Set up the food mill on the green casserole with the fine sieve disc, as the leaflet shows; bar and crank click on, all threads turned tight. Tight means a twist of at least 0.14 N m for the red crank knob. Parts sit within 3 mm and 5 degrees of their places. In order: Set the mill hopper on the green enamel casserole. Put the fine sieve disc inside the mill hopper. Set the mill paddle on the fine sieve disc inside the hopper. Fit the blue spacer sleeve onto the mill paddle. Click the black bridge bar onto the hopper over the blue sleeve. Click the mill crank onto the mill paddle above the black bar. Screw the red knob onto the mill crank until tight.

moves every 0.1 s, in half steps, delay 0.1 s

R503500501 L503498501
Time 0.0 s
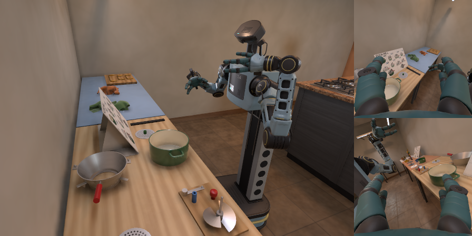C525 R535593571506507400406534497112t519434631i519566631m481566631r481434631e587626662 L562538479420507559558486580112t519566631i519434631m481434631r481566631e608610443

Le517500497
Le543498494
Le567496493
L504500502e577492494
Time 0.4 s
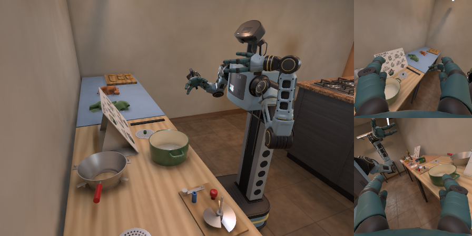C525 R535593571506507400406534497112t519434631i519566631m481566631r481434631e587626662 L562538479420507559558486580112t519566631i519434631m481434631r481566631e610610442

Le578488496
R501498502 Le576486497
Le561486499
L501498502
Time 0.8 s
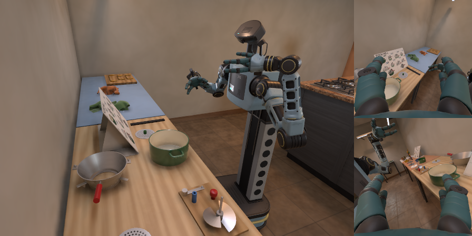C525 R535593571506507400406534497112t519434631i519566631m481566631r481434631e587626662 L562538479420507559558486580112t519566631i519434631m481434631r481566631e623608441

hold
hold
hold
hold
L501498502t500492500i500508500m500508500r500492500
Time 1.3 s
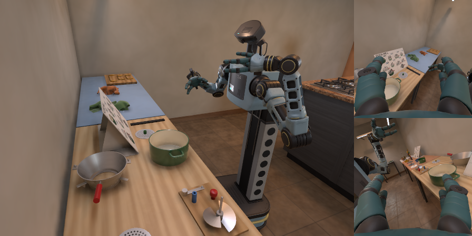C525 R535593571506507400406534497112t519434631i519566631m481566631r481434631e587626662 L562538479420507559558486580112t519566631i519434631m481434631r481566631e627607441

L501496502t500488500i500512500m500512500r500488500
Lt500489500i500512500m500512500r500488500
Lt500489500i500511500m500511500r500489500
Lt500489500i500511500m500511500r500489500
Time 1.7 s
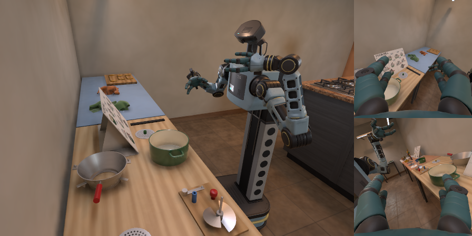C525 R535593571506507400406534497112t519434631i519566631m481566631r481434631e587626662 L562538479420507559558486580093t519554631i519445631m481445631r481555631e627607441

L504498502t500489500i500511500m500511500r500489500
Lt500489500i500511500m500511500r500489500
Lt500489500i500511500m500511500r500489500
Lt500489500i500511500m500511500r500489500
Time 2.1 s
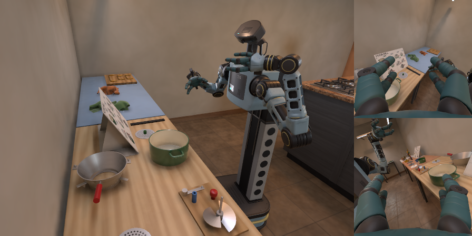C525 R535593571506507400406534497112t519434631i519566631m481566631r481434631e587626662 L562537479420507559558486580067t519540631i519458631m481458631r481542631e627606441

L499500503t500489500i500511500m500511500r500489500
L495502503501502497500t500495500i500506500m500506500r500494500e492500498
L490504506503504493500t500496500i500505500m500505500r500495500e483498496
L482506509504508491500t500495499i500507499m500507499r500493499e472496494
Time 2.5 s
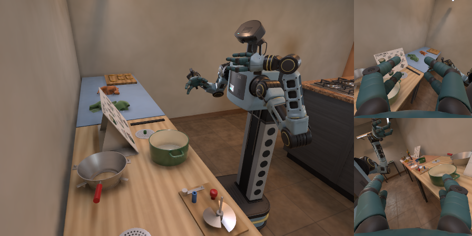C525 R535593571506507400406534497112t519434631i519566631m481566631r481434631e587626662 L561538479420508560558486580045t519530631i519468632m481468632r481532632e627606441

L475508513506510487500t500499500i500502500m500502500r500498500e462494493
R501500502 L470510519505512482500i500502500m500502500r500498500e454490491
L462512526503512479500e444486490
L456514532501512476500e439478489
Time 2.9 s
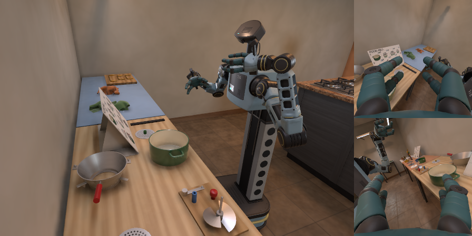C525 R535593571505507400406534497112t519434631i519566631m481566631r481434631e587626663 L557539482425512565561478576040t519528631i519472631m481472631r481528631e622606440

L451518538498512471500e433472488
L448522542495510465500e431464489
L446526546493508462500e428456491
L445530549487504461500e429448493
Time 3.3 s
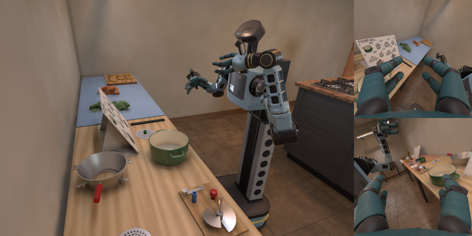C525 R535593571505507400406534497112t519434631i519566631m481566631r481434631e587626662 L549543488433526569562468572040t519528631i519472631m481472631r481528631e611601438

L444534550481500458500e432440493
L445538544477494456500e442430494
L447542536472486456500e450424496
L449544525469478458500e458422498
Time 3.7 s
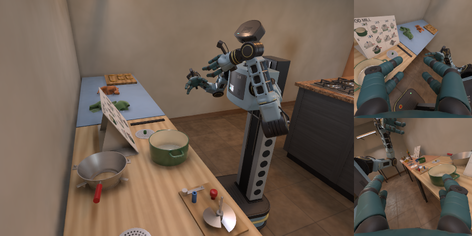C525 R535593571505507400406534497112t519434631i519566631m481566631r481434631e587626662 L539549495442548566553462575040t519528631i519472631m481472631r481528631e600591436

L453546511467472459500e467422500
L456544494465466463500e478418499
Re500496500 L462542477464460466500e489418502
L467538462465454470500e501420502
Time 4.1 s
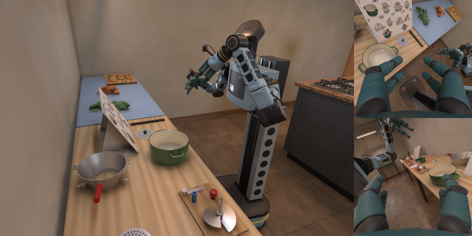C525 R535593571505507400406534497112t519434631i519566631m481566631r481434631e587626662 L531558496448572546532467589040t519528631i519472631m481472631r481528631e593579436

L474532450467452474500e507426503
L479526440469450477500e508436505
L486518436471452480500e512442504
L492514434473454484500e515448505
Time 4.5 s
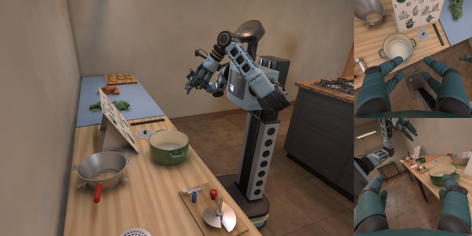C525 R535593571505507400406534497112t519434631i519566631m481566631r481434631e587626663 L526563488452586517503482598040t519528631i519472631m481472631r481528631e594566437

L497508436478456488500e515456505
L502504440480462491500e517462504
L503502448484468493500e514470503
L505500459488476496500e512474504
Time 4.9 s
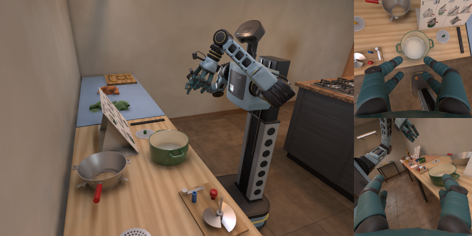C525 R535593571506507400406534497112t519434631i519566631m481566631r481434631e587626663 L525565477457590496479495598040t519528631i519472631m481472631r481528631e596559438

L505500473491482496500
hold
hold
L502498499
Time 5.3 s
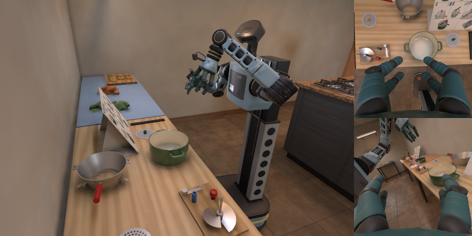C525 R535593571506507400406534497112t519434631i519566631m481566631r481434631e587626663 L526565472460591487470500595040t519528631i519472631m481472631r481528631e598556438

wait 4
L504498502
hold
hold
hold
R480494498510506496500t500502500i500498500m500498500r500502500
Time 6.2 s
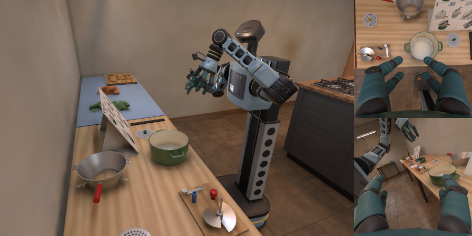C525 R535593571506507400406534497112t519434631i519566631m481566631r481434631e587626663 L526565472460591487469500595040t519528631i519472631m481472631r481528631e598556438

R454488498521512492500t500512500i500488500m500488500r500512500
R422482500536520487500
R398474503546528483500t500511500i500489500m500489500r500511500
R382468511557534481500t500511499i500490499m500490499r500510499
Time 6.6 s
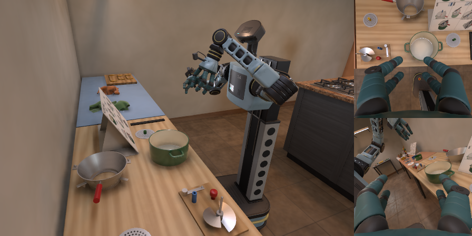C525 R528592570502517401407537505097t519444632i519557632m481557632r481443632e579621667 L526565472460591487469500595040t519528631i519472631m481472631r481528631e598556438

R373462523560542479500t500511500i500489500m500489500r500511500e374358525
R369458540561550480500t500511500i500489500m500489500r500511500e385382494
R372452552562556482500t500512500i500488500m500488500r500512500e392414467
R380448564563560484500t500512500i500489500m500489500r500511500
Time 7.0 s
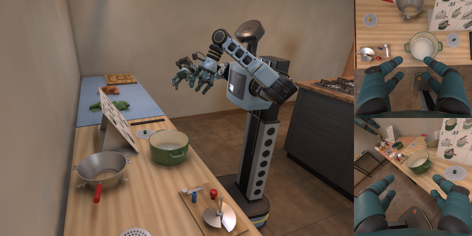C525 R508588573488548413416542535073t519457631i519545631m481545631r481455631e557599672 L526565472460591487469500595040t519528631i519472631m481472631r481528631e598555438

R390444574563562484500t500512500i500489500m500489500r500511500
R406438580564564486500t500511500i500488500m500488500r500512500
R421432585565566490500t500505500i500489500m500489500r500511500e425404436
R439424579562564494500t500504500i500494500m500494500r500506500e445390447 Le496504500
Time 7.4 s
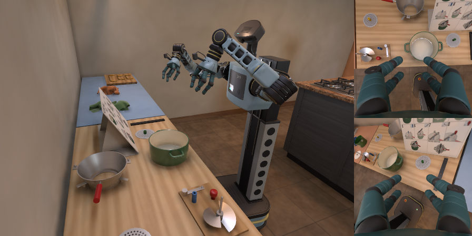C525 R489580584470576442437530572045t519471631i519533631m481533631r481467631e541587663 L526565472460591487469501595040t519528631i519472631m481472631r481528631e598555438

R453422572556562498500i500498499m500498499r500502499e466382458
R465430557546552502500t500508499i500491498m500491498r500509498e479396463 Le502498499
R473446543535540504500t500501500i500498500m500498500r500502500e488418470
R484466527523526502500e494446480
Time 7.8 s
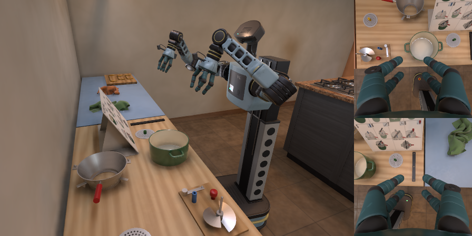C525 R479569597460590480466506594033t519476631i519525631m481525631r481475631e534570655 L526565472460591487469500595040t519528631i519472631m481472631r481528631e598556438

Re498472489
hold
hold
hold
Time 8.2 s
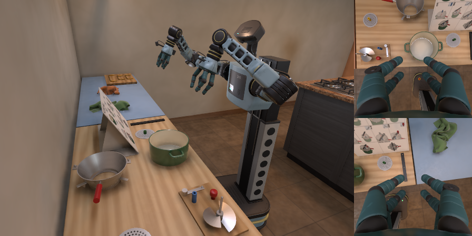C525 R477565601458591494477496597032t519476631i519524631m481524631r481476631e533563653 L526565472460591487469500595040t519528631i519472631m481472631r481528631e598555438

hold
hold
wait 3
B501502499
B503507496
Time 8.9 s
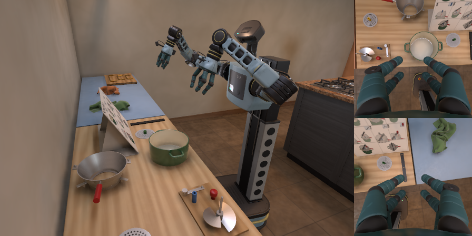C525 R477565601458591494477496597032t519476631i519524631m481524631r481476631e533563653 L526565472460591487470500595040t519528631i519472631m481472631r481528631e598555438

B507514491
B511522486
B515529481
L502502492 B519536477
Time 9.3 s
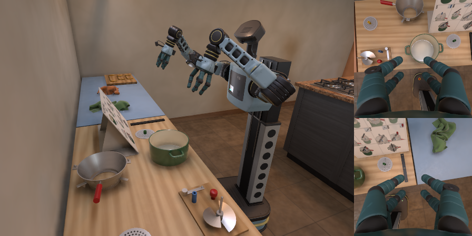C525 R476565598458591495480496598032t519476631i519524631m481524631r481476631e534563649 L521565468459591488473501596040t519528631i519472631m481472631r481528631e593555432

B522542473
B524547469
B527551466
B529555464
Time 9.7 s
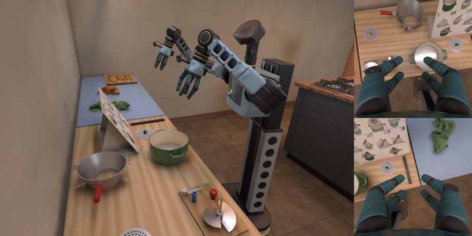C525 R474565589458591499489496599032t519476631i519524631m481524631r481476631e536563636 L507565456459591492481500598040t519528631i519472631m481472631r481528631e577556416

B531558463
B532560461
B533561460
B533562460
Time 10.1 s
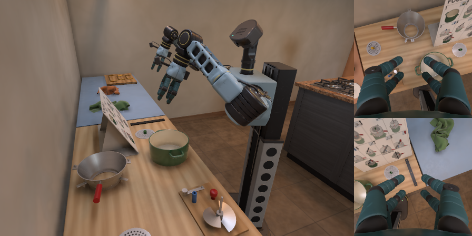C525 R469565578458591504500496600032t519476631i519524631m481524631r481476631e537563618 L487565442458591497493500600040t519528631i519472631m481472631r481528631e553556394

B533561460
B532559461
B530557463
B528554465
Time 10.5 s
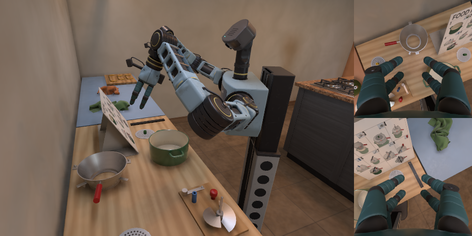C525 R463565567459591509512496599032t519476631i519524631m481524631r481476631e536563599 L465565429458591502505500600040t519528631i519472631m481472631r481528631e524556375

B526550467
B524545471
B521539475
B517532479
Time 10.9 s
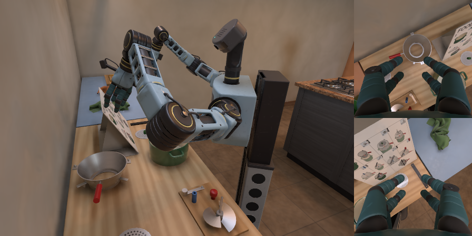C525 R458565559460591513522495597032t519476631i519524631m481524631r481476631e533563583 L446565422458591506514500599040t519528631i519472631m481472631r481528631e499556361

B513526483
B509519488
B506511492
hold
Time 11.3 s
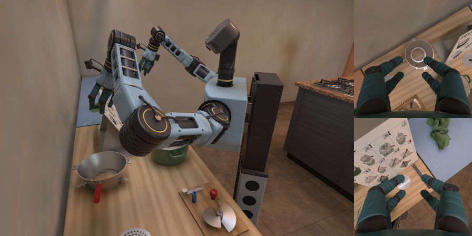C525 R455565555460591515526496596032t519476631i519524631m481524631r481476631e531563575 L437565419459591508519500598040t519528631i519472631m481472631r481528631e485555355

hold
hold
hold
hold
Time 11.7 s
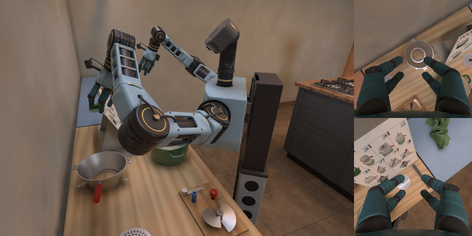C525 R456565556460591515527496596032t519476631i519524631m481524631r481476631e530563575 L437565420458591508519500598040t519528631i519472631m481472631r481528631e483555355

hold
hold
hold
L503502501500498500500
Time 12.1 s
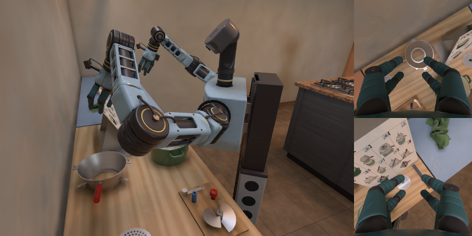C525 R455565556460591515527496596032t519476631i519524631m481524631r481476631e530563575 L436565420459591508519500598040t519528631i519472631m481472631r481528631e483556355

L499516498504486500500
L494536494510470496500
L489560493516450495500
L485580491520436494500
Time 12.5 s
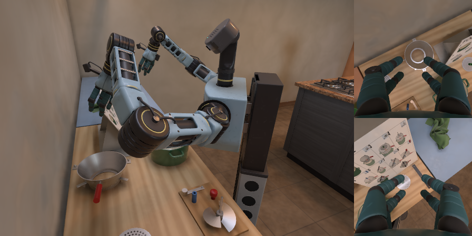C525 R455565556460591515527496596032t519476631i519524631m481524631r481476631e530563575 L436569419459591506509497600040t519528631i519472631m481472631r481528631e483556354

L480594491521426496500
L480600491524420497500
L483604492525418498500
L486606492524418501500
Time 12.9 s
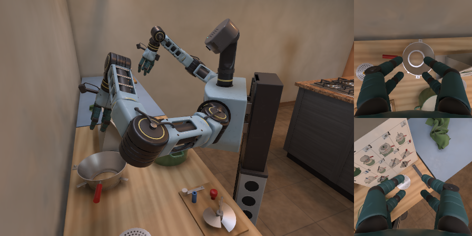C525 R455565556460591515527496596032t519476631i519524631m481524631r481476631e530563575 L432584418460592501468485593040t519528631i519472631m481472631r481528631e483561353

L487608491524416501500
L491608486524416501500
L497610481524416504500e505524492
L504610472524418504500
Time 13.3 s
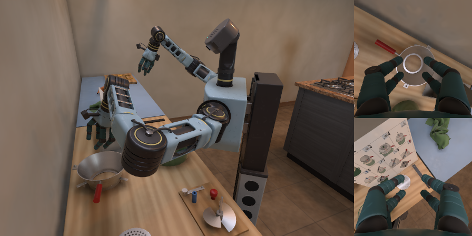C525 R455565556460591515527496596032t519476631i519524631m481524631r481476631e530563575 L430602416461592494429474565040t519528631i519472631m481472631r481528631e483567352

L514604458523418507500
L521598444523418507500
L529584434521422508500
L532570430520428509500
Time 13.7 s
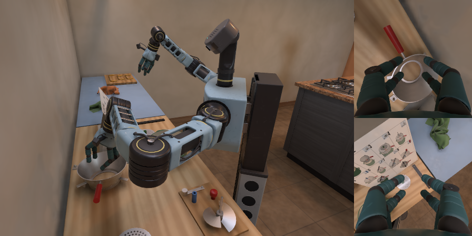C525 R455565556460591515527496596032t519476631i519524631m481524631r481476631e530563575 L431619409462592488409465522040t519528631i519472631m481472631r481528631e487571348

L532552438516440507500
L526536451511454507500
L519520469507472503500
hold
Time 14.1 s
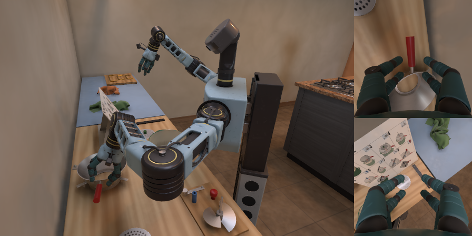C525 R455565556460591515527496596032t519476631i519524631m481524631r481476631e530563575 L436628399462591484409460489040t519528631i519472631m481472631r481528631e495575342

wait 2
L502498499
hold
L498508497
L491524494
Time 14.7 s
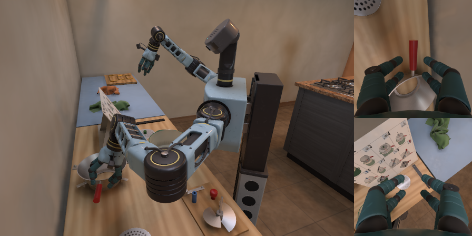C525 R455565556460591515527496596032t519476631i519524631m481524631r481476631e530563575 L437629398463591483409461485040t519528631i519472631m481472631r481528631e496575341

L485538491
L482544490
L485542491t500494500i500506500m500506500r500494500
L487534491
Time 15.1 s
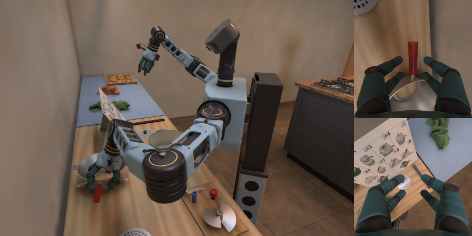C525 R455565556460591515527496596032t519476631i519524631m481524631r481476631e530563575 L434634397463591483409461485040t519528631i519472631m481472631r481528631e496576342

L492524495t500494500
Lt500494500i500506500m500506500r500494500
Lt500494500i500506500m500506500r500494500
Lt500494500i500506500m500506500r500494500
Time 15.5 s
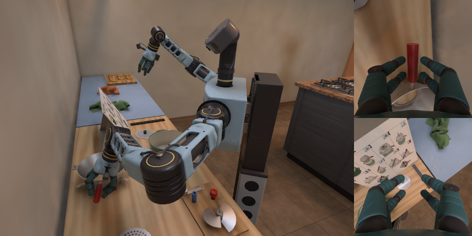C525 R455565556460591515527496596032t519476631i519524631m481524631r481476631e530563575 L432639396463591483409461485027t519521631i519478631m481478631r481522631e495577342

Lt500494500i500506500m500506500r500494500
Lt500499500i500501500m500501500r500494500
Lt500492497i500511496m500511496r500489496
Lt500480490i500529485m500529485r500472485
Lt500470482i500543470m500543470r500459470
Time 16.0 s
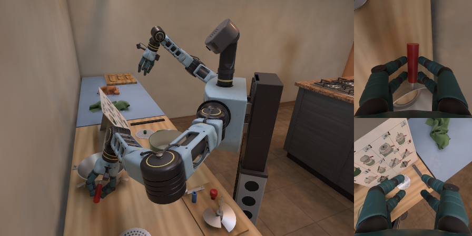C525 R455565556460591515527496596032t519476631i519524631m481524631r481476631e530563575 L432639396463591483409461485018t519516632i519482632m481482632r481516632e495577342

Lt500469481i500545466m500545466r500457467
hold
Lt500471482
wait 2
L502478499
L503456501501502502500
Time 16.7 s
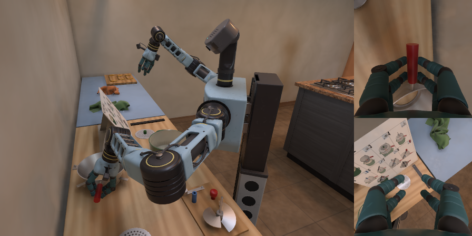C525 R455565556460591515527496596032t519476631i519524631m481524631r481476631e530563575 L432639396463591483409461485014t519514630i519484631m481484631r481514631e495577342

L503436508499518503500
L503426519501536502500
L506412543500558500500
L507404567500574500500
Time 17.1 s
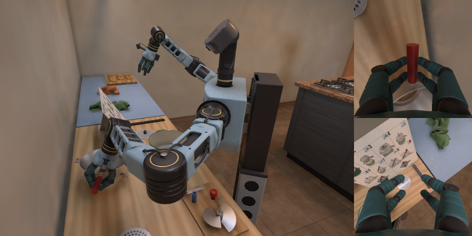C525 R455565556460591515527496596032t519476631i519524631m481524631r481476631e530563575 L432629397461591487408460497014t519514630i519484631m481484631r481514631e496576341

L508404587500584500500
L507408602502588499500e470476519
L511416611502590499500t500472484e457474529
L512422620503590498500e450468536
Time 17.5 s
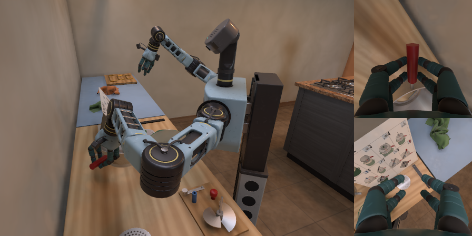C525 R455565556460591515527496596032t519476631i519524631m481524631r481476631e530563575 L433615412460591504416461539014t519514629i519484631m481483631r481514631e494573343

L515430625503588498500
L517436629502586496500
L521444631502586496500
L523450634502586496500
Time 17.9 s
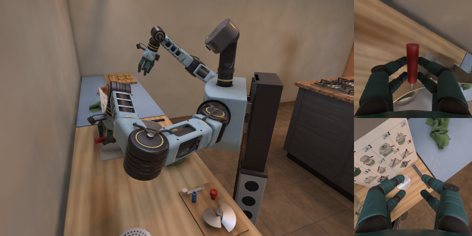C525 R455565556460591515527496596032t519476631i519524631m481524631r481476631e530563575 L435604432468592522445463575014t519514630i519484631m481483631r481514631e485568350

L528456634502586496500
L531462636504584495500
L534470637504582495500
L540476638504580495500e446484610
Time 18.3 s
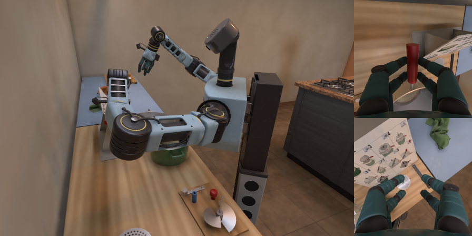C525 R455565556460591515527496596032t519476631i519524631m481524631r481476631e530563575 L439597455483593533485464592014t519514630i519484631m481483631r481514631e474564363

L544486638502580496500
L550494636502578496500
L555506633501578494500
L562518629501576494500
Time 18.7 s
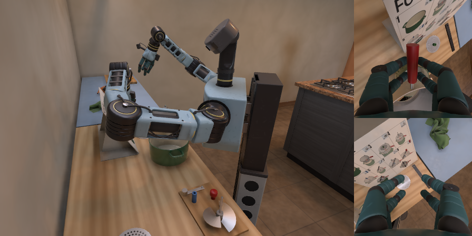C525 R455565556460591515527496596032t519476631i519524631m481524631r481476631e530563575 L447595477501593537527464590014t519514630i519484631m481483631r481514631e465562382

L568530623501576494500
L575540618501574494500
L581546610501572494500
L587550604500570493500
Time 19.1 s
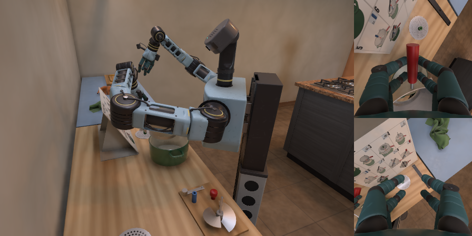C525 R455565556460591515527496596032t519476631i519524631m481524631r481476631e530563575 L458600497518593533561464570014t519514630i519484631m481483631r481514631e462564403

L589552593498568494500t500472485m500545465
L589548581500562496500
L579540561500550496500
L563530543500538496500
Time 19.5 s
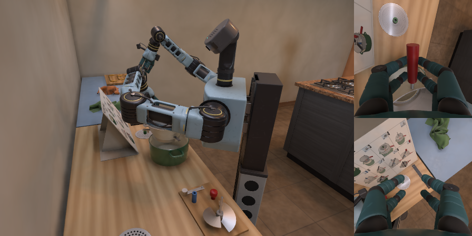C525 R455565556460591515527496596032t519476631i519524631m481524631r481476631e530563575 L472608513531592523582462542014t519514630i519484631m481484631r481514631e465569423

L541518524499524498500
L521508511499512498500
hold
hold
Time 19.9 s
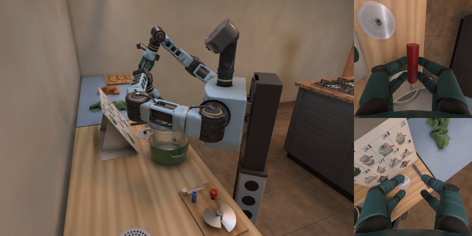C525 R455565556460591515527496596032t519476631i519524631m481524631r481476631e530563575 L478611517534592519587461531014t519514630i519484631m481484631r481514631e468571431

L502498496
L502496496496498498500
hold
hold
hold
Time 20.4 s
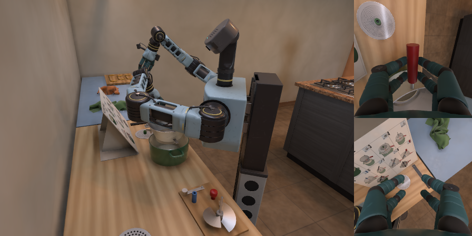C525 R455565556460591515527496596032t519476631i519524631m481524631r481476631e530563575 L478611517535592519587461531014t519514630i519484631m481484631r481514631e468571431

L502498496
hold
L503498493
L502498492
hold
L501498494
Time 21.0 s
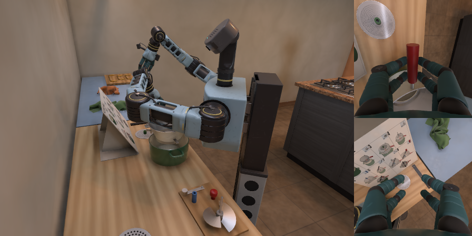C525 R455565556460591515527496596032t519476631i519524631m481524631r481476631e530563575 L478611517535592519586461531014t519514630i519484631m481484631r481514631e468571431

hold
hold
L503508498494502499500t500473486m500545464r500458467
L506520498494504499500
L507528500493506500500
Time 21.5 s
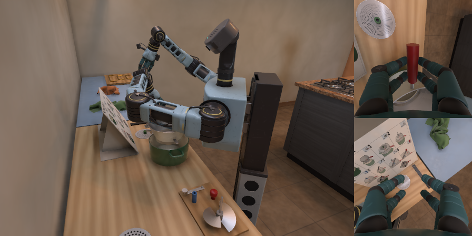C525 R455565556460591515527496596032t519476631i519524631m481524631r481476631e530563575 L478612517535592518586461531014t518514630i519484631m481484631r481514631e468572431

L508530502
L507528500
L505528497
L502526496
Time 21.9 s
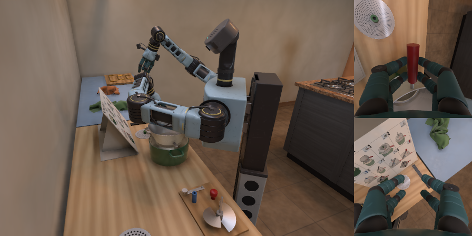C525 R455565556460591515527496596032t519476631i519524631m481524631r481476631e530563575 L479618518535592516587461530014t518514630i519484630m481484631r481514631e469574433

L502524496
L502516496
hold
hold
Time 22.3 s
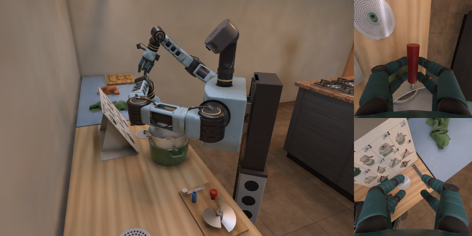C525 R455565556460591515527496596032t519476631i519524631m481524631r481476631e530563575 L479622518535592516587461530014t518514630i519485630m481484631r481514631e468576433

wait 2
L502498496500500500500t500485494i500525487m500527486r500475487
L501498497t500499500i500499500m500499500r500499500
Lt500502500i500498500m500498500r500502500
Lt500504500i500496500m500496500r500504500
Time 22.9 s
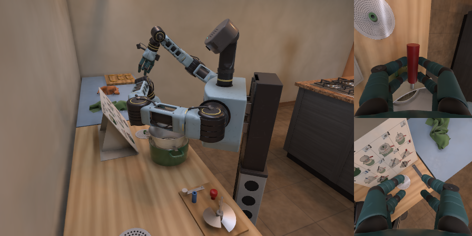C525 R455565556460591515527496596032t519476631i519524631m481524631r481476631e530563575 L480622518535592516587461530016t518515630i519483631m481483631r481515631e468576432

Lt500509500i500492500m500493500r500510500
Lt500510500i500491500m500492499r500511499
Lt500507501i500494501m500495500r500507500
Li500498500
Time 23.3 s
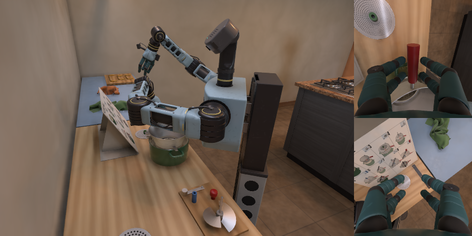C525 R455565556460591515527496596032t519476631i519524631m481524631r481476631e530563575 L479622518535592516587461530031t518523630i519476631m481476631r481523631e468576433

L497484495
L489460490
L474444474499498503500t500495500i500505500m500505500r500495500
L458440448499496506500t500494500
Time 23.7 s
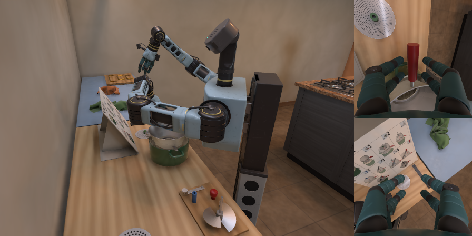C525 R455565556460591515527496596032t519476631i519524631m481524631r481476631e530563575 L479620517535592516587461530036t518527631i519474631m481474631r481526631e468575432

L445454421498490508500m500505500r500495500
L435474397497486511500t500496499i500505499m500506499r500494499
L430492381496484512500t500489497i500516495m500516495r500484495
L429504372497482514500t500499500i500501500m500501500r500499500e477490377
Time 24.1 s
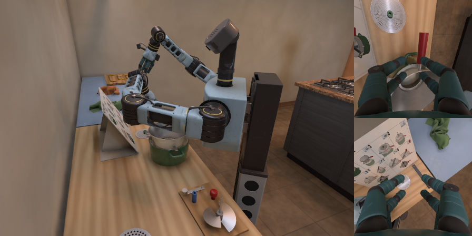C525 R455565556460591515527496596032t519476631i519524631m481524631r481476631e530563575 L470612507531594517587465534025t518521631i519479631m481479631r481521631e464571422

L428508371495482515500t500502501m500497501r500503501
L428512368495480515500
L428512368495480515500
L428514368495480515500t500501500
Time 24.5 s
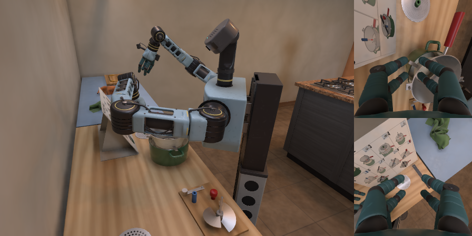C525 R455565556460591515527496596032t519476631i519524631m481524631r481476631e530563575 L458613487521596518586473544021t518519631i519482630m481482631r481518631e461570402

L428514371496478517500
L428516371496478517500
L428516371499476517500
L430518369499476517500
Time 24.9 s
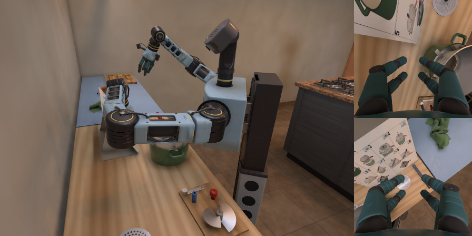C525 R455565556460591515527496596032t519476631i519524631m481524631r481476631e530563575 L446615466510598519582481554023t518520631i519480631m481480631r481520631e464571383

L431518371499476517500
L432518373499474517500
L440516386499476517500
L449514404500480514500e537502446
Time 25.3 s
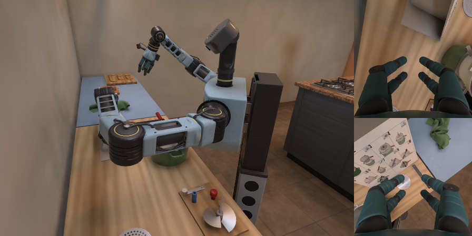C525 R455565556460591515527496596032t519476631i519524631m481524631r481476631e530563575 L433618445498598520575488565024t518520631i519480631m481480631r481520631e471572367

L466510434500486512500
L481504462
hold
hold
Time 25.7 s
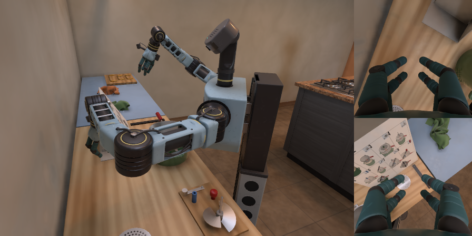C525 R455565556460591515527496596032t519476631i519524631m481524631r481476631e530563575 L426620432489597520569493572024t518520631i519480631m481480631r481520631e476573359

L502500499498500501500
hold
hold
L503498501 B498496505
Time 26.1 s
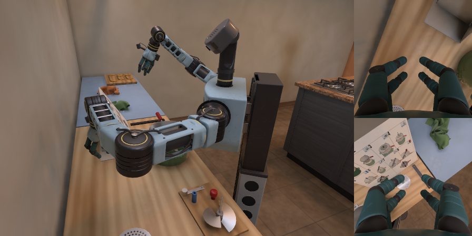C525 R455565556460591515527496596032t519476631i519524631m481524631r481476631e530563575 L426620431489597519569494572024t518520631i519480631m481480631r481520631e476573358

B495489513
B491480522
B487472530
B484465539
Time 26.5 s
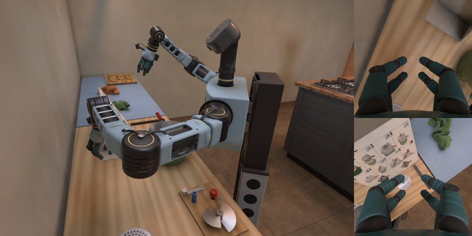C525 R454565555460591514523495597032t519476631i519524631m481524631r481476631e529563577 L429621430488597519566494574024t518520631i519480631m481480631r481520631e483573359

B482458547
B480452553
B478447559
B476443564
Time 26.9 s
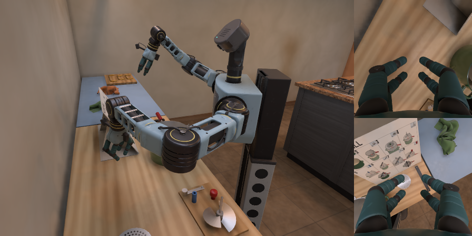C525 R454565555458591508510496599032t519476631i519524631m481524631r481476631e525563587 L446620427485597517556494583024t518520631i519480631m481480631r481520631e509573364

B475440567
B475437570
B474435571
B474436571
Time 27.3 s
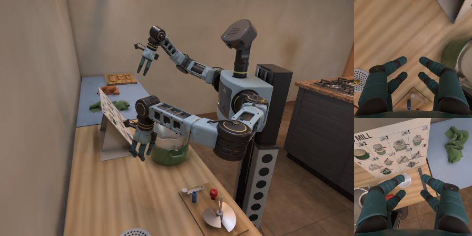C525 R452565554458591499489496599032t519476631i519524631m481524631r481476631e515563599 L471620427482597514538494592024t518520631i519480631m481480631r481520631e545573378

B474437570
B475439568
B476442564
B478446559
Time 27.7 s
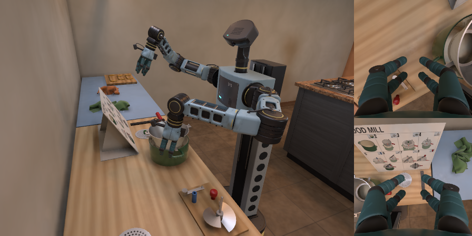C525 R451565552459591490468496595032t519476631i519524631m481524631r481476631e503563610 L496620433480597510517494598024t518520631i519480631m481480631r481520631e578573400

B480452554
B482458548
B484465540
B487472531
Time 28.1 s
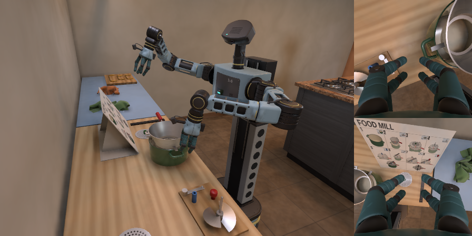C525 R450565551461591483453496588032t519476631i519524631m481524631r481476631e491563616 L514620441479597506501494600024t518520631i519480631m481480631r481520631e601573422

B491480523
B495487514
hold
hold
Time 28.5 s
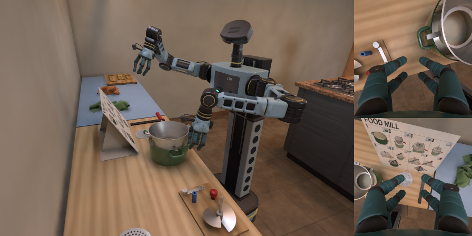C525 R449565551462591481447496584032t519476631i519524631m481524631r481476631e486563618 L522620445478597504493494600024t518520631i519480631m481480631r481520631e610573433

hold
hold
hold
hold
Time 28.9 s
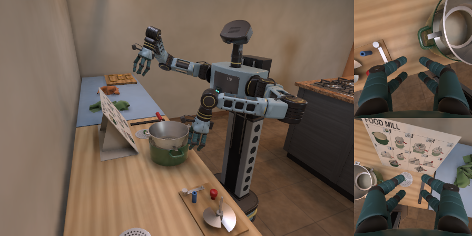C525 R449565550462591481447496584032t519476631i519524631m481524631r481476631e486563618 L522620445478597505493494600024t518520631i519480631m481480631r481520631e610573433

hold
hold
hold
hold
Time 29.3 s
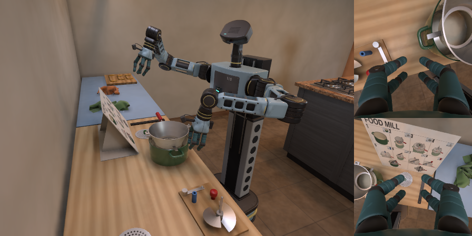C525 R449565550462591481447496584032t519476631i519524631m481524631r481476631e486563618 L522620445478597504493494600024t518520631i519480631m481480631r481520631e610573433

hold
R503526498500498500500e503506517
R506556494498496501500e505512527
R509590487497492499500
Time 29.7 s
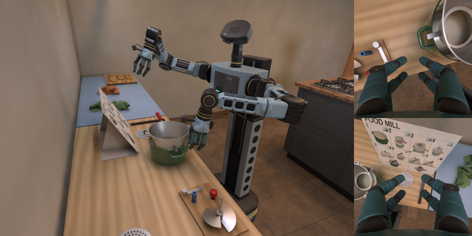C525 R449567550462591481446496584032t519476631i519524631m481524631r481476631e486563619 L522620445478597504493494600024t518520631i519480631m481480631r481520631e610573433

R510614486497490499500
R509628485496490498500
R510636486496490498500
R509636487496490498500
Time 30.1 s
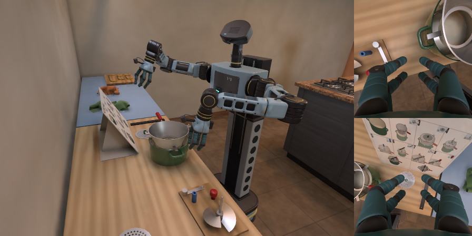C525 R450586547463590478442497581033t519476631i519524631m481524631r481476631e487569625 L522620445478597504493494600024t518520631i519480631m481480631r481520631e610573433

R510638489497490499500
R510638489497490499500
R511638491497490499500
R511636488497490499500
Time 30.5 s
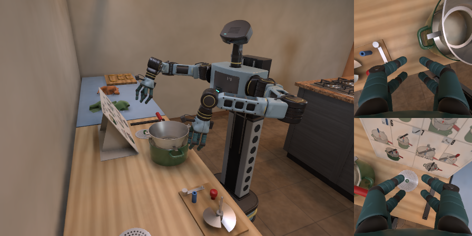C525 R452609545465590474438498578033t519476631i519524631m481524631r481476631e489577630 L522620445478597504493494600024t518520631i519480631m481480631r481520631e610573433

R512636485497492499500
R514632482497492499500
R515628479497492499500
R513608480
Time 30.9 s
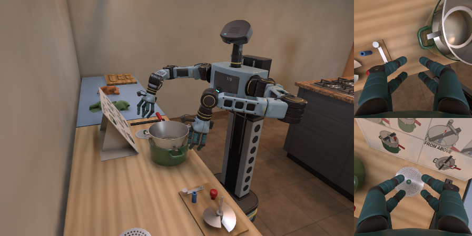C525 R453631542467590472434500575033t519476631i519524631m481524631r481476631e490584632 L522620445478597504493494600024t518520631i519480631m481480631r481520631e610573433

R511586484498496501500
R506554491
R504526495498498501500
hold
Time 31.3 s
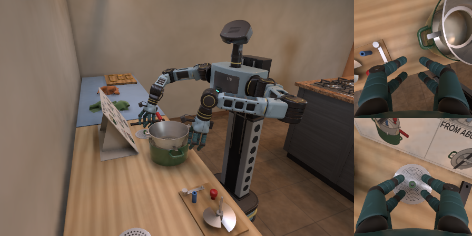C525 R455645539468590470432500574033t519476631i519524631m481524631r481476631e491590630 L522620445478597504493494600024t518520631i519480631m481480631r481520631e610573433

hold
hold
R494518494
R486536485t500505500i500494500m500494500r500506500
R483544485
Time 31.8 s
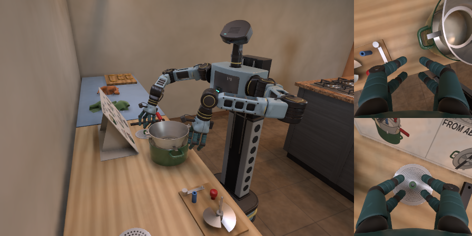C525 R454646539468590470432500573033t519476631i519524631m481524631r481476631e491591630 L522620445478597504493494600024t518520631i519480631m481480631r481520631e610573433

R487538487t500505500
R493522493t500505500i500494500m500494500r500506500
R498510497t500505500i500494500m500494500r500506500
Rt500505500i500494500m500494500r500506500
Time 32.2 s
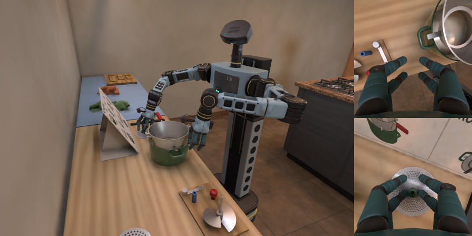C525 R452652536468590470432500573021t519482631i519518631m481518631r481482631e490593627 L522620445478597504493494600024t518520631i519480631m481480631r481520631e610573433

Rt500505500i500494500m500499500r500501500
Rt500505500i500494500
Rt500505500i500494500
Rt500506500i500494500
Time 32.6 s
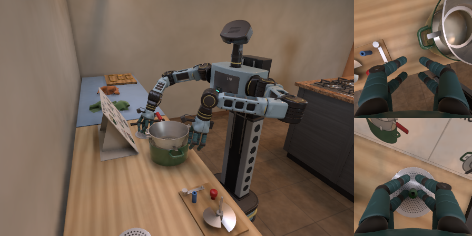C525 R452653536468590470432500573007t519488631i519511631m481516632r481484632e490594626 L522620445478597504493494600024t518520631i519480631m481480631r481520631e610573433

Rt500506500i500495500
Rt500501499i500498499m500497499r500504499
Rt500504497i500493496m500490496r500510496
Rt500502498i500495497m500493497r500507497
Rm500493498r500507498
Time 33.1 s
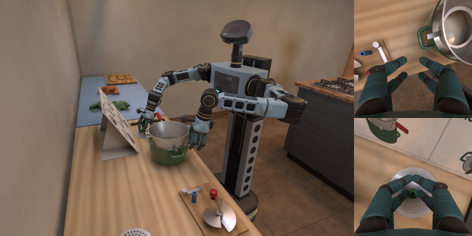C525 R452653536468590470432500573000t519493630i519506631m481515631r481485631e490594626 L522620445478597504493494600024t518520631i519480631m481480631r481520631e610573433

Rm500494498r500506498
hold
R501486502
R501466502
R500436500499498503500
R500408500499494503500
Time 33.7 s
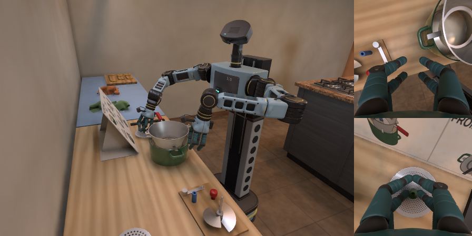C525 R452650536468590470432500573000t519493630i519506631m481515631r481485631e490593627 L522620445478597504493494600024t518520631i519480631m481480631r481520631e610573433

R499384498500490500500
R496368498500488500500
R494358494500488500500t500501499i500497498
R492352491500488500500
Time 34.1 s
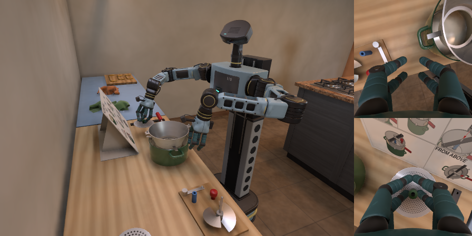C525 R451631536468589468428500570000t519493630i519506631m481515631r481485631e489588628 L522620445478597504493494600024t518520631i519480631m481480631r481520631e610573433

R488352484500488500500
R485352476500488500500i500497499
R486364459500490500500
R491384433500490500500
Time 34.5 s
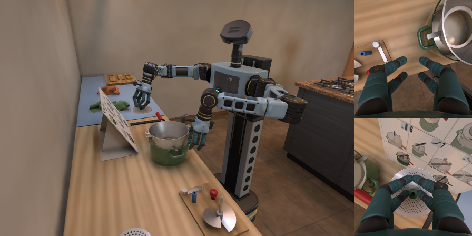C525 R449608533471589466424500565000t519492630i519506630m481515631r481485631e486581623 L522620445478597504493494600024t518520631i519480631m481480631r481520631e610573433

R508418408500490500500t500502500
R532460390500492500500
R559496383501492502500
R578518384499492503500
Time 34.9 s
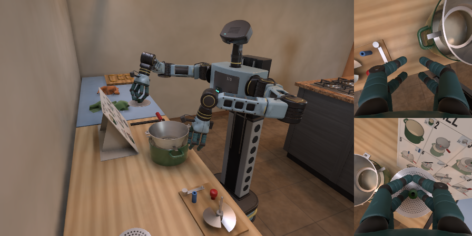C525 R450596518473590465420500561000t519493631i519506630m481515631r481485631e483575608 L522620445478598504493494600024t518520631i519480631m481480631r481520631e610573433

R592526390498492501500
R600530397498492501500
R606532402
R608532406498494501500
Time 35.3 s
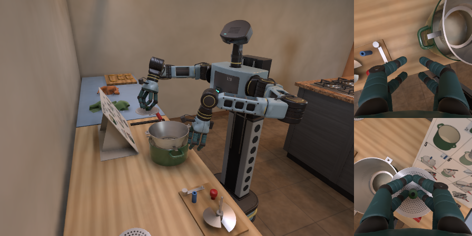C525 R465600499474590464418499557000t519493631i519506630m481515631r481485631e483575594 L522620445478597504493494600024t518520631i519480631m481480631r481520631e610573433

R610534412498494501500
R609540417
R598544431497496499500
R580546447499496498500
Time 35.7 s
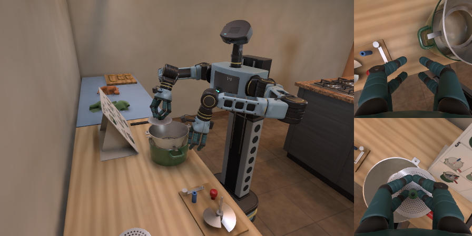C525 R482606484475589463416499555000t519493631i519506630m481515631r481485631e487576580 L522620445478597504493494600024t518520631i519480631m481480631r481520631e610573433

R555538468
R531522485
hold
hold
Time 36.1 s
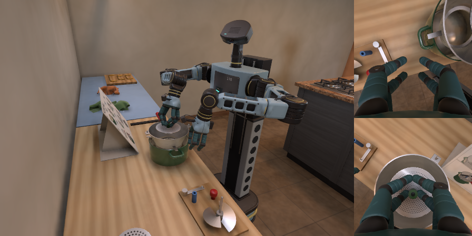C525 R491612478476590463416499554000t519493631i519506630m481515631r481485631e490579573 L522620445478597505493494600024t518520631i519480631m481480631r481520631e610573433

hold
hold
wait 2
R499498506
hold
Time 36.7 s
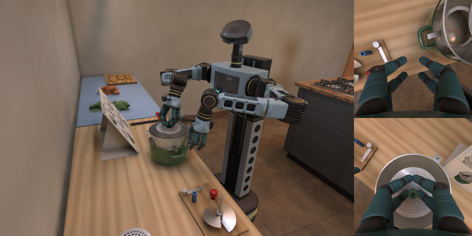C525 R491612478476590463416500554000t519493631i519506630m481515631r481485631e490579573 L522620445478597505493494600024t518520631i519480631m481480631r481520631e610573433

hold
hold
hold
R501524502
R501550502501500497500
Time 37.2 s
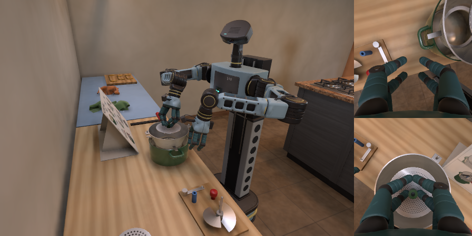C525 R491612479476589462416500554000t519493631i519506630m481515631r481485631e490579573 L522620445478597505493494600024t518520631i519480631m481480631r481520631e610573433

R501574502
R501582502
R501576502499500498500
R501564502
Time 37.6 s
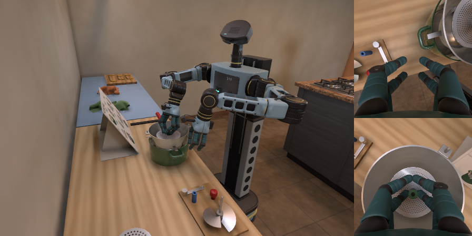C525 R491624478477590463416501554000t519493631i519506630m481515631r481485631e490583573 L522620445478597505493494600024t518520631i519480631m481480631r481520631e610573433

R502548503
R502534503
R500528504
R500524504
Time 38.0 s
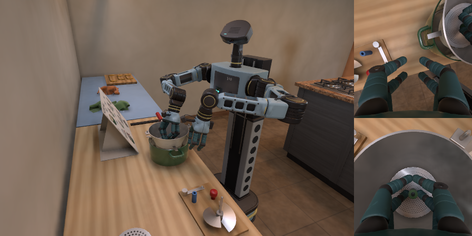C525 R491632478477590463416501554000t519493631i519506630m481515631r481485631e490588574 L522620445478597505493494600024t518520631i519480631m481480631r481520631e610573433

R499516503
hold
R501502502
hold
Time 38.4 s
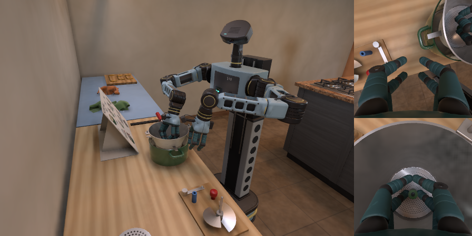C525 R491635478477590463416501554000t519493631i519506630m481515631r481485631e490589574 L522620445478597504493494600024t518520631i519480631m481480631r481520631e610573433

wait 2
L508500479498494501500
Rt500497500i500502500m500497499r500502499 L514502451495486503500
Rt500489501i500511501m500504500r500496500 L520506419493478504500
Rt500485501i500517501m500508500r500492500 L527506396491472508500
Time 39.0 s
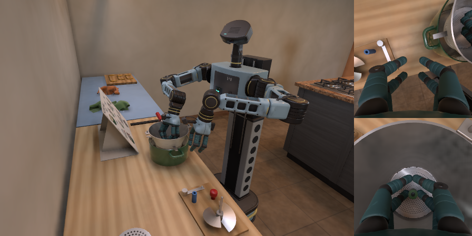C525 R491635478477590463416501554000t519491631i519507630m481516631r481484631e490589574 L523621440477597502489495599024t518520631i519480631m481480631r481520631e611573433

Rt500487500i500516500m500508500r500492500 L530504382489468509500
R500492504i500510500 L535500376488466510500
R500470504 L540500376489464512500
R499442506 L547500376489464512500
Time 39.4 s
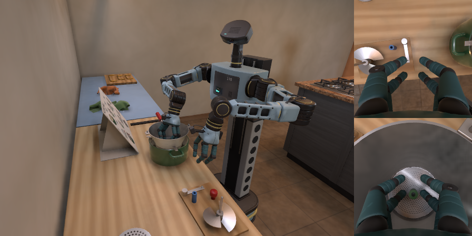C525 R491634478477590463416501554030t519477631i519523631m481524631r481477631e490589574 L528622420473596493472499596024t518520631i519480631m481480631r481520631e618574433

R496414517504506495500 L550504376490464514500
R494394532505512490500 L553506377488464515500
R487390558508518486500 L553508382489464516500
R478394582510522482500 L550508388489464516500
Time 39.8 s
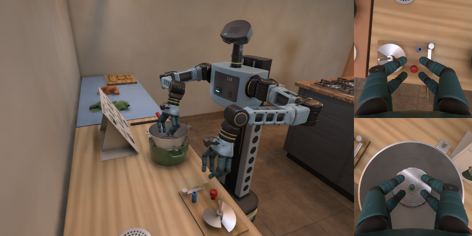C525 R490621481479591465418503557031t519476631i519524631m481524631r481476631e489584575 L535623399468593482453501588024t518520631i519480631m481480631r481520631e625575434

R469412605511522484500 L541508408492470514500
R461432619511522484500 L533504429493476511500
R453456629512520485500 L520502457
R448474635512520485500 L511500479
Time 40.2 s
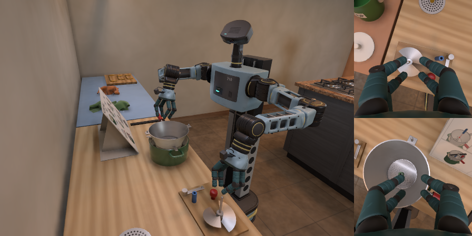C525 R485607497483594472426507567031t519476631i519524631m481524631r481476631e485578584 L542624384465590473439500579024t518520631i519480631m481480631r481520631e629576435

R445486638512520485500
R445496638511520488500 L503498501498498501500
R446500636511518488500
R448504632512516490500
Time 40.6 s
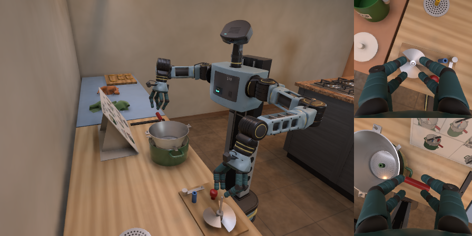C525 R476605519487597478434508575031t519476631i519524631m481524631r481476631e483578601 L542624382464589472438500578024t518520631i519480631m481480631r481520631e629576435

R455504613511514491500
R463504592507512493500 L499498503
R478504559
hold
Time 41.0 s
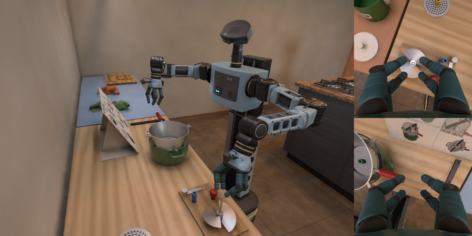C525 R469605537491598483441508580031t519476631i519524631m481524631r481476631e484578616 L543624382464589471437500578024t518520631i519480631m481480631r481520631e630576435

hold
hold
hold
hold
hold
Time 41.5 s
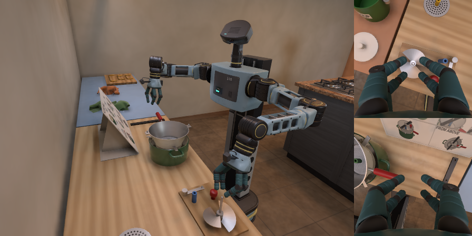C525 R468606539491598484441507581031t519476631i519524631m481524631r481476631e485578619 L542624382464589471437500578024t518520631i519480631m481480631r481520631e630576435

hold
L499496506
hold
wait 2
L499498503
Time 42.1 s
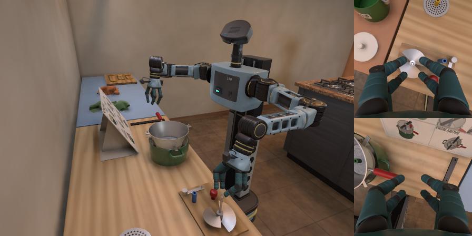C525 R468606539491598485441507581031t519476631i519524631m481524631r481476631e485578619 L542624382464589471437500578024t518520631i519480631m481480631r481520631e629576435

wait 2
L494520494
L487540487e477502493
L482556483
L478558481t500495500i500504500m500505500r500495500
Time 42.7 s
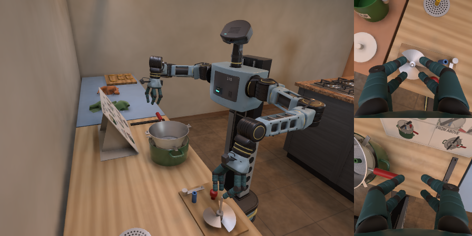C525 R469606539491598484441507581031t519476631i519524631m481524631r481476631e485578619 L541627382464589472437500578024t518520631i519480631m481480631r481520631e628577435

L482552486
L484540489t500495500i500504500m500505500
L492524495t500495500i500504500m500505500r500495500
Lt500495500i500504500m500505500r500495500
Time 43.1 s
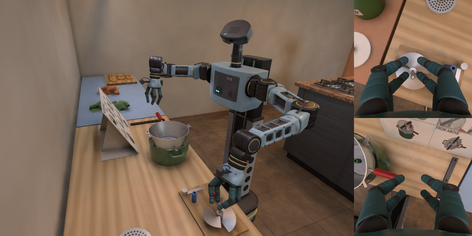C525 R468606539491598485441507581031t519476631i519524631m481524631r481476631e485578619 L538636378464589472437500578016t518515631i519484631m481484631r481516631e623578434

Lt500495500i500504500m500505500
Lt500495500i500504500m500505500r500495500
Lt500495500i500504500m500505500r500495500
Lt500495500i500504500m500500499r500500499
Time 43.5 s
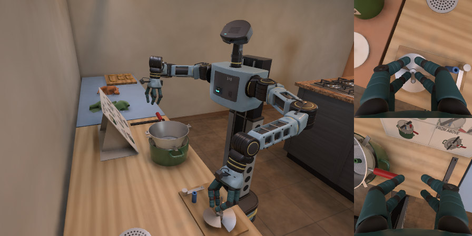C525 R469606539491598484441507581031t519476631i519524631m481524631r481476631e485578619 L537637378464589471437500578005t518509631i519488631m481489631r481511631e622579434

Li500504501r500501500
Li500504500m500500499
Li500505500
Lt500495498i500506497m500507498r500494498
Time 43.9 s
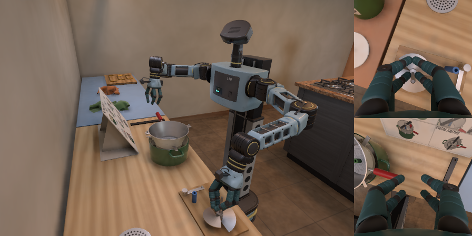C525 R468606539491598485441507581031t519476631i519524631m481524631r481476631e485578619 L537637378464589471437500578000t518506632i519492632m481489631r481512631e622579434

Lr500493498
Lt500496498i500504497m500505498r500495498
L501494502r500495498
L501476502
L499454506499502498500
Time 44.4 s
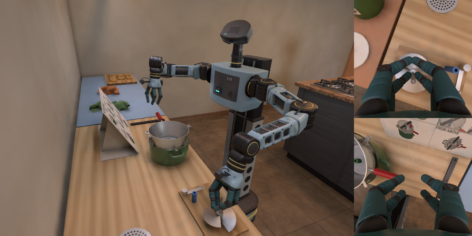C525 R468606539491598485441507581031t519476631i519524631m481524631r481476631e485578619 L537637378464589471437500578000t518504631i519492631m481490631r481510631e622579434

L486438518i500504498
L471432537t500498499
L453430565500502500500
L442430588
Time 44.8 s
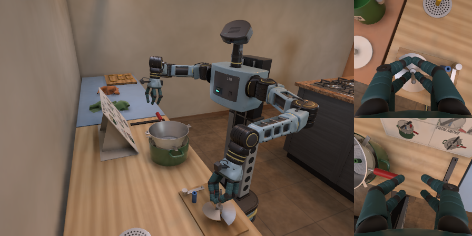C525 R469606539491598485441507581031t519476631i519524631m481524631r481476631e485578619 L535629380464589471438501578000t518504631i519492631m481490631r481510631e622577434

L438432608500504500500
L439432617
L442432622500504500500
L446434624e460474500
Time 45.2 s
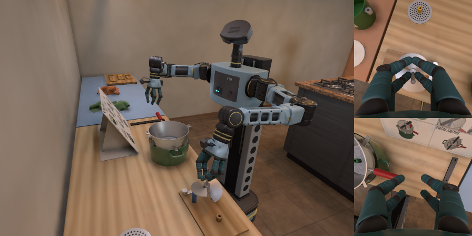C525 R468606539491598485441507581031t519476631i519524631m481524631r481476631e485578619 L525618395464589471439501579000t518505631i519492631m481490631r481510631e619574433

L450434626
L451436628502504499500
L452440630i500503499
L452442630
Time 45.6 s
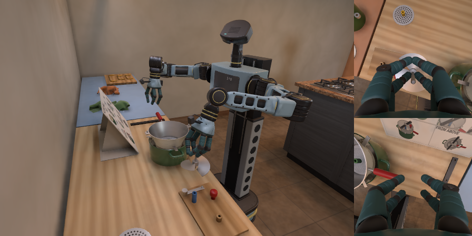C525 R468606539491598485441507581031t519476631i519524631m481524631r481476631e485578619 L517608415464589472440501580000t518505631i519492631m481490631r481510631e613570433

L450446631
L448452632500502500500
L447462633e413468524
L445470634t500498499
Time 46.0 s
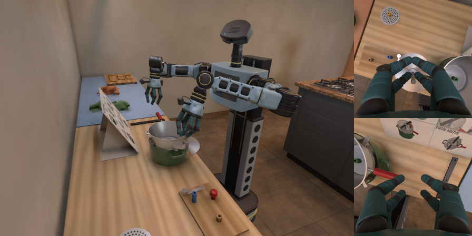C525 R468606539491598485441507581031t519476631i519524631m481524631r481476631e485578619 L508599437464589472441501581000t518504631i519491631m481490631r481510631e601566435

L442482633501502502500
L442496633
L444512632
L450524626500502500500
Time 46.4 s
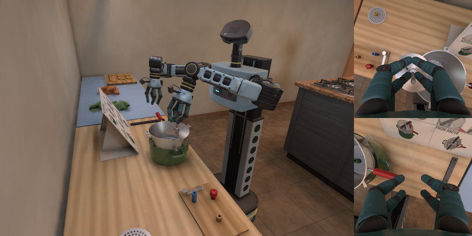C525 R468606539491598485441507581031t519476631i519524631m481524631r481476631e485578619 L498595458463589473442501581000t518505631i519491631m481490631r481510631e586562440

L461528607
L472524584
R503498501 L487516551
L496508524
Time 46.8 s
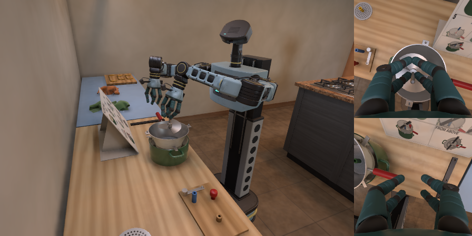C525 R468606539491598484441507581031t519476631i519524631m481524631r481476631e485578619 L491600477463589472442501581000t518505631i519491631m481490631r481510631e573561448

hold
hold
Li500503498
hold
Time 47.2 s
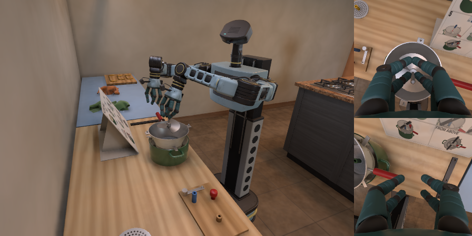C525 R468606539491598484441507581031t519476631i519524631m481524631r481476631e485578619 L490601480463589473442501582000t518505631i519491631m481490631r481510631e571562450

hold
hold
L503498498
hold
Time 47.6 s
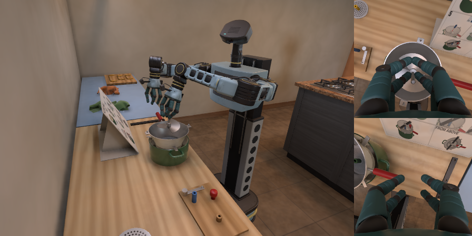C525 R468606539491598484441508581031t519476631i519524631m481524631r481476631e485578619 L490601480463589473442501582000t518504631i519491630m481490631r481510631e571562449

hold
hold
hold
L503524498502500499500
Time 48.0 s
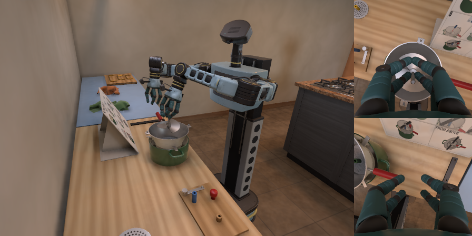C525 R468606539491598484441507581031t519476631i519524631m481524631r481476631e485578619 L490601479463589473442501582000t518504631i519491630m481490631r481510631e572562449

L503550498503500498500
L503570498
L503574498504498500500
L502562499
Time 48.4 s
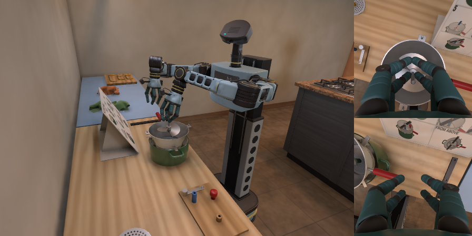C525 R468606539491598484441508581031t519476631i519524631m481524631r481476631e485578619 L490607479464590474442500582000t518504631i519491630m481490631r481510631e572565449

L503548501i500504499
L503534501
L504528502
L503526501
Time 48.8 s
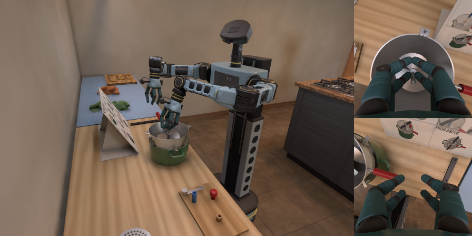C525 R468606539491598484441507581031t519476631i519524631m481524631r481476631e485578619 L490616479464590475442499581000t518504631i519491630m481490631r481510631e572569448

L503524501
L504516500
L504508500
hold
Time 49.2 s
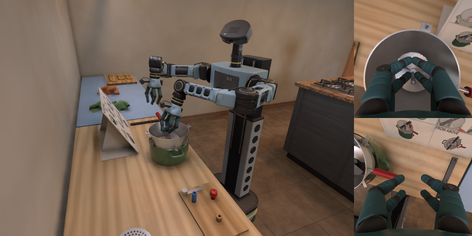C525 R468606539491598484441507581031t519476631i519524631m481524631r481476631e485578619 L490621479464590475442499581000t518504631i519491631m481490631r481510631e572571448

hold
Lt500499499
Lt500503500i500500499m500501499r500499499
Lt500510500i500493500m500496500r500504499
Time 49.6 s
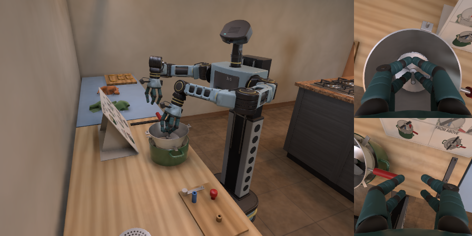C525 R468606539491598484441507581031t519476631i519524631m481524631r481476631e485578619 L490621479464590475442499581000t518505631i519491631m481490631r481510631e572571448

Lt500514501i500489501m500492501r500508500
Lm500492500r500508500
Lt500507500m500494500
Lt500502500i500497500m500497500
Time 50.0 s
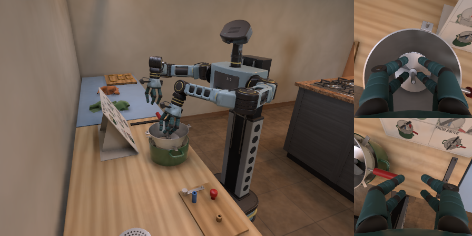C525 R468606539491598484441507581031t519476631i519524631m481524631r481476631e485578619 L490621479464590475442499581020t518518632i519482631m481483631r481517631e572571448

Lr500501500
L503494501i500500499
L511476507i500501500
L520452513t500504500i500496500m500496500r500504500
L530432517
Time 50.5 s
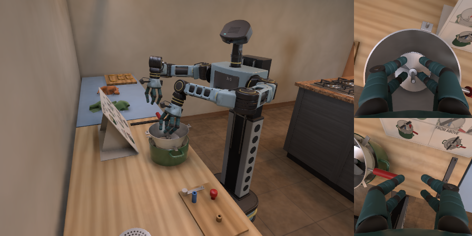C525 R468606539491598484441507581031t519476631i519524631m481524631r481476631e485578619 L490620479464590475442499581022t518519631i519481631m481481631r481519631e572571448

L535424514
L539432480499502498500e535468480
L543446440499504498500e555478468
L544470404e577492456
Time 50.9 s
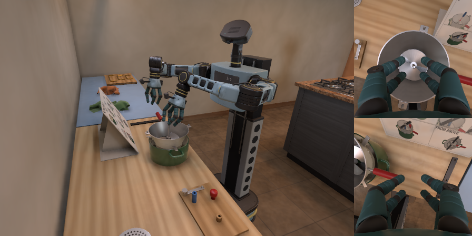C525 R468606539491598484441508581031t519476631i519524631m481524631r481476631e485578619 L495609481464590475442499581030t518523631i519477631m481478631r481523631e574566446

L541492382500504500500
L540512373500504500500
L539524371498506501500
L539536374
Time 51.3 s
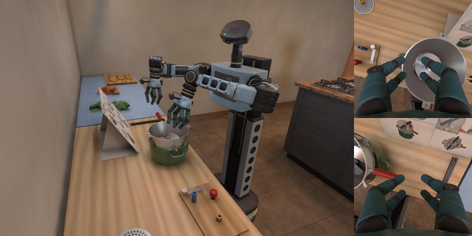C525 R468606539491598484441508581031t519476631i519524631m481524631r481476631e485578619 L501606463463590476444499583030t518523631i519477631m481477631r481523631e588566439

L538544377497506499500
L538550379
L536556381498506501500
L535562383
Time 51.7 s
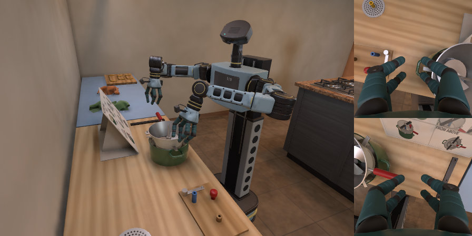C525 R468606539491598484441508581031t519476631i519524631m481524631r481476631e485578619 L507613443462590477447500585030t518523631i519477631m481477631r481523631e601571434

L536564385498506501500
L536568388498506501500
L537570389498506501500
L536570392498506501500e528514499
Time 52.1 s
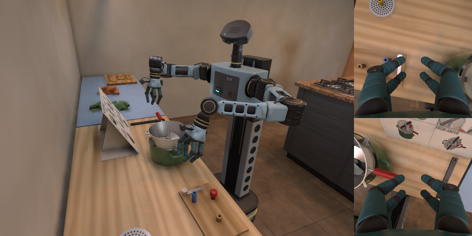C525 R468606539491598484441507581031t519476631i519524631m481524631r481476631e485578619 L513624424461590478450500587031t518523631i519477631m481477631r481523631e611575433

L535566398498506501500
L530556413
L526544432498504501500
L517526459
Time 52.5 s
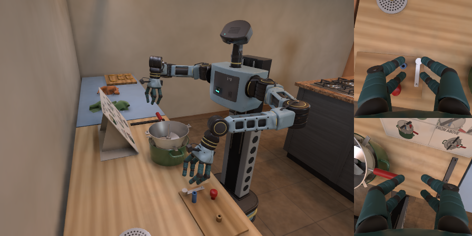C525 R468606539491598484441507581031t519476631i519524631m481524631r481476631e485578619 L518635406460589479453500588031t518523631i519477631m481477631r481523631e615578433

hold
hold
hold
hold
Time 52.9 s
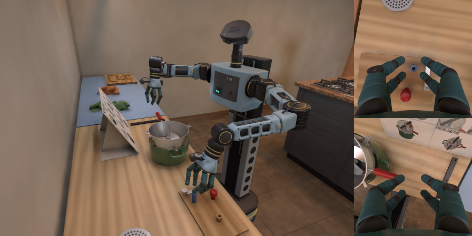C525 R468606539491598484441507581031t519476631i519524631m481524631r481476631e485578619 L520638401460589479454500589031t518523631i519477631m481477631r481523631e615579433

hold
hold
L499498506
hold
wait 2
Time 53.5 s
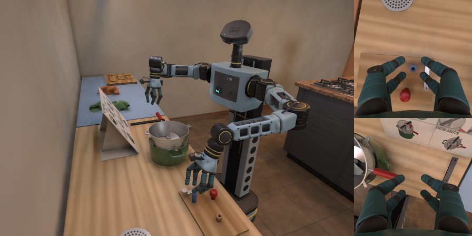C525 R468606539491598484441507581031t519476631i519524631m481524631r481476631e485578619 L520638401460589479454500589031t518523631i519477631m481477631r481523631e615579433

hold
L496514500
L492528498498498501500
L488536496
L489532493t500494500i500505500m500505500r500495500
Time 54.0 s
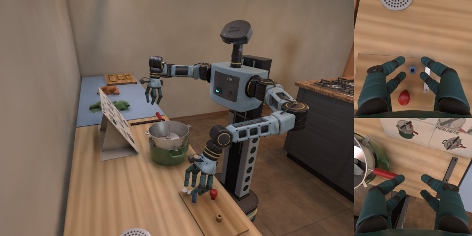C525 R468606539491598484441507581031t519476631i519524631m481524631r481476631e485578619 L519641401460589479454500589031t518523631i519477631m481477631r481523631e614579433

L490526495
L493522497t500494500i500505500m500505500
Lt500494500i500505500m500505500r500495500
L497506499t500494500i500505500m500505500r500495500
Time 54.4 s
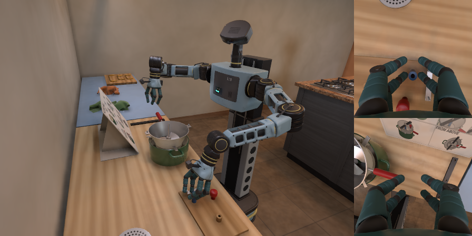C525 R468606539491598484441507581031t519476631i519524631m481524631r481476631e485578619 L517646400460589478453500588019t518517631i519481631m481482631r481518631e611581433

Lt500494500i500505500m500505500
Lt500494500i500505500m500500499r500501500
Lt500494500i500505500m500499500r500501500
Lt500494500i500505500
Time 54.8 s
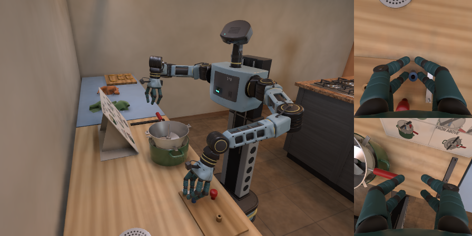C525 R468606539491598484441507581031t519476631i519524631m481524631r481476631e485578619 L516646400460589478453500588006t518510631i519487631m481484631r481517631e611582433

Li500505500
L502498503i500505500
Li500505500m500501500
Lt500496498i500504498m500505498r500495498
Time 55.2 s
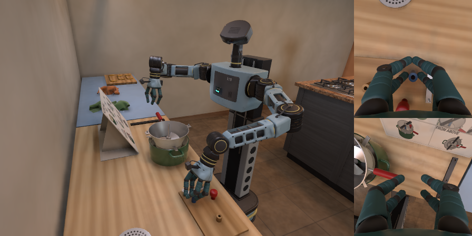C525 R468606539491598484441507581031t519476631i519524631m481524631r481476631e485578619 L516646400460589478453500588000t518506632i519492632m481483631r481517631e611582433

Lt500495498i500505497m500507498r500493498
Lt500495498
hold
Li500505498
L501488502
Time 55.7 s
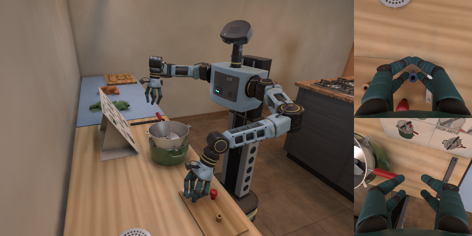C525 R468606539491598484441507581031t519476631i519524631m481524631r481476631e485578619 L516646400460589478453500588000t518504631i519492631m481485631r481516631e611582433

L501468502502502499500
L501450502
L501438502i500505498
L499434513
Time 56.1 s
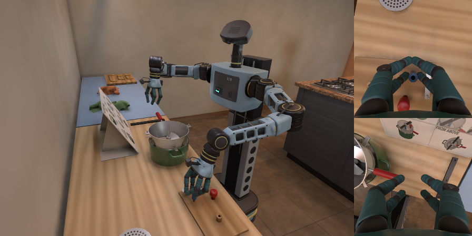C525 R468606539491598485441507581031t519476631i519524631m481524631r481476631e485578619 L516641400460589479454500589000t518504631i519492631m481485631r481516631e611581433

L491430531500504500500i500504498
L482428558500508500500t500497498
L472426586500512500500
L466428607500514500500
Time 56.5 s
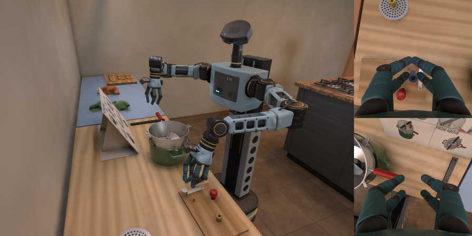C525 R468606539491598485441507581031t519476631i519524631m481524631r481476631e485578619 L515630405459589480456500590000t518504631i519491631m481485631r481515631e612578433

L462430616500516500500
L461432619500518500500e462474503
L461432622502520499500t500498499e455474504
L461434622502522499500e452472507
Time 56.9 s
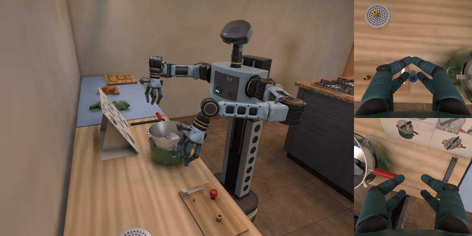C525 R468606539491598485441507581031t519476631i519524631m481524631r481476631e485578619 L508619424457589484464500593000t518504631i519491631m481485631r481515631e609574433

L462436623502522499500i500504498
L460438624500524500500
L461442626500524500500
L462448628500526500500
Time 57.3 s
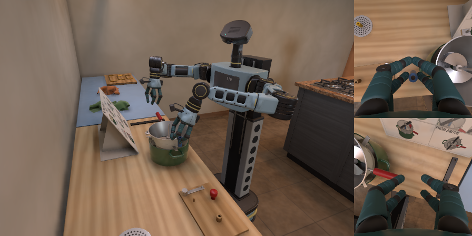C525 R468606539491598485441507581031t519476631i519524631m481524631r481476631e485578619 L501609444456589489476500597000t518504631i519492630m481485631r481515631e601570434

L462456631500526500500i500503499
L462466631500528500500
L459476630503528501500
L465486617503526501500e435482532
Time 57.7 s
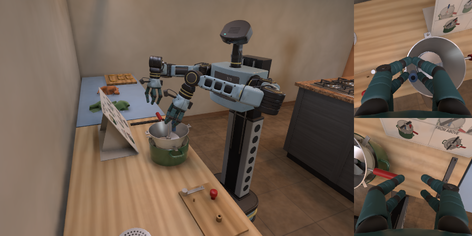C525 R468606539491598485441507581031t519476631i519524631m481524631r481476631e485578619 L495602465455589495491501600000t518504631i519491631m481485631r481515631e590566438

L470494599501522502500e447486529
L482498568500516500500e462492522
L491498539
hold
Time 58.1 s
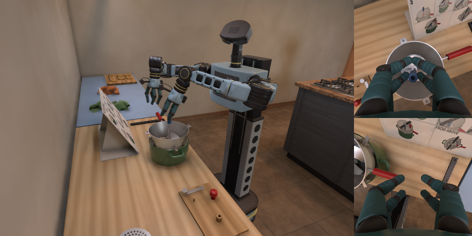C525 R468606539491598484441507581031t519476631i519524631m481524631r481476631e485578619 L490601481455589501503500600000t518504631i519491631m481485631r481515631e581564443

L500498504501502502500
Lt500498499
hold
L502500499
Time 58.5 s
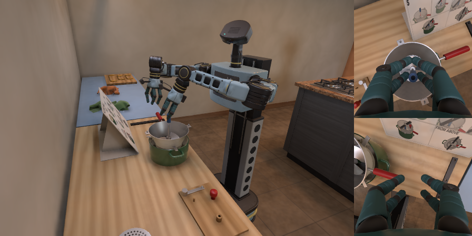C525 R468606539491598484441507581031t519476631i519524631m481524631r481476631e485578619 L489601482455589502504500600000t518504631i519491631m481485631r481515631e580564443

L502508499
L501516497499500498500
L501522497
L502524499
L502532499
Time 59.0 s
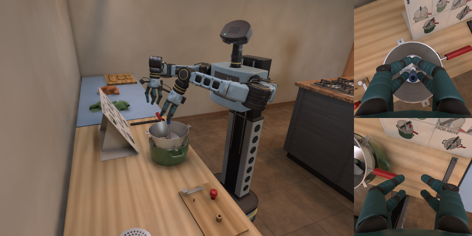C525 R468606539491598484441507581031t519476631i519524631m481524631r481476631e485578619 L489603481455590502504500600000t518504631i519491631m481485631r481515631e579565443

L502542499
L502554499
L502560499
L502560499
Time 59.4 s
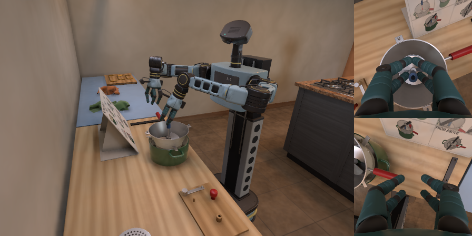C525 R468606539491598484441507581031t519476631i519524631m481524631r481476631e485578619 L489609481456590502504500600000t518504631i519491631m481485631r481515631e579567443

L503554501
L503544501
L503532501
L503520501
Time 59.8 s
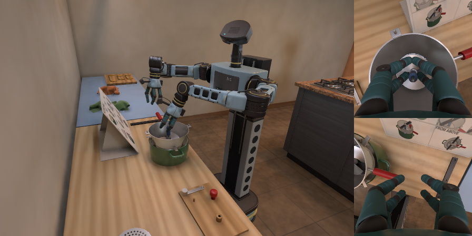C525 R468606539491598484441507581031t519476631i519524631m481524631r481476631e485578619 L489619481456590502504500600000t518504631i519491631m481485631r481515631e580571442

hold
hold
hold
hold
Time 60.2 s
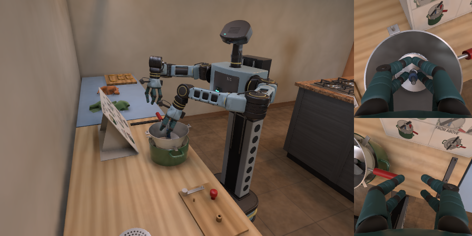C525 R468606539491598484441507581031t519476631i519524631m481524631r481476631e485578619 L489621481456590502504500600000t518504631i519491631m481485631r481515631e580573442

Rt500494502i500506502m500506502r500494502
Rt500480503i500520503m500519503r500480503
Rt500470502i500533502m500533502r500467502
Rt500466498i500536498m500535498r500465498
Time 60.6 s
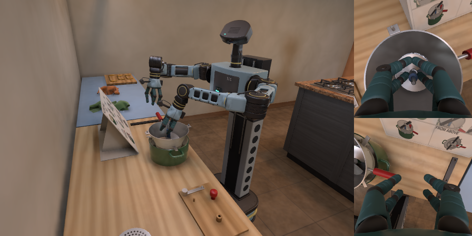C525 R468606539491598484441507581054t519464634i519534634m481534634r481465634e485578619 L489621481456590502504500600000t518504631i519491631m481485631r481515631e580573442

Rt500476497m500526497r500474497
hold
hold
Rr500498499
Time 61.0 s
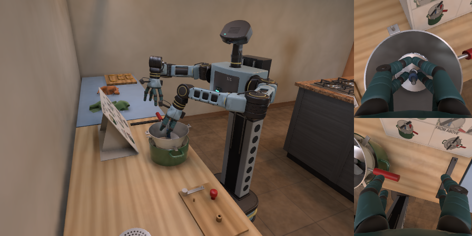C525 R468606539491598484441507581112t519435631i519564631m481565632r481435632e485578619 L489621481456590502504500600000t518504631i519491631m481485631r481515631e580573442

R500502504t500505500i500495500m500495500r500506500 Lr500495499
R493514519502504499500t500512500i500488500m500488500r500512500 Lt500504500i500498499m500502499r500498499
R485530536503506498500 Lt500514501i500490501m500496500r500504500
R477552557506510494500t500511499i500489499m500490499r500510499 Lt500519500i500484500m500493500r500507500
R470568573507512493500t500511499i500489499m500491499r500510499 Lt500516500i500486501m500492500r500507500
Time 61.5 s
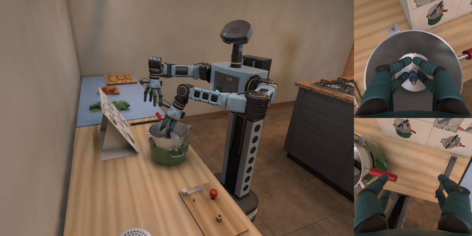C525 R467608542491599485443507582095t519445631i519556632m481556632r481444632e486579621 L489621481456590502504500600004t518509631i519489630m481484631r481516631e580573442

R471584582509514492500t500512495i500489496m500490499r500511499 Lm500495500
R472592584508516495500t500513488i500488489m500489493r500512492 L504494502t500503500i500497500
R475598580508516495500t500517482i500482482m500488487r500514486 L514476500
R475600577508516495500t500513485i500485484m500484482r500516482 L525454498t500502500i500498500m500497500r500503500
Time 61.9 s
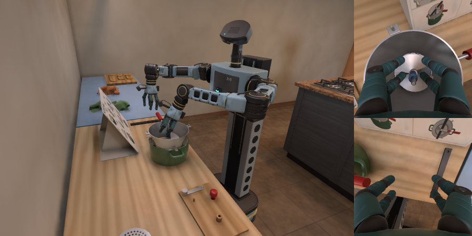C525 R462621554495599490449506586067t519459626i519543628m481545630r481456630e489582631 L489621481456590502504500600032t518525631i519476631m481477631r481523631e580573442

R477600576510514494500t500507492i500489488m500486485r500513486 L534434498
R478600578511514495500t500503496i500496495r500506493 L541426493500498500500t500501500r500502500
R480596577510514496500i500498498r500503496 L548434475501486497500
R480592574510514496500t500502499i500498499m500498499r500502499 L554446447501474497500
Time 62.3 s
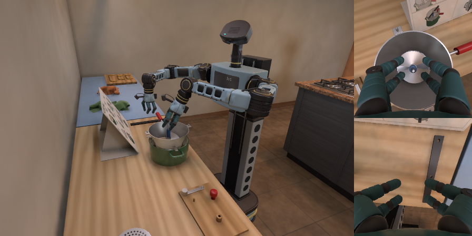C525 R458637567498600495457503590038t519473612i519527612m481528613r481472613e494585638 L493612481455589501504500600036t518526631i519475631m481475631r481525631e583569441

R483576563507512496500t500504498i500493497m500494498r500507497 L560464419501464494500
R487558551505508497500t500499500i500500499m500500499r500501499 L562478399501458494500
R492536533t500499500 L563486387501454494500e570492480
Rt500498501i500503501 L564488384501454497500
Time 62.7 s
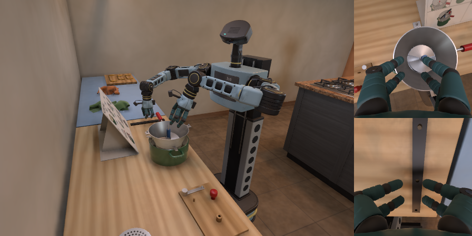C525 R454651578501600499463501593032t519476610i519523610m481524611r481476611e496587642 L502605470457590494487500599036t518526631i519474631m481474631r481526631e592567437

Rm500501500 L564488384501452497500
L564486384499452498500
L562484388499454498500
L557482395498458501500
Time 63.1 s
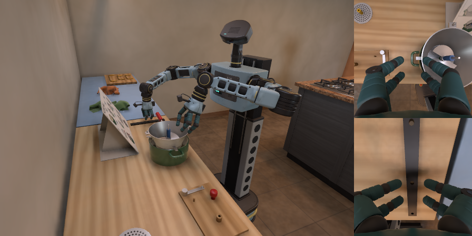C525 R454653580501600500464500593036t519474611i519526611m481526611r481474611e497587642 L512603451461591485462499592036t518526631i519474631m481474631r481526631e604566434

L549486412498464501500
L539488431498472501500
L525494458
hold
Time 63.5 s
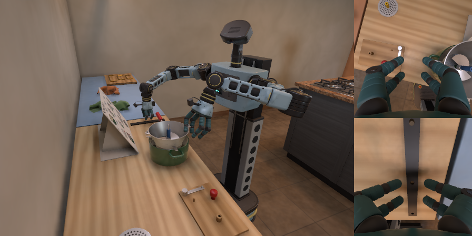C525 R454653580500600500464500593036t519474611i519526611m481526611r481474611e497587642 L520601436465591476443499582036t518526631i519474631m481474631r481526631e613567434

L506498494
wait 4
R502498499
L503500498
hold
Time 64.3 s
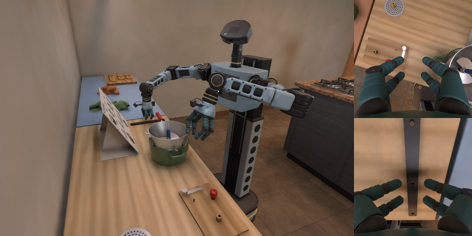C525 R454653580500600500464500593036t519474611i519526611m481526611r481474611e497587642 L521601433466590475440500580036t518526631i519474631m481474631r481526631e614567434

hold
hold
hold
R503516501
R504530500501502502500
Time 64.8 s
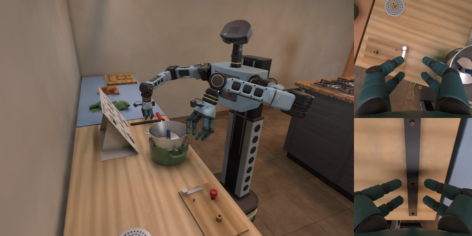C525 R454653580500600500464500593036t519474611i519526611m481526611r481474611e497587642 L521601432466590475441500580036t518526631i519474631m481474631r481526631e614567434

R504538500
R502536499t500503498i500497498m500497498r500503498
R501532502
R501526502t500504499i500497499m500496499
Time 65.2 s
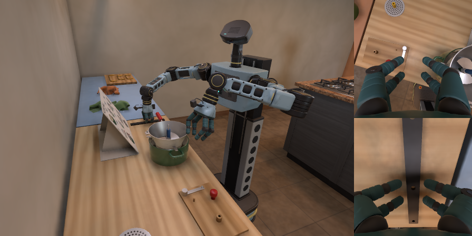C525 R454659579500600501465499594034t519475610i519525610m481525610r481475610e497588641 L521601432466590475441500580036t518526631i519474631m481474631r481526631e614567434

Rt500505500i500496500m500495500r500504500
R503508501t500505500i500495500m500495500r500505500
Rt500505500i500495500m500495500r500505500
Rt500505500i500495500m500495500r500505500
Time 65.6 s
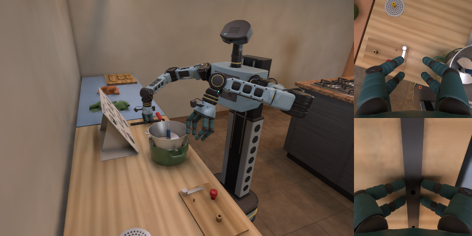C525 R454662579500600500465499594024t519480609i519521609m481520609r481480609e497589641 L522601432466590475441500580036t518526631i519474631m481474631r481526631e614567434

Rt500501500i500499500m500499500r500501500
Rt500502498i500496497m500496497r500503497
Rt500504496i500493495m500493495r500507495
Rt500505496i500491494m500491494r500508495
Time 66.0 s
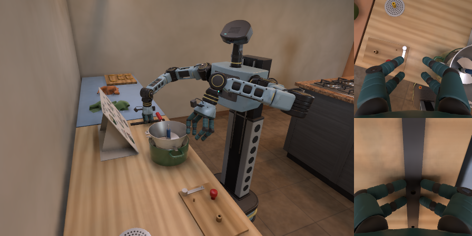C525 R454662579500600501465499594022t519482609i519520609m481519609r481481609e497589641 L522601432466590475441500580036t518526631i519474631m481474631r481526631e614567434

Ri500492495m500492495
Ri500492496
R503494501t500504498m500493496
R501486502497500499500
R500480500
R502474499
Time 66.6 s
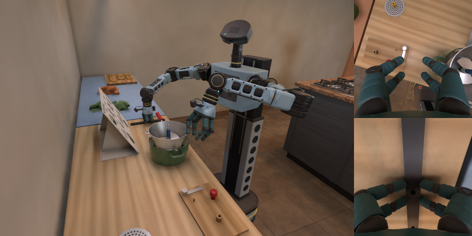C525 R454662579500600500465500594020t519482608i519519608m481518608r481482608e497589641 L521601432466590475441500580036t518526631i519474631m481474631r481526631e614567434

R504466495
R509452487
R518434472
R530418450
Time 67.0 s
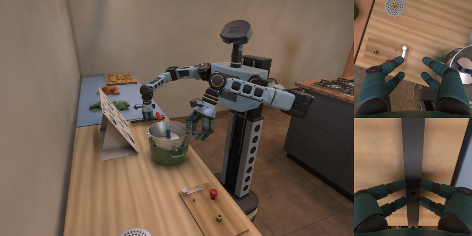C525 R454657579500600499465501594020t519482608i519519608m481518608r481482608e497588642 L521601432466590475441500580036t518526631i519474631m481474631r481526631e614567434

R540408432e477484472
R550404421e471486457
R553404415
R556406413
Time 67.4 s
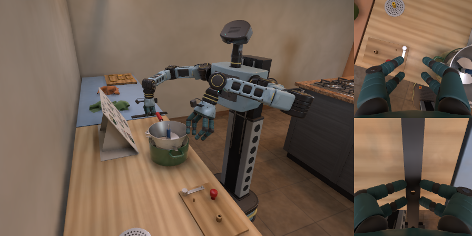C525 R460643569500600499465501594020t519482608i519519608m481518608r481482608e494586638 L521601432466590475440500580036t518526631i519474631m481474631r481526631e614568434

R557408410
R557410410
R557412407
R557416403e468472404
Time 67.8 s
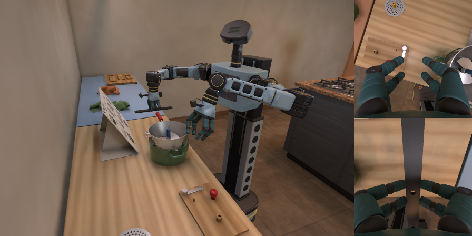C525 R469627554500600499465501594020t519482608i519519608m481518608r481482608e488584628 L521601432466590475440500580036t518526631i519474631m481474631r481526631e614567434

R554422398e472450399
R550432393e478440393
R546444386e488438387 Le496498500
R541460377e497448379
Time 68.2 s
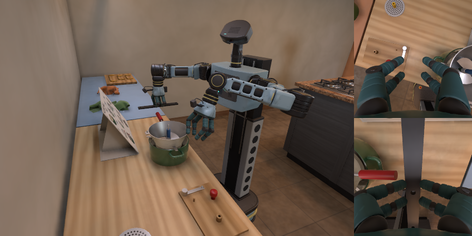C525 R477615537500600500465500594020t519482608i519519608m481518608r481482608e484578612 L521601432466590475440500580036t518526631i519474631m481474631r481526631e614567434

R537476371e507460373
R533492368
R532504367498500501500
R533510368
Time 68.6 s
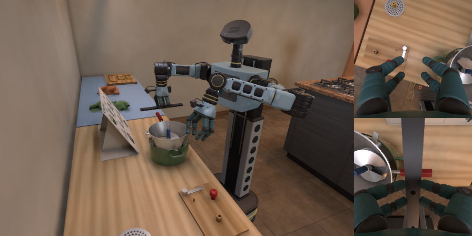C525 R483610516501600501465500594020t519482608i519519608m481518608r481482608e484570591 L522601432466590475440500580036t518526631i519474631m481474631r481526631e614567434

R534514370
R538516372
R537514387
R532512409
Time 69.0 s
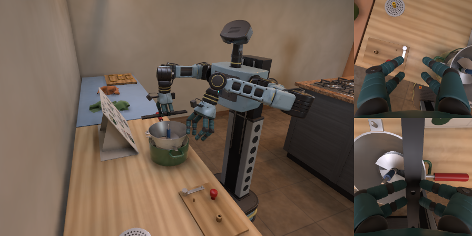C525 R489611494501600501465499594020t519482608i519519608m481518608r481482608e491569570 L522601432466590475440500580036t518526631i519474631m481474631r481526631e614567434

R523508436
hold
hold
R500500500
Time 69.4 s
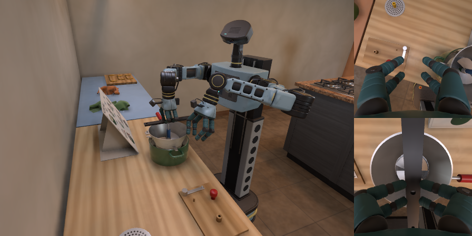C525 R493613481500600501465499594020t519482608i519519608m481518608r481482608e500569557 L522601432466590475440500580036t518526631i519474631m481474631r481526631e614567434

L500498504
hold
hold
hold
hold
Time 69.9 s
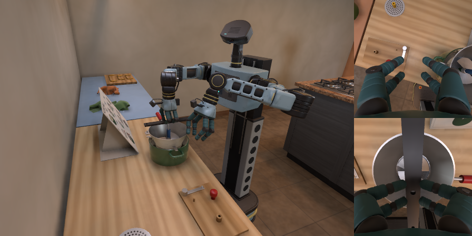C525 R493613481500600500465500594020t519482608i519519608m481518608r481482608e500569557 L522601432466590475441500580036t518526631i519474631m481474631r481526631e614567434

R499498506
hold
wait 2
R502508503
R503518505
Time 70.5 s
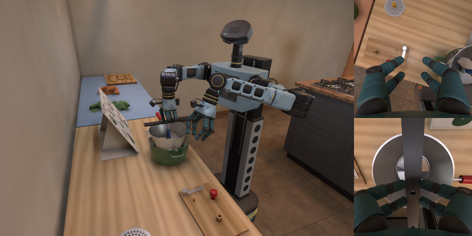C525 R493613481500600500465500594020t519482608i519519608m481518608r481482608e500569557 L522601432466590475441500580036t518526631i519474631m481474631r481526631e614567434

R503526505501498502500
R500528504
R500528504
R502526503500500500500
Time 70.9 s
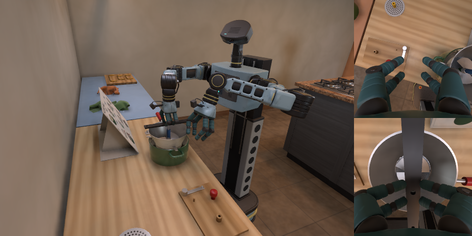C525 R493617481499600500464500593020t519482608i519519608m481518608r481482608e500570557 L522601432466590475441500580036t518526631i519474631m481474631r481526631e614567434

R502526503
R502526503
hold
R500510504
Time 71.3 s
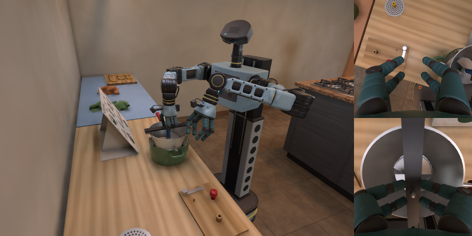C525 R493621481499600500464499593020t519482608i519519608m481518608r481482608e499573558 L522601432466590475441500580036t518526631i519474631m481474631r481526631e614567434

hold
hold
R500504504
R500508504
R500512504
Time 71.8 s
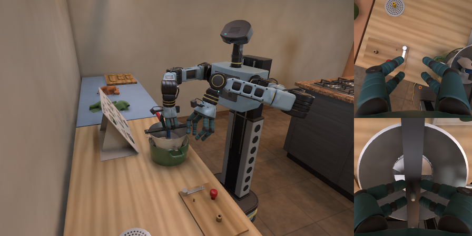C525 R493623481499600500464500593020t519482608i519519608m481518608r481482608e499573558 L522601432465590475441500580036t518526631i519474631m481474631r481526631e614567434

R499516503
R499518503
R499520503
R499524503
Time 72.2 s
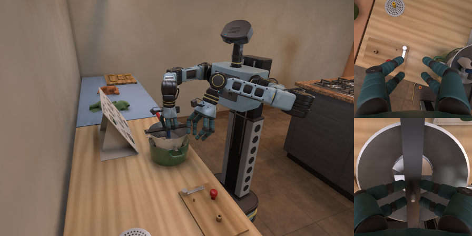C525 R493623481499600500464500593020t519482608i519518608m481518607r481482607e499574558 L522601432465590475441500580036t518526631i519474631m481474631r481526631e614567434

R500524504
R500524504
R499522503
R499510503
R500498504
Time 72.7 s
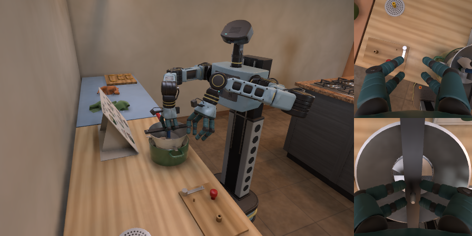C525 R493624481499600500464500593020t519482607i519518607m481518606r481482606e499574558 L522601432465590475441500580036t518526631i519474631m481474631r481526631e614567434

R500494504
R500490504
hold
hold
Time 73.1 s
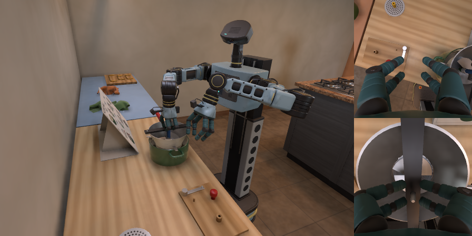C525 R493623481500600500464499593021t519482608i519519608m481518608r481481608e499573558 L522601432466590475441500580036t518526631i519474631m481474631r481526631e614567434

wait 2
R502496503
R502494503
R502492503
R502490503
hold
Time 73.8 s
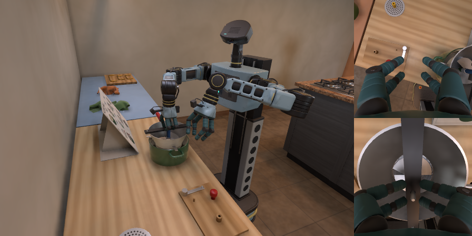C525 R493623481500600500464499593021t519482608i519519609m481518608r481482608e499573558 L522601432466590475441500580036t518526631i519474631m481474631r481526631e614567434

hold
Ri500495497m500495498r500506497
Rt500503499i500496498m500496498r500505498
Ri500495498m500495498
Rt500504498i500495497m500494497r500506497
R500496504i500494497
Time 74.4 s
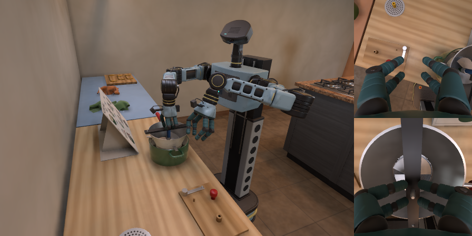C525 R493621481500600501464499593015t519484608i519515608m481515607r481484608e499573558 L522601432466590475441500580036t518526631i519474631m481474631r481526631e614567434

R500494504
hold
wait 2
R501492502
R501490502
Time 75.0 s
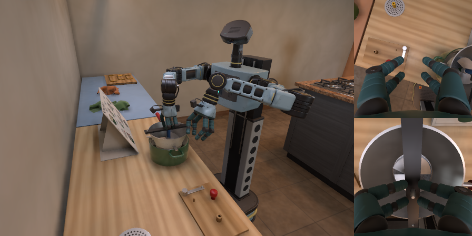C525 R493621481500600501464499593015t519484608i519515608m481515608r481484608e499572558 L522601432466590475441500580036t518526631i519474631m481474631r481526631e614567434

R502490503
hold
Ri500494495m500493495
Rt500503498
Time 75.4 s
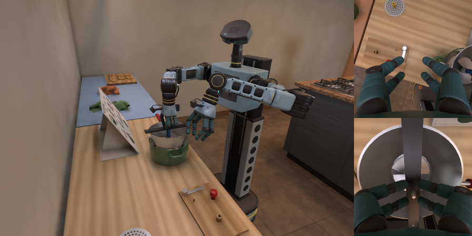C525 R493621481500600500464500593015t519485608i519516609m481516608r481485608e499572558 L522601432466590475441500580036t518526631i519474631m481474631r481526631e614567434

Ri500493495
hold
R502496503 L498506501504492500500
R502498503 L494522494511480498500
R502502503 L488542484518462498500
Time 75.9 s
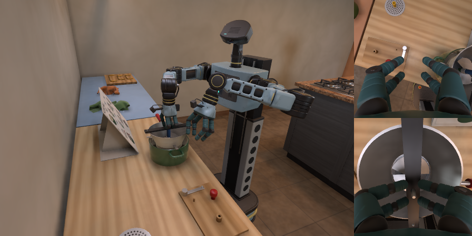C525 R493620481500600500464500593015t519485608i519516609m481516608r481485608e499572558 L521601432466591475439499579036t518526631i519474631m481474631r481526631e614567434

R503504505 L482560476527448497500
R503504505t500502499i500497497m500496497r500503498 L478574469531436497500
Rt500501500i500500501m500500501r500501500 L474582467533428496500
Rt500498500i500503501m500503501r500498500 L474586467532424494500
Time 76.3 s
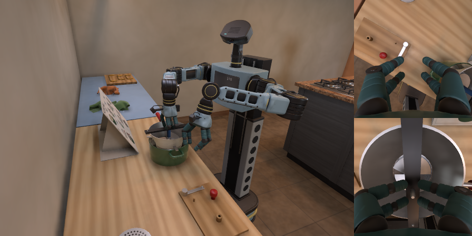C525 R493621481500600500464499593015t519484608i519515608m481515608r481484608e499572558 L518612428475595481418490557036t518526631i519474631m481474631r481526631e609569434

Rt500496500i500505501m500505501r500496500 L474586467531422492500e437518509
Rt500491501i500510501m500509501r500491501 L474588467528420492500
Rt500492502m500508502r500492502 L475588464526420488500
R501484502i500506501 L475586464523420488500
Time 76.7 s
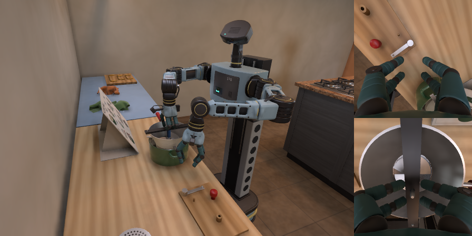C525 R493621482499600500464499593027t519478609i519522609m481521609r481479609e499573558 L514626422486599490402488514036t518526631i519474631m481474631r481526631e600573435

R501456502m500503501r500497501 L476582466519424486500
R502430511497500502500 L477572472515432486500
R503416527492500505500 L482558478510444489500
R501424558486500511500 L490540488505460492500
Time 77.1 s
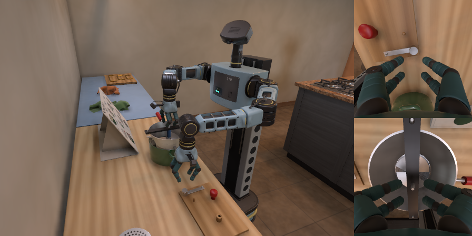C525 R493614482499600499464500593035t519475610i519526610m481525610r481475610e499570558 L510640416498600498404497472036t518526631i519474631m481474631r481526631e587578439

R498444598479500516500 L495522496
R497464630474500519500
R497476649472500520500 L499500503
R500478654471500521500
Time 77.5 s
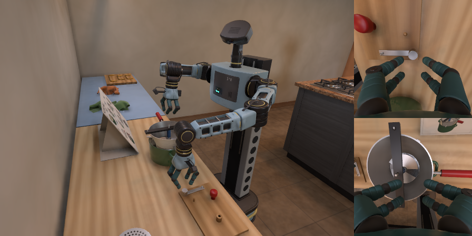C525 R493605496489599487464509593035t519475610i519526610m481525610r481475610e489566575 L509644415500600500409500459036t518526631i519474631m481474631r481526631e581580442

R503476652472500520500
R505476636476500518500
R503480614482500516500
R503488581486500511500
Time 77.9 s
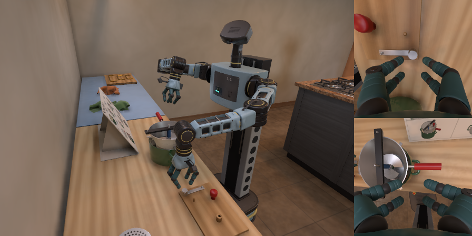C525 R492601519478593470462520590035t519475610i519526610m481525610r481475610e483568604 L509644415500600499409500459036t518526631i519474631m481474631r481526631e581580442

R503494546
hold
hold
hold
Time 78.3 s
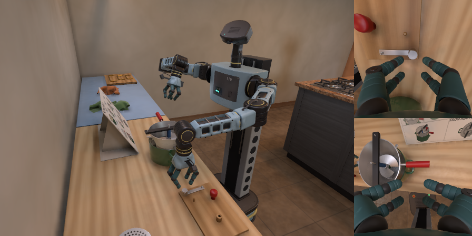C525 R493600527474590466461523589035t519475610i519526610m481525610r481475610e485569616 L509644415500600499409500459036t518526631i519474631m481474631r481526631e581580442

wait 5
L502498503
hold
hold
hold
L503514501
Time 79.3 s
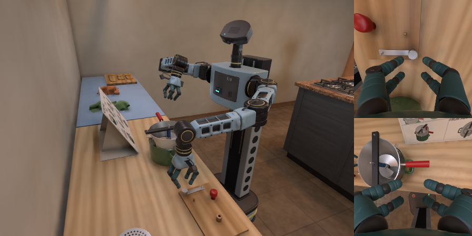C525 R493600527474591466461522589035t519475610i519526610m481525610r481475610e485569616 L509644415500600499409500459036t518526631i519474631m481474631r481526631e581580442

L503528501503500501500
L504538502
L502538503t500495500i500505500m500505500r500495500
L502532503500500500500
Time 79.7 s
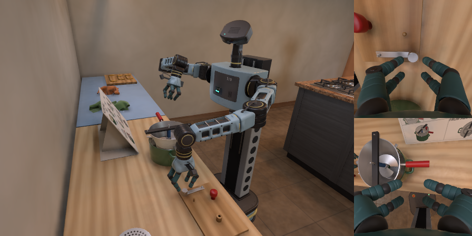C525 R493600527474591466461522589035t519475610i519526610m481525610r481475610e485569616 L509648415500600500409500459035t518526631i519474631m481474631r481526631e580582442

L501524502t500495500i500505500m500505500
L502516503t500495500i500505500m500505500r500495500
Lt500495500i500505500m500505500r500495500
Lt500495500i500505500m500505500r500495500
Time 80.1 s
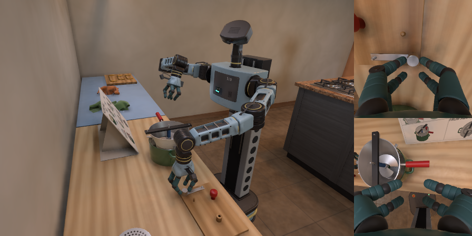C525 R493600527474591466461522589035t519475610i519526610m481525610r481475610e485569616 L509652415500600500409501459023t518519631i519480631m481481631r481520631e579584443

L503498501t500501500i500500499m500505500r500495500
Lt500501500m500505500r500495500
Lm500505500r500495500
Lm500505500r500495500
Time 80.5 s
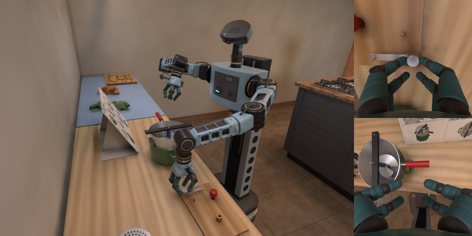C525 R493600527474591466461522589035t519475610i519526610m481525610r481475610e485569616 L509653415500600500409500459023t518519631i519480631m481486631r481514631e579584443

Li500499501m500505500r500495500
Lm500505500r500495500
Lm500505500r500495500
Lm500505500r500495500
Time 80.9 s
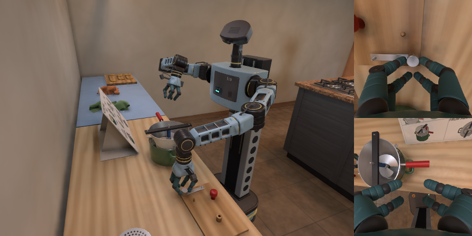C525 R493600527474591466461522589035t519475610i519526610m481525610r481475610e485569616 L509653415500600500409500459024t518519631i519479631m481492631r481508631e579584443

Lt500494498i500508497m500506497r500494497
Lt500486495i500521492m500517490r500483490
Lt500479491i500531485m500527482r500473482
Lt500479491i500531484m500528481r500472481
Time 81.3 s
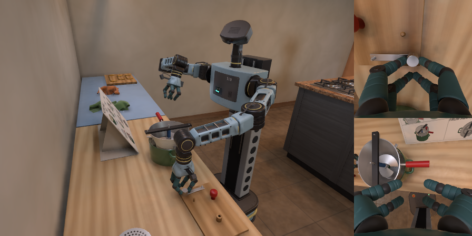C525 R493600527474591466461522589035t519475610i519526610m481525610r481475610e485569616 L509653415500600500409500459018t518516630i519482631m481495630r481505630e579584443

Lt500480491
L502488503
L502470503
L502450506498492501500
L504434514500480500500
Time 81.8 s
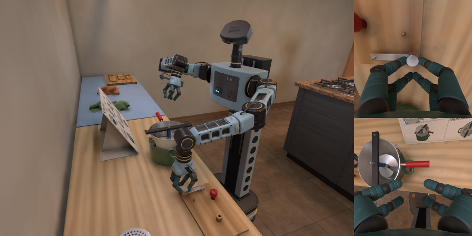C525 R492600527474591466461522589035t519475610i519526610m481525610r481475610e485569616 L509650415500600500409500459017t518516630i519482631m481495630r481505630e580583443

L505420527500464500500
L507404545500448500500
L503394562500438500500
L501390577502432499500
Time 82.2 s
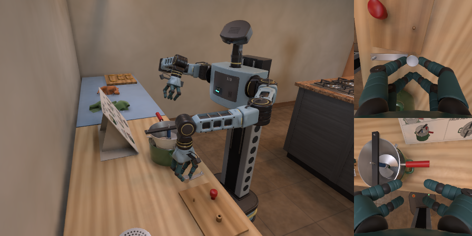C525 R493600527474591466461522589035t519475610i519526610m481525610r481475610e485569616 L509637419499600500419499441017t518516630i519482631m481495630r481505630e583578440

L496394588502430499500
L491400598502430499500
L485408604502430499500
L477416609502432499500
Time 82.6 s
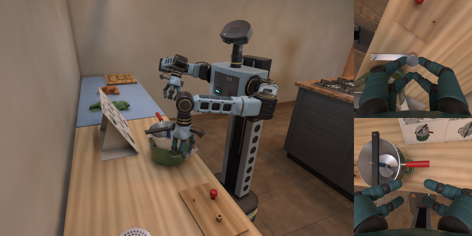C525 R493600527474591466461522589035t519475610i519526610m481525610r481475610e485569616 L508620433499600499448499414017t518516630i519482631m481495630r481505630e586572439

L469428616502432499500
L460442620502432499500
L452454623502434499500
L445468622503434501500
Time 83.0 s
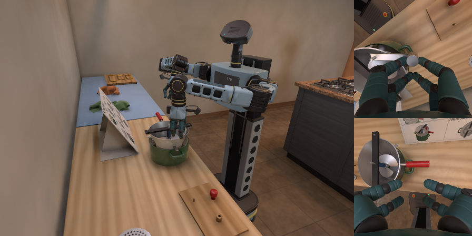C525 R493600527474591466461522589035t519475610i519526610m481525610r481475610e485569616 L503609452500600499485499401017t518516630i519482631m481495630r481505630e580566443

L443480619503436501500
L441492613503440501500e426484566
L447498600503448501500
L457504579501458502500
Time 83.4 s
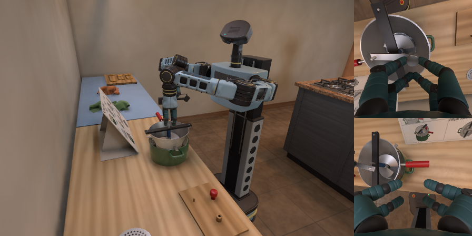C525 R492600527474591466461522589035t519475610i519526610m481525610r481475610e485569616 L493606471500600500520500402017t518516630i519482631m481495630r481505630e568563452

L473504555501470502500
hold
L496500512
hold
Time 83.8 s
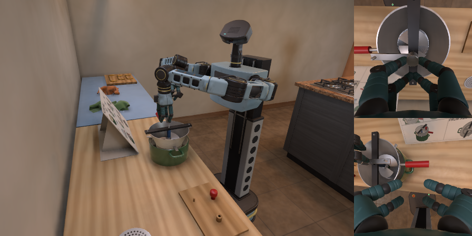C525 R492600527474591466461522589035t519475610i519526610m481525610r481475610e485569616 L488606480500600500536500407017t518516630i519482631m481495630r481505630e562562459

hold
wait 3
L504500500
hold
hold
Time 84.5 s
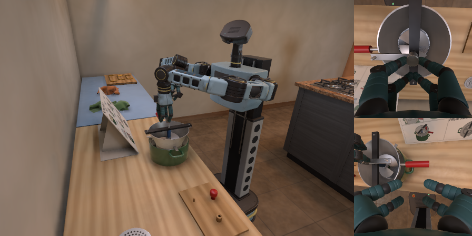C525 R492600527474591466461522589035t519475610i519526610m481525610r481475610e485569616 L488606480500600500536500407017t518516630i519482631m481495630r481505630e561562459

hold
L507508496
L508516495503502501500
L508522495
L505522497
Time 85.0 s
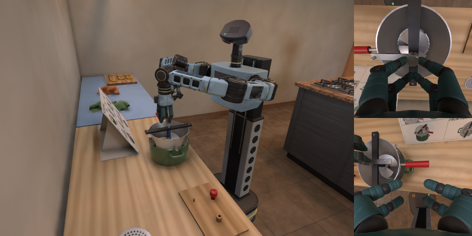C525 R492600527474591466461522589035t519475610i519526610m481525610r481475610e485569616 L488608479500600501536501407017t518516630i519482631m481495630r481505630e562563458

L504524500
L503524501
hold
L503508501
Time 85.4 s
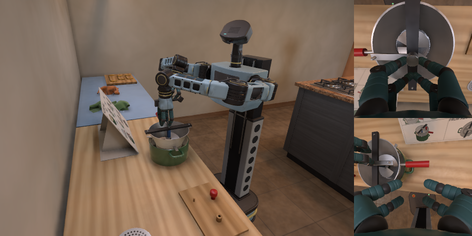C525 R492600527474591466461522589035t519475610i519526610m481525610r481475610e485569616 L489612479500600502535502406017t518516630i519482631m481495630r481505630e563565457

hold
hold
L503504501
L503508501
L504512500
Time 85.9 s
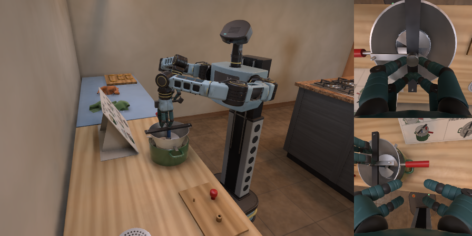C525 R492600527474591466461522589035t519475610i519526610m481525610r481475610e485569616 L489613479500600502535502406017t518516630i519482631m481495630r481505630e562566457

L503514498
L503518498
L502522499
L502524499
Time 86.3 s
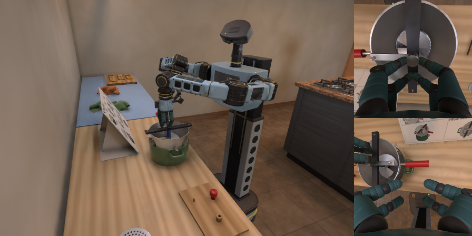C525 R493600528474590466461523589035t519475610i519526610m481525610r481475610e485569616 L489613479499600502535502406017t518515630i519483630m481495630r481505630e562566457

L502528496
hold
L502522496
L502512496497500499500
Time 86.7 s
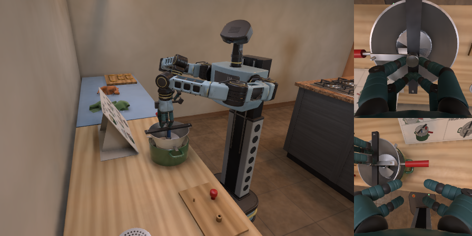C525 R493600528474590466461523589035t519475610i519526610m481525610r481475610e485569616 L489614480500600503535503407017t518515630i519482629m481495630r481505630e562566457

L502500496
L502496496
R502498499 L503492498
L504490500
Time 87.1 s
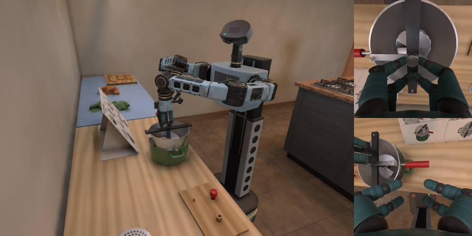C525 R492600527474591466461522589035t519475610i519526610m481525610r481475610e485569616 L489613479500600502536502407017t518515630i519482630m481495630r481505630e562566457

L506486501t500484493i500527488m500524485r500476485
Lt500486495i500524490m500521488r500479488
Lt500484493i500527487m500523485r500477485
Lt500482492i500530485m500526483r500474483
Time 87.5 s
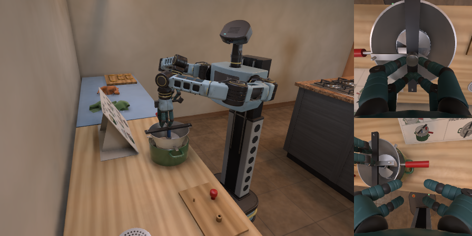C525 R492600527474591466461522589035t519475610i519526610m481525610r481475610e485569616 L489612479500600502535501406018t518516630i519482630m481495630r481505630e562566457

Lt500481491i500531484m500527482r500473482
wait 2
Rt500498503i500502503m500502503r500498503
Rt500489512i500511512m500511512r500489512
Rt500476519i500525520m500525520r500475520
Rt500469517i500534518m500534518r500466518
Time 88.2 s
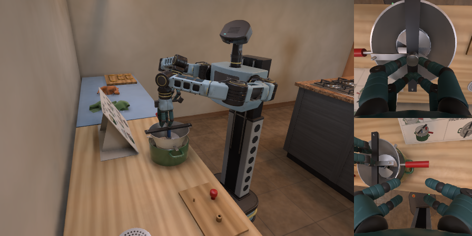C525 R492600527474591466461522589048t519468618i519532617m481531617r481469617e485569616 L489612479500600501535501406017t518516630i519482630m481495630r481505630e563565457

Rt500472509i500529510m500529510r500471510
Ri500519503m500519503r500482503
Rt500492500m500509500r500491500 Lm500526482r500474482
Ri500503500
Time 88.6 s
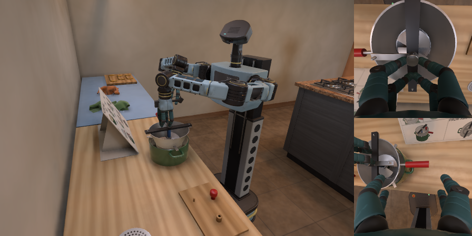C525 R492600527474591466461522589112t519436631i519564631m481564632r481437631e485569616 L489612479500600501535501406017t518516630i519482630m481495630r481505630e563565457

Lm500524482r500476482
L503498501m500526482r500475482
L501502502r500474482
L501504502t500490497i500517494m500514493r500486493
Lt500499500i500499500m500499500r500501500
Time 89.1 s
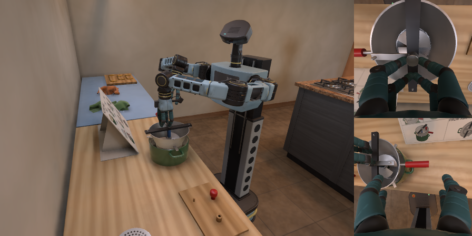C525 R492600527474591466461522589112t519434631i519566631m481567631r481434631e485569616 L489613479500600501535501406017t518516630i519482630m481495629r481505629e562565457

Lt500502500i500498500m500497500r500503500
Lt500504500i500496500m500496500r500504500
Lt500511500i500490500m500484501r500515501
Lt500512500i500489500m500483501r500517501
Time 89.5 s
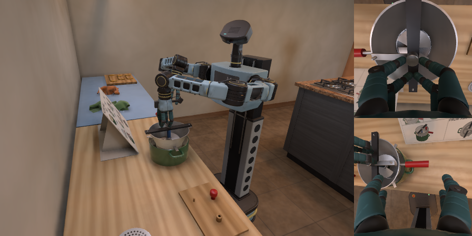C525 R492600527474591466461522589112t519434631i519566631m481567631r481434631e485569616 L488613479500600501535501406024t518519630i519479631m481491630r481509630e562566457

Lt500505500i500495500
Li500501500m500492500r500508500
L503484501
L504458500
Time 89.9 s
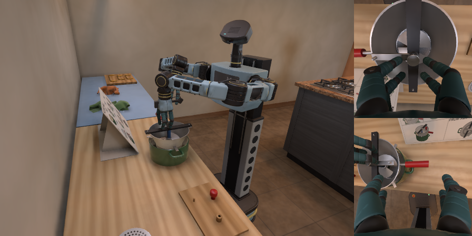C525 R492600527474591466461522589112t519434631i519566631m481567631r481434631e485569616 L488613479500600501535501406038t518527631i519472631m481476631r481524631e562566458

L513444483t500496500i500505500m500504500r500496500
L530448453500498500500
L550472421t500496500i500505500
L564500398500496500500i500505499m500505499r500496499
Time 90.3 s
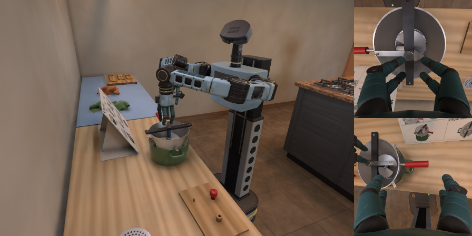C525 R492600527474591466461523589112t519434631i519566631m481567631r481434631e485569616 L491605475500600501536501407030t518523631i519477631m481478631r481522631e564563457

L571524387500496500500t500491498i500515496m500514496r500486496
L576540384499494498500t500498500i500505499m500505499r500495499
L577546385t500501501i500497501m500497501r500503501
L577552390499494498500
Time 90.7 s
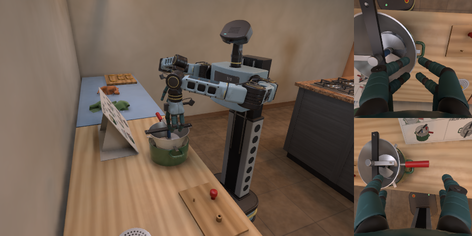C525 R492600527474591466461522589112t519434631i519566631m481567631r481434631e485569616 L502609457499600501538501408016t518518630i519486629m481486629r481514629e576565446

L578556394
L579560396499494498500m500497501
L579560396
L579562396499494498500
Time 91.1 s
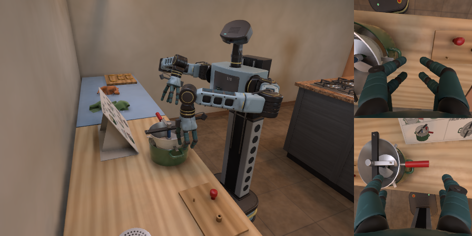C525 R492600527474591466461522589112t519434631i519566631m481567631r481434631e485569617 L514618439500600501541501409025t518521631i519479631m481480631r481520631e589569438

L580562398
L581566399499494498500
L579566400497494499500
L577566404497494499500
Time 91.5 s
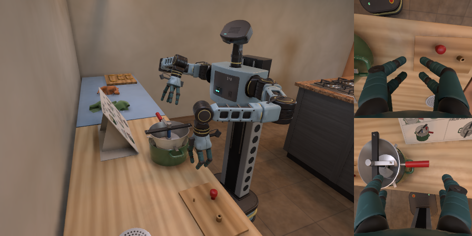C525 R492600527474591466461522589112t519434631i519566631m481567631r481434631e485569616 L527629422500600501543501410026t518521631i519479631m481479631r481521631e601574434

L569560411497494499500
L557550429
L542536450
L523518473
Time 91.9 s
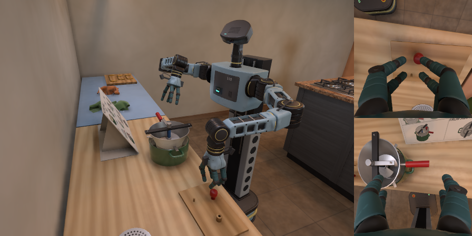C525 R493600527474591466461522589112t519434631i519566631m481567631r481434631e485569616 L538639407500600501546501411026t518521631i519479631m481479631r481521631e609577433

hold
L503500498
hold
hold
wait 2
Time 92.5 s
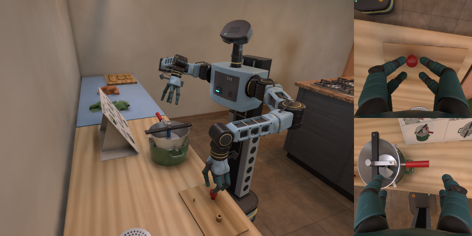C525 R493600527474591466461522589112t519434631i519566631m481567631r481434631e485569616 L540641405501600500546500411026t518521631i519479631m481479631r481521631e610578433

L499498506
hold
hold
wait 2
L499512503e493496500
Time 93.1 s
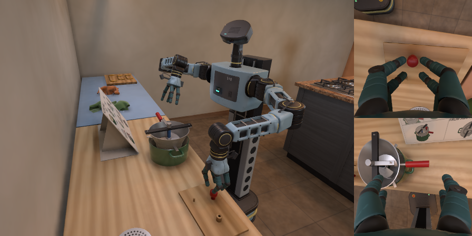C525 R493600527474591466461522589112t519434631i519566631m481567631r481434631e485569616 L539641405501600500546500411026t518521631i519479631m481479631r481521631e610578433

L500528504500498500500
L502536503
L502536503t500495500i500505500m500505500r500496500
L502530503
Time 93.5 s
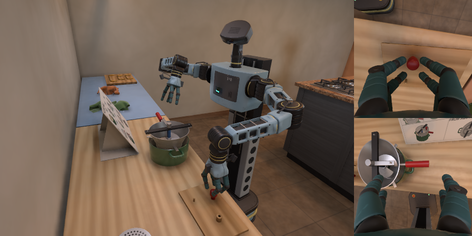C525 R492600527474591466461522589112t519434631i519566631m481567631r481434631e485569616 L539645405501600500547500412026t518521631i519479631m481479631r481521631e610578433

L502524503t500495500m500506500r500496500
L501514502t500495500i500505500m500506500r500496500
L501508502t500495500i500504500m500506500r500496500
Lt500495500i500505500m500506500r500496500
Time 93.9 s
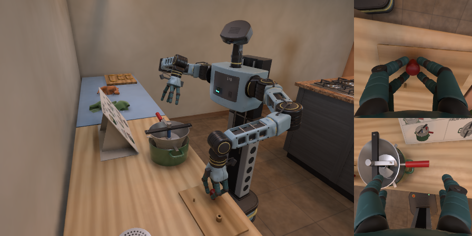C525 R493600527474591466461522589112t519434631i519566631m481567631r481434631e485569616 L539649405501600500547500412013t518514631i519485631m481486631r481516631e609580433

Lt500495500i500505500m500506500r500496500
Lt500499500i500505500m500501500r500496500
Li500505500r500496500
Lt500498499i500501500m500502499r500501500
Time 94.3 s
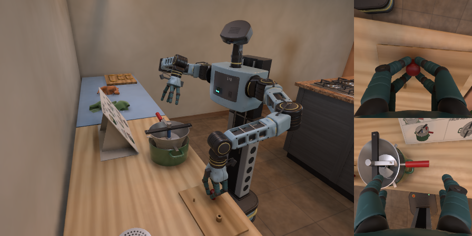C525 R493600527474591466461522589112t519434631i519566631m481567631r481434631e485569616 L539649405501600500547500412005t518511632i519490631m481490632r481512631e609580433

Lt500494498i500505498m500509497r500495498
Lt500490496i500511495m500515494r500489495
Lt500488495i500515492m500518492r500484493
R507506496496508500500t500512500i500488500m500488500r500512500 L500486504i500514493m500516492
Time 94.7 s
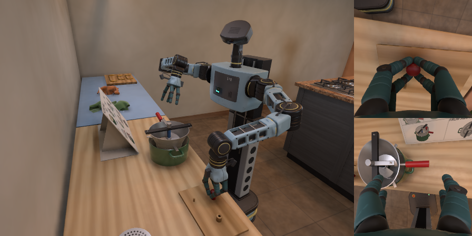C525 R492600527474591466461522589112t519434631i519566631m481567631r481434631e485569616 L539650405501600500547500412000t519508630i519493630m481494631r481509630e609580433

R518520484487522499500 L499466506
R536534470477538493500t500511499i500490499m500490499r500511499 L488446519498502501500
R555544460465554489500t500510499i500491499m500491499r500511499 L472434539
R570546454453564485500t500512500i500490500m500490500r500512500 L455428564
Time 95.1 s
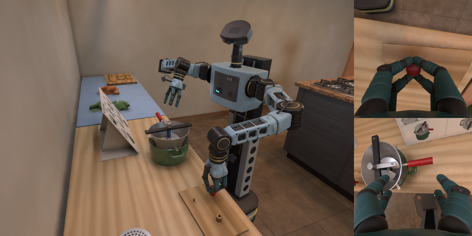C525 R496603524471588463475530592091t519447631i519554631m481555631r481446631e484570614 L538644407500600500547500412000t519506630i519494630m481495630r481508629e610579433

R577542449446568482500t500513500i500489500m500489500r500513500 L442424584500500500500
R575540446443568477500t500513500i500488500m500489500r500513500 L435424595
R565540445442568475500t500512500i500489500m500489500r500512500 L432422602
R548540449445560476500t500512500i500489500m500489500r500512500 L433424604
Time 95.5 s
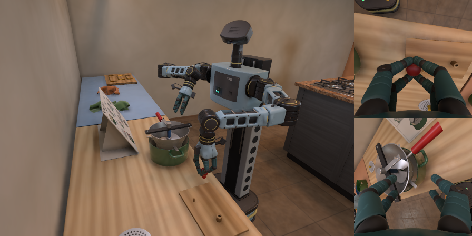C525 R507611514463579452513556582063t519462631i519542631m481543631r481460631e483576604 L529632420500600499546499411000t519506630i519494630m481495630r481508629e605575434

R529538456453550478500t500512500i500488500m500488500r500512500 L434424605
R514528470464534485500t500512500i500488500m500488500r500512500 L435424607
R507518484t500505500i500488500m500488500r500511500 L436424609
R502506496491508496500t500505500i500494500m500489500r500505500 L439424609e427464530
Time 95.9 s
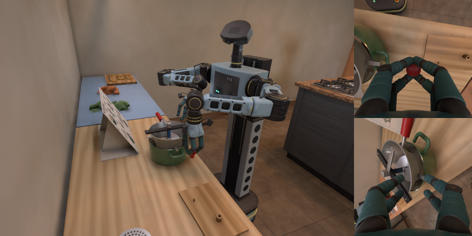C525 R512616507457571444540571558035t519477631i519529632m481530632r481474631e484584594 L518620437500600499546499411000t519506630i519494630m481495630r481508629e595571436

Rt500502500i500494500m500494500r500504500 L439426609e425462535
Ri500497499m500498499 L438430612
Rt500505499i500491498m500493498r500509498 L439434614
Rt500501500i500498500m500498500r500501500 L440440618
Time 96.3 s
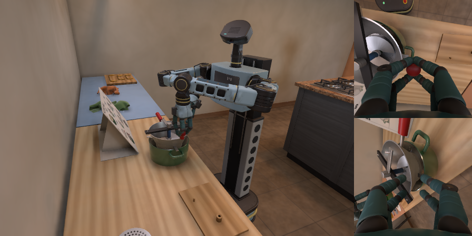C525 R512617506456570443541572556026t519480631i519522631m481522631r481479631e484586594 L507608455500600499546499411000t519506630i519494630m481495630r481508629e583565441

Rt500499500 L441446620
L441454624
Rt500499500 L442464626501500502500
L445480630
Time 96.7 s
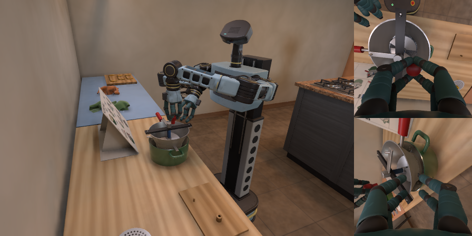C525 R512617507456570443541572556024t519480631i519520631m481520631r481480631e484586594 L497599474501600499546499411000t519506630i519494630m481495630r481508629e570560451

L448500627
L455516616
L464528593
L478526563
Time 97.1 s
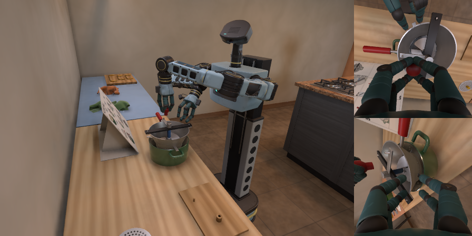C525 R512617507456570443542572556024t519480631i519520631m481520631r481480631e484585594 L488599494501600500546499411000t519506630i519494630m481495630r481508629e559559464

L491518534
hold
hold
hold
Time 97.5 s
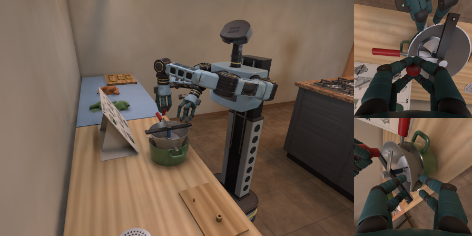C525 R512617507457570443541572556024t519480631i519520631m481520631r481480631e484585594 L486602500500600500546500411000t519506630i519494630m481495630r481508629e555560470

hold
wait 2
R503500498 L503500498
L505500497
hold
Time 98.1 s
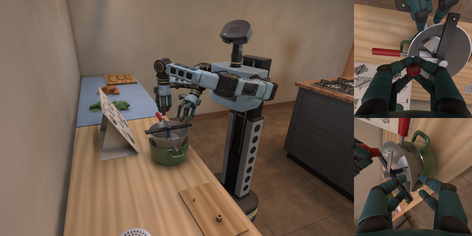C525 R512617507457570443541572556024t519480631i519520631m481520631r481480631e484586594 L486602500500600500546500411000t519506630i519494630m481495630r481508629e555560469

hold
hold
hold
R499510491 L502506499
R493518481499500498500 L502514499
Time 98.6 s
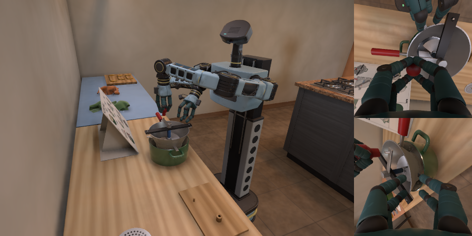C525 R512617506457570443541572556024t519480631i519520631m481520631r481480631e484586593 L486603500500600500546500411000t519506630i519494630m481495630r481508629e555560469

R490526476 L502520499
R487526475 L502520499501500502500
R488526477498500501500 L502520499
R487524480 L503520501
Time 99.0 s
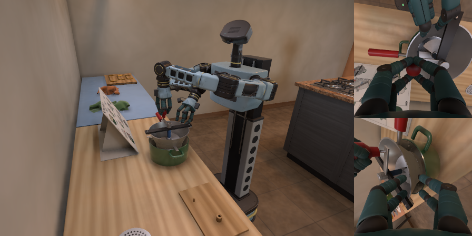C525 R510621502457570443542572556024t519480631i519520631m481520631r481480631e485587592 L486606500500600500546500411000t519506630i519494630m481495630r481508629e555561468

R491516486 L503514501
hold
hold
hold
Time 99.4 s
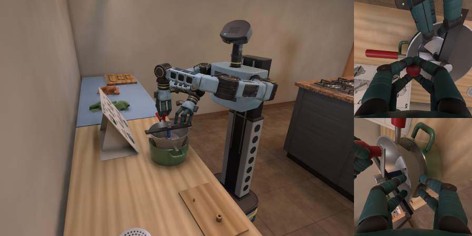C525 R508624500457569442542572555024t519480631i519520631m481520631r481480631e485589592 L486608500499600500546501411000t519506630i519494630m481495630r481508629e556563468

hold
Rt500504500i500494500m500494500r500505500 L503500501500546500500
L503500501500592500500
Rt500504500m500494500r500505500 L503500501498628501500
Rt500504500i500494500m500494500r500505500 L503498501498642501500
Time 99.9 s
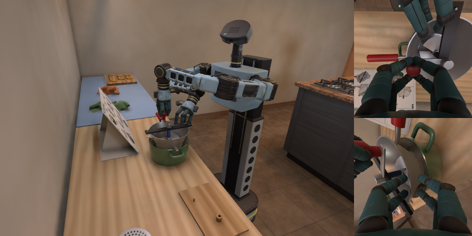C525 R508624500457569442542572555018t519483631i519517631m481517631r481483631e485589592 L486608500500600501527501404000t519506630i519493630m481495630r481508629e555563468

Rt500504500i500494500m500494500r500505500 L503498501498646501500
Rt500504500i500494500m500494500r500505500 L503500501498646501500
R504500500t500504500i500494500m500494500r500505500 L503500501498646501500
Rt500504500i500494500m500494500r500505500 L503500501498648501500
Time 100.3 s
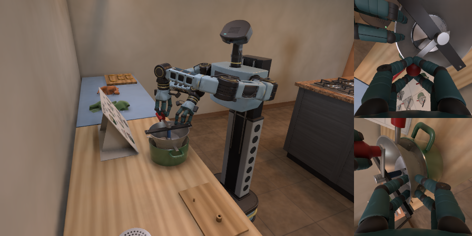C525 R508624500457569442542572555007t519487631i519510631m481510631r481488631e485589592 L486608500500600500449500414000t519506630i519494630m481495630r481508629e555564468

Rt500504500r500502500 L503498501498648501500
Rt500501500i500498499m500498499 L503498501498648501500
Rt500504498i500492496m500492496r500508496 L503498501499646503500
Rt500508496i500487493m500487493r500514493 L502498499501646502500
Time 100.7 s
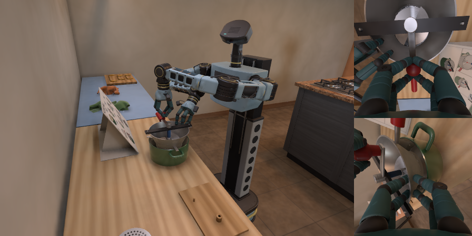C525 R508624500457569442542572555001t519490631i519507632m481507632r481489632e485589592 L486608500500600500402500480000t519506630i519494630m481495630r481508629e555564468

R502498499t500510495i500483491m500483491r500518491 L502498499500646500500
L503498501498648501500
L503498501498648501500
L503498501499648503500
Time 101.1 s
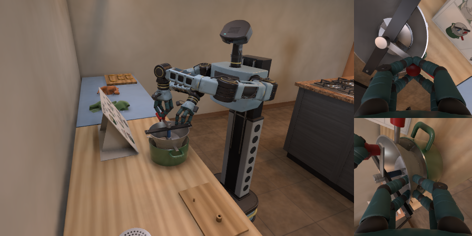C525 R508624500457569442542572555000t519491630i519506631m481506631r481491631e485589592 L486608500500600500419500559000t519506630i519493630m481495630r481508629e555565468

L503498501498648501500
L503498501498648501500
L504498502498648501500
L503500501500646500500
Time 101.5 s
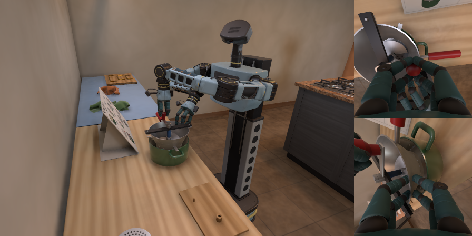C525 R508624500457570443542572555000t519491630i519506631m481506631r481491631e485589592 L486608499499600500490500600000t519506630i519493630m481495630r481508629e555565468

L503500501500646500500
L503498501500646500500
L503498501498648501500
L503498501498648501500m500513493
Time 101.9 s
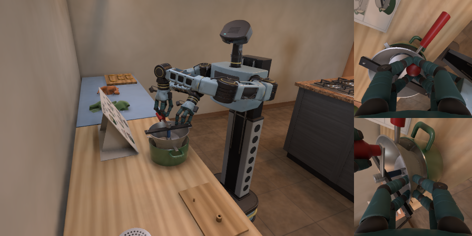C525 R508624500457569442542572555000t519491630i519506631m481506631r481491631e485589592 L486608500500600500567500574000t519506630i519493630m481495630r481508629e555566468

L503498501498648501500t499497498i500507496m500507496r500493497
L503498501500640500500t499506500i500496500m500495499r500503500
L503500501500602500500t499512501i500489501m500487501r500510501
Lt499513502i500488502m500486502r500511502
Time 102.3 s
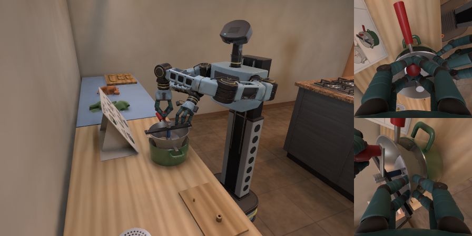C525 R508624500457569442542572555000t519491630i519506631m481506631r481491631e485589592 L486608500499600500600501501000t519507630i519493629m481494630r481508630e555566468

Lt499511502i500488502m500486502r500511502
Lt500504501i500494501m500493501r500505501
L503498501500502500500t500500499i500498500m500498500r500501500
Li500501500m500501500
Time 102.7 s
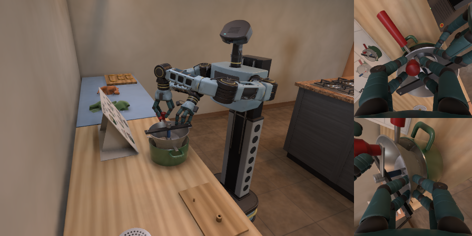C525 R508624500457569442542572555000t519491630i519506631m481506631r481491631e485589592 L486608500500600500597500476024t518520632i519480631m481480632r481519631e555566468

Lt500499500
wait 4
R504496502
hold
hold
L504498502500450500500
R503496505 L506498501500400500500
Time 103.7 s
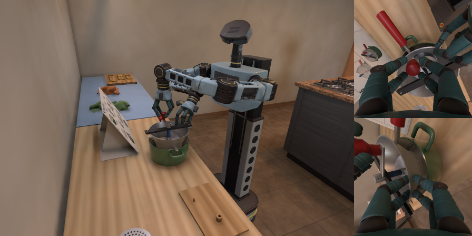C525 R508624500457569443542572555000t519491630i519506631m481506631r481491631e485589592 L486608500500600500597500477022t518519631i519481631m481481631r481519631e555566468

L506500501500362500500
L506500501500348500500
L504500502500344500500
L504498502500344500500
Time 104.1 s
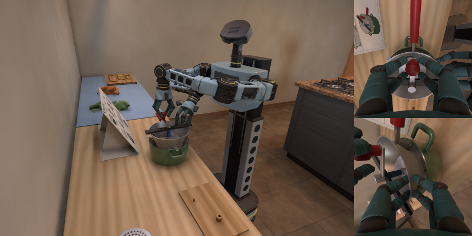C525 R508624501457569442542572555000t519491630i519506631m481506631r481491631e485589592 L486608500500600500587500549022t518519631i519481631m481481632r481519631e555566468

L504498502500344500500
L504500502503342501500
L504500502503342501500
L504500500502342499500
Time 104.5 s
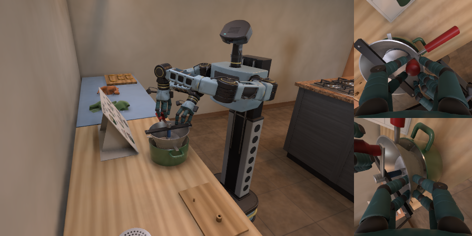C525 R508624501457569442542572555000t519491630i519506631m481506631r481491631e485589592 L486608500500600500516500599022t518519631i519481631m481481632r481519631e555566468

L504498500500342500500
L503498501500342500500
L503498501500342500500
L503498501502342499500
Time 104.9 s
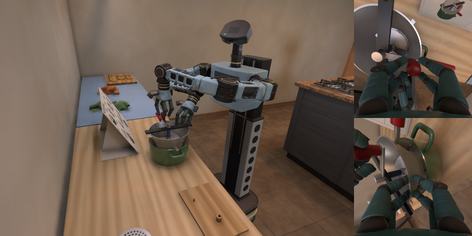C525 R508624501457569442542572555000t519491630i519506631m481506631r481491631e485589592 L486608500499600500433499574022t518519631i519481631m481481632r481519631e555565467

L503498501502342499500
L503498501502344499500
L504500502500344500500
L504500502500342500500
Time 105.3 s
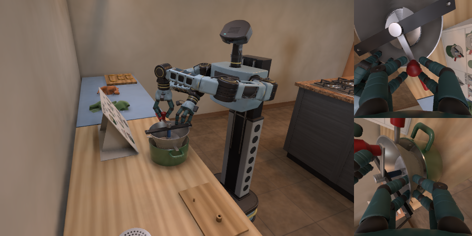C525 R508624501457569442542572555000t519491630i519506631m481506631r481491631e485589592 L486608500499600501400499494022t518519631i519481631m481481632r481519631e555565467

L504498502502342499500
L503498501502342499500t500494500i500506500m500506500r500495500
L503498501502342499500
L503498501502342499500t500494500i500506500m500506500r500495500
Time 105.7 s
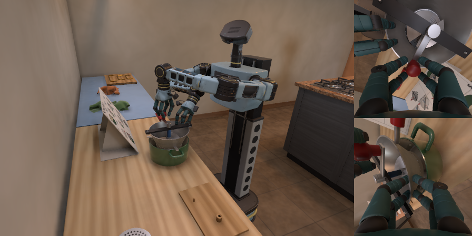C525 R508624501457569442542572555000t519491630i519506631m481506631r481491631e485589592 L486608500499600500442500418017t518516632i519484631m481483632r481517631e555564467

L503498501502342499500t500494500i500506500m500506500r500495500
L504498500502352499500t500494500i500506500m500506500r500495500
L503500501502392499500t500494500i500506500m500506500r500495500
L503498501500448500500t500499499i500506499m500501499r500501500
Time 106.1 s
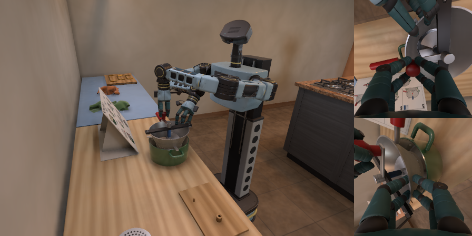C525 R508624501457569442542572555000t519491630i519506631m481506631r481491631e485589592 L486608500499600500525500403003t518510632i519490632m481489632r481511631e556563467

L503498501500526500500t500496498i500505498m500507497r500496498
L504498500498590501500t500492496i500511494m500513493r500490495
L504500500498632501500t500488495i500515492m500518492r500483492
L503500501498650501500i500515492m500516492
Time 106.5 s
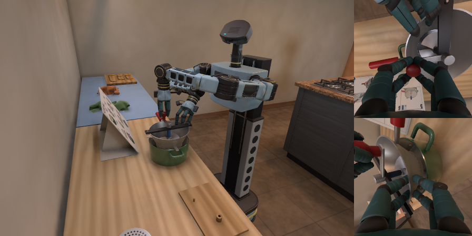C525 R508624501457569442542572555000t519491630i519506631m481506631r481491631e485589592 L486608500499600500510500400000t519507631i519493631m481492630r481510630e556563468

L503498501500656500500
L503498501500658500500
L503498501498658501500
L504498502498658501500
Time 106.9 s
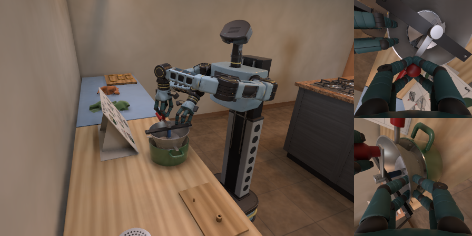C525 R508624501457569442542572555000t519491630i519506631m481506631r481491631e485589592 L486608500500600501430500429000t520506630i519493631m481495630r481508630e555564468

L504498502499658503500
L504498502499658503500
L503498501499658503500
L503498501498658501500
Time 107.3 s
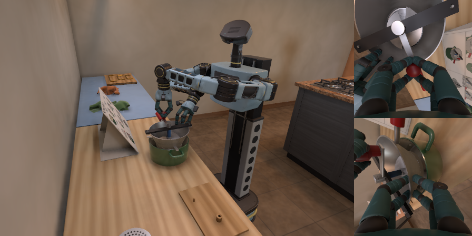C525 R508624501457569442542572555000t519491630i519506631m481506631r481491631e485589592 L486608500500600501401499511000t520506630i519493631m481495630r481508630e555565467

L503498501498658501500
L503498501498658501500
R503498501 L503498501498658501500
L503498501498658501500
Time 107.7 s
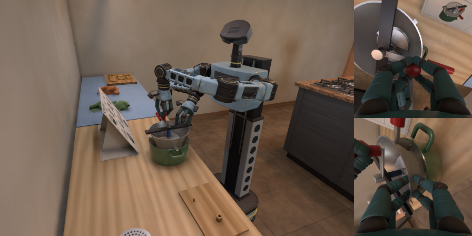C525 R508624501457569442542572555000t519491630i519506631m481506631r481491631e485589592 L486608500500600500446500584000t520506630i519493631m481495630r481508630e555565467

L503498501498658501500
L504498502500658500500
L504498502500658500500
L503498501500658500500r500487494
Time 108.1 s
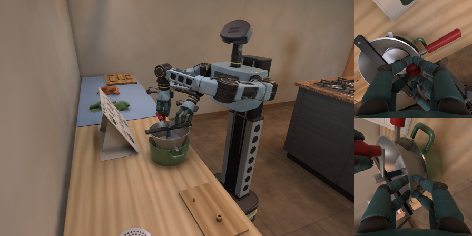C525 R508624501457569442542572555000t519491630i519506631m481506631r481491631e485589592 L486608500500600500532500595000t520506630i519493631m481495630r481508630e555566467

L501498502498658501500t499497497i500509495m500507496r500492496
L501498502498648501500t499506500i500497499m500496500r500503500
L503498501498608501500t499512501i500489500m500488501r500510501
L503498501500560500500t499513502i500488501m500486502r500511502
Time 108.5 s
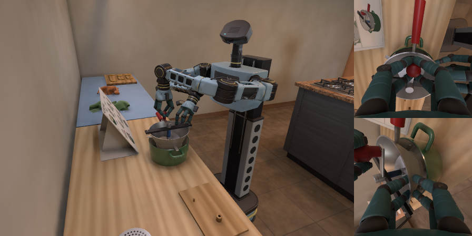C525 R508624501457569442542572555000t519491630i519506631m481506631r481491631e485589592 L486608500500600500593500537000t520508630i519492630m481493630r481509630e555566468

Lt499511501i500489501m500488501r500510501
Lt499508501i500495501m500495501r500506501
Lt499504500m500499500r500503500
Lt500499500r500499500
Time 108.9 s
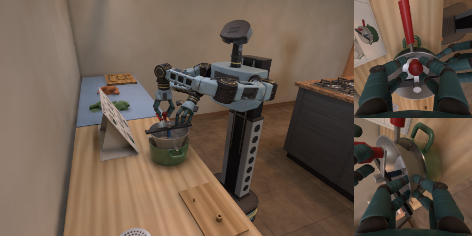C525 R508624501457570442542572555000t519491630i519506631m481506631r481491631e485589592 L486608500500600500598500520025t519522631i519481631m481481631r481521631e555566468

L503498501500474500500t500497500i500501500
R502498499501502502500 L503498501500426500500r500498500
Ri500485492m500485492r500517491 L503498501500382500500
L504500502500356500500r500499500
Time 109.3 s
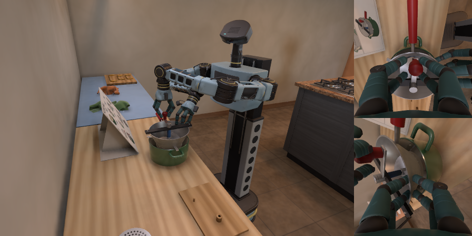C525 R508624500456570443542572555000t519491630i519506631m481506631r481491631e485589592 L486608500500600500591500542022t518519631i519481631m481481631r481520631e555566468

L504500502501346502500
L504500502501344502500
L504498500500342500500
L504498500502342499500
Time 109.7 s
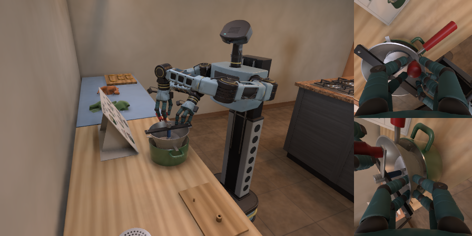C525 R508624500456570443542572555000t519491630i519506631m481506631r481491631e485589591 L486608500499600500527500596022t518519631i519481631m481481631r481519631e555566467

L504500500502342499500
L504500502502342499500
L504500502500342500500
L503498501500342500500
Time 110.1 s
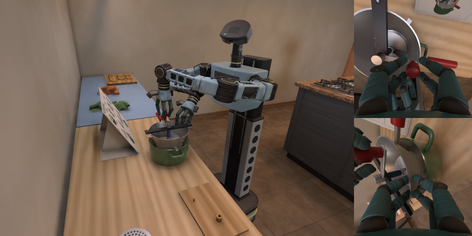C525 R508624500456570443542572555000t519491630i519506631m481506631r481491631e485589591 L487609500500600501442499581022t518519631i519481631m481481631r481519631e555565467

L503498501500344500500
L503498501502344499500
L503498501502342499500
L503498501502342499500
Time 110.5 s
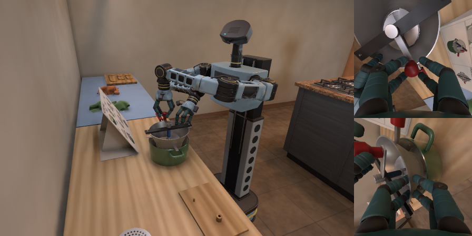C525 R508624500456570443542572555000t519491630i519506631m481506631r481491631e485589591 L487608500500600500400500506022t518519631i519481631m481481631r481519631e555565467

L503498501500342500500
L503500501500342500500
L503500501502342499500t500494500i500506500m500505500r500495500
L503500501502342499500
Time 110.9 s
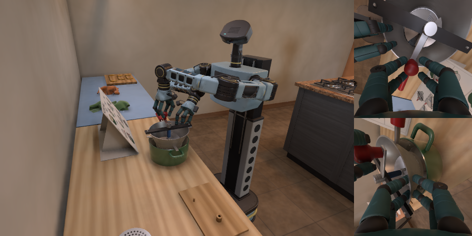C525 R508624500456570443542572555000t519491630i519506631m481506631r481491631e485589591 L487608500499600500433500425021t518519631i519481631m481481631r481519631e555564467

L503498501502342499500t500494500m500505500r500495500
L503498501502344499500t500494500i500506500m500505500r500495500
L503498501502370499500t500494500i500506500m500505500r500495500
L503498501500416500500t500494500i500506500m500505500r500495500
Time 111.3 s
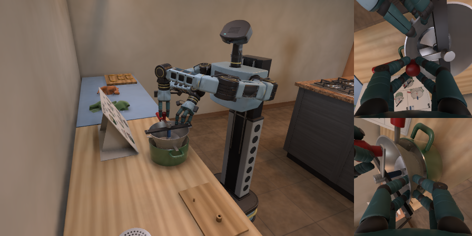C525 R508624500456570443542572555000t519491630i519506631m481506631r481491631e485589591 L487608500499600500516500401007t518511632i519488631m481487631r481513631e556563467

L503498501500486500500t500500499i500506500m500501500r500499500
L503498501500560500500t500497498i500504498m500504498r500497498
L503500501500616500500t500493497i500509496m500510496r500490496
L503500501498644501500t500489496i500515492m500516493r500484493
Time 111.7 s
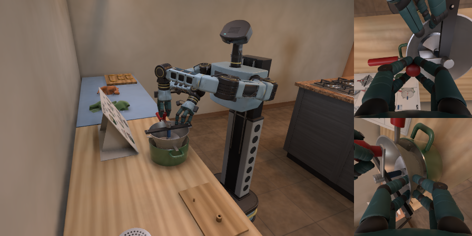C525 R508624500456570443542572555000t519491630i519506631m481506631r481491631e485589591 L487608500500600500520500402001t519509631i519492632m481490631r481511631e556563467

L503498501498654501500t500489495i500516491m500516492r500483492
L503498501498656501500m500514493
L503498501498658501500
L503498501498658501500t499491496
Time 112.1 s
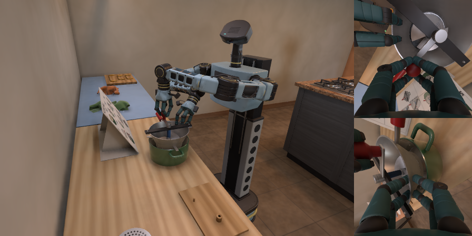C525 R508624500456570443542572555000t519491630i519506631m481506631r481491631e485589591 L487608500500600500438500421000t520505630i519493631m481494630r481507630e555564467

L503498501498658501500
L503498501498658501500
L503498501500658500500
L503498501500658500500
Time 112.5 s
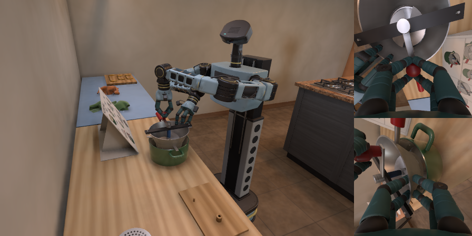C525 R508624500456570443542572555000t519491630i519506631m481506631r481491631e485589591 L487608500500600500400500499000t520505630i519493631m481494629r481507630e555565467

L503498501498658501500
L504498502499658503500
L504498502499658503500
L503498501498658501500
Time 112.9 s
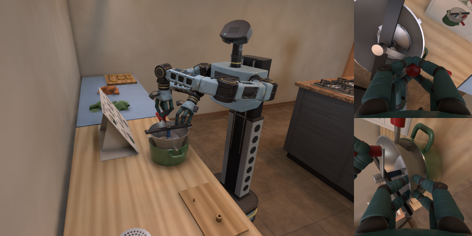C525 R508624500456570443542572555000t519491630i519506631m481506631r481491631e485589591 L487609500500600500437500578000t520505630i519493631m481494630r481507630e555565467

L503498501498658501500
L503498501500658500500
L503498501500658500500
L503498501500658500500
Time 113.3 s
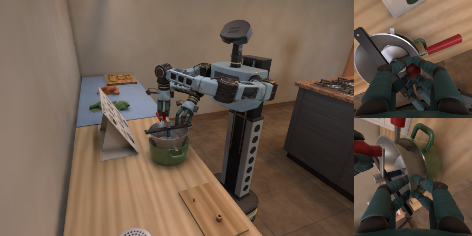C525 R508624500456570443542572555000t519491630i519506631m481506631r481491631e485589591 L487609500500600500521500598000t520505630i519493631m481494630r481507630e555566467

L503498501498658501500
L503498501498658501500
L503498501498658501500t499494497i500513494m500510495r500488495
L503498501500658500500t499502499i500504497m500501498r500497498
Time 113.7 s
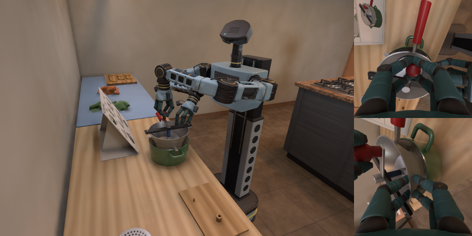C525 R508624500456570443542572555000t519491630i519506631m481506631r481491631e485589591 L487609500500600500590500544000t520505630i519493631m481494630r481507630e555566467

L503498501500630500500t499510501i500493500m500491501r500508501
L503498501500582500500t499513501i500489500m500488501r500511501
R503496501 Lt499513502i500488501m500487502r500512501
L503498501500514500500i500490501
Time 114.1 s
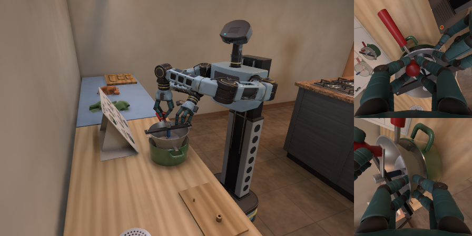C525 R508624500456570443542572555000t519491630i519506631m481506631r481491631e485589591 L486608500500600500598500479013t519515631i519486630m481486630r481515631e555566467

Lt500502500i500496500m500497500r500503500
Li500499500
Lt500499500i500501500m500501500r500499500
L503500501500492500500
L503500501500450500500i500501500
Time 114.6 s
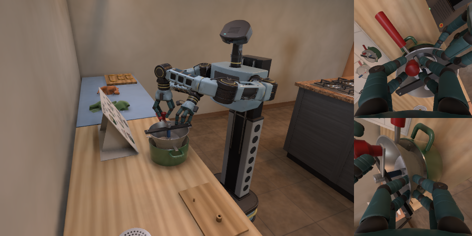C525 R508624500456570443542572555000t519491630i519506631m481506631r481491631e485589591 L486608500500600500597500476023t519519631i519480631m481481631r481520631e555566468

L503500501500402500500
L503498501500366500500
L503498501500350500500
L503498501500344500500
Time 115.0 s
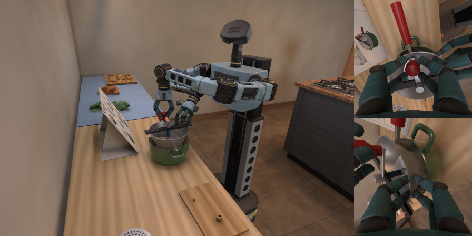C525 R508624500456570443542572555000t519491630i519506631m481506631r481491631e485589591 L486609500500600500598500518022t519519631i519481631m481481631r481519631e555566468

L503500501500344500500
L503500501500342500500
Rm500486493 L503500501501342502500
L503500501501342502500
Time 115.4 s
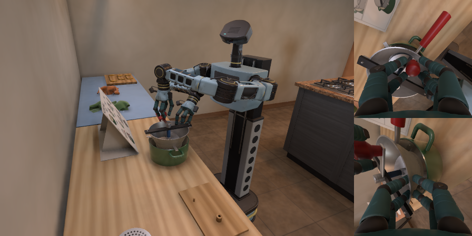C525 R508624500456570443542572555000t519491630i519506631m481506631r481491631e485589591 L486609500500600500548500588022t519519631i519481631m481481631r481519631e555566468

L504498500500342500500
L504498500502344499500
L503498501502344499500
L503498501502342499500
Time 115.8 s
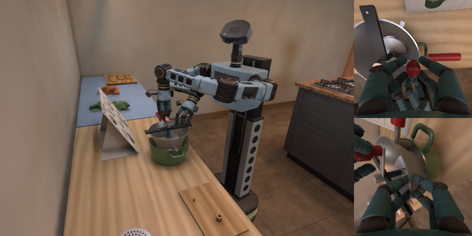C525 R508624500456570443542572555000t519491630i519506631m481506631r481491631e485589591 L486609500500600500461500592022t519519631i519481631m481481631r481519631e555565467

L503498501500342500500
L504500502500342500500
L504500502500342500500
L503500501502342499500
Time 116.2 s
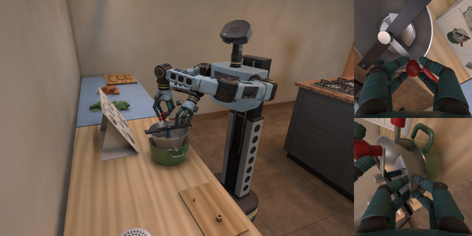C525 R508624500456570443542572555000t519491630i519506631m481506631r481491631e485589591 L486609500499600500404499527022t519519631i519481631m481481631r481519631e555565467

L503498501502342499500
L503498501502342499500
L503498501502342499500t500494500i500505500m500505500r500495500
L503498501502344499500
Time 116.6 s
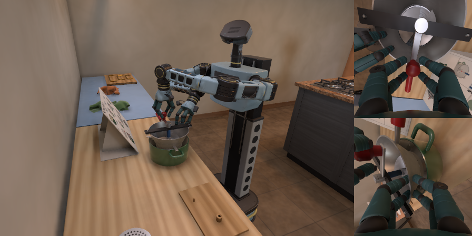C525 R508624500456570443542572555000t519491630i519506631m481506631r481491631e485589591 L486609500499600501419500442022t519519631i519481631m481481631r481519631e555564467

L504498500502344499500t500494500m500505500r500495500
L504498500502342499500t500494500i500505500m500505500r500495500
L503498501502350499500t500494500i500505500m500505500r500495500
L503498501500392500500t500494500i500505500m500505500r500495500
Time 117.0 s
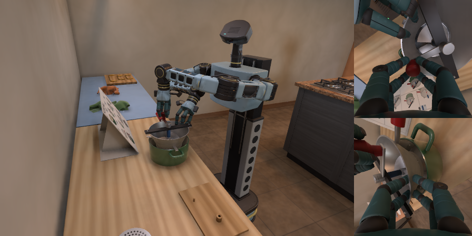C525 R508624500456570443542572555000t519491630i519506631m481506631r481491631e485589591 L486609500499600501494500400010t519512631i519486631m481487631r481513631e556563467

L503498501500448500500t500494500i500505500m500499500r500495500
L503500501500524500500t500497499i500502499m500503499r500498499
L503500501500588500500t500494497i500507497m500510496r500492497
L503500501500628500500t500491494i500513493m500516493r500487493
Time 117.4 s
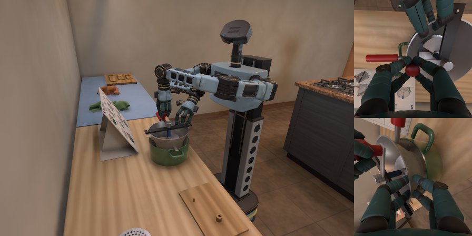C525 R508624500456570443542572555000t519491630i519506631m481506631r481491631e485589591 L486609500499600500534500406001t519507632i519490631m481488631r481510631e556563467

L504498502498644501500t499490495i500516493m500518492r500483492
L504498502498650501500i500515493
R503498501 L503498501498652501500m500514493
L503498501498652501500
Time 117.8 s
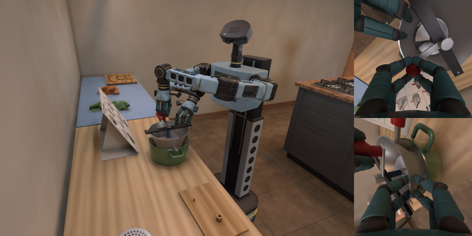C525 R508624500456570443542572555000t519491630i519506631m481506631r481491631e485589591 L486609500500600501460500408000t520504630i519492630m481494630r481507630e555564467

L503498501498652501500
L503498501498652501500
L503498501498654501500
L503498501498654501500
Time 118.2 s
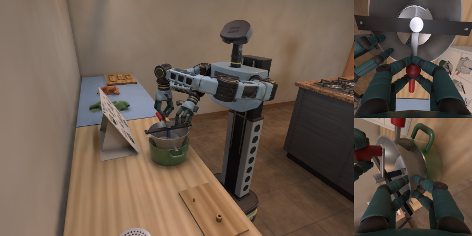C525 R508624500456570443542572555000t519491630i519506631m481506631r481491631e485589591 L486609500500600500404500471000t520504630i519492630m481494630r481507630e555565468

L503498501498654501500
L503498501500652500500
L503498501500652500500
L503498501501652502500
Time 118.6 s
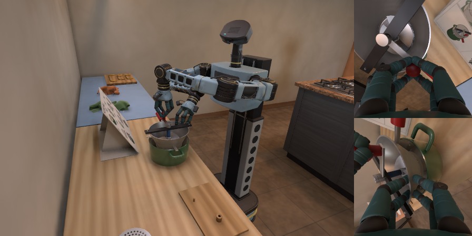C525 R508624500456570443542572555000t519491630i519506631m481506631r481491631e485589591 L486609500500600500416500555000t520504630i519492630m481494630r481507630e555565468

L504498502499652503500
L504498502499652503500
L504498502498654501500
L503498501498654501500
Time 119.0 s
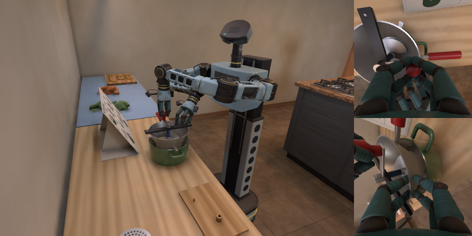C525 R508624500456570443542572555000t519491630i519506631m481506631r481491631e485589591 L486609500500600500487500599000t520504630i519492630m481494630r481507630e555566467

L503498501498654501500
L503498501500652500500
L503498501500644500500
L503498501500604500500
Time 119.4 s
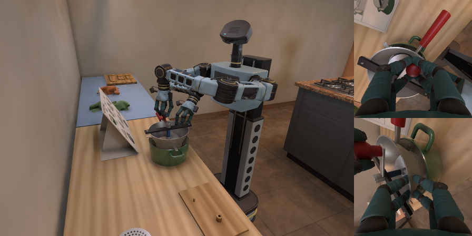C525 R508624500456570443542572555000t519491630i519506631m481506631r481491631e485589591 L486609500500600500568500574000t520504630i519492630m481494630r481507630e555566467

hold
L501498502500524500500
hold
hold
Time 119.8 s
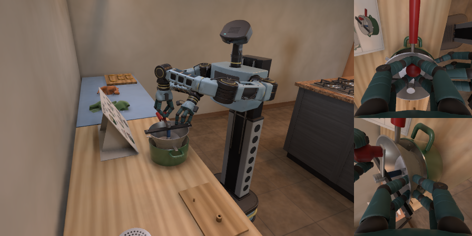C525 R508624500456570443542572555000t519491630i519506631m481506631r481491631e485589591 L486609500500600501593500537000t520503630i519492630m481495629r481507630e555566467

L503498501
hold
L503498501499514503500
L503498501498538501500
L503498501498562501500
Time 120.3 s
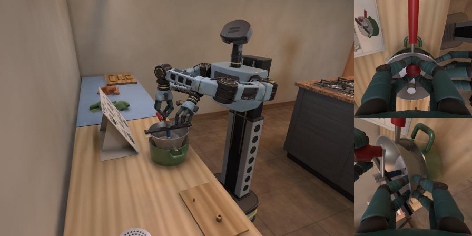C525 R508624500456570443542572555000t519491630i519506631m481506631r481491631e485589591 L486609500500600501594500534000t520503630i519492630m481495629r481507630e555566467

L503498501500576500500
L503498501500568500500
L503498501500544500500
hold
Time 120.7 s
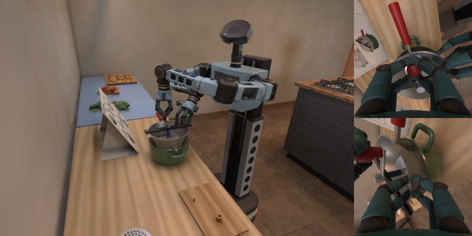C525 R508624500456570443542572555000t519491630i519506631m481506631r481491631e485589591 L486609500500600500600500499000t520503630i519492630m481497629r481508630e555567467

Li500515493m500510495
hold
hold
L502498499500530500500
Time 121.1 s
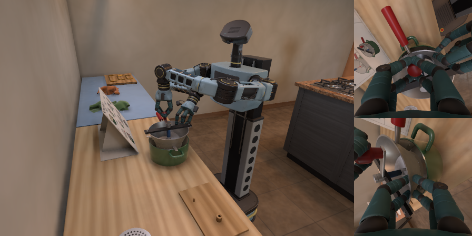C525 R508624500456570443542572555000t519491630i519506631m481506631r481491631e485589591 L487609500500600500600500490000t520502629i519492630m481498628r481509631e555567468

L502498499500554500500t498493496
L502498499501552502500
hold
L503500501t498494497
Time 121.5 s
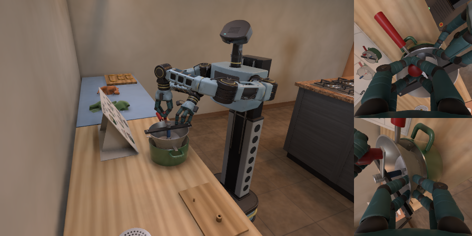C525 R508624500456570443542572555000t519491630i519506631m481506631r481491631e485589591 L486609500500600500596500470000t520501629i519492630m481498628r481510631e555567468

hold
hold
hold
L502498499498486501500
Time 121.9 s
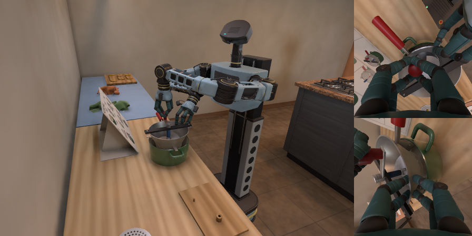C525 R508624500456570443542572555000t519491630i519506631m481506631r481491631e485589591 L486609500499600501594501465000t520501629i519491631m481498628r481510631e555567467

L502498499500472500500t499494497m500508496
Lt499499499i500510495m500503498r500489495
Lt499509501i500499499m500492501r500501498
Lt499515502i500491500m500485502r500509500
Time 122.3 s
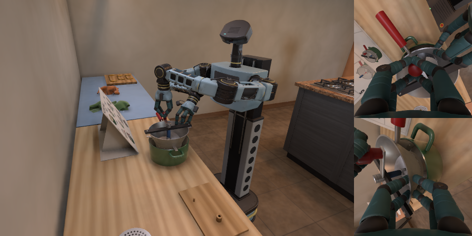C525 R508624500456570443542572555000t519491630i519506631m481506631r481491631e485589591 L486609500500600501597501476000t520503629i519492630m481497629r481509631e555567467

L504498500498500501500t499516502i500490501m500486502r500510500
L504500500t499514502m500490502r500509501
Lt498510501m500495501r500506500
L503500498t498508501
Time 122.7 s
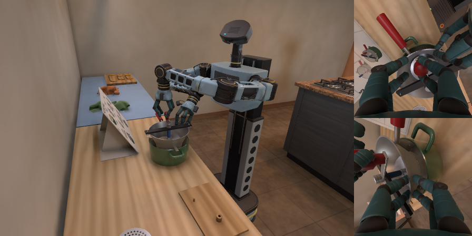C525 R508624500456570443542572555000t518491630i519506631m481506631r481491631e485589591 L486608501499600501597501477019t520517631i519483631m481483631r481519631e555567467

Rm500486494r500518491
L504500495500480500500t498503501i500501500m500501500r500500499
L503500493500440500500t498496499i500508498m500508498r500492498
L503500493500404500500t498490497i500514495m500514495r500485495
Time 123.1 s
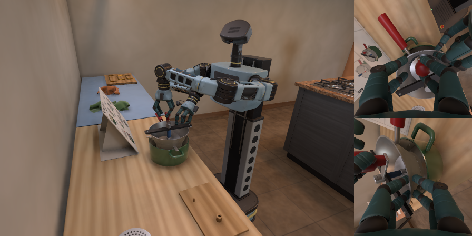C525 R508624500456570443542572555000t518491630i519506631m481506631r481491631e485589591 L486608501499600501599501483023t520521631i519482631m481482631r481520630e555566468

L502500496500384500500t498488497i500515494m500515494r500485495
L503498501500376500500i500509496m500509496r500490497
L504498502502374499500t499497500i500499500m500499500r500499500
L504498502502374499500t499494498i500505499m500507498r500497500
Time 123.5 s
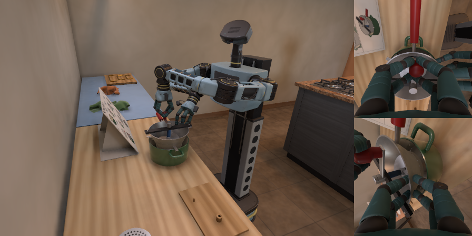C525 R508624500456570443542572555000t518492630i519506631m481506631r481491631e485589591 L486609500499600500589500545002t519514629i519495626m481492627r481504626e555566467

L503498501502372499500t499492498m500510497r500497500
L503498501500372500500i500508497r500497499
L503498501500372500500t500492497m500512495r500498499
L504498502500394500500i500507497m500513495
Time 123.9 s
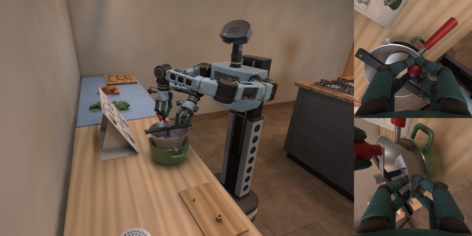C525 R508624500456570443542572555000t518492630i519506631m481506631r481491631e485589591 L486609500500600500537500593000t519512630i519496627m481491629r481502626e555566467

L504498502500432500500t499492497i500508497r500496498
L504498502500492500500
L504498502501560502500
L504498502501610502500
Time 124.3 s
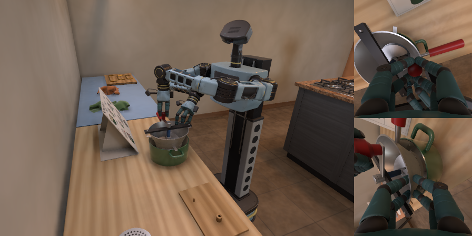C525 R508624500456570443542572555000t519492630i519506631m481506631r481491631e485589591 L486609500500600500507500600000t519510629i519495628m481493629r481504627e555566468

L503498501499636503500
L503498501498622501500
L503498501498578501500
L503500501500538500500
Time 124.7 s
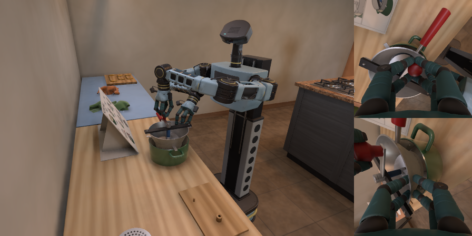C525 R508624500456570443542572555000t519492630i519506631m481506631r481491631e485589591 L486609500500600500568500573000t520510629i519495628m481494629r481506627e555566467

Lt499497499i500506498m500506498r500496500
Lt499496499i500507497m500507497r500494499
Lt499495498i500509496m500509496r500493498
L502500499501504502500t499494497i500510495m500511494r500491496
L502500499501528502500
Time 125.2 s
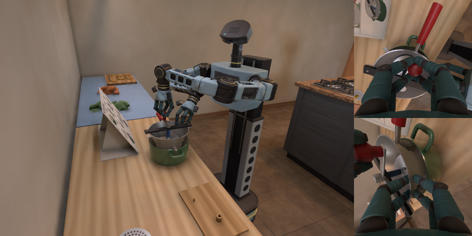C525 R508624500456570443542572555000t519492630i519506631m481506631r481491631e485589591 L486609500500600500575500566000t520509629i519495629m481495629r481507628e555566468

L502500499501558502500t499493497i500511495r500490496
L503500501500578500500m500511495
L503500501500584500500
L502500499500562500500
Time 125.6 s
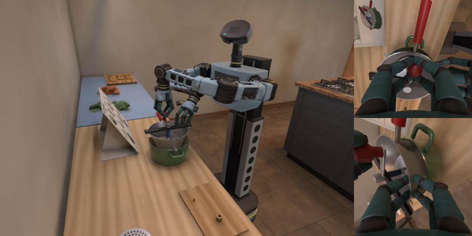C525 R508624500456570443542572555000t519492630i519506631m481506631r481491631e485589591 L486609500500600500589500546000t520507629i519495629m481496628r481508628e555566467

L502500499
hold
Rm500485492
hold
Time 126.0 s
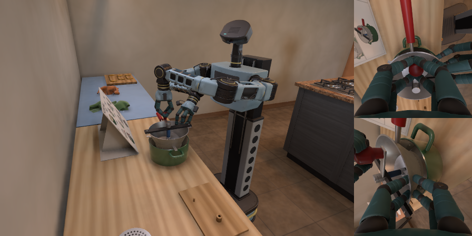C525 R508624500456570443542572555000t519492630i519506631m481506631r481491631e485589591 L486609500500600500598500521000t520506629i519495629m481498628r481510630e555566468

hold
L503498501499530503500t498498499i500507497m500505497r500490496
L503498501499560503500t498497499i500509496m500506497r500488496
L504498500498582501500t498495498i500511495m500508496r500487494
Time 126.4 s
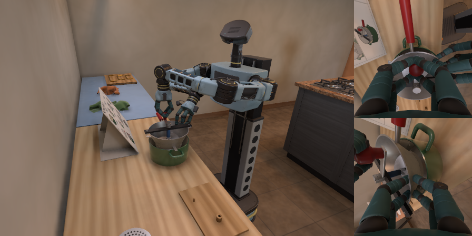C525 R508624500456570443542572555000t519492630i519506631m481506631r481491631e485589591 L486609500500600500599500517000t520506629i519495629m481498628r481510630e555566468

L503500498500584500500m500509495r500485493
L503500498500562500500i500512494
L503500498500536500500t498495498i500513494
Ri499486493r499519490 Lr500484493
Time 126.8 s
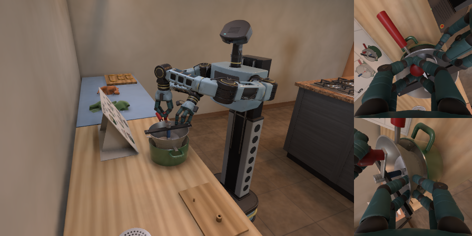C525 R508624500456570443542572555000t518491630i519506631m481505631r481491631e485589591 L486609500499600501597501475000t520505628i519494630m481499628r481510630e555567467

Lm500508496
hold
hold
L502500496500486500500m500509496
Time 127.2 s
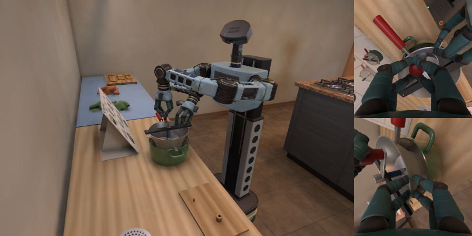C525 R508624500456570443542572555000t518491630i519506631m481505631r481491631e485589591 L486609500499600501595501468000t520505628i519494630m481499628r481510630e555567467

L502500496500476500500t499496498
L503500498498478501500t499500500i500508496m500503498r500490496
L503500498498488501500t499507501i500496499m500492501r500501499
Lt499512502i500488501m500485502r500508501
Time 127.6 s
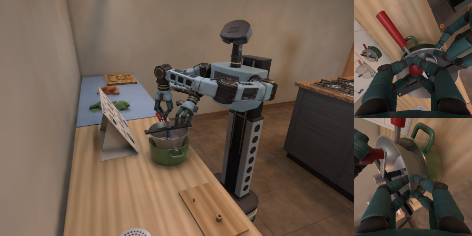C525 R508624500456570443542572555000t518491630i519506631m481506631r481491631e485589591 L486609500499600501598501478000t520506629i519494630m481497628r481509630e555567467

L504498500500500500500t499512502i500487501m500485502r500510501
Lt499511502i500490502r500510502
Lt498509502m500495501r500508501
Lr500506501
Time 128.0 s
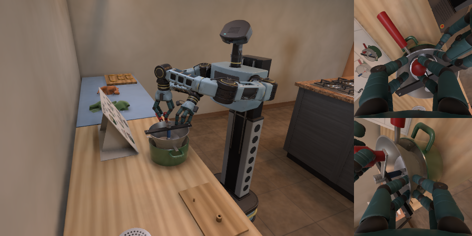C525 R508624500456570443542572555000t518491630i519506631m481506631r481491631e485589591 L486609500499600501598501478019t520517630i519482631m481483630r481517631e555567467

Lt498504501
Lt500498500r500499500
Lt500496499r500497500
L504498502
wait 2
L504498502500460500500
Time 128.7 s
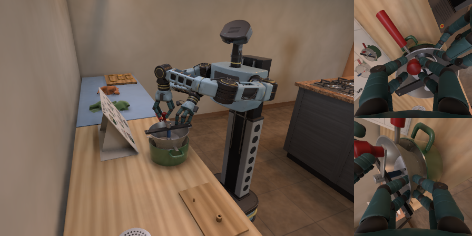C525 R508624500456570443542572556000t518491630i519506631m481506631r481491631e485589591 L486609500499600501598501478021t518519631i519481631m481482631r481519631e555567467

L502498503500418500500
R503496501 L502498503500388500500
L502498503500376500500
L502498503502372499500
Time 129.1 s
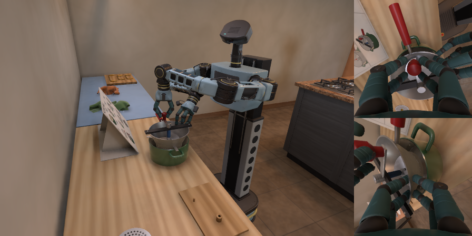C525 R508624500456570443542572556000t518491630i519506631m481506631r481491631e485589591 L486609500499600500599501513021t518519631i519481631m481482631r481519631e555566467

L504498502502370499500t500496500i500506500m500505500r500494500
L504500502502370499500
L504500502500372500500t500496500m500505500r500494500
L503500501500372500500t500496500i500506500m500505500r500494500
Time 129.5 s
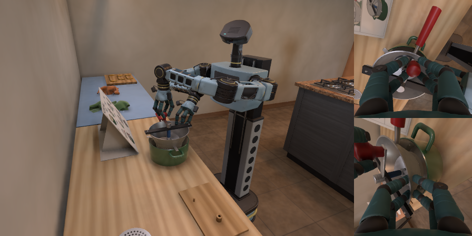C525 R508624500456570443542572555000t518491630i519506631m481506631r481491631e485589591 L486609500500600501565500576015t518516631i519485631m481484631r481515631e555566468

R503498501 L503498501500378500500t500496500i500506500m500505500r500494500
L503498501500412500500t500496501i500506500m500499500r500494500
L504498502500458500500t500496501i500500499m500499500r500500499
L502498503500530500500t500495500
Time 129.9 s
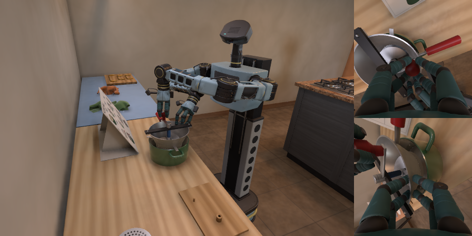C525 R508624500456570443542572555000t518491630i519506631m481506631r481491631e485589591 L486609500500600500504500600005t518511631i519491632m481487632r481509632e555566468

L504498502500590500500t500494500i500498500
L503498501498630501500t500496498i500508498m500507498r500492498
L503498501498640501500t500494496i500515495m500513495r500485495
L503500501500604500500t500492495i500519492m500518492r500481492
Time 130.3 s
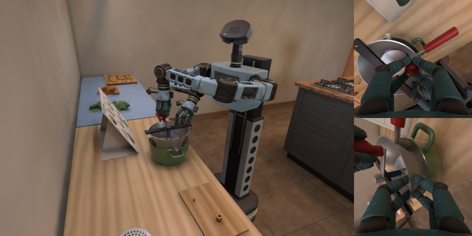C525 R508624500456570443542572555000t518491630i519506631m481506631r481491631e485589591 L486609501500600500536500593000t519506631i519490631m481487631r481510631e555566468

L503498501500560500500t500492496i500518492r500482492
hold
R506498501500498500500 L501498502
hold
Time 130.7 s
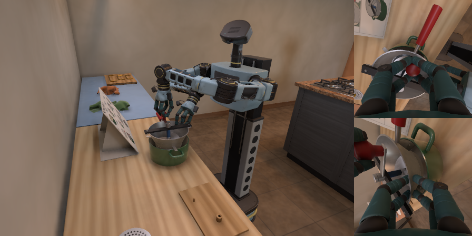C525 R508624500456570443542572555000t519492630i519506631m481506631r481491631e485589591 L486609500500600500574500568000t520504629i519492631m481494629r481507631e555566468

hold
L501498502501528502500
L503498501501558502500
L503498501501580502500
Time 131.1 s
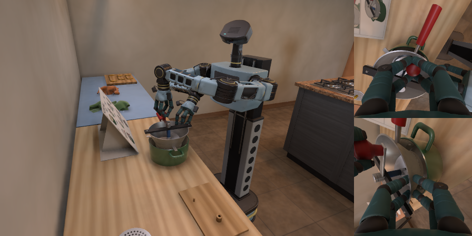C525 R508624500456570443543571556000t519492630i519506631m481506631r481491631e485589591 L486609500500600500576500565000t520504629i519492631m481495629r481507631e555566468

L501498502498584501500
Ri499486494m499485493 L501498502498562501500m500509496r500482491
L501498502498536501500i500518491
hold
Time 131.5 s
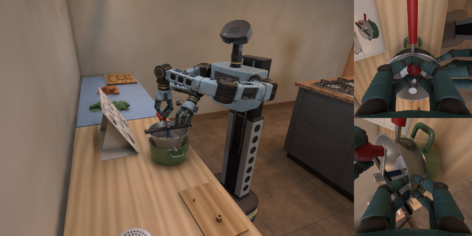C525 R508624500456570443543571556000t519492630i519506631m481506631r481491631e485589591 L486609500500600500596500527000t520503629i519492631m481496628r481508632e555566468

hold
hold
hold
L503498501500540500500
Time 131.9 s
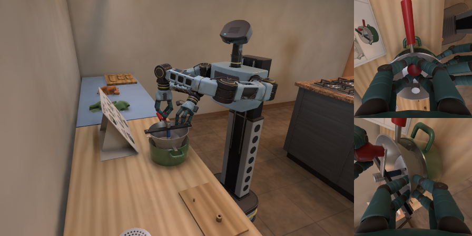C525 R508624500456570443542571556000t519492630i519507631m481506631r481491631e485589591 L486609501499600500598501521000t520503629i519492631m481497628r481508632e555566468

L503498501500572500500
L503500501500570500500t498494497r500480490
L503500501t498495498i500515493m500505498r500483492
L503500501500518500500t498494497i500516492m500506497r500482491
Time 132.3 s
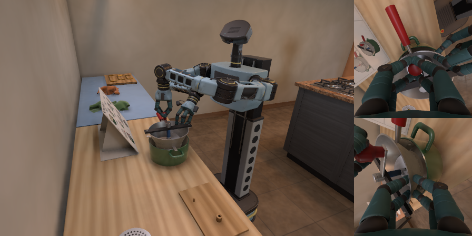C525 R508624500457570443542571556000t519492630i519507631m481506631r481491631e485589591 L486609501500600500600500491000t520503629i519492631m481497628r481508632e555566468

Li500518491m500508496r500481490
hold
hold
L503500498501488502500
L503500498501478502500t499494497
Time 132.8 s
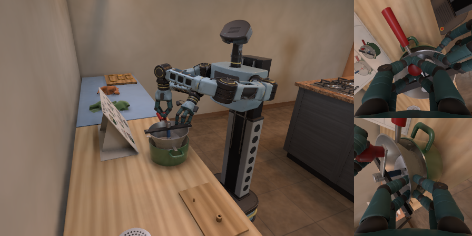C525 R508624500457570443542571556000t519492630i519507631m481506631r481491631e485589591 L486609501500600500599500486000t520503629i519492631m481497628r481508632e555566468

L503500498500480500500t499499498i500511494m500502498r500488493
L503500501500490500500t499508501i500499498m500492501r500501498
Lt499514502i500490500m500486503r500510500
Rt500508497i499486494m499485492r499520489 Lt499515503i500489501m500486503r500511500
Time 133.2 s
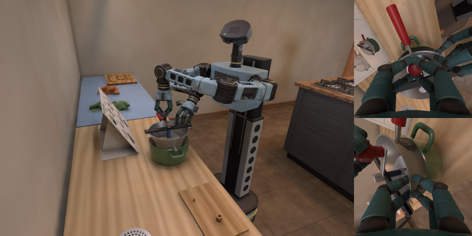C525 R508624500457570443542571556000t519492630i519507631m481506631r481491631e485589591 L486609501500600500600500496000t520505629i519493630m481495628r481508631e555566468

Lt499514502r500509500
Lt498510501r500506499
L503500498t498507501r500504499
hold
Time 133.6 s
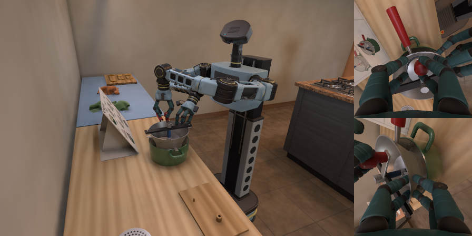C525 R508624500457570443542571556000t519491630i519506631m481506631r481491631e485589591 L486609501499600500600501496021t521519631i519483631m481482631r481520631e555566468

L503500498500476500500i500501499m500501499r500499499
R503498501498498501500 L503500498500432500500t498495499i500508497m500508498r500491498
L503500498500390500500t498490497i500514495m500514495r500485495
L503498498500366500500t498488496i500515494m500515494r500484494
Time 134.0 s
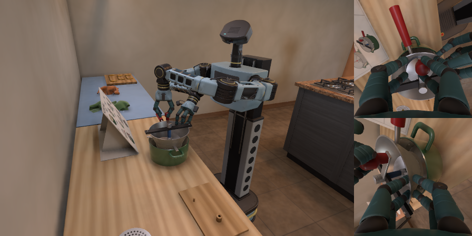C525 R508624500457570443542571556000t518491631i519506631m481506631r481491631e485589591 L486609501500600501600500509022t520522631i519484630m481483630r481519630e555566468

L503496501500358500500t499490497i500513495m500512495r500489496
L504496502500354500500t499493498
L504496502502352499500t499494498i500506498m500507498
L504496502502352499500t499493498m500509497r500498499
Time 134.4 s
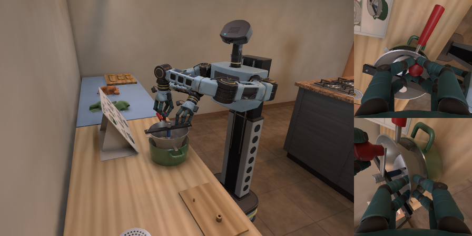C525 R508624500457570443542572556000t519492630i519507631m481506631r481491631e485589592 L486609500500600500565500576000t519514629i519497626m481492627r481504625e555566468

L504496502500376500500i500505499r500498500
L504496502500422500500m500510496
L502498503501480502500
L503498505501536502500t499494498i500507497m500510496r500496498
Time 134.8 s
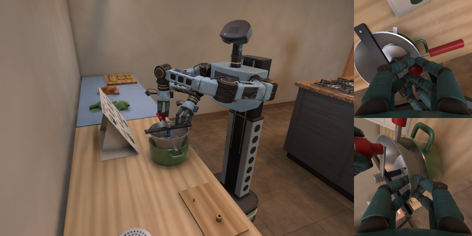C525 R508624500457570443542572556000t519492630i519507631m481506631r481491631e485589592 L486609499500600500500500600000t519512629i519497627m481492628r481504626e555566468

L503498505501576502500
L502496503500598500500
L502496503500606500500
L502498503500608500500
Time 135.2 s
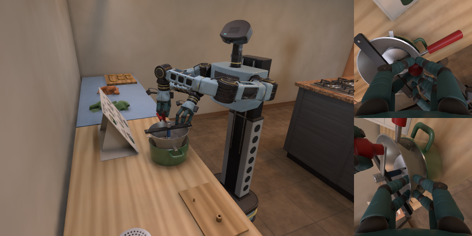C525 R508624500457570443542572556000t519492630i519507631m481506631r481491631e485589591 L486609500500600500529500596000t519511629i519497627m481493629r481504627e555566467

L502498503500590500500
L502498503501558502500t499494498i500508497m500510496r500493498
hold
hold
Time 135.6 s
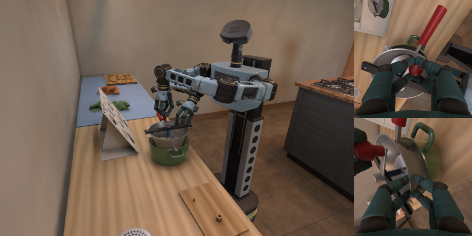C525 R508624500457570443542572556000t519492630i519507631m481506631r481491631e485589591 L486609500500600500571500570000t520510629i519496628m481495628r481507627e555566468

Lt499494498i500510496m500510496r500490497
Ri499485493m499485493r499520489
L501500502500506500500
L501500502500530500500t499493498i500511495m500511495r500489496
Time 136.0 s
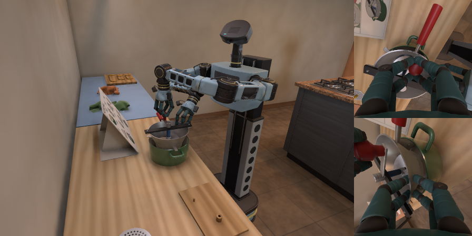C525 R508624500457570443542572556000t519492630i519507631m481506631r481491631e485589591 L486609500500600500574500567000t520509629i519496629m481495629r481507628e555566468

L503500501500558500500
L503500501501578502500t498493497i500512494r500488495
L502500499501584502500
L502500499501562502500
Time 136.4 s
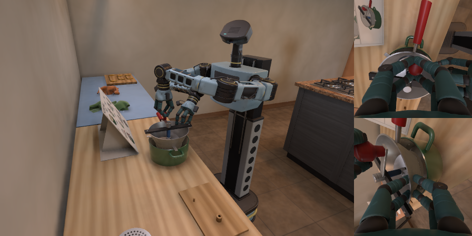C525 R508624500457570443542572556000t519492630i519507631m481506631r481491631e485589591 L486609500500600500589500546000t520507629i519496629m481497629r481509629e555566468

hold
Li500513494m500509495r500484494
L502502499500506500500t499494497
Lr500484493
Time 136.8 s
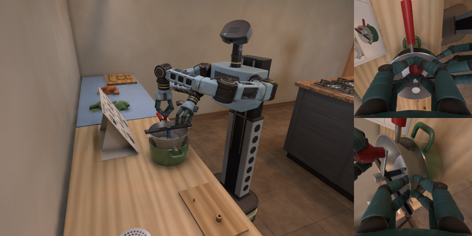C525 R508624500457570443542572556000t519492630i519507631m481506631r481491631e485589591 L486608500500600500598500522000t520507629i519496629m481498628r481510630e555566468

hold
Lr500484493
L503500498501516502500
L503500498501544502500
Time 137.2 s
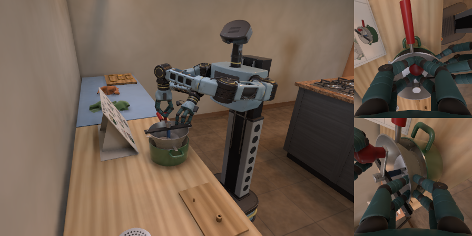C525 R508624500457570443542572556000t519492630i519507631m481506631r481491631e485589591 L486609500500600500598500520000t520507629i519496629m481499628r481510630e555566468

L502500499499568503500
L502500499498584501500
L502500499498574501500
L503500498500548500500
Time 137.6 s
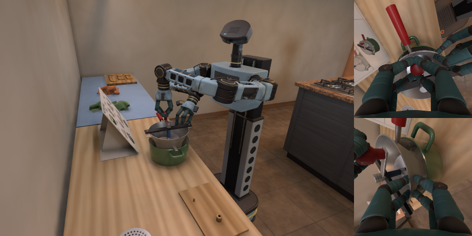C525 R508624500457570443542572556000t519492630i519506631m481506631r481491631e485589591 L486609500499600500599501489000t520507629i519496629m481498628r481510630e555566468

hold
L504500495500508500500
Lt498500502i500500502m500498503r500497501
Lr500497501
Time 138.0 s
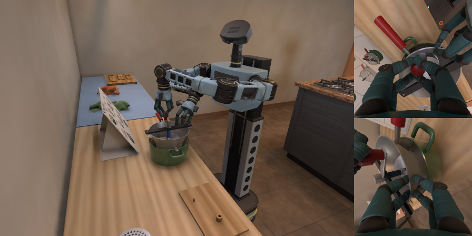C525 R508624500457570443542572556000t518491631i519506631m481506631r481491631e485589591 L486609501500600500595501469000t520507629i519496629m481498628r481509630e555566468

L502500496500498500500t498499502r500496501
L502500496500492500500t499500500i500502499r500498499
L503500498500486500500t499499499i500506497m500505497r500495497
Lt499502499i500502498m500501498r500499498
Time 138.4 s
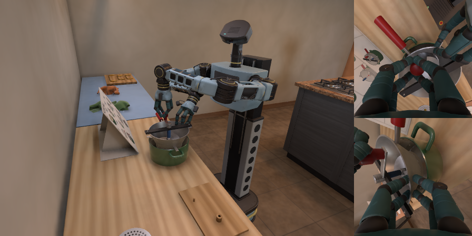C525 R508624500457570443542572556000t518491631i519506631m481506631r481491631e485589591 L486609500500600501595500469000t520506631i519493632m481494632r481508632e555566468

L503500498498494501500t499507500i500493499m500493499r500506499
Lt499510501i500488500m500488500r500511500
Lt499511501i500488500m500489500r500511500
L505500497500500500500t498510501r500511501
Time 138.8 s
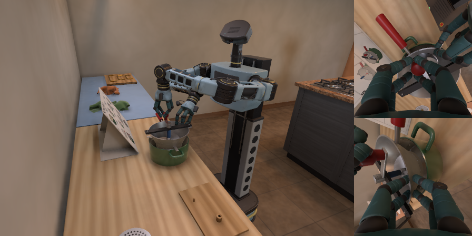C525 R508624500457570443542572556000t518491631i519506631m481506631r481491631e485589591 L486609500500600500596501473006t521511630i519490631m481489631r481510630e555566468

Lt498508501i500496500
Lt498507501m500498500r500505501
hold
L505500492498476501500
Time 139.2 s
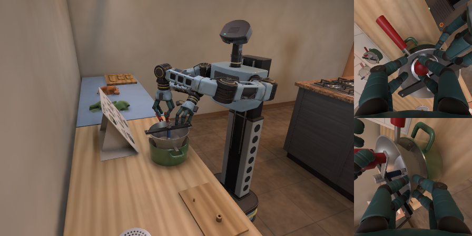C525 R508624500457570442542572556000t518491631i519506631m481506631r481491631e485589591 L486609501500600501596501473020t520518631i519482631m481482631r481519631e555566468

L504500491500436500500t497503501i500501500m500501500r500501500
R504496500500498500500 L504500491500400500500t498496499i500507498m500507498r500493498
L505500492500378500500t499490497i500513495m500513495r500487496
L505500497500370500500t499487496i500515494m500515494r500487495
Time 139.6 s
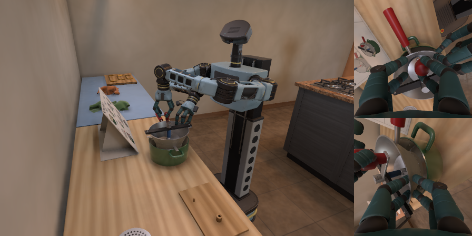C525 R508624500457570443542572556000t518491631i519506631m481506631r481491631e485589592 L486609500500600501600500500022t519522631i519483631m481483631r481516630e555566468

L504498500500368500500i500509497m500509497r500494498
R503498498 L504498500500368500500t499492498i500507498m500508498r500496499
L504496500500366500500t500492498i500506499
L504498500500366500500i500506498m500509497r500497499
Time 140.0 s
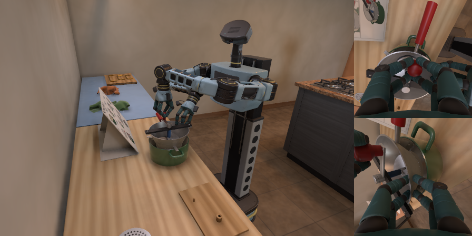C525 R508624500458570443542571556000t518492631i519506631m481506631r481491631e485589592 L486609499500600500574500568002t519513629i519494627m481492628r481504626e555566467

L504498502502366499500t500493498i500506498m500511496r500498500
L504498502503390501500t499493497m500512495r500497499
L504498502501430502500i500507497
L504498502500492500500t499493498i500508497r500495498
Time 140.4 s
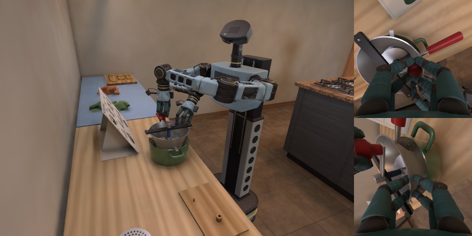C525 R508624500457570443542571556000t518492631i519506631m481506631r481491631e485589592 L486609499500600500510500600000t519510629i519495628m481492629r481503627e555566467

L502498503500562500500
L501498502500614500500
L501498502499642503500
L503498501499626503500t499493497i500510495m500512495r500493497
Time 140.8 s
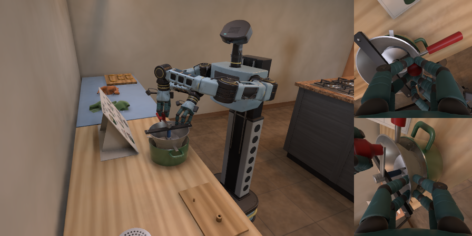C525 R508624500457570443542571556000t518492631i519506631m481506631r481491631e485589592 L486609499500600500526500596000t519509629i519494628m481493629r481504627e555566467

L503498501500580500500
L503498501500538500500
Lt499497499i500506498m500507497r500496499
Lt499496498i500508497m500508496r500494498
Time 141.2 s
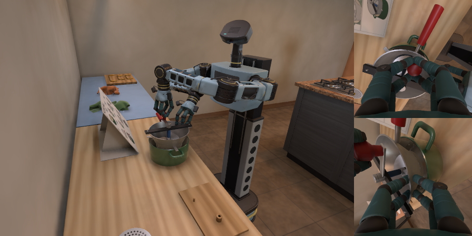C525 R508624500457570443542572556000t518492631i519506631m481506631r481491631e485589592 L486609499500600500573500569000t520508629i519494628m481494629r481505627e555566467

Lt499495498i500509496m500510495r500492497
L503500501500506500500t499493497i500511495m500512494r500490496
L503500501500530500500
L503500501501558502500
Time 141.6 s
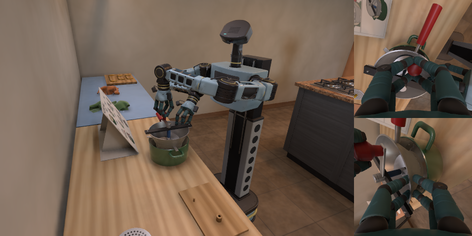C525 R508624500457570443542572556000t518492631i519506631m481506631r481491631e485589592 L486609499500600500574500567000t520508629i519494629m481494629r481506628e555566467

Ri499485493m499485492r499519489 L502500499501578502500
L502500499501582502500
L502500499500562500500
hold
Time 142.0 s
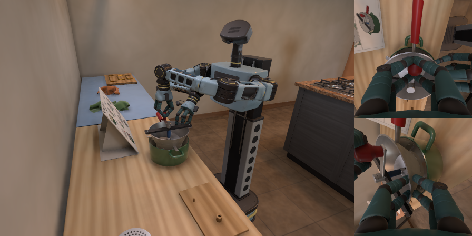C525 R508624500457570443542572556000t518492631i519506631m481506631r481491631e485589592 L486609500500600500593500536000t520506629i519494629m481496628r481508629e555566467

hold
hold
Li500512495m500509496r500486495
hold
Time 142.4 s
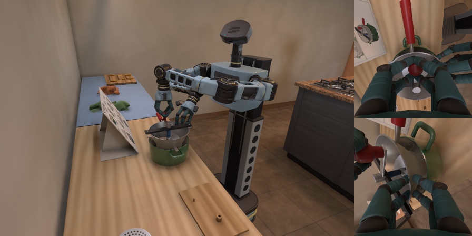C525 R508624500457570443542572556000t518492631i519506631m481506631r481491631e485589592 L486609500500600500598500522000t520506629i519494629m481497628r481509629e555566468

L503500498500516500500r500486494
L503500498498544501500
L503500498499570503500t498494497i500512494m500510495
L503500498499584503500t498494498
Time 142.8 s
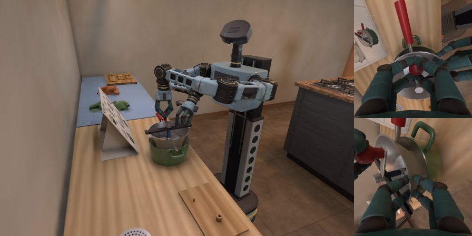C525 R508624500457570443542572556000t518492631i519506631m481505631r481491631e485589592 L486609500500600500600500508000t520506629i519495629m481497629r481508630e555566467

L503500498500574500500
R504498500 L505500497500548500500
L504500495i500513494r500486494
hold
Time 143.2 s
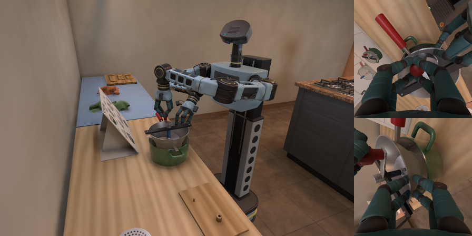C525 R508624500457570442542572556000t518491631i519506631m481505631r481491631e485589592 L486609500499600501596501472000t520505629i519494629m481497629r481508630e555567467

Lt499500502i500501502m500499502r500498501
Lr500498501
Lt499499502i500502501r500497501
L504500495497490499500t498498499i500507497m500505498r500494498
L504502495497482499500t499496498i500510495m500509496r500491496
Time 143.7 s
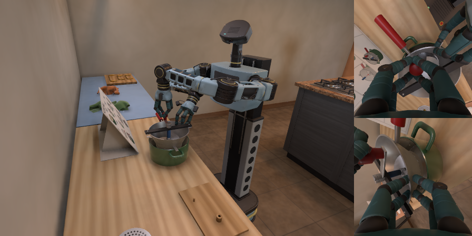C525 R508624500457570442542572556000t518491631i519506631m481505631r481491631e485589591 L486609500499600501595501470000t520505631i519492632m481494631r481507631e555567467

Lt499501498i500505496m500504497r500496497
L505500497500492500500t499508500i500496499m500495499r500506499
Lt499513501i500489500m500488500r500512500
Lt498513502r500512501
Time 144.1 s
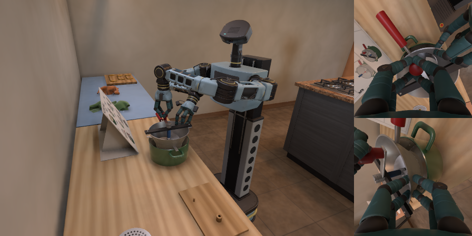C525 R508624500457570442542572556000t518491631i519506631m481505631r481491631e485589592 L486609500500600500597500477000t521506630i519492630m481493630r481507630e555566467

Lt497512502r500512501
Lt498509500r500509500
Lt499502500m500498500r500503500
Lt500498500r500499500
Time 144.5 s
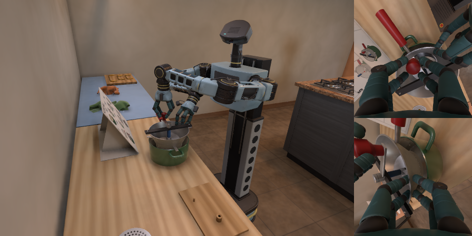C525 R508624500457570443542571556000t518492631i519506631m481505631r481491631e485589592 L486609499500600500597500477022t518521631i519482631m481483631r481520631e555567467

L503498501500478500500
L503498501500438500500
L503500501500402500500
L504500502500380500500
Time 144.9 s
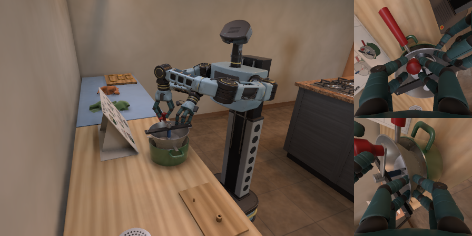C525 R508624500457570443542571556000t518492631i519506631m481505631r481491631e485589591 L486609499500600500599500489021t518519631i519482631m481482631r481519631e555566467

L504500502500372500500
L502498503501368502500
L502498503501368502500t500494500i500505500m500505500r500495500
L504498502500368500500
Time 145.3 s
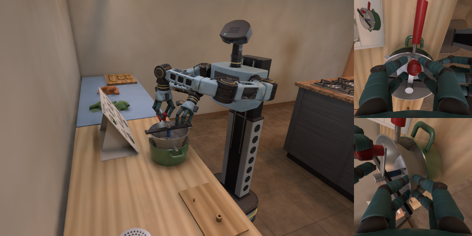C525 R508624500457570443542572556000t518492631i519506631m481505631r481491631e485589592 L486609500500600500583500555021t518519631i519482631m481481631r481519631e555566468

L504498502502368499500t500494500i500505500
L504498502502368499500t500494500i500505500m500505500r500495500
L503498501500390500500t500494500i500505500m500505500r500495500
L503500501500430500500t500494500i500505500
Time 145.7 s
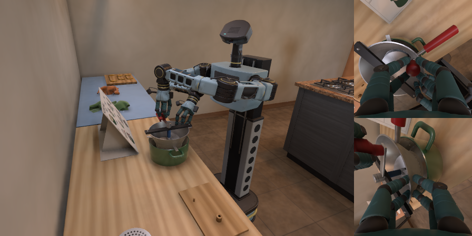C525 R508624500457570443542572556000t518492631i519506631m481505631r481491631e485589592 L486609500500600500523500597008t518511631i519487631m481486631r481514631e555566468

L503500501500486500500t500494500i500505500m500499500r500495500
L504500500500540500500t500499499i500506500r500501500
L504500500500576500500t500496498i500504498m500505498r500497498
L504500500499596503500t500493496i500510495m500512496r500491496
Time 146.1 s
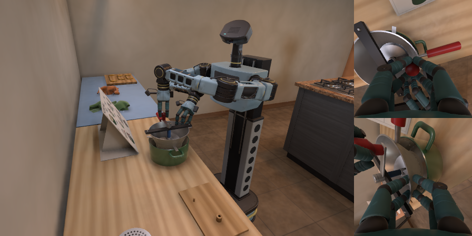C525 R508624500457570443542572556000t518492631i519506631m481505631r481491631e485589592 L486609500500600500502500600000t519507632i519491632m481487631r481510631e555566468

Rt501508496i499485493m499486493r499519490 L503498501499604503500t500489495i500515492m500517493r500484493
Ri499485493m499486493r499519490 L503498501500606500500t500490495i500515492m500516493r500483493
Ri499485492m499486492r499519489 L503498501500588500500t499492496i500514493m500512494r500486494
Ri499485492m499486492r499519489 L501498502500556500500t499492496i500516492m500511494r500485493
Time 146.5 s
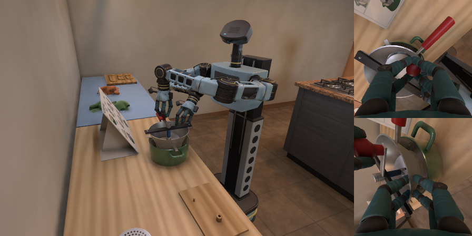C525 R508624500457570443542572556000t519492630i519506631m481505631r481491631e485589592 L486609500500600500555500583000t520503630i519492631m481495629r481508630e555566468

Ri499485492m499486492r499519489 Lm500510495
Ri499485493m499486493r499519489
hold
hold
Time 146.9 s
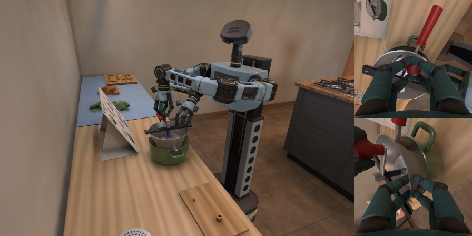C525 R508624500457570443542572556000t519492630i519506631m481505631r481491631e485589591 L486609500500600500573500568000t520503629i519492631m481497628r481508630e555566468

L504496502500528500500
L502496503498556501500
L502498503499576503500
L501498502499580503500
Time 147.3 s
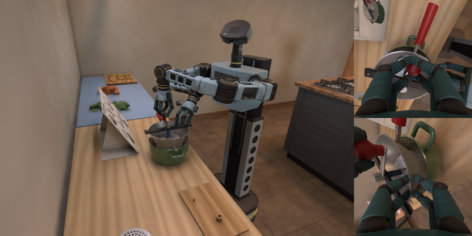C525 R508624500457570443542572556000t519492630i519506631m481505631r481491631e485589592 L486609500500600500581500558000t520502629i519492631m481497628r481508631e555566468

L501498502500560500500t499492496
hold
hold
hold
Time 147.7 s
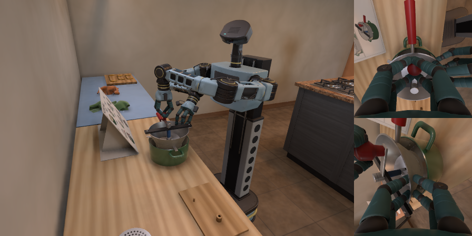C525 R508624500457570443542572556000t519492630i519507631m481505631r481491631e485589592 L486609500500600500597500526000t520502629i519492631m481497628r481509631e555566468

hold
hold
Lt499485492i500527484m500519488r500474485
L503498501501504502500t498477484i500538470m500530476r500463472
L503498501501524502500t498475482i500541466m500532472r500461468
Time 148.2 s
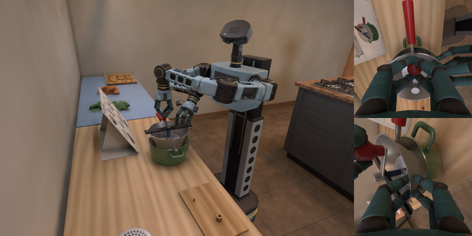C525 R508624500457570443542572556000t519492630i519507631m481505631r481491631e485589591 L486609500500600500597500525000t520502629i519492631m481498628r481508631e555566468

L503498501500546500500m500532472r500461468
L504498502498564501500
L504498502498568501500m500531474
L503498501500550500500
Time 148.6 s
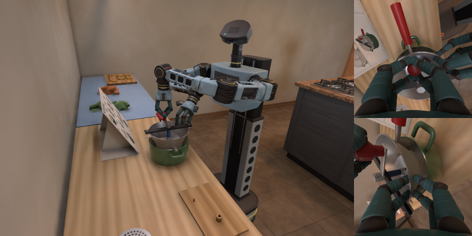C525 R508624500457570443542572556000t519492630i519507631m481505631r481491631e485589591 L486609500500600500600500500000t520501628i519492631m481499627r481508630e555566468

L503500501500528500500
hold
hold
hold
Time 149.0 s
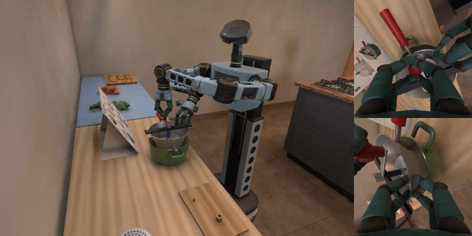C525 R508624500457570443542572556000t519492630i519506631m481505631r481491631e485589591 L486609500500600500599500483000t520500628i519492631m481499627r481508630e555566468

hold
Lt499480486i500538470m500527478r500464472
Lt499496496i500520487m500510493r500481488
Lt499515502i500495498m500487502r500505499
Lt499522503i500485500m500478504r500515501
Lt499520503r500515501
Lt499518503r500513501
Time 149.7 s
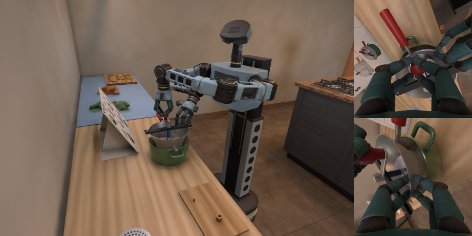C525 R508624500457570443542572556000t519492630i519506631m481505631r481491631e485589591 L486609501500600500599500483005t520510629i519489630m481491629r481514630e555566468

Lt497514501r500509500
Lt497511501
L503502493500484500500t497515500i500492500m500492500r500512500
L502502496500456500500t497514500m500493500r500512500
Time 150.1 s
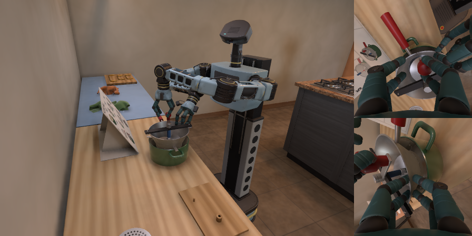C525 R508624500457570442542572556000t519491630i519506631m481505631r481491631e485589591 L486608501500600500599500483032t520525631i519478631m481477631r481525631e555566468

L502502499500428500500r500511500
L500502507500414500500
L500500514500406500500t498491499i500512497m500512497r500490498
L498498523500404500500t499474496i500530490m500529490r500473492
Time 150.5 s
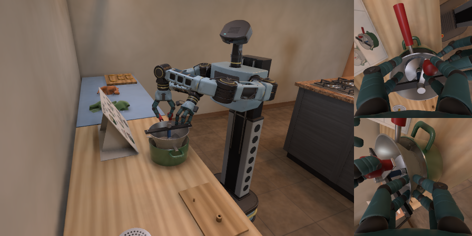C525 R508624500457570443542571556000t519492630i519507631m481505631r481491631e485589592 L486609501500600500599500515055t519542631i519471631m481471631r481529630e554566469

Rt499506497r500520489 L498498523500420500500t500464490i500542478m500542478r500462481
Rt499505498i500482492m500488494 L499498517500448500500t500469490i500532483m500532483r500472485
Rt499504498 Lt500478491i500524486m500527484r500478487
Ri500482491 Lt499484494i500518491r500477487
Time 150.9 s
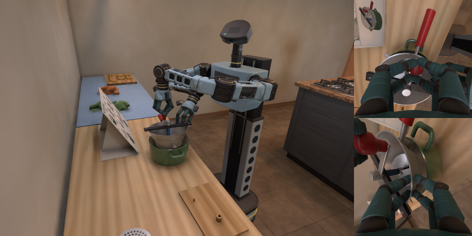C525 R508624500457570443542571556000t519494629i519509632m481504631r481490631e485589592 L485609503500600499582500557000t519513625i519501620m481494624r481504622e553566471

L503496508501506502500t499485495i500516492m500526485r500478488
L505498508501524502500t499488496i500512494m500522487r500482491
Ri500481491 L507498507503540501500t499491497i500506497m500516491r500488494
L507500507503548501500t499496500i500500501m500509496r500495499
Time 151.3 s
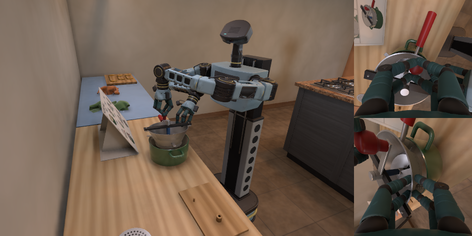C525 R508624500457570442543572555000t518494629i519509632m481504631r481490631e485589592 L485609504500600499582501557000t519511627i519501623m481493627r481503625e553566471

L507500507503544501500t499499501i500496503m500504499r500500501
Lt499502501i500493503m500501500r500503501
L503502505500514500500t499503501i500491504m500498501r500505502
L502502503500506500500t499504502i500491504m500496502r500506503
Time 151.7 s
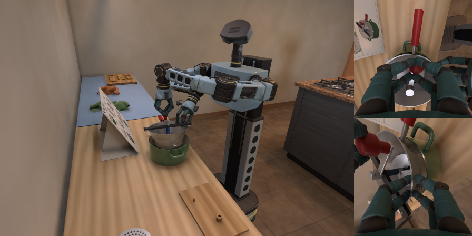C525 R508624500458570442543572555000t518494629i519509632m481504631r481490631e485589592 L486609504500600500593500537000t519511628i519498625m481492628r481505627e554566470

Rt500503499 Lt499505502i500492503m500495502r500507503
Li500494502m500495502r500507503
Rt500502499i500485493m500491496r500516492 Lt499504501i500495501m500495501r500508502
Rt500501500i500495498m500497499r500506498 Li500496501r500507503
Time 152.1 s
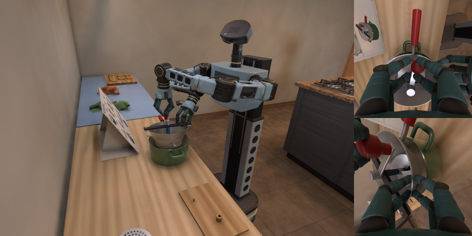C525 R508624500458570442543572555000t518494629i519509632m481504631r481490631e485589592 L486608504500600500594500535010t519515629i519488629m481488630r481508628e554566470

Rt500499500i500501500m500501500r500499500 Lt499503501
Rt500497500i500503500m500503500r500497500 Lr500507503
Rt500495500i500504500m500505500r500495500 Lt500499501i500501500m500502500r500504502
Rt500491501i500508499m500514500r500491500 Lt500498500i500503499m500503499r500502501
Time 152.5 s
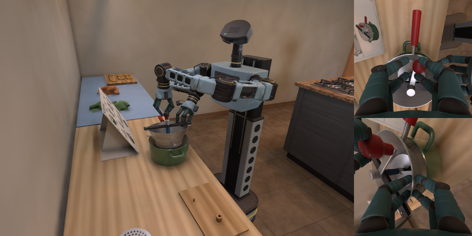C525 R508623500458570442542572556003t518493629i519512632m481506631r481488631e485589592 L486608505500600500594500534017t519518630i519485630m481485630r481510629e553566470

Rt500492501i500508498m500512500r500495500
Rt500494501i500505499m500508500 Li500501500m500501500r500503501
Ri500501499r500497500 Lt499501500i500499500m500499500r500505501
Ri500499500 Li500498501m500498501r500506502
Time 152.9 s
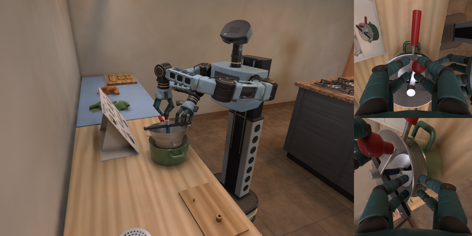C525 R508624500458570442541572556020t519484631i519520631m481518631r481483631e485589592 L486608505500600500594500534013t519516630i519487629m481487629r481509628e554566470

Rt500499500 Li500498501
Ri500499500r500497501 Lt499501501i500498501m500498501
Ri500499500 Lr500506502
R503500498501502502500r500497501 L505502497m500498500
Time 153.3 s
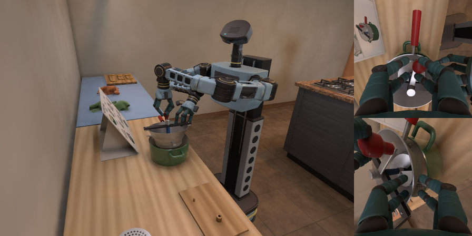C525 R508624500458570442541572556020t519482631i519519631m481518631r481483630e485589592 L486608505500600500594500534016t519517630i519485630m481485630r481510628e554566470

R503500498501504502500 L506500494i500499500
R504500495501506502500r500497501 L508500490r500506502
R504500495501508502500 L509498487t500501500i500499500
R506500494501508502500r500499500 L508498486
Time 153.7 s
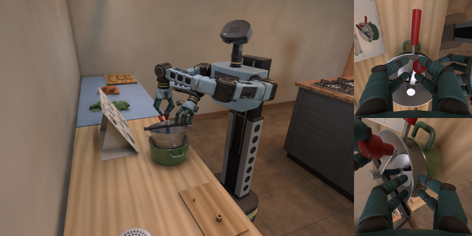C525 R508624500456569443542572555020t519482631i519518631m481518631r481481631e485589591 L486608504500600500594500534018t519518631i519484631m481484630r481511629e554566469

R506500494501508502500r500501500 L507498484
L502498485t499498500i500503499m500503499r500502501
R505500497500506500500t500504500i500496500m500495500r500506499 L500500486t499494499i500508498m500508498r500496499
R503500498r500506500 L496500486t499493498i500510496m500510496r500493497
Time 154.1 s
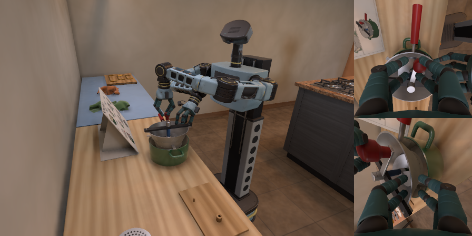C525 R509624499453569445544572554020t519482631i519518631m481518631r481481631e486589587 L487607502500600500594500534019t519519630i519484630m481484630r481513629e555566468

R503500498498504501500t500504500i500495500m500495500 L493502488t499496499i500507498m500507498r500496499
Rt500504500i500495500m500495500r500505500 L492502491t499501501i500501500m500501500r500501500
Rt500504500i500496500m500495500r500505500 L493502493t499504502i500496502m500496502r500504502
Rt500504500i500495500m500495500r500505500 Li500494502m500494502r500505502
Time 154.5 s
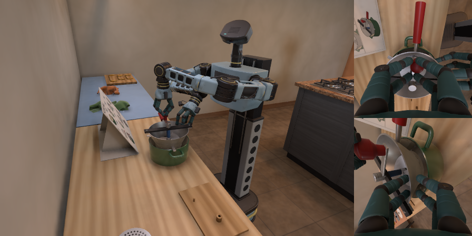C525 R509624499452569446545572552010t519487631i519513631m481513631r481487631e486590586 L486607500500600500594500534004t519512629i519492628m481492628r481509628e555565468

Rt500504500i500495500m500495500r500505500 Lt499504501r500504501
Rt500504500m500495500r500500499 Li500496501m500496501r500504501
Rt500499500i500495500m500496500r500500499 L502504496t499503501i500497501m500497501r500504501
Rt500502499i500496498m500496498r500507497
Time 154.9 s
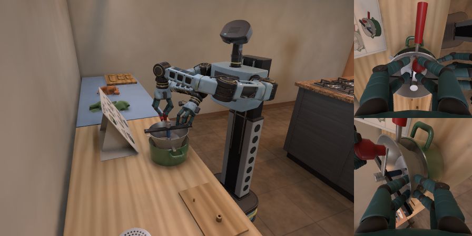C525 R509624499452569446545573552002t518491631i519509631m481508631r481490632e486590586 L485607500500600500594500534013t519516630i519487630m481487630r481513629e554565469

Rt500506497i500491495m500491495r500514495 Li500498500
Rt500511495i500486492m500486492r500519492 Li500498500m500498500r500503501
Lt499502501
Ri500486493 Lt499501501i500501500m500499500r500502501
Lt499499500i500504499m500504499r500499500
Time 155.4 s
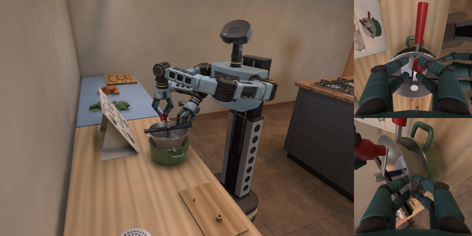C525 R509624499452569446545572552000t518492630i519507630m481506630r481491631e486590586 L485607500500600500594500534017t519517630i519484630m481484630r481514630e554565469

Lt499498499i500506498m500506498r500497499
L503502498t499498500i500504499m500505499
L503494498t499503501i500498500m500498500r500503501
L503482498t499511502i500488502m500488502r500513502
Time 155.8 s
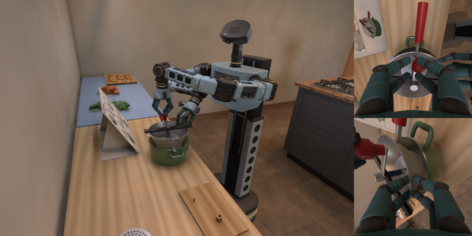C525 R509624499452569446545572552000t518492630i519507630m481506630r481491631e486590586 L485607500500600500594500534010t519515629i519488629m481488629r481512629e554565469

R501498502501498502500 L504480507500490500500t499515501i500482502m500482502r500518502
R499498506501494502500 L505482518500478500500t500513500i500484501m500484501r500518501
R496498509500488500500 L505488527500468500500t500508500r500511500
R495498515500484500500 L506494532500464500500t500503500i500495500m500495500r500505500
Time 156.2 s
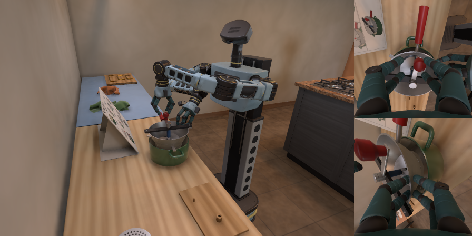C525 R509624499453569445544572554000t518493630i519507630m481506630r481491631e486590587 L485604501500600500591500541041t518530631i519472631m481472631r481528631e554564470

R496498512 L504498526500474500500
hold
L503500505500494500500
hold
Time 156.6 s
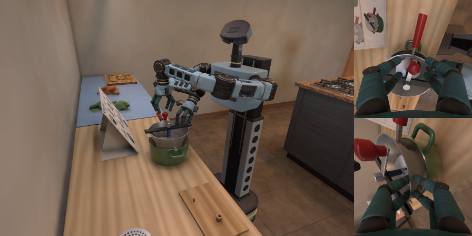C525 R508624500456569443541572556000t518493630i519507630m481506630r481491631e485589591 L485604504500600500585500553046t518531631i519469631m481469631r481531631e553563472

hold
hold
L503510505
L504520510t500495500i500505500m500505500r500495500
L503528508
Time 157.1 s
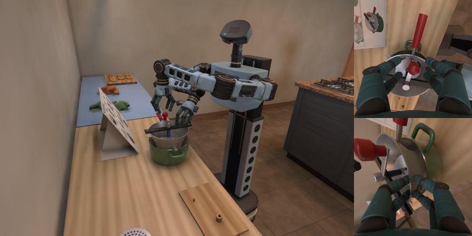C525 R508624500456569443541572556000t518493630i519507630m481506630r481491631e485589592 L485604505500600500584500554046t518531631i519469631m481469631r481531631e553564472

L503530505i500505500
L502522503t500495500i500505500m500505500r500495500
L503514501i500505500m500505500r500495500
Lt500496500i500505500m500505500
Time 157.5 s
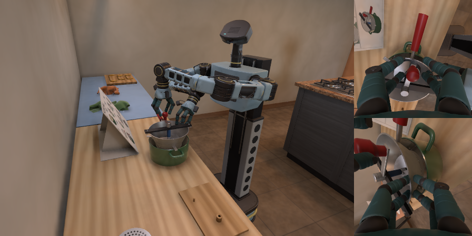C525 R508624500456569443541572556000t518493630i519507630m481506630r481491631e485589592 L485609506500600500584500554035t518526631i519474631m481474631r481526631e553566472

Lt500496500i500505500m500505500r500495500
Lt500496500i500505500m500505500r500496500
Lt500496500i500505500m500505500r500495500
L503498501t500496500i500505500m500499500r500501500
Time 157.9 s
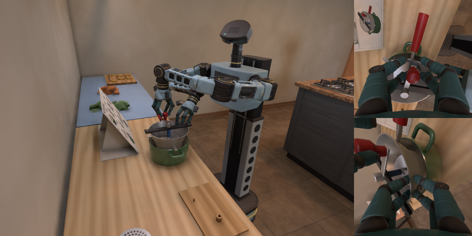C525 R508624500456569443541572556000t518493630i519507630m481506630r481491631e485589592 L485610506500600500584500554024t518521631i519480631m481479631r481522631e553566471

Lt500496500i500505500m500499500r500501500
Lt500496500i500505500
Lt500496500i500505500
Lt500496500i500505500
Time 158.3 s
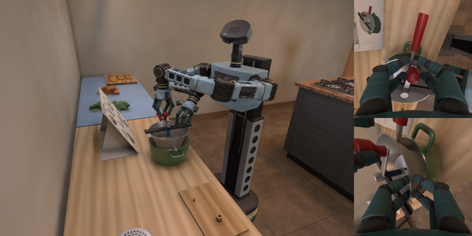C525 R508624500456569443541572556000t518493630i519507630m481506630r481491631e485589592 L485609506500600500584500554014t518516631i519486631m481478631r481523631e553566472

Lt500496500i500505500
Lt500496500i500505500
Lt500496500i500505500
Lt500496500i500504500
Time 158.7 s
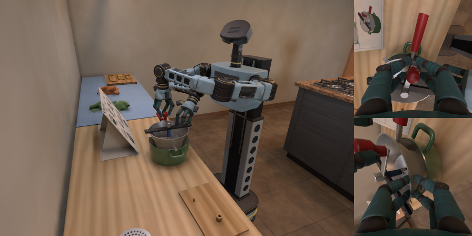C525 R508624500456569443541572556000t518493630i519507630m481506630r481491631e485589592 L485609506500600500584500554003t518511631i519492631m481478631r481523631e553566472

Lt500496500i500503500
Lt500495500
Lt500493497i500512494m500513496r500487496
Lt500490495i500518491m500519494r500481494
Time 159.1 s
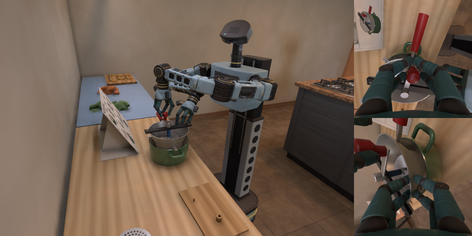C525 R508624500456569443541572556000t518493630i519507630m481506630r481491631e485589592 L485609506500600500584500554000t518507631i519494632m481478631r481523631e553566472

Lt500497498i500508497m500508498r500493498
L503498498t500498499i500506498m500506499
Lt500498499i500505498
Lt500498499r500494499
L502500499
hold
Lm500506498
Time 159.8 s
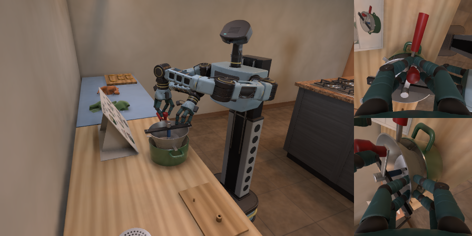C525 R508624500456569443541572556000t518493630i519507630m481506630r481491631e485589592 L485609506500600500584500554000t518508631i519495631m481480631r481521631e553566471

hold
hold
Li500505497
hold
hold
Lt500498499i500504498
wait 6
Lt500499499
L504500500500502500500
L502498499500508500500
R502500499500498500500e498492504 L502498499500516500500t500498499
R502500499500496500500 L501498497500520500500
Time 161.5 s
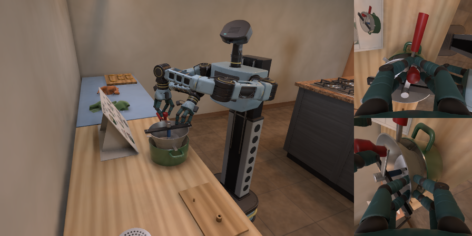C525 R508624500456569443541572556000t518493630i519507630m481506630r481491631e485589592 L485609506500600500585500553000t518508631i519495631m481480631r481521631e553566472

L501498497500522500500
L501498497501522502500
L501498497501524502500
R502500499499496503500 L502498496500524500500
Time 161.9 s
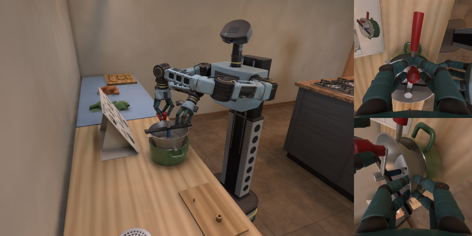C525 R508624500457569442540572557000t518493630i519507630m481505630r481491631e485588592 L485609505500600500591500542000t518508630i519495631m481480631r481522631e553566472

Rt500508497i500485493r500518491 L502498496498522501500
hold
R502498499500498500500
hold
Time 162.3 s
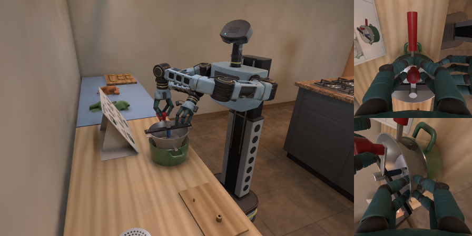C525 R508624500457569441539572557000t518493630i519507630m481505630r481491631e485588593 L485609505500600500595500531000t518508630i519495631m481480631r481522631e553566472

hold
hold
R502500499
hold
R502502499
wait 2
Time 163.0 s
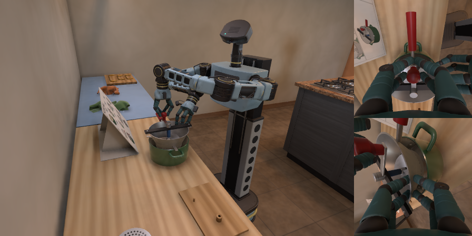C525 R508624500458569441539572557000t518493630i519507630m481505630r481491631e485588593 L485609505500600500595500530000t518508630i519495631m481480631r481522631e553566472

R501502497
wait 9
Rm500488494 Li500503498
hold
hold
L504498500500514500500
L507498500500528500500
L507498500500540500500
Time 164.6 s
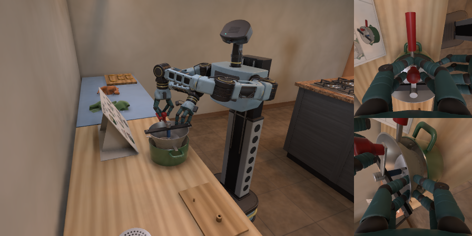C525 R508624500458569441539572557000t518493630i519507630m481505630r481491631e485588593 L485609505500600500596500529000t518508630i519495630m481480631r481522632e553566472

L509498499500544500500
L509498499500546500500
L509498499500542500500
L506500498500530500500
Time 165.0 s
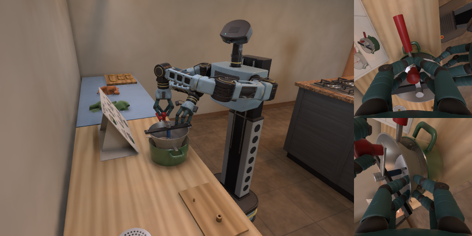C525 R508624500458569441539572557000t518493630i519507630m481505630r481491631e485588593 L486609505500600500600500506000t518508630i519495630m481481631r481521632e553566471

hold
hold
hold
hold
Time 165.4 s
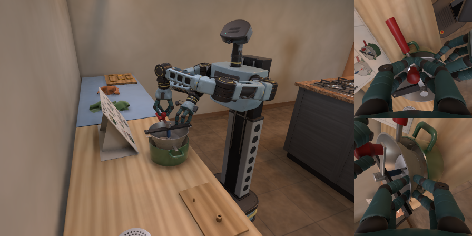C525 R508624500458569441539572557000t518493630i519507630m481505630r481491631e485588593 L486609505500600500600500493000t518508630i519495630m481481631r481521632e553566470

hold
hold
hold
hold
hold
Rt500508496i500485492m500489495
hold
hold
hold
hold
hold
hold
hold
hold
hold
Li500504498
hold
hold
hold
Li500504499
hold
hold
hold
hold
hold
hold
hold
Rr500519490
hold
hold
hold
hold
hold
hold
hold
hold
hold
hold
hold
Li500503498
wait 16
L504498500500504500500
L506498498500518500500
Ri500486493m500490495 L509498499500534500500
L511500498500544500500
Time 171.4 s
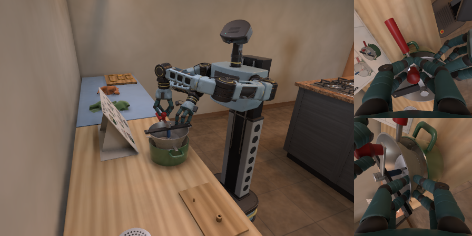C525 R508624500458569441539572557000t518493630i519507630m481505630r481491631e485588593 L486609505500600500600500490000t518508630i519495630m481481631r481521632e553566470

L511500498500548500500
L511500498500536500500
hold
hold
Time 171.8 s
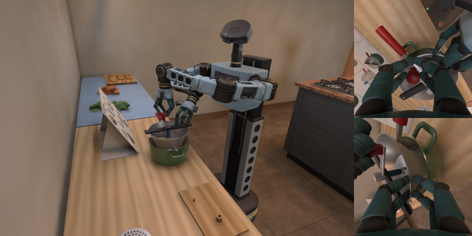C525 R508624500458569441539572557000t518493630i519507630m481505630r481491631e485588593 L488609505500600500594500467000t518508630i519495630m481480631r481521631e554566469

hold
L502498499
hold
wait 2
Li500504498
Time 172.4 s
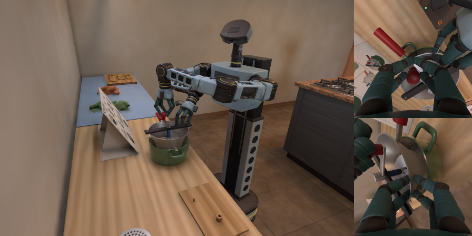C525 R508624500458569441539572557000t518493630i519507630m481506630r481491631e485588593 L488608505500600500593500463000t518508630i519495630m481480631r481521631e554566469

hold
hold
Li500504499
hold
hold
Rr500520489
hold
hold
hold
hold
hold
hold
hold
hold
hold
hold
hold
hold
hold
hold
hold
hold
Li500503498
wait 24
Lt500499499i500502499r500495498
Lt500507501i500493501m500500499r500499499
Lt500518501i500480501m500494500r500505499
Lt500521501i500476501m500491500r500508500
Lm500491500r500508500
Lm500495500r500505500
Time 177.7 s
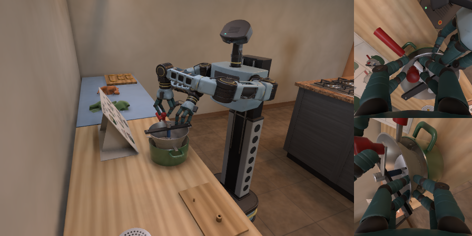C525 R508624500458569441539572557000t518493630i519507630m481506630r481491631e485588593 L488608505500600500593500463027t518523631i519480631m481476631r481525631e554566469

Lt500502500r500502500
hold
hold
Lt500499500i500501500
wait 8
L502500499501492502500
L498500501501476502500
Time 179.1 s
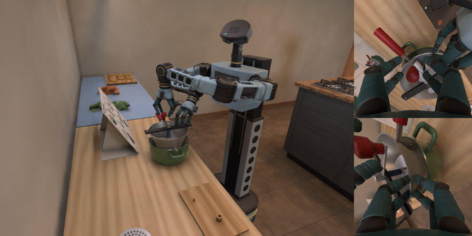C525 R508624500458569441539572557000t518493630i519507630m481506630r481491631e485588593 L488608505500600500593500463042t518529631i519471631m481471631r481529631e554566469

L496502500500454500500
L490502499502426499500
L486502497502404499500
L483502496500388500500
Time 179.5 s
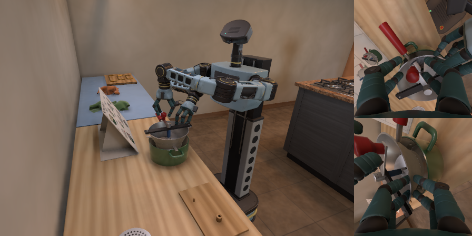C525 R508624500458569441539572557000t518493630i519507630m481506630r481491631e485588593 L487609505500600500599500485042t518529631i519471631m481471631r481529631e554566470

L484502493500386500500
L486502490500394500500
L492502491500414500500
L496500493500446500500
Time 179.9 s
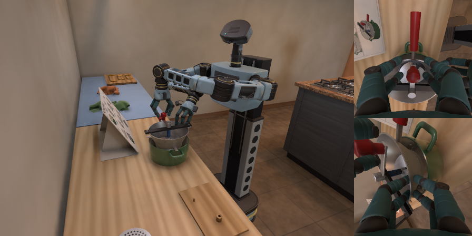C525 R508624500458569441539572557000t518493630i519507630m481506630r481491631e485588593 L484609504500600500589500546042t518529631i519471631m481471631r481529631e552566472

hold
hold
hold
Ri500486494m500490496
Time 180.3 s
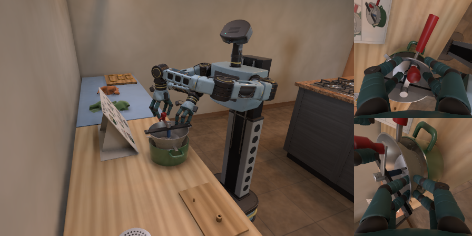C525 R508624500458569441539572557000t518493630i519507630m481506630r481491631e485588593 L483609503501600500576499565042t518529631i519471631m481471631r481529631e552566473

Lt500496500i500504500m500503500r500497500
L504500502t500495500i500506500m500505500r500495500
L503502505501500502500t500494500
L503502505t500494500i500506500m500505500r500495500
L502502503t500494500i500506500m500505500r500495500
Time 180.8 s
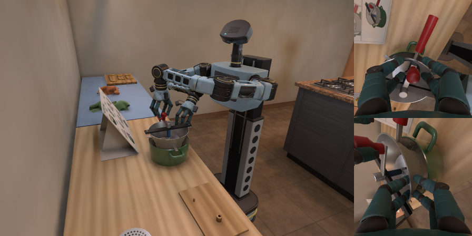C525 R508624500458569441539572557000t518493630i519508630m481506630r481491631e485588593 L483610504500600500576500565032t518524631i519476631m481475631r481525631e552566473

Lt500494500i500506500m500505500r500495500
Lt500494500i500506500m500505500r500495500
Lt500494500i500506500m500500499r500501500
Lt500494500i500506500m500499500r500501500
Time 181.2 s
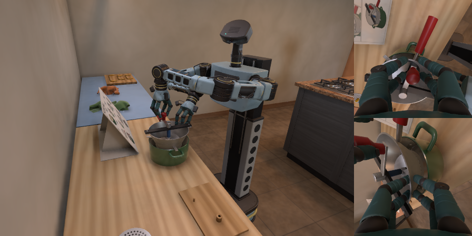C525 R508624500458569441539572557000t518493630i519508630m481506630r481491631e485588593 L483610504500600501576500565017t518516631i519483631m481479631r481521631e552566473

Lt500494500i500506500
Lt500494500i500506500
Lt500494500i500506500
Lt500494500i500506500
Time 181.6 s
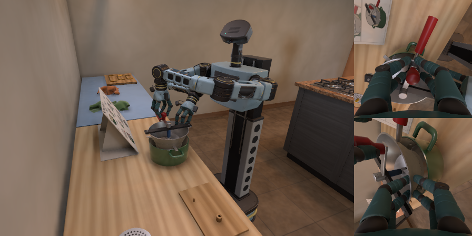C525 R508624500458569441539572557000t518493630i519508630m481506630r481491631e485588593 L483610504500600501576500565003t518509631i519490631m481477631r481523631e552566473

Lt500498499i500503499m500503499r500497499
Lt500489495i500517492m500519494r500481494
Lt500498499i500504499m500505500r500495500
Lt500498499i500504498m500502499r500498499
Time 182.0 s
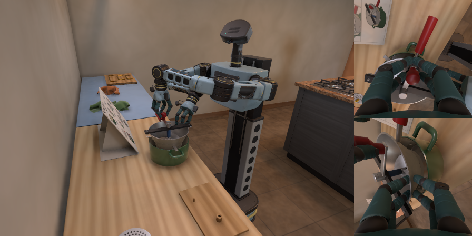C525 R508624500458569441539572557000t518493630i519508630m481506630r481491631e485588593 L483610504500600501576500565000t518505631i519493631m481479631r481520631e552566473

Lt500497499i500505498m500504499r500496499
hold
L506500501498512501500
L507500503498526501500
L508498502500538500500
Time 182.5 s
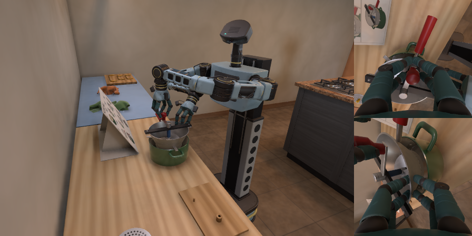C525 R508624500458569441539572557000t518493630i519508630m481506630r481491631e485588593 L483610504500600500578500563000t518506631i519493631m481479631r481521631e552566473

L508498502500544500500i500505498
L509498504500546500500t500497499
L509500504500546500500
L510500501500546500500i500504498
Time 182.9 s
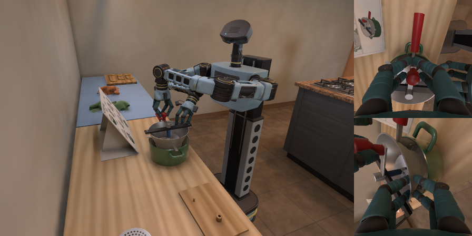C525 R508624500458569441539572557000t518493630i519508630m481506630r481491631e485588593 L484610505500600500591500542000t518506631i519493631m481479631r481521631e553566472

L510500501500544500500
L507500500500534500500t500498499
hold
hold
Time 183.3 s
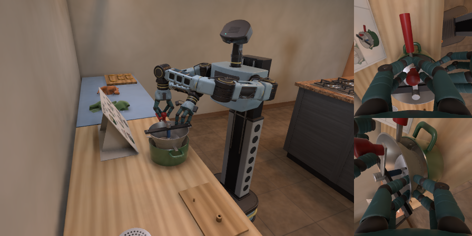C525 R508624500458569441539572557000t518493630i519508630m481506630r481491631e485588593 L485610505500600500598500520000t518506631i519493631m481479631r481521631e553566471

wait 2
Li500504498
Lt500503499i500499499m500502499r500498499
Lt500513500i500488500m500497499r500502499
Lt500521500i500479500m500493500r500506500
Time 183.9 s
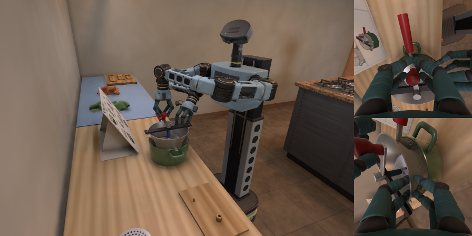C525 R508624500458569441539572557000t518493630i519508630m481506630r481491631e485588593 L485610505500600500598500519000t518506631i519493631m481479631r481521631e553566471

Lt500520500i500480500m500493500r500507500
Lt500512500i500487500
Lr500503500
Lt500501500
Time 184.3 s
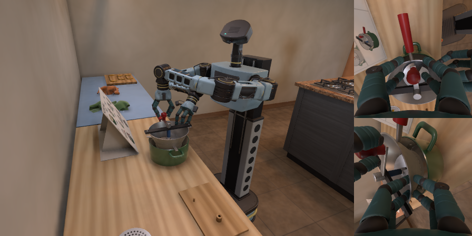C525 R508624500458569441539572557000t518493630i519508630m481506630r481491631e485588593 L485610505500600500598500519039t518528631i519473631m481473631r481527631e553566471

hold
Lt500499500i500501500
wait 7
L504500495500492500500
L505500490500480500500
L507500481500460500500
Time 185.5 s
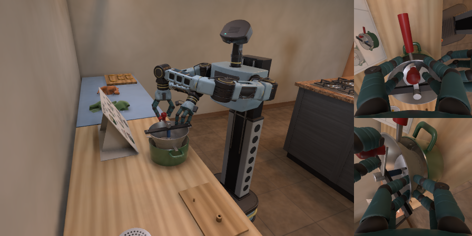C525 R508624500458569441539572557000t518493630i519508630m481506630r481491631e485588593 L485610505500600500598500520040t518528631i519472631m481472631r481528631e553566471

L507500477500438500500
L507500477500412500500
L506500480500388500500t500496500i500504500m500503500r500497500
L506500487500368500500t500495500i500505500m500504500r500495500
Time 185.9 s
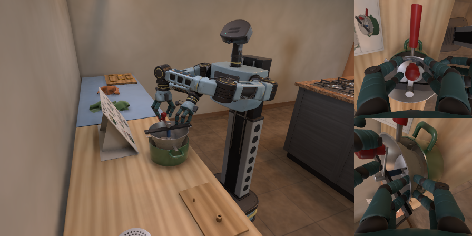C525 R508624500458569441539572557000t518493630i519508630m481506630r481491631e485588593 L486610502500600500587500549040t518528631i519472631m481472631r481528631e554566469

L503498493500356500500t500495500i500505500m500504500
L503498498500352500500t500496500i500504500m500504500r500496500
L503498501500348500500t500498500m500502500r500498500
L503500501500348500500t500491497i500514496m500514496r500487496
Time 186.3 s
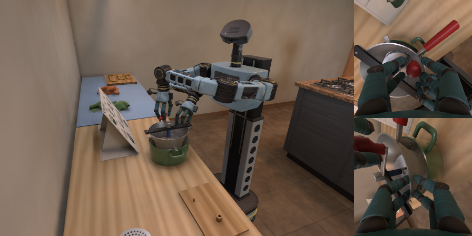C525 R508624500458569441539572557000t518493630i519508630m481506630r481491631e485588593 L486610500500600500528500596029t518522631i519477631m481476631r481524631e555566468

L503500501500348500500t500498499i500503499m500503499r500497499
L502500499500348500500t500501501i500498501m500500501r500500501
L502500499500348500500i500494502
L502500499500348500500
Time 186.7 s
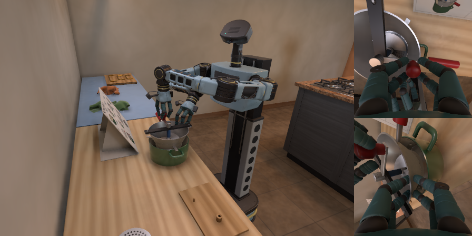C525 R508624500458569441539572557000t518493630i519508630m481506630r481491631e485588593 L486610500500600500445500584020t518519630i519483630m481482630r481518630e555566468

L503498501500348500500t500501500
L504498500500348500500
L504498500500350500500
L503500501500386500500
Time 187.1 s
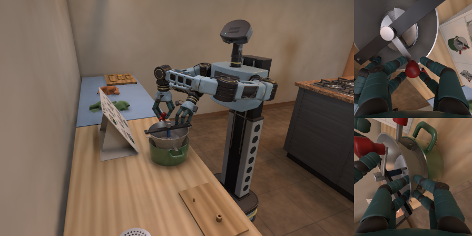C525 R508624500458569441539572557000t518493630i519508630m481506630r481491631e485588593 L486610500500600500401500513026t518521631i519479631m481479631r481521631e555565468

L503500501500432500500
hold
hold
hold
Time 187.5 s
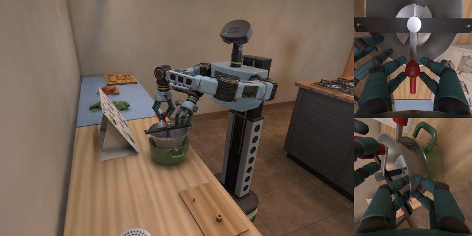C525 R508624500458569441539572557000t518493630i519508630m481506630r481491631e485588593 L486610500500600500407500463026t518521631i519479631m481479631r481521631e555565468

hold
Lt500495500i500505500m500505500r500495500
hold
Lt500495500i500505500m500505500r500495500
Lt500495500i500505500m500505500r500495500
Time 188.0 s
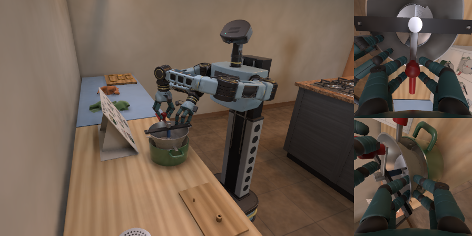C525 R508624500458569441539572557000t518493630i519508630m481506630r481491631e485588593 L486610500500600500407500463020t518518631i519482631m481482631r481518631e555564468

Lt500495500i500505500m500505500r500495500
Lt500495500i500505500m500505500r500495500
Lt500495500i500505500m500505500r500495500
Lt500495500i500505500m500503500r500494500
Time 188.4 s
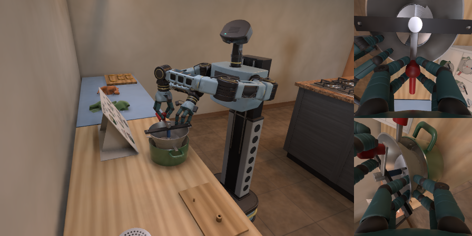C525 R508624500458569441539572557000t518493630i519508630m481506630r481491631e485588593 L486610500500600500407500463008t518512631i519487631m481487631r481513631e555565468

Lt500497499i500504498m500505498r500495498
Lt500487493i500521489m500522489r500479489
Lt500477485i500535475m500536475r500465475
Lt500474482i500539468m500539468r500461468
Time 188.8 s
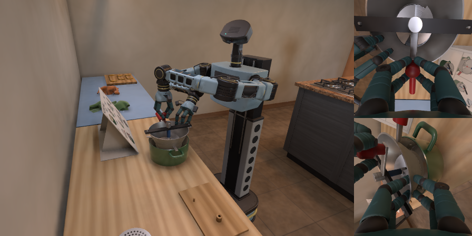C525 R508624500458569441539572557000t518493630i519508630m481506630r481491631e485588593 L486610500500600500407500463001t519508630i519491631m481491631r481509631e555565468

L502498499i500538469m500536470
Lt499478485i500537470m500535471
hold
Lm500534472
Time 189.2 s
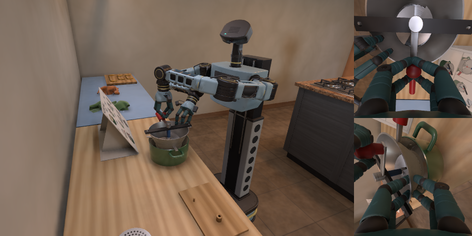C525 R508624500458569441539572557000t518493630i519508630m481506630r481491631e485588593 L486610500500600500407500463000t520503627i519494629m481496628r481506629e555565468

Lt498478486
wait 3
Rt500507497i500486493 L503498501500516500500
L503498501500556500500
L503498501500596500500
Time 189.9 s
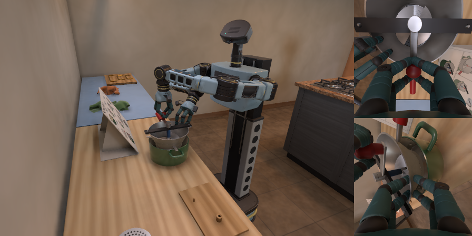C525 R508624500458569441539572557000t518493630i519507630m481506630r481491631e485588593 L486610500500600500406500467000t520503627i519493629m481496628r481506629e555565468

L502500499500624500500
L502500499500636500500i500538469
L500500500500640500500
L500500500500640500500t498504504i500498500m500498503r500498501
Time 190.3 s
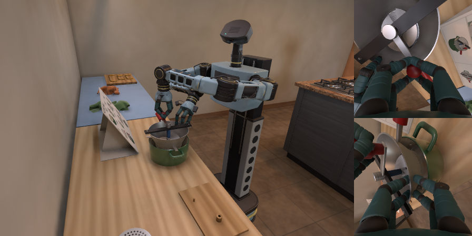C525 R508624500458569441539572557000t518493630i519507630m481506630r481491631e485588593 L486610500500600500405500532000t520501627i519492630m481498628r481507630e555565468

L500500500501640502500i500498501
L502500499501624502500r500497501
L502500499501582502500t499500500i500510496m500503498r500490495
L502500499500542500500t499488493i500529484m500521487r500471483
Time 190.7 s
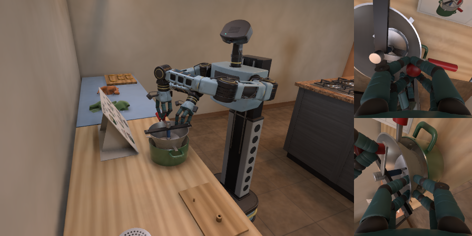C525 R508624500458569441539572557000t518493630i519507630m481506630r481491631e485588593 L486610500500600500452500588000t520502629i519487632m481498629r481511633e555566468

Lt499479485i500541470m500532473r500459468
Lt498478483i500542466m500534470r500457464
Li500541467
Lt498482488i500537473m500528477r500461471
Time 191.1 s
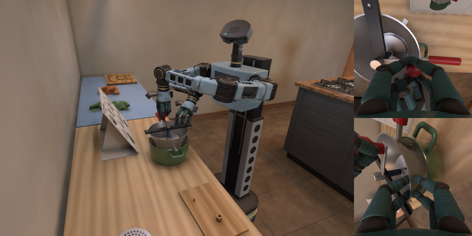C525 R508624500458569441539572557000t518493630i519507630m481506630r481491631e485588593 L486610500500600500462500593000t520499628i519491631m481501628r481509632e555566468

Lt498486491i500532479m500523483r500467477
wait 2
Lt498484489i500534476m500526480r500464474
L503500501500502500500t498481487i500538472m500529476r500461470
L503500501500536500500t498479485i500541468m500532472r500458465
L503500501500584500500i500541467m500532471
L503498501500626500500t498481487i500538471m500529476r500460469
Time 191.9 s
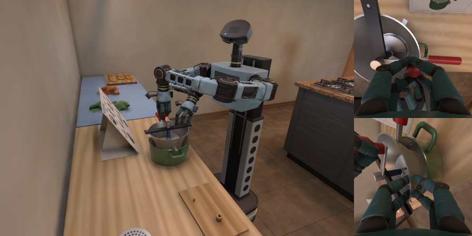C525 R508624500458569441539572557000t518493630i519507630m481506630r481491631e485588593 L486610500500600500466500594000t520499628i519491631m481501627r481509632e555566468

L501498502500646500500t498480486i500541467m500530474r500457465
L501498502500618500500r500457464
L501498502500572500500
L502498499500524500500
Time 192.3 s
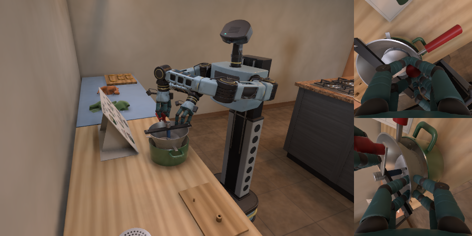C525 R508624500458569441539572557000t518493630i519507630m481506630r481491631e485588593 L486610500500600500536500593000t520498627i519490631m481504626r481511632e555566468

R506502501 L503496498501490502500
L503494498501470502500
L505494497500464500500
R507502503 L506494498500470500500m500529474
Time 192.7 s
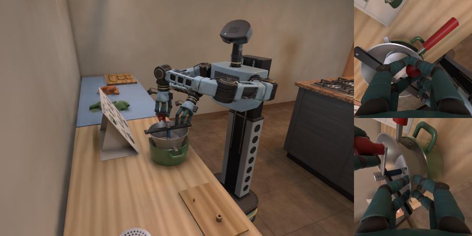C525 R508624500458569441539572557000t518493630i519507630m481506630r481491631e485588593 L486610500500600500540500592000t520498627i519490631m481504626r481510632e555566468

L504496500
R506502501
Lt498480485m500530473
hold
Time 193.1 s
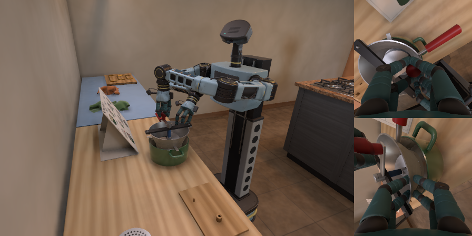C525 R508624500458569441539572557000t518493630i519507630m481506630r481491631e485588593 L486609500500600500528500596000t520499627i519490631m481503627r481510632e555566467

hold
R503502501 L504498502500510500500
Rt500505497i500490495m500492496r500516492 L504498502500520500500t499480486m500529474
Rt500502499i500496499m500497499r500505498 L504498502500520500500t499489492i500531478m500519484r500467476
Rt500499500i500501500m500501500r500499500 L503496501t499508501i500509494m500496499r500490492
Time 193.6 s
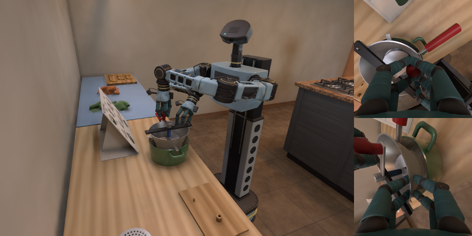C525 R508624500458569441539572557000t518492630i519507630m481506630r481491631e485588593 L486610500500600500532500595000t520498627i519490631m481503626r481510632e555566468

R503500501t500497500i500503500m500503500r500497500 Lt498521504i500491499m500478504r500509498
Rt500495500i500505500m500506500r500496500 Lt499521504i500488500m500476505r500511499
Rt500490500i500512500m500514500r500491499 Lt499518504i500487501m500476506
Ri500509500m500511500 Lt499509501m500485503
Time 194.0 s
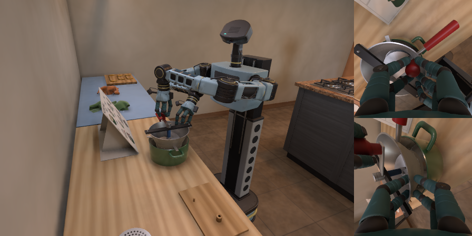C525 R508624500458569441539572557005t518489630i519510630m481508630r481488632e485588593 L486609500500600500537500593014t519515630i519485630m481490628r481515630e555566468

Rt500495501i500506501r500495500 Lt499502500i500497500m500495501
hold
Lm500501500
Rm500500501
Lm500501500
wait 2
R502496503 L503496501
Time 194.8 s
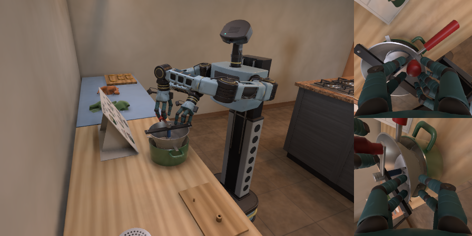C525 R508624500458569441539572557022t518481631i519519631m481519631r481481631e485588593 L486609500500600500537500593028t518522631i519478631m481478631r481521631e555566468

R511484514 L503476501
R518470524t500495500i500506500m500505500r500495500 L506452501t500506500i500494500m500493500r500507500
R524452527t500483500i500517500m500517500r500483500 L514430503t500516500i500484500m500484500r500517500
R523438521t500482500i500519500m500519500r500482500 L525420503
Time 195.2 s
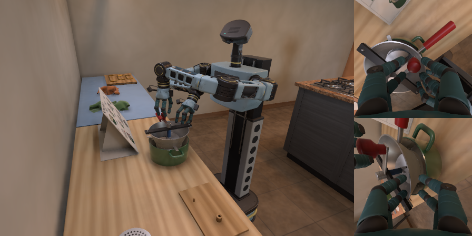C525 R510621502458569441539572557027t518478631i519521631m481521632r481478631e484587593 L486605500500600500537500593033t518525631i519476631m481475631r481524631e555564468

R515424505 L546416502i500489500m500489500r500511500e524450485
R506418491 L562418501e536438475
R505426497 L564430500e540440473
R505440508 L554444499e535450480
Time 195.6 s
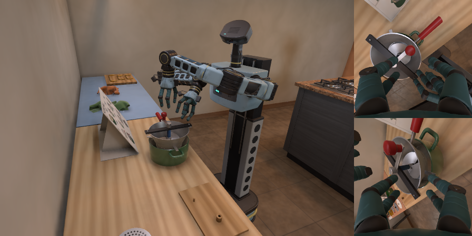C525 R511609503458569441539572557059t518463631i519538631m481538632r481463631e484583592 L493591500499600500538501593059t518538631i519463631m481463631r481538631e558557466

R505462516 L535464499
hold
hold
Lr500498500
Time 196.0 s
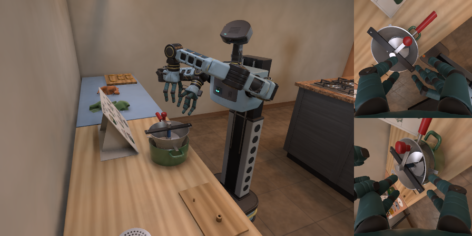C525 R513603505457569441537572558060t518462631i519538631m481538631r481462631e484579591 L498585500499600500536500593059t518538631i519462631m481462631r481540631e563550463

Lr500497500
hold
Rt500499499 L509500499r500496500
hold
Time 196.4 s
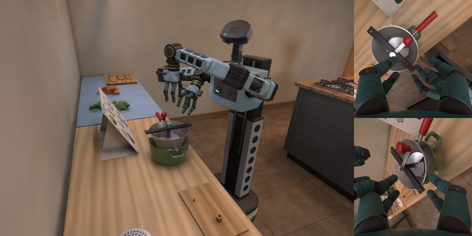C525 R513603505457569442537573558060t518462631i519538631m481538631r481462631e484578590 L498585500500600500536500593059t518538631i519462631m481462631r481540631e563550464

Lr500496500
Lr500496500
Lr500496500
Lr500495500
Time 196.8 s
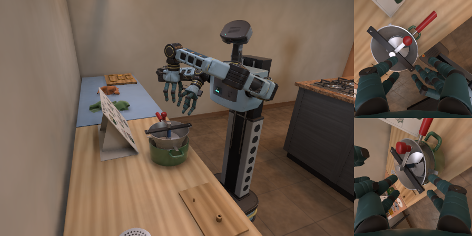C525 R513603505457569442537572558060t518462631i519538631m481538631r481462631e484578590 L498585500500600500536500593059t518538631i519462631m481462631r481539631e563550464

hold
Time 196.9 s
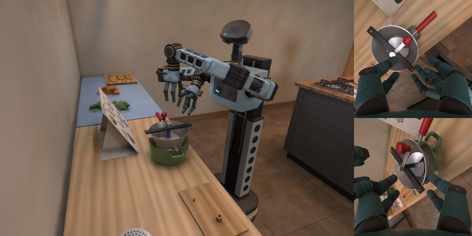C525 R513603505457569442537572558060t518462631i519538631m481538631r481462631e484578590 L498585500500600500536500593059t518538631i519462631m481462631r481539631e563550464

hold
hold
Rt500499501 Lr500495500
hold
hold
hold
Lr500495500
hold
Rt500501500
hold
hold
hold
Rt501500499 Lr500494500
hold
Rt500500499
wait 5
Rt500499501
done
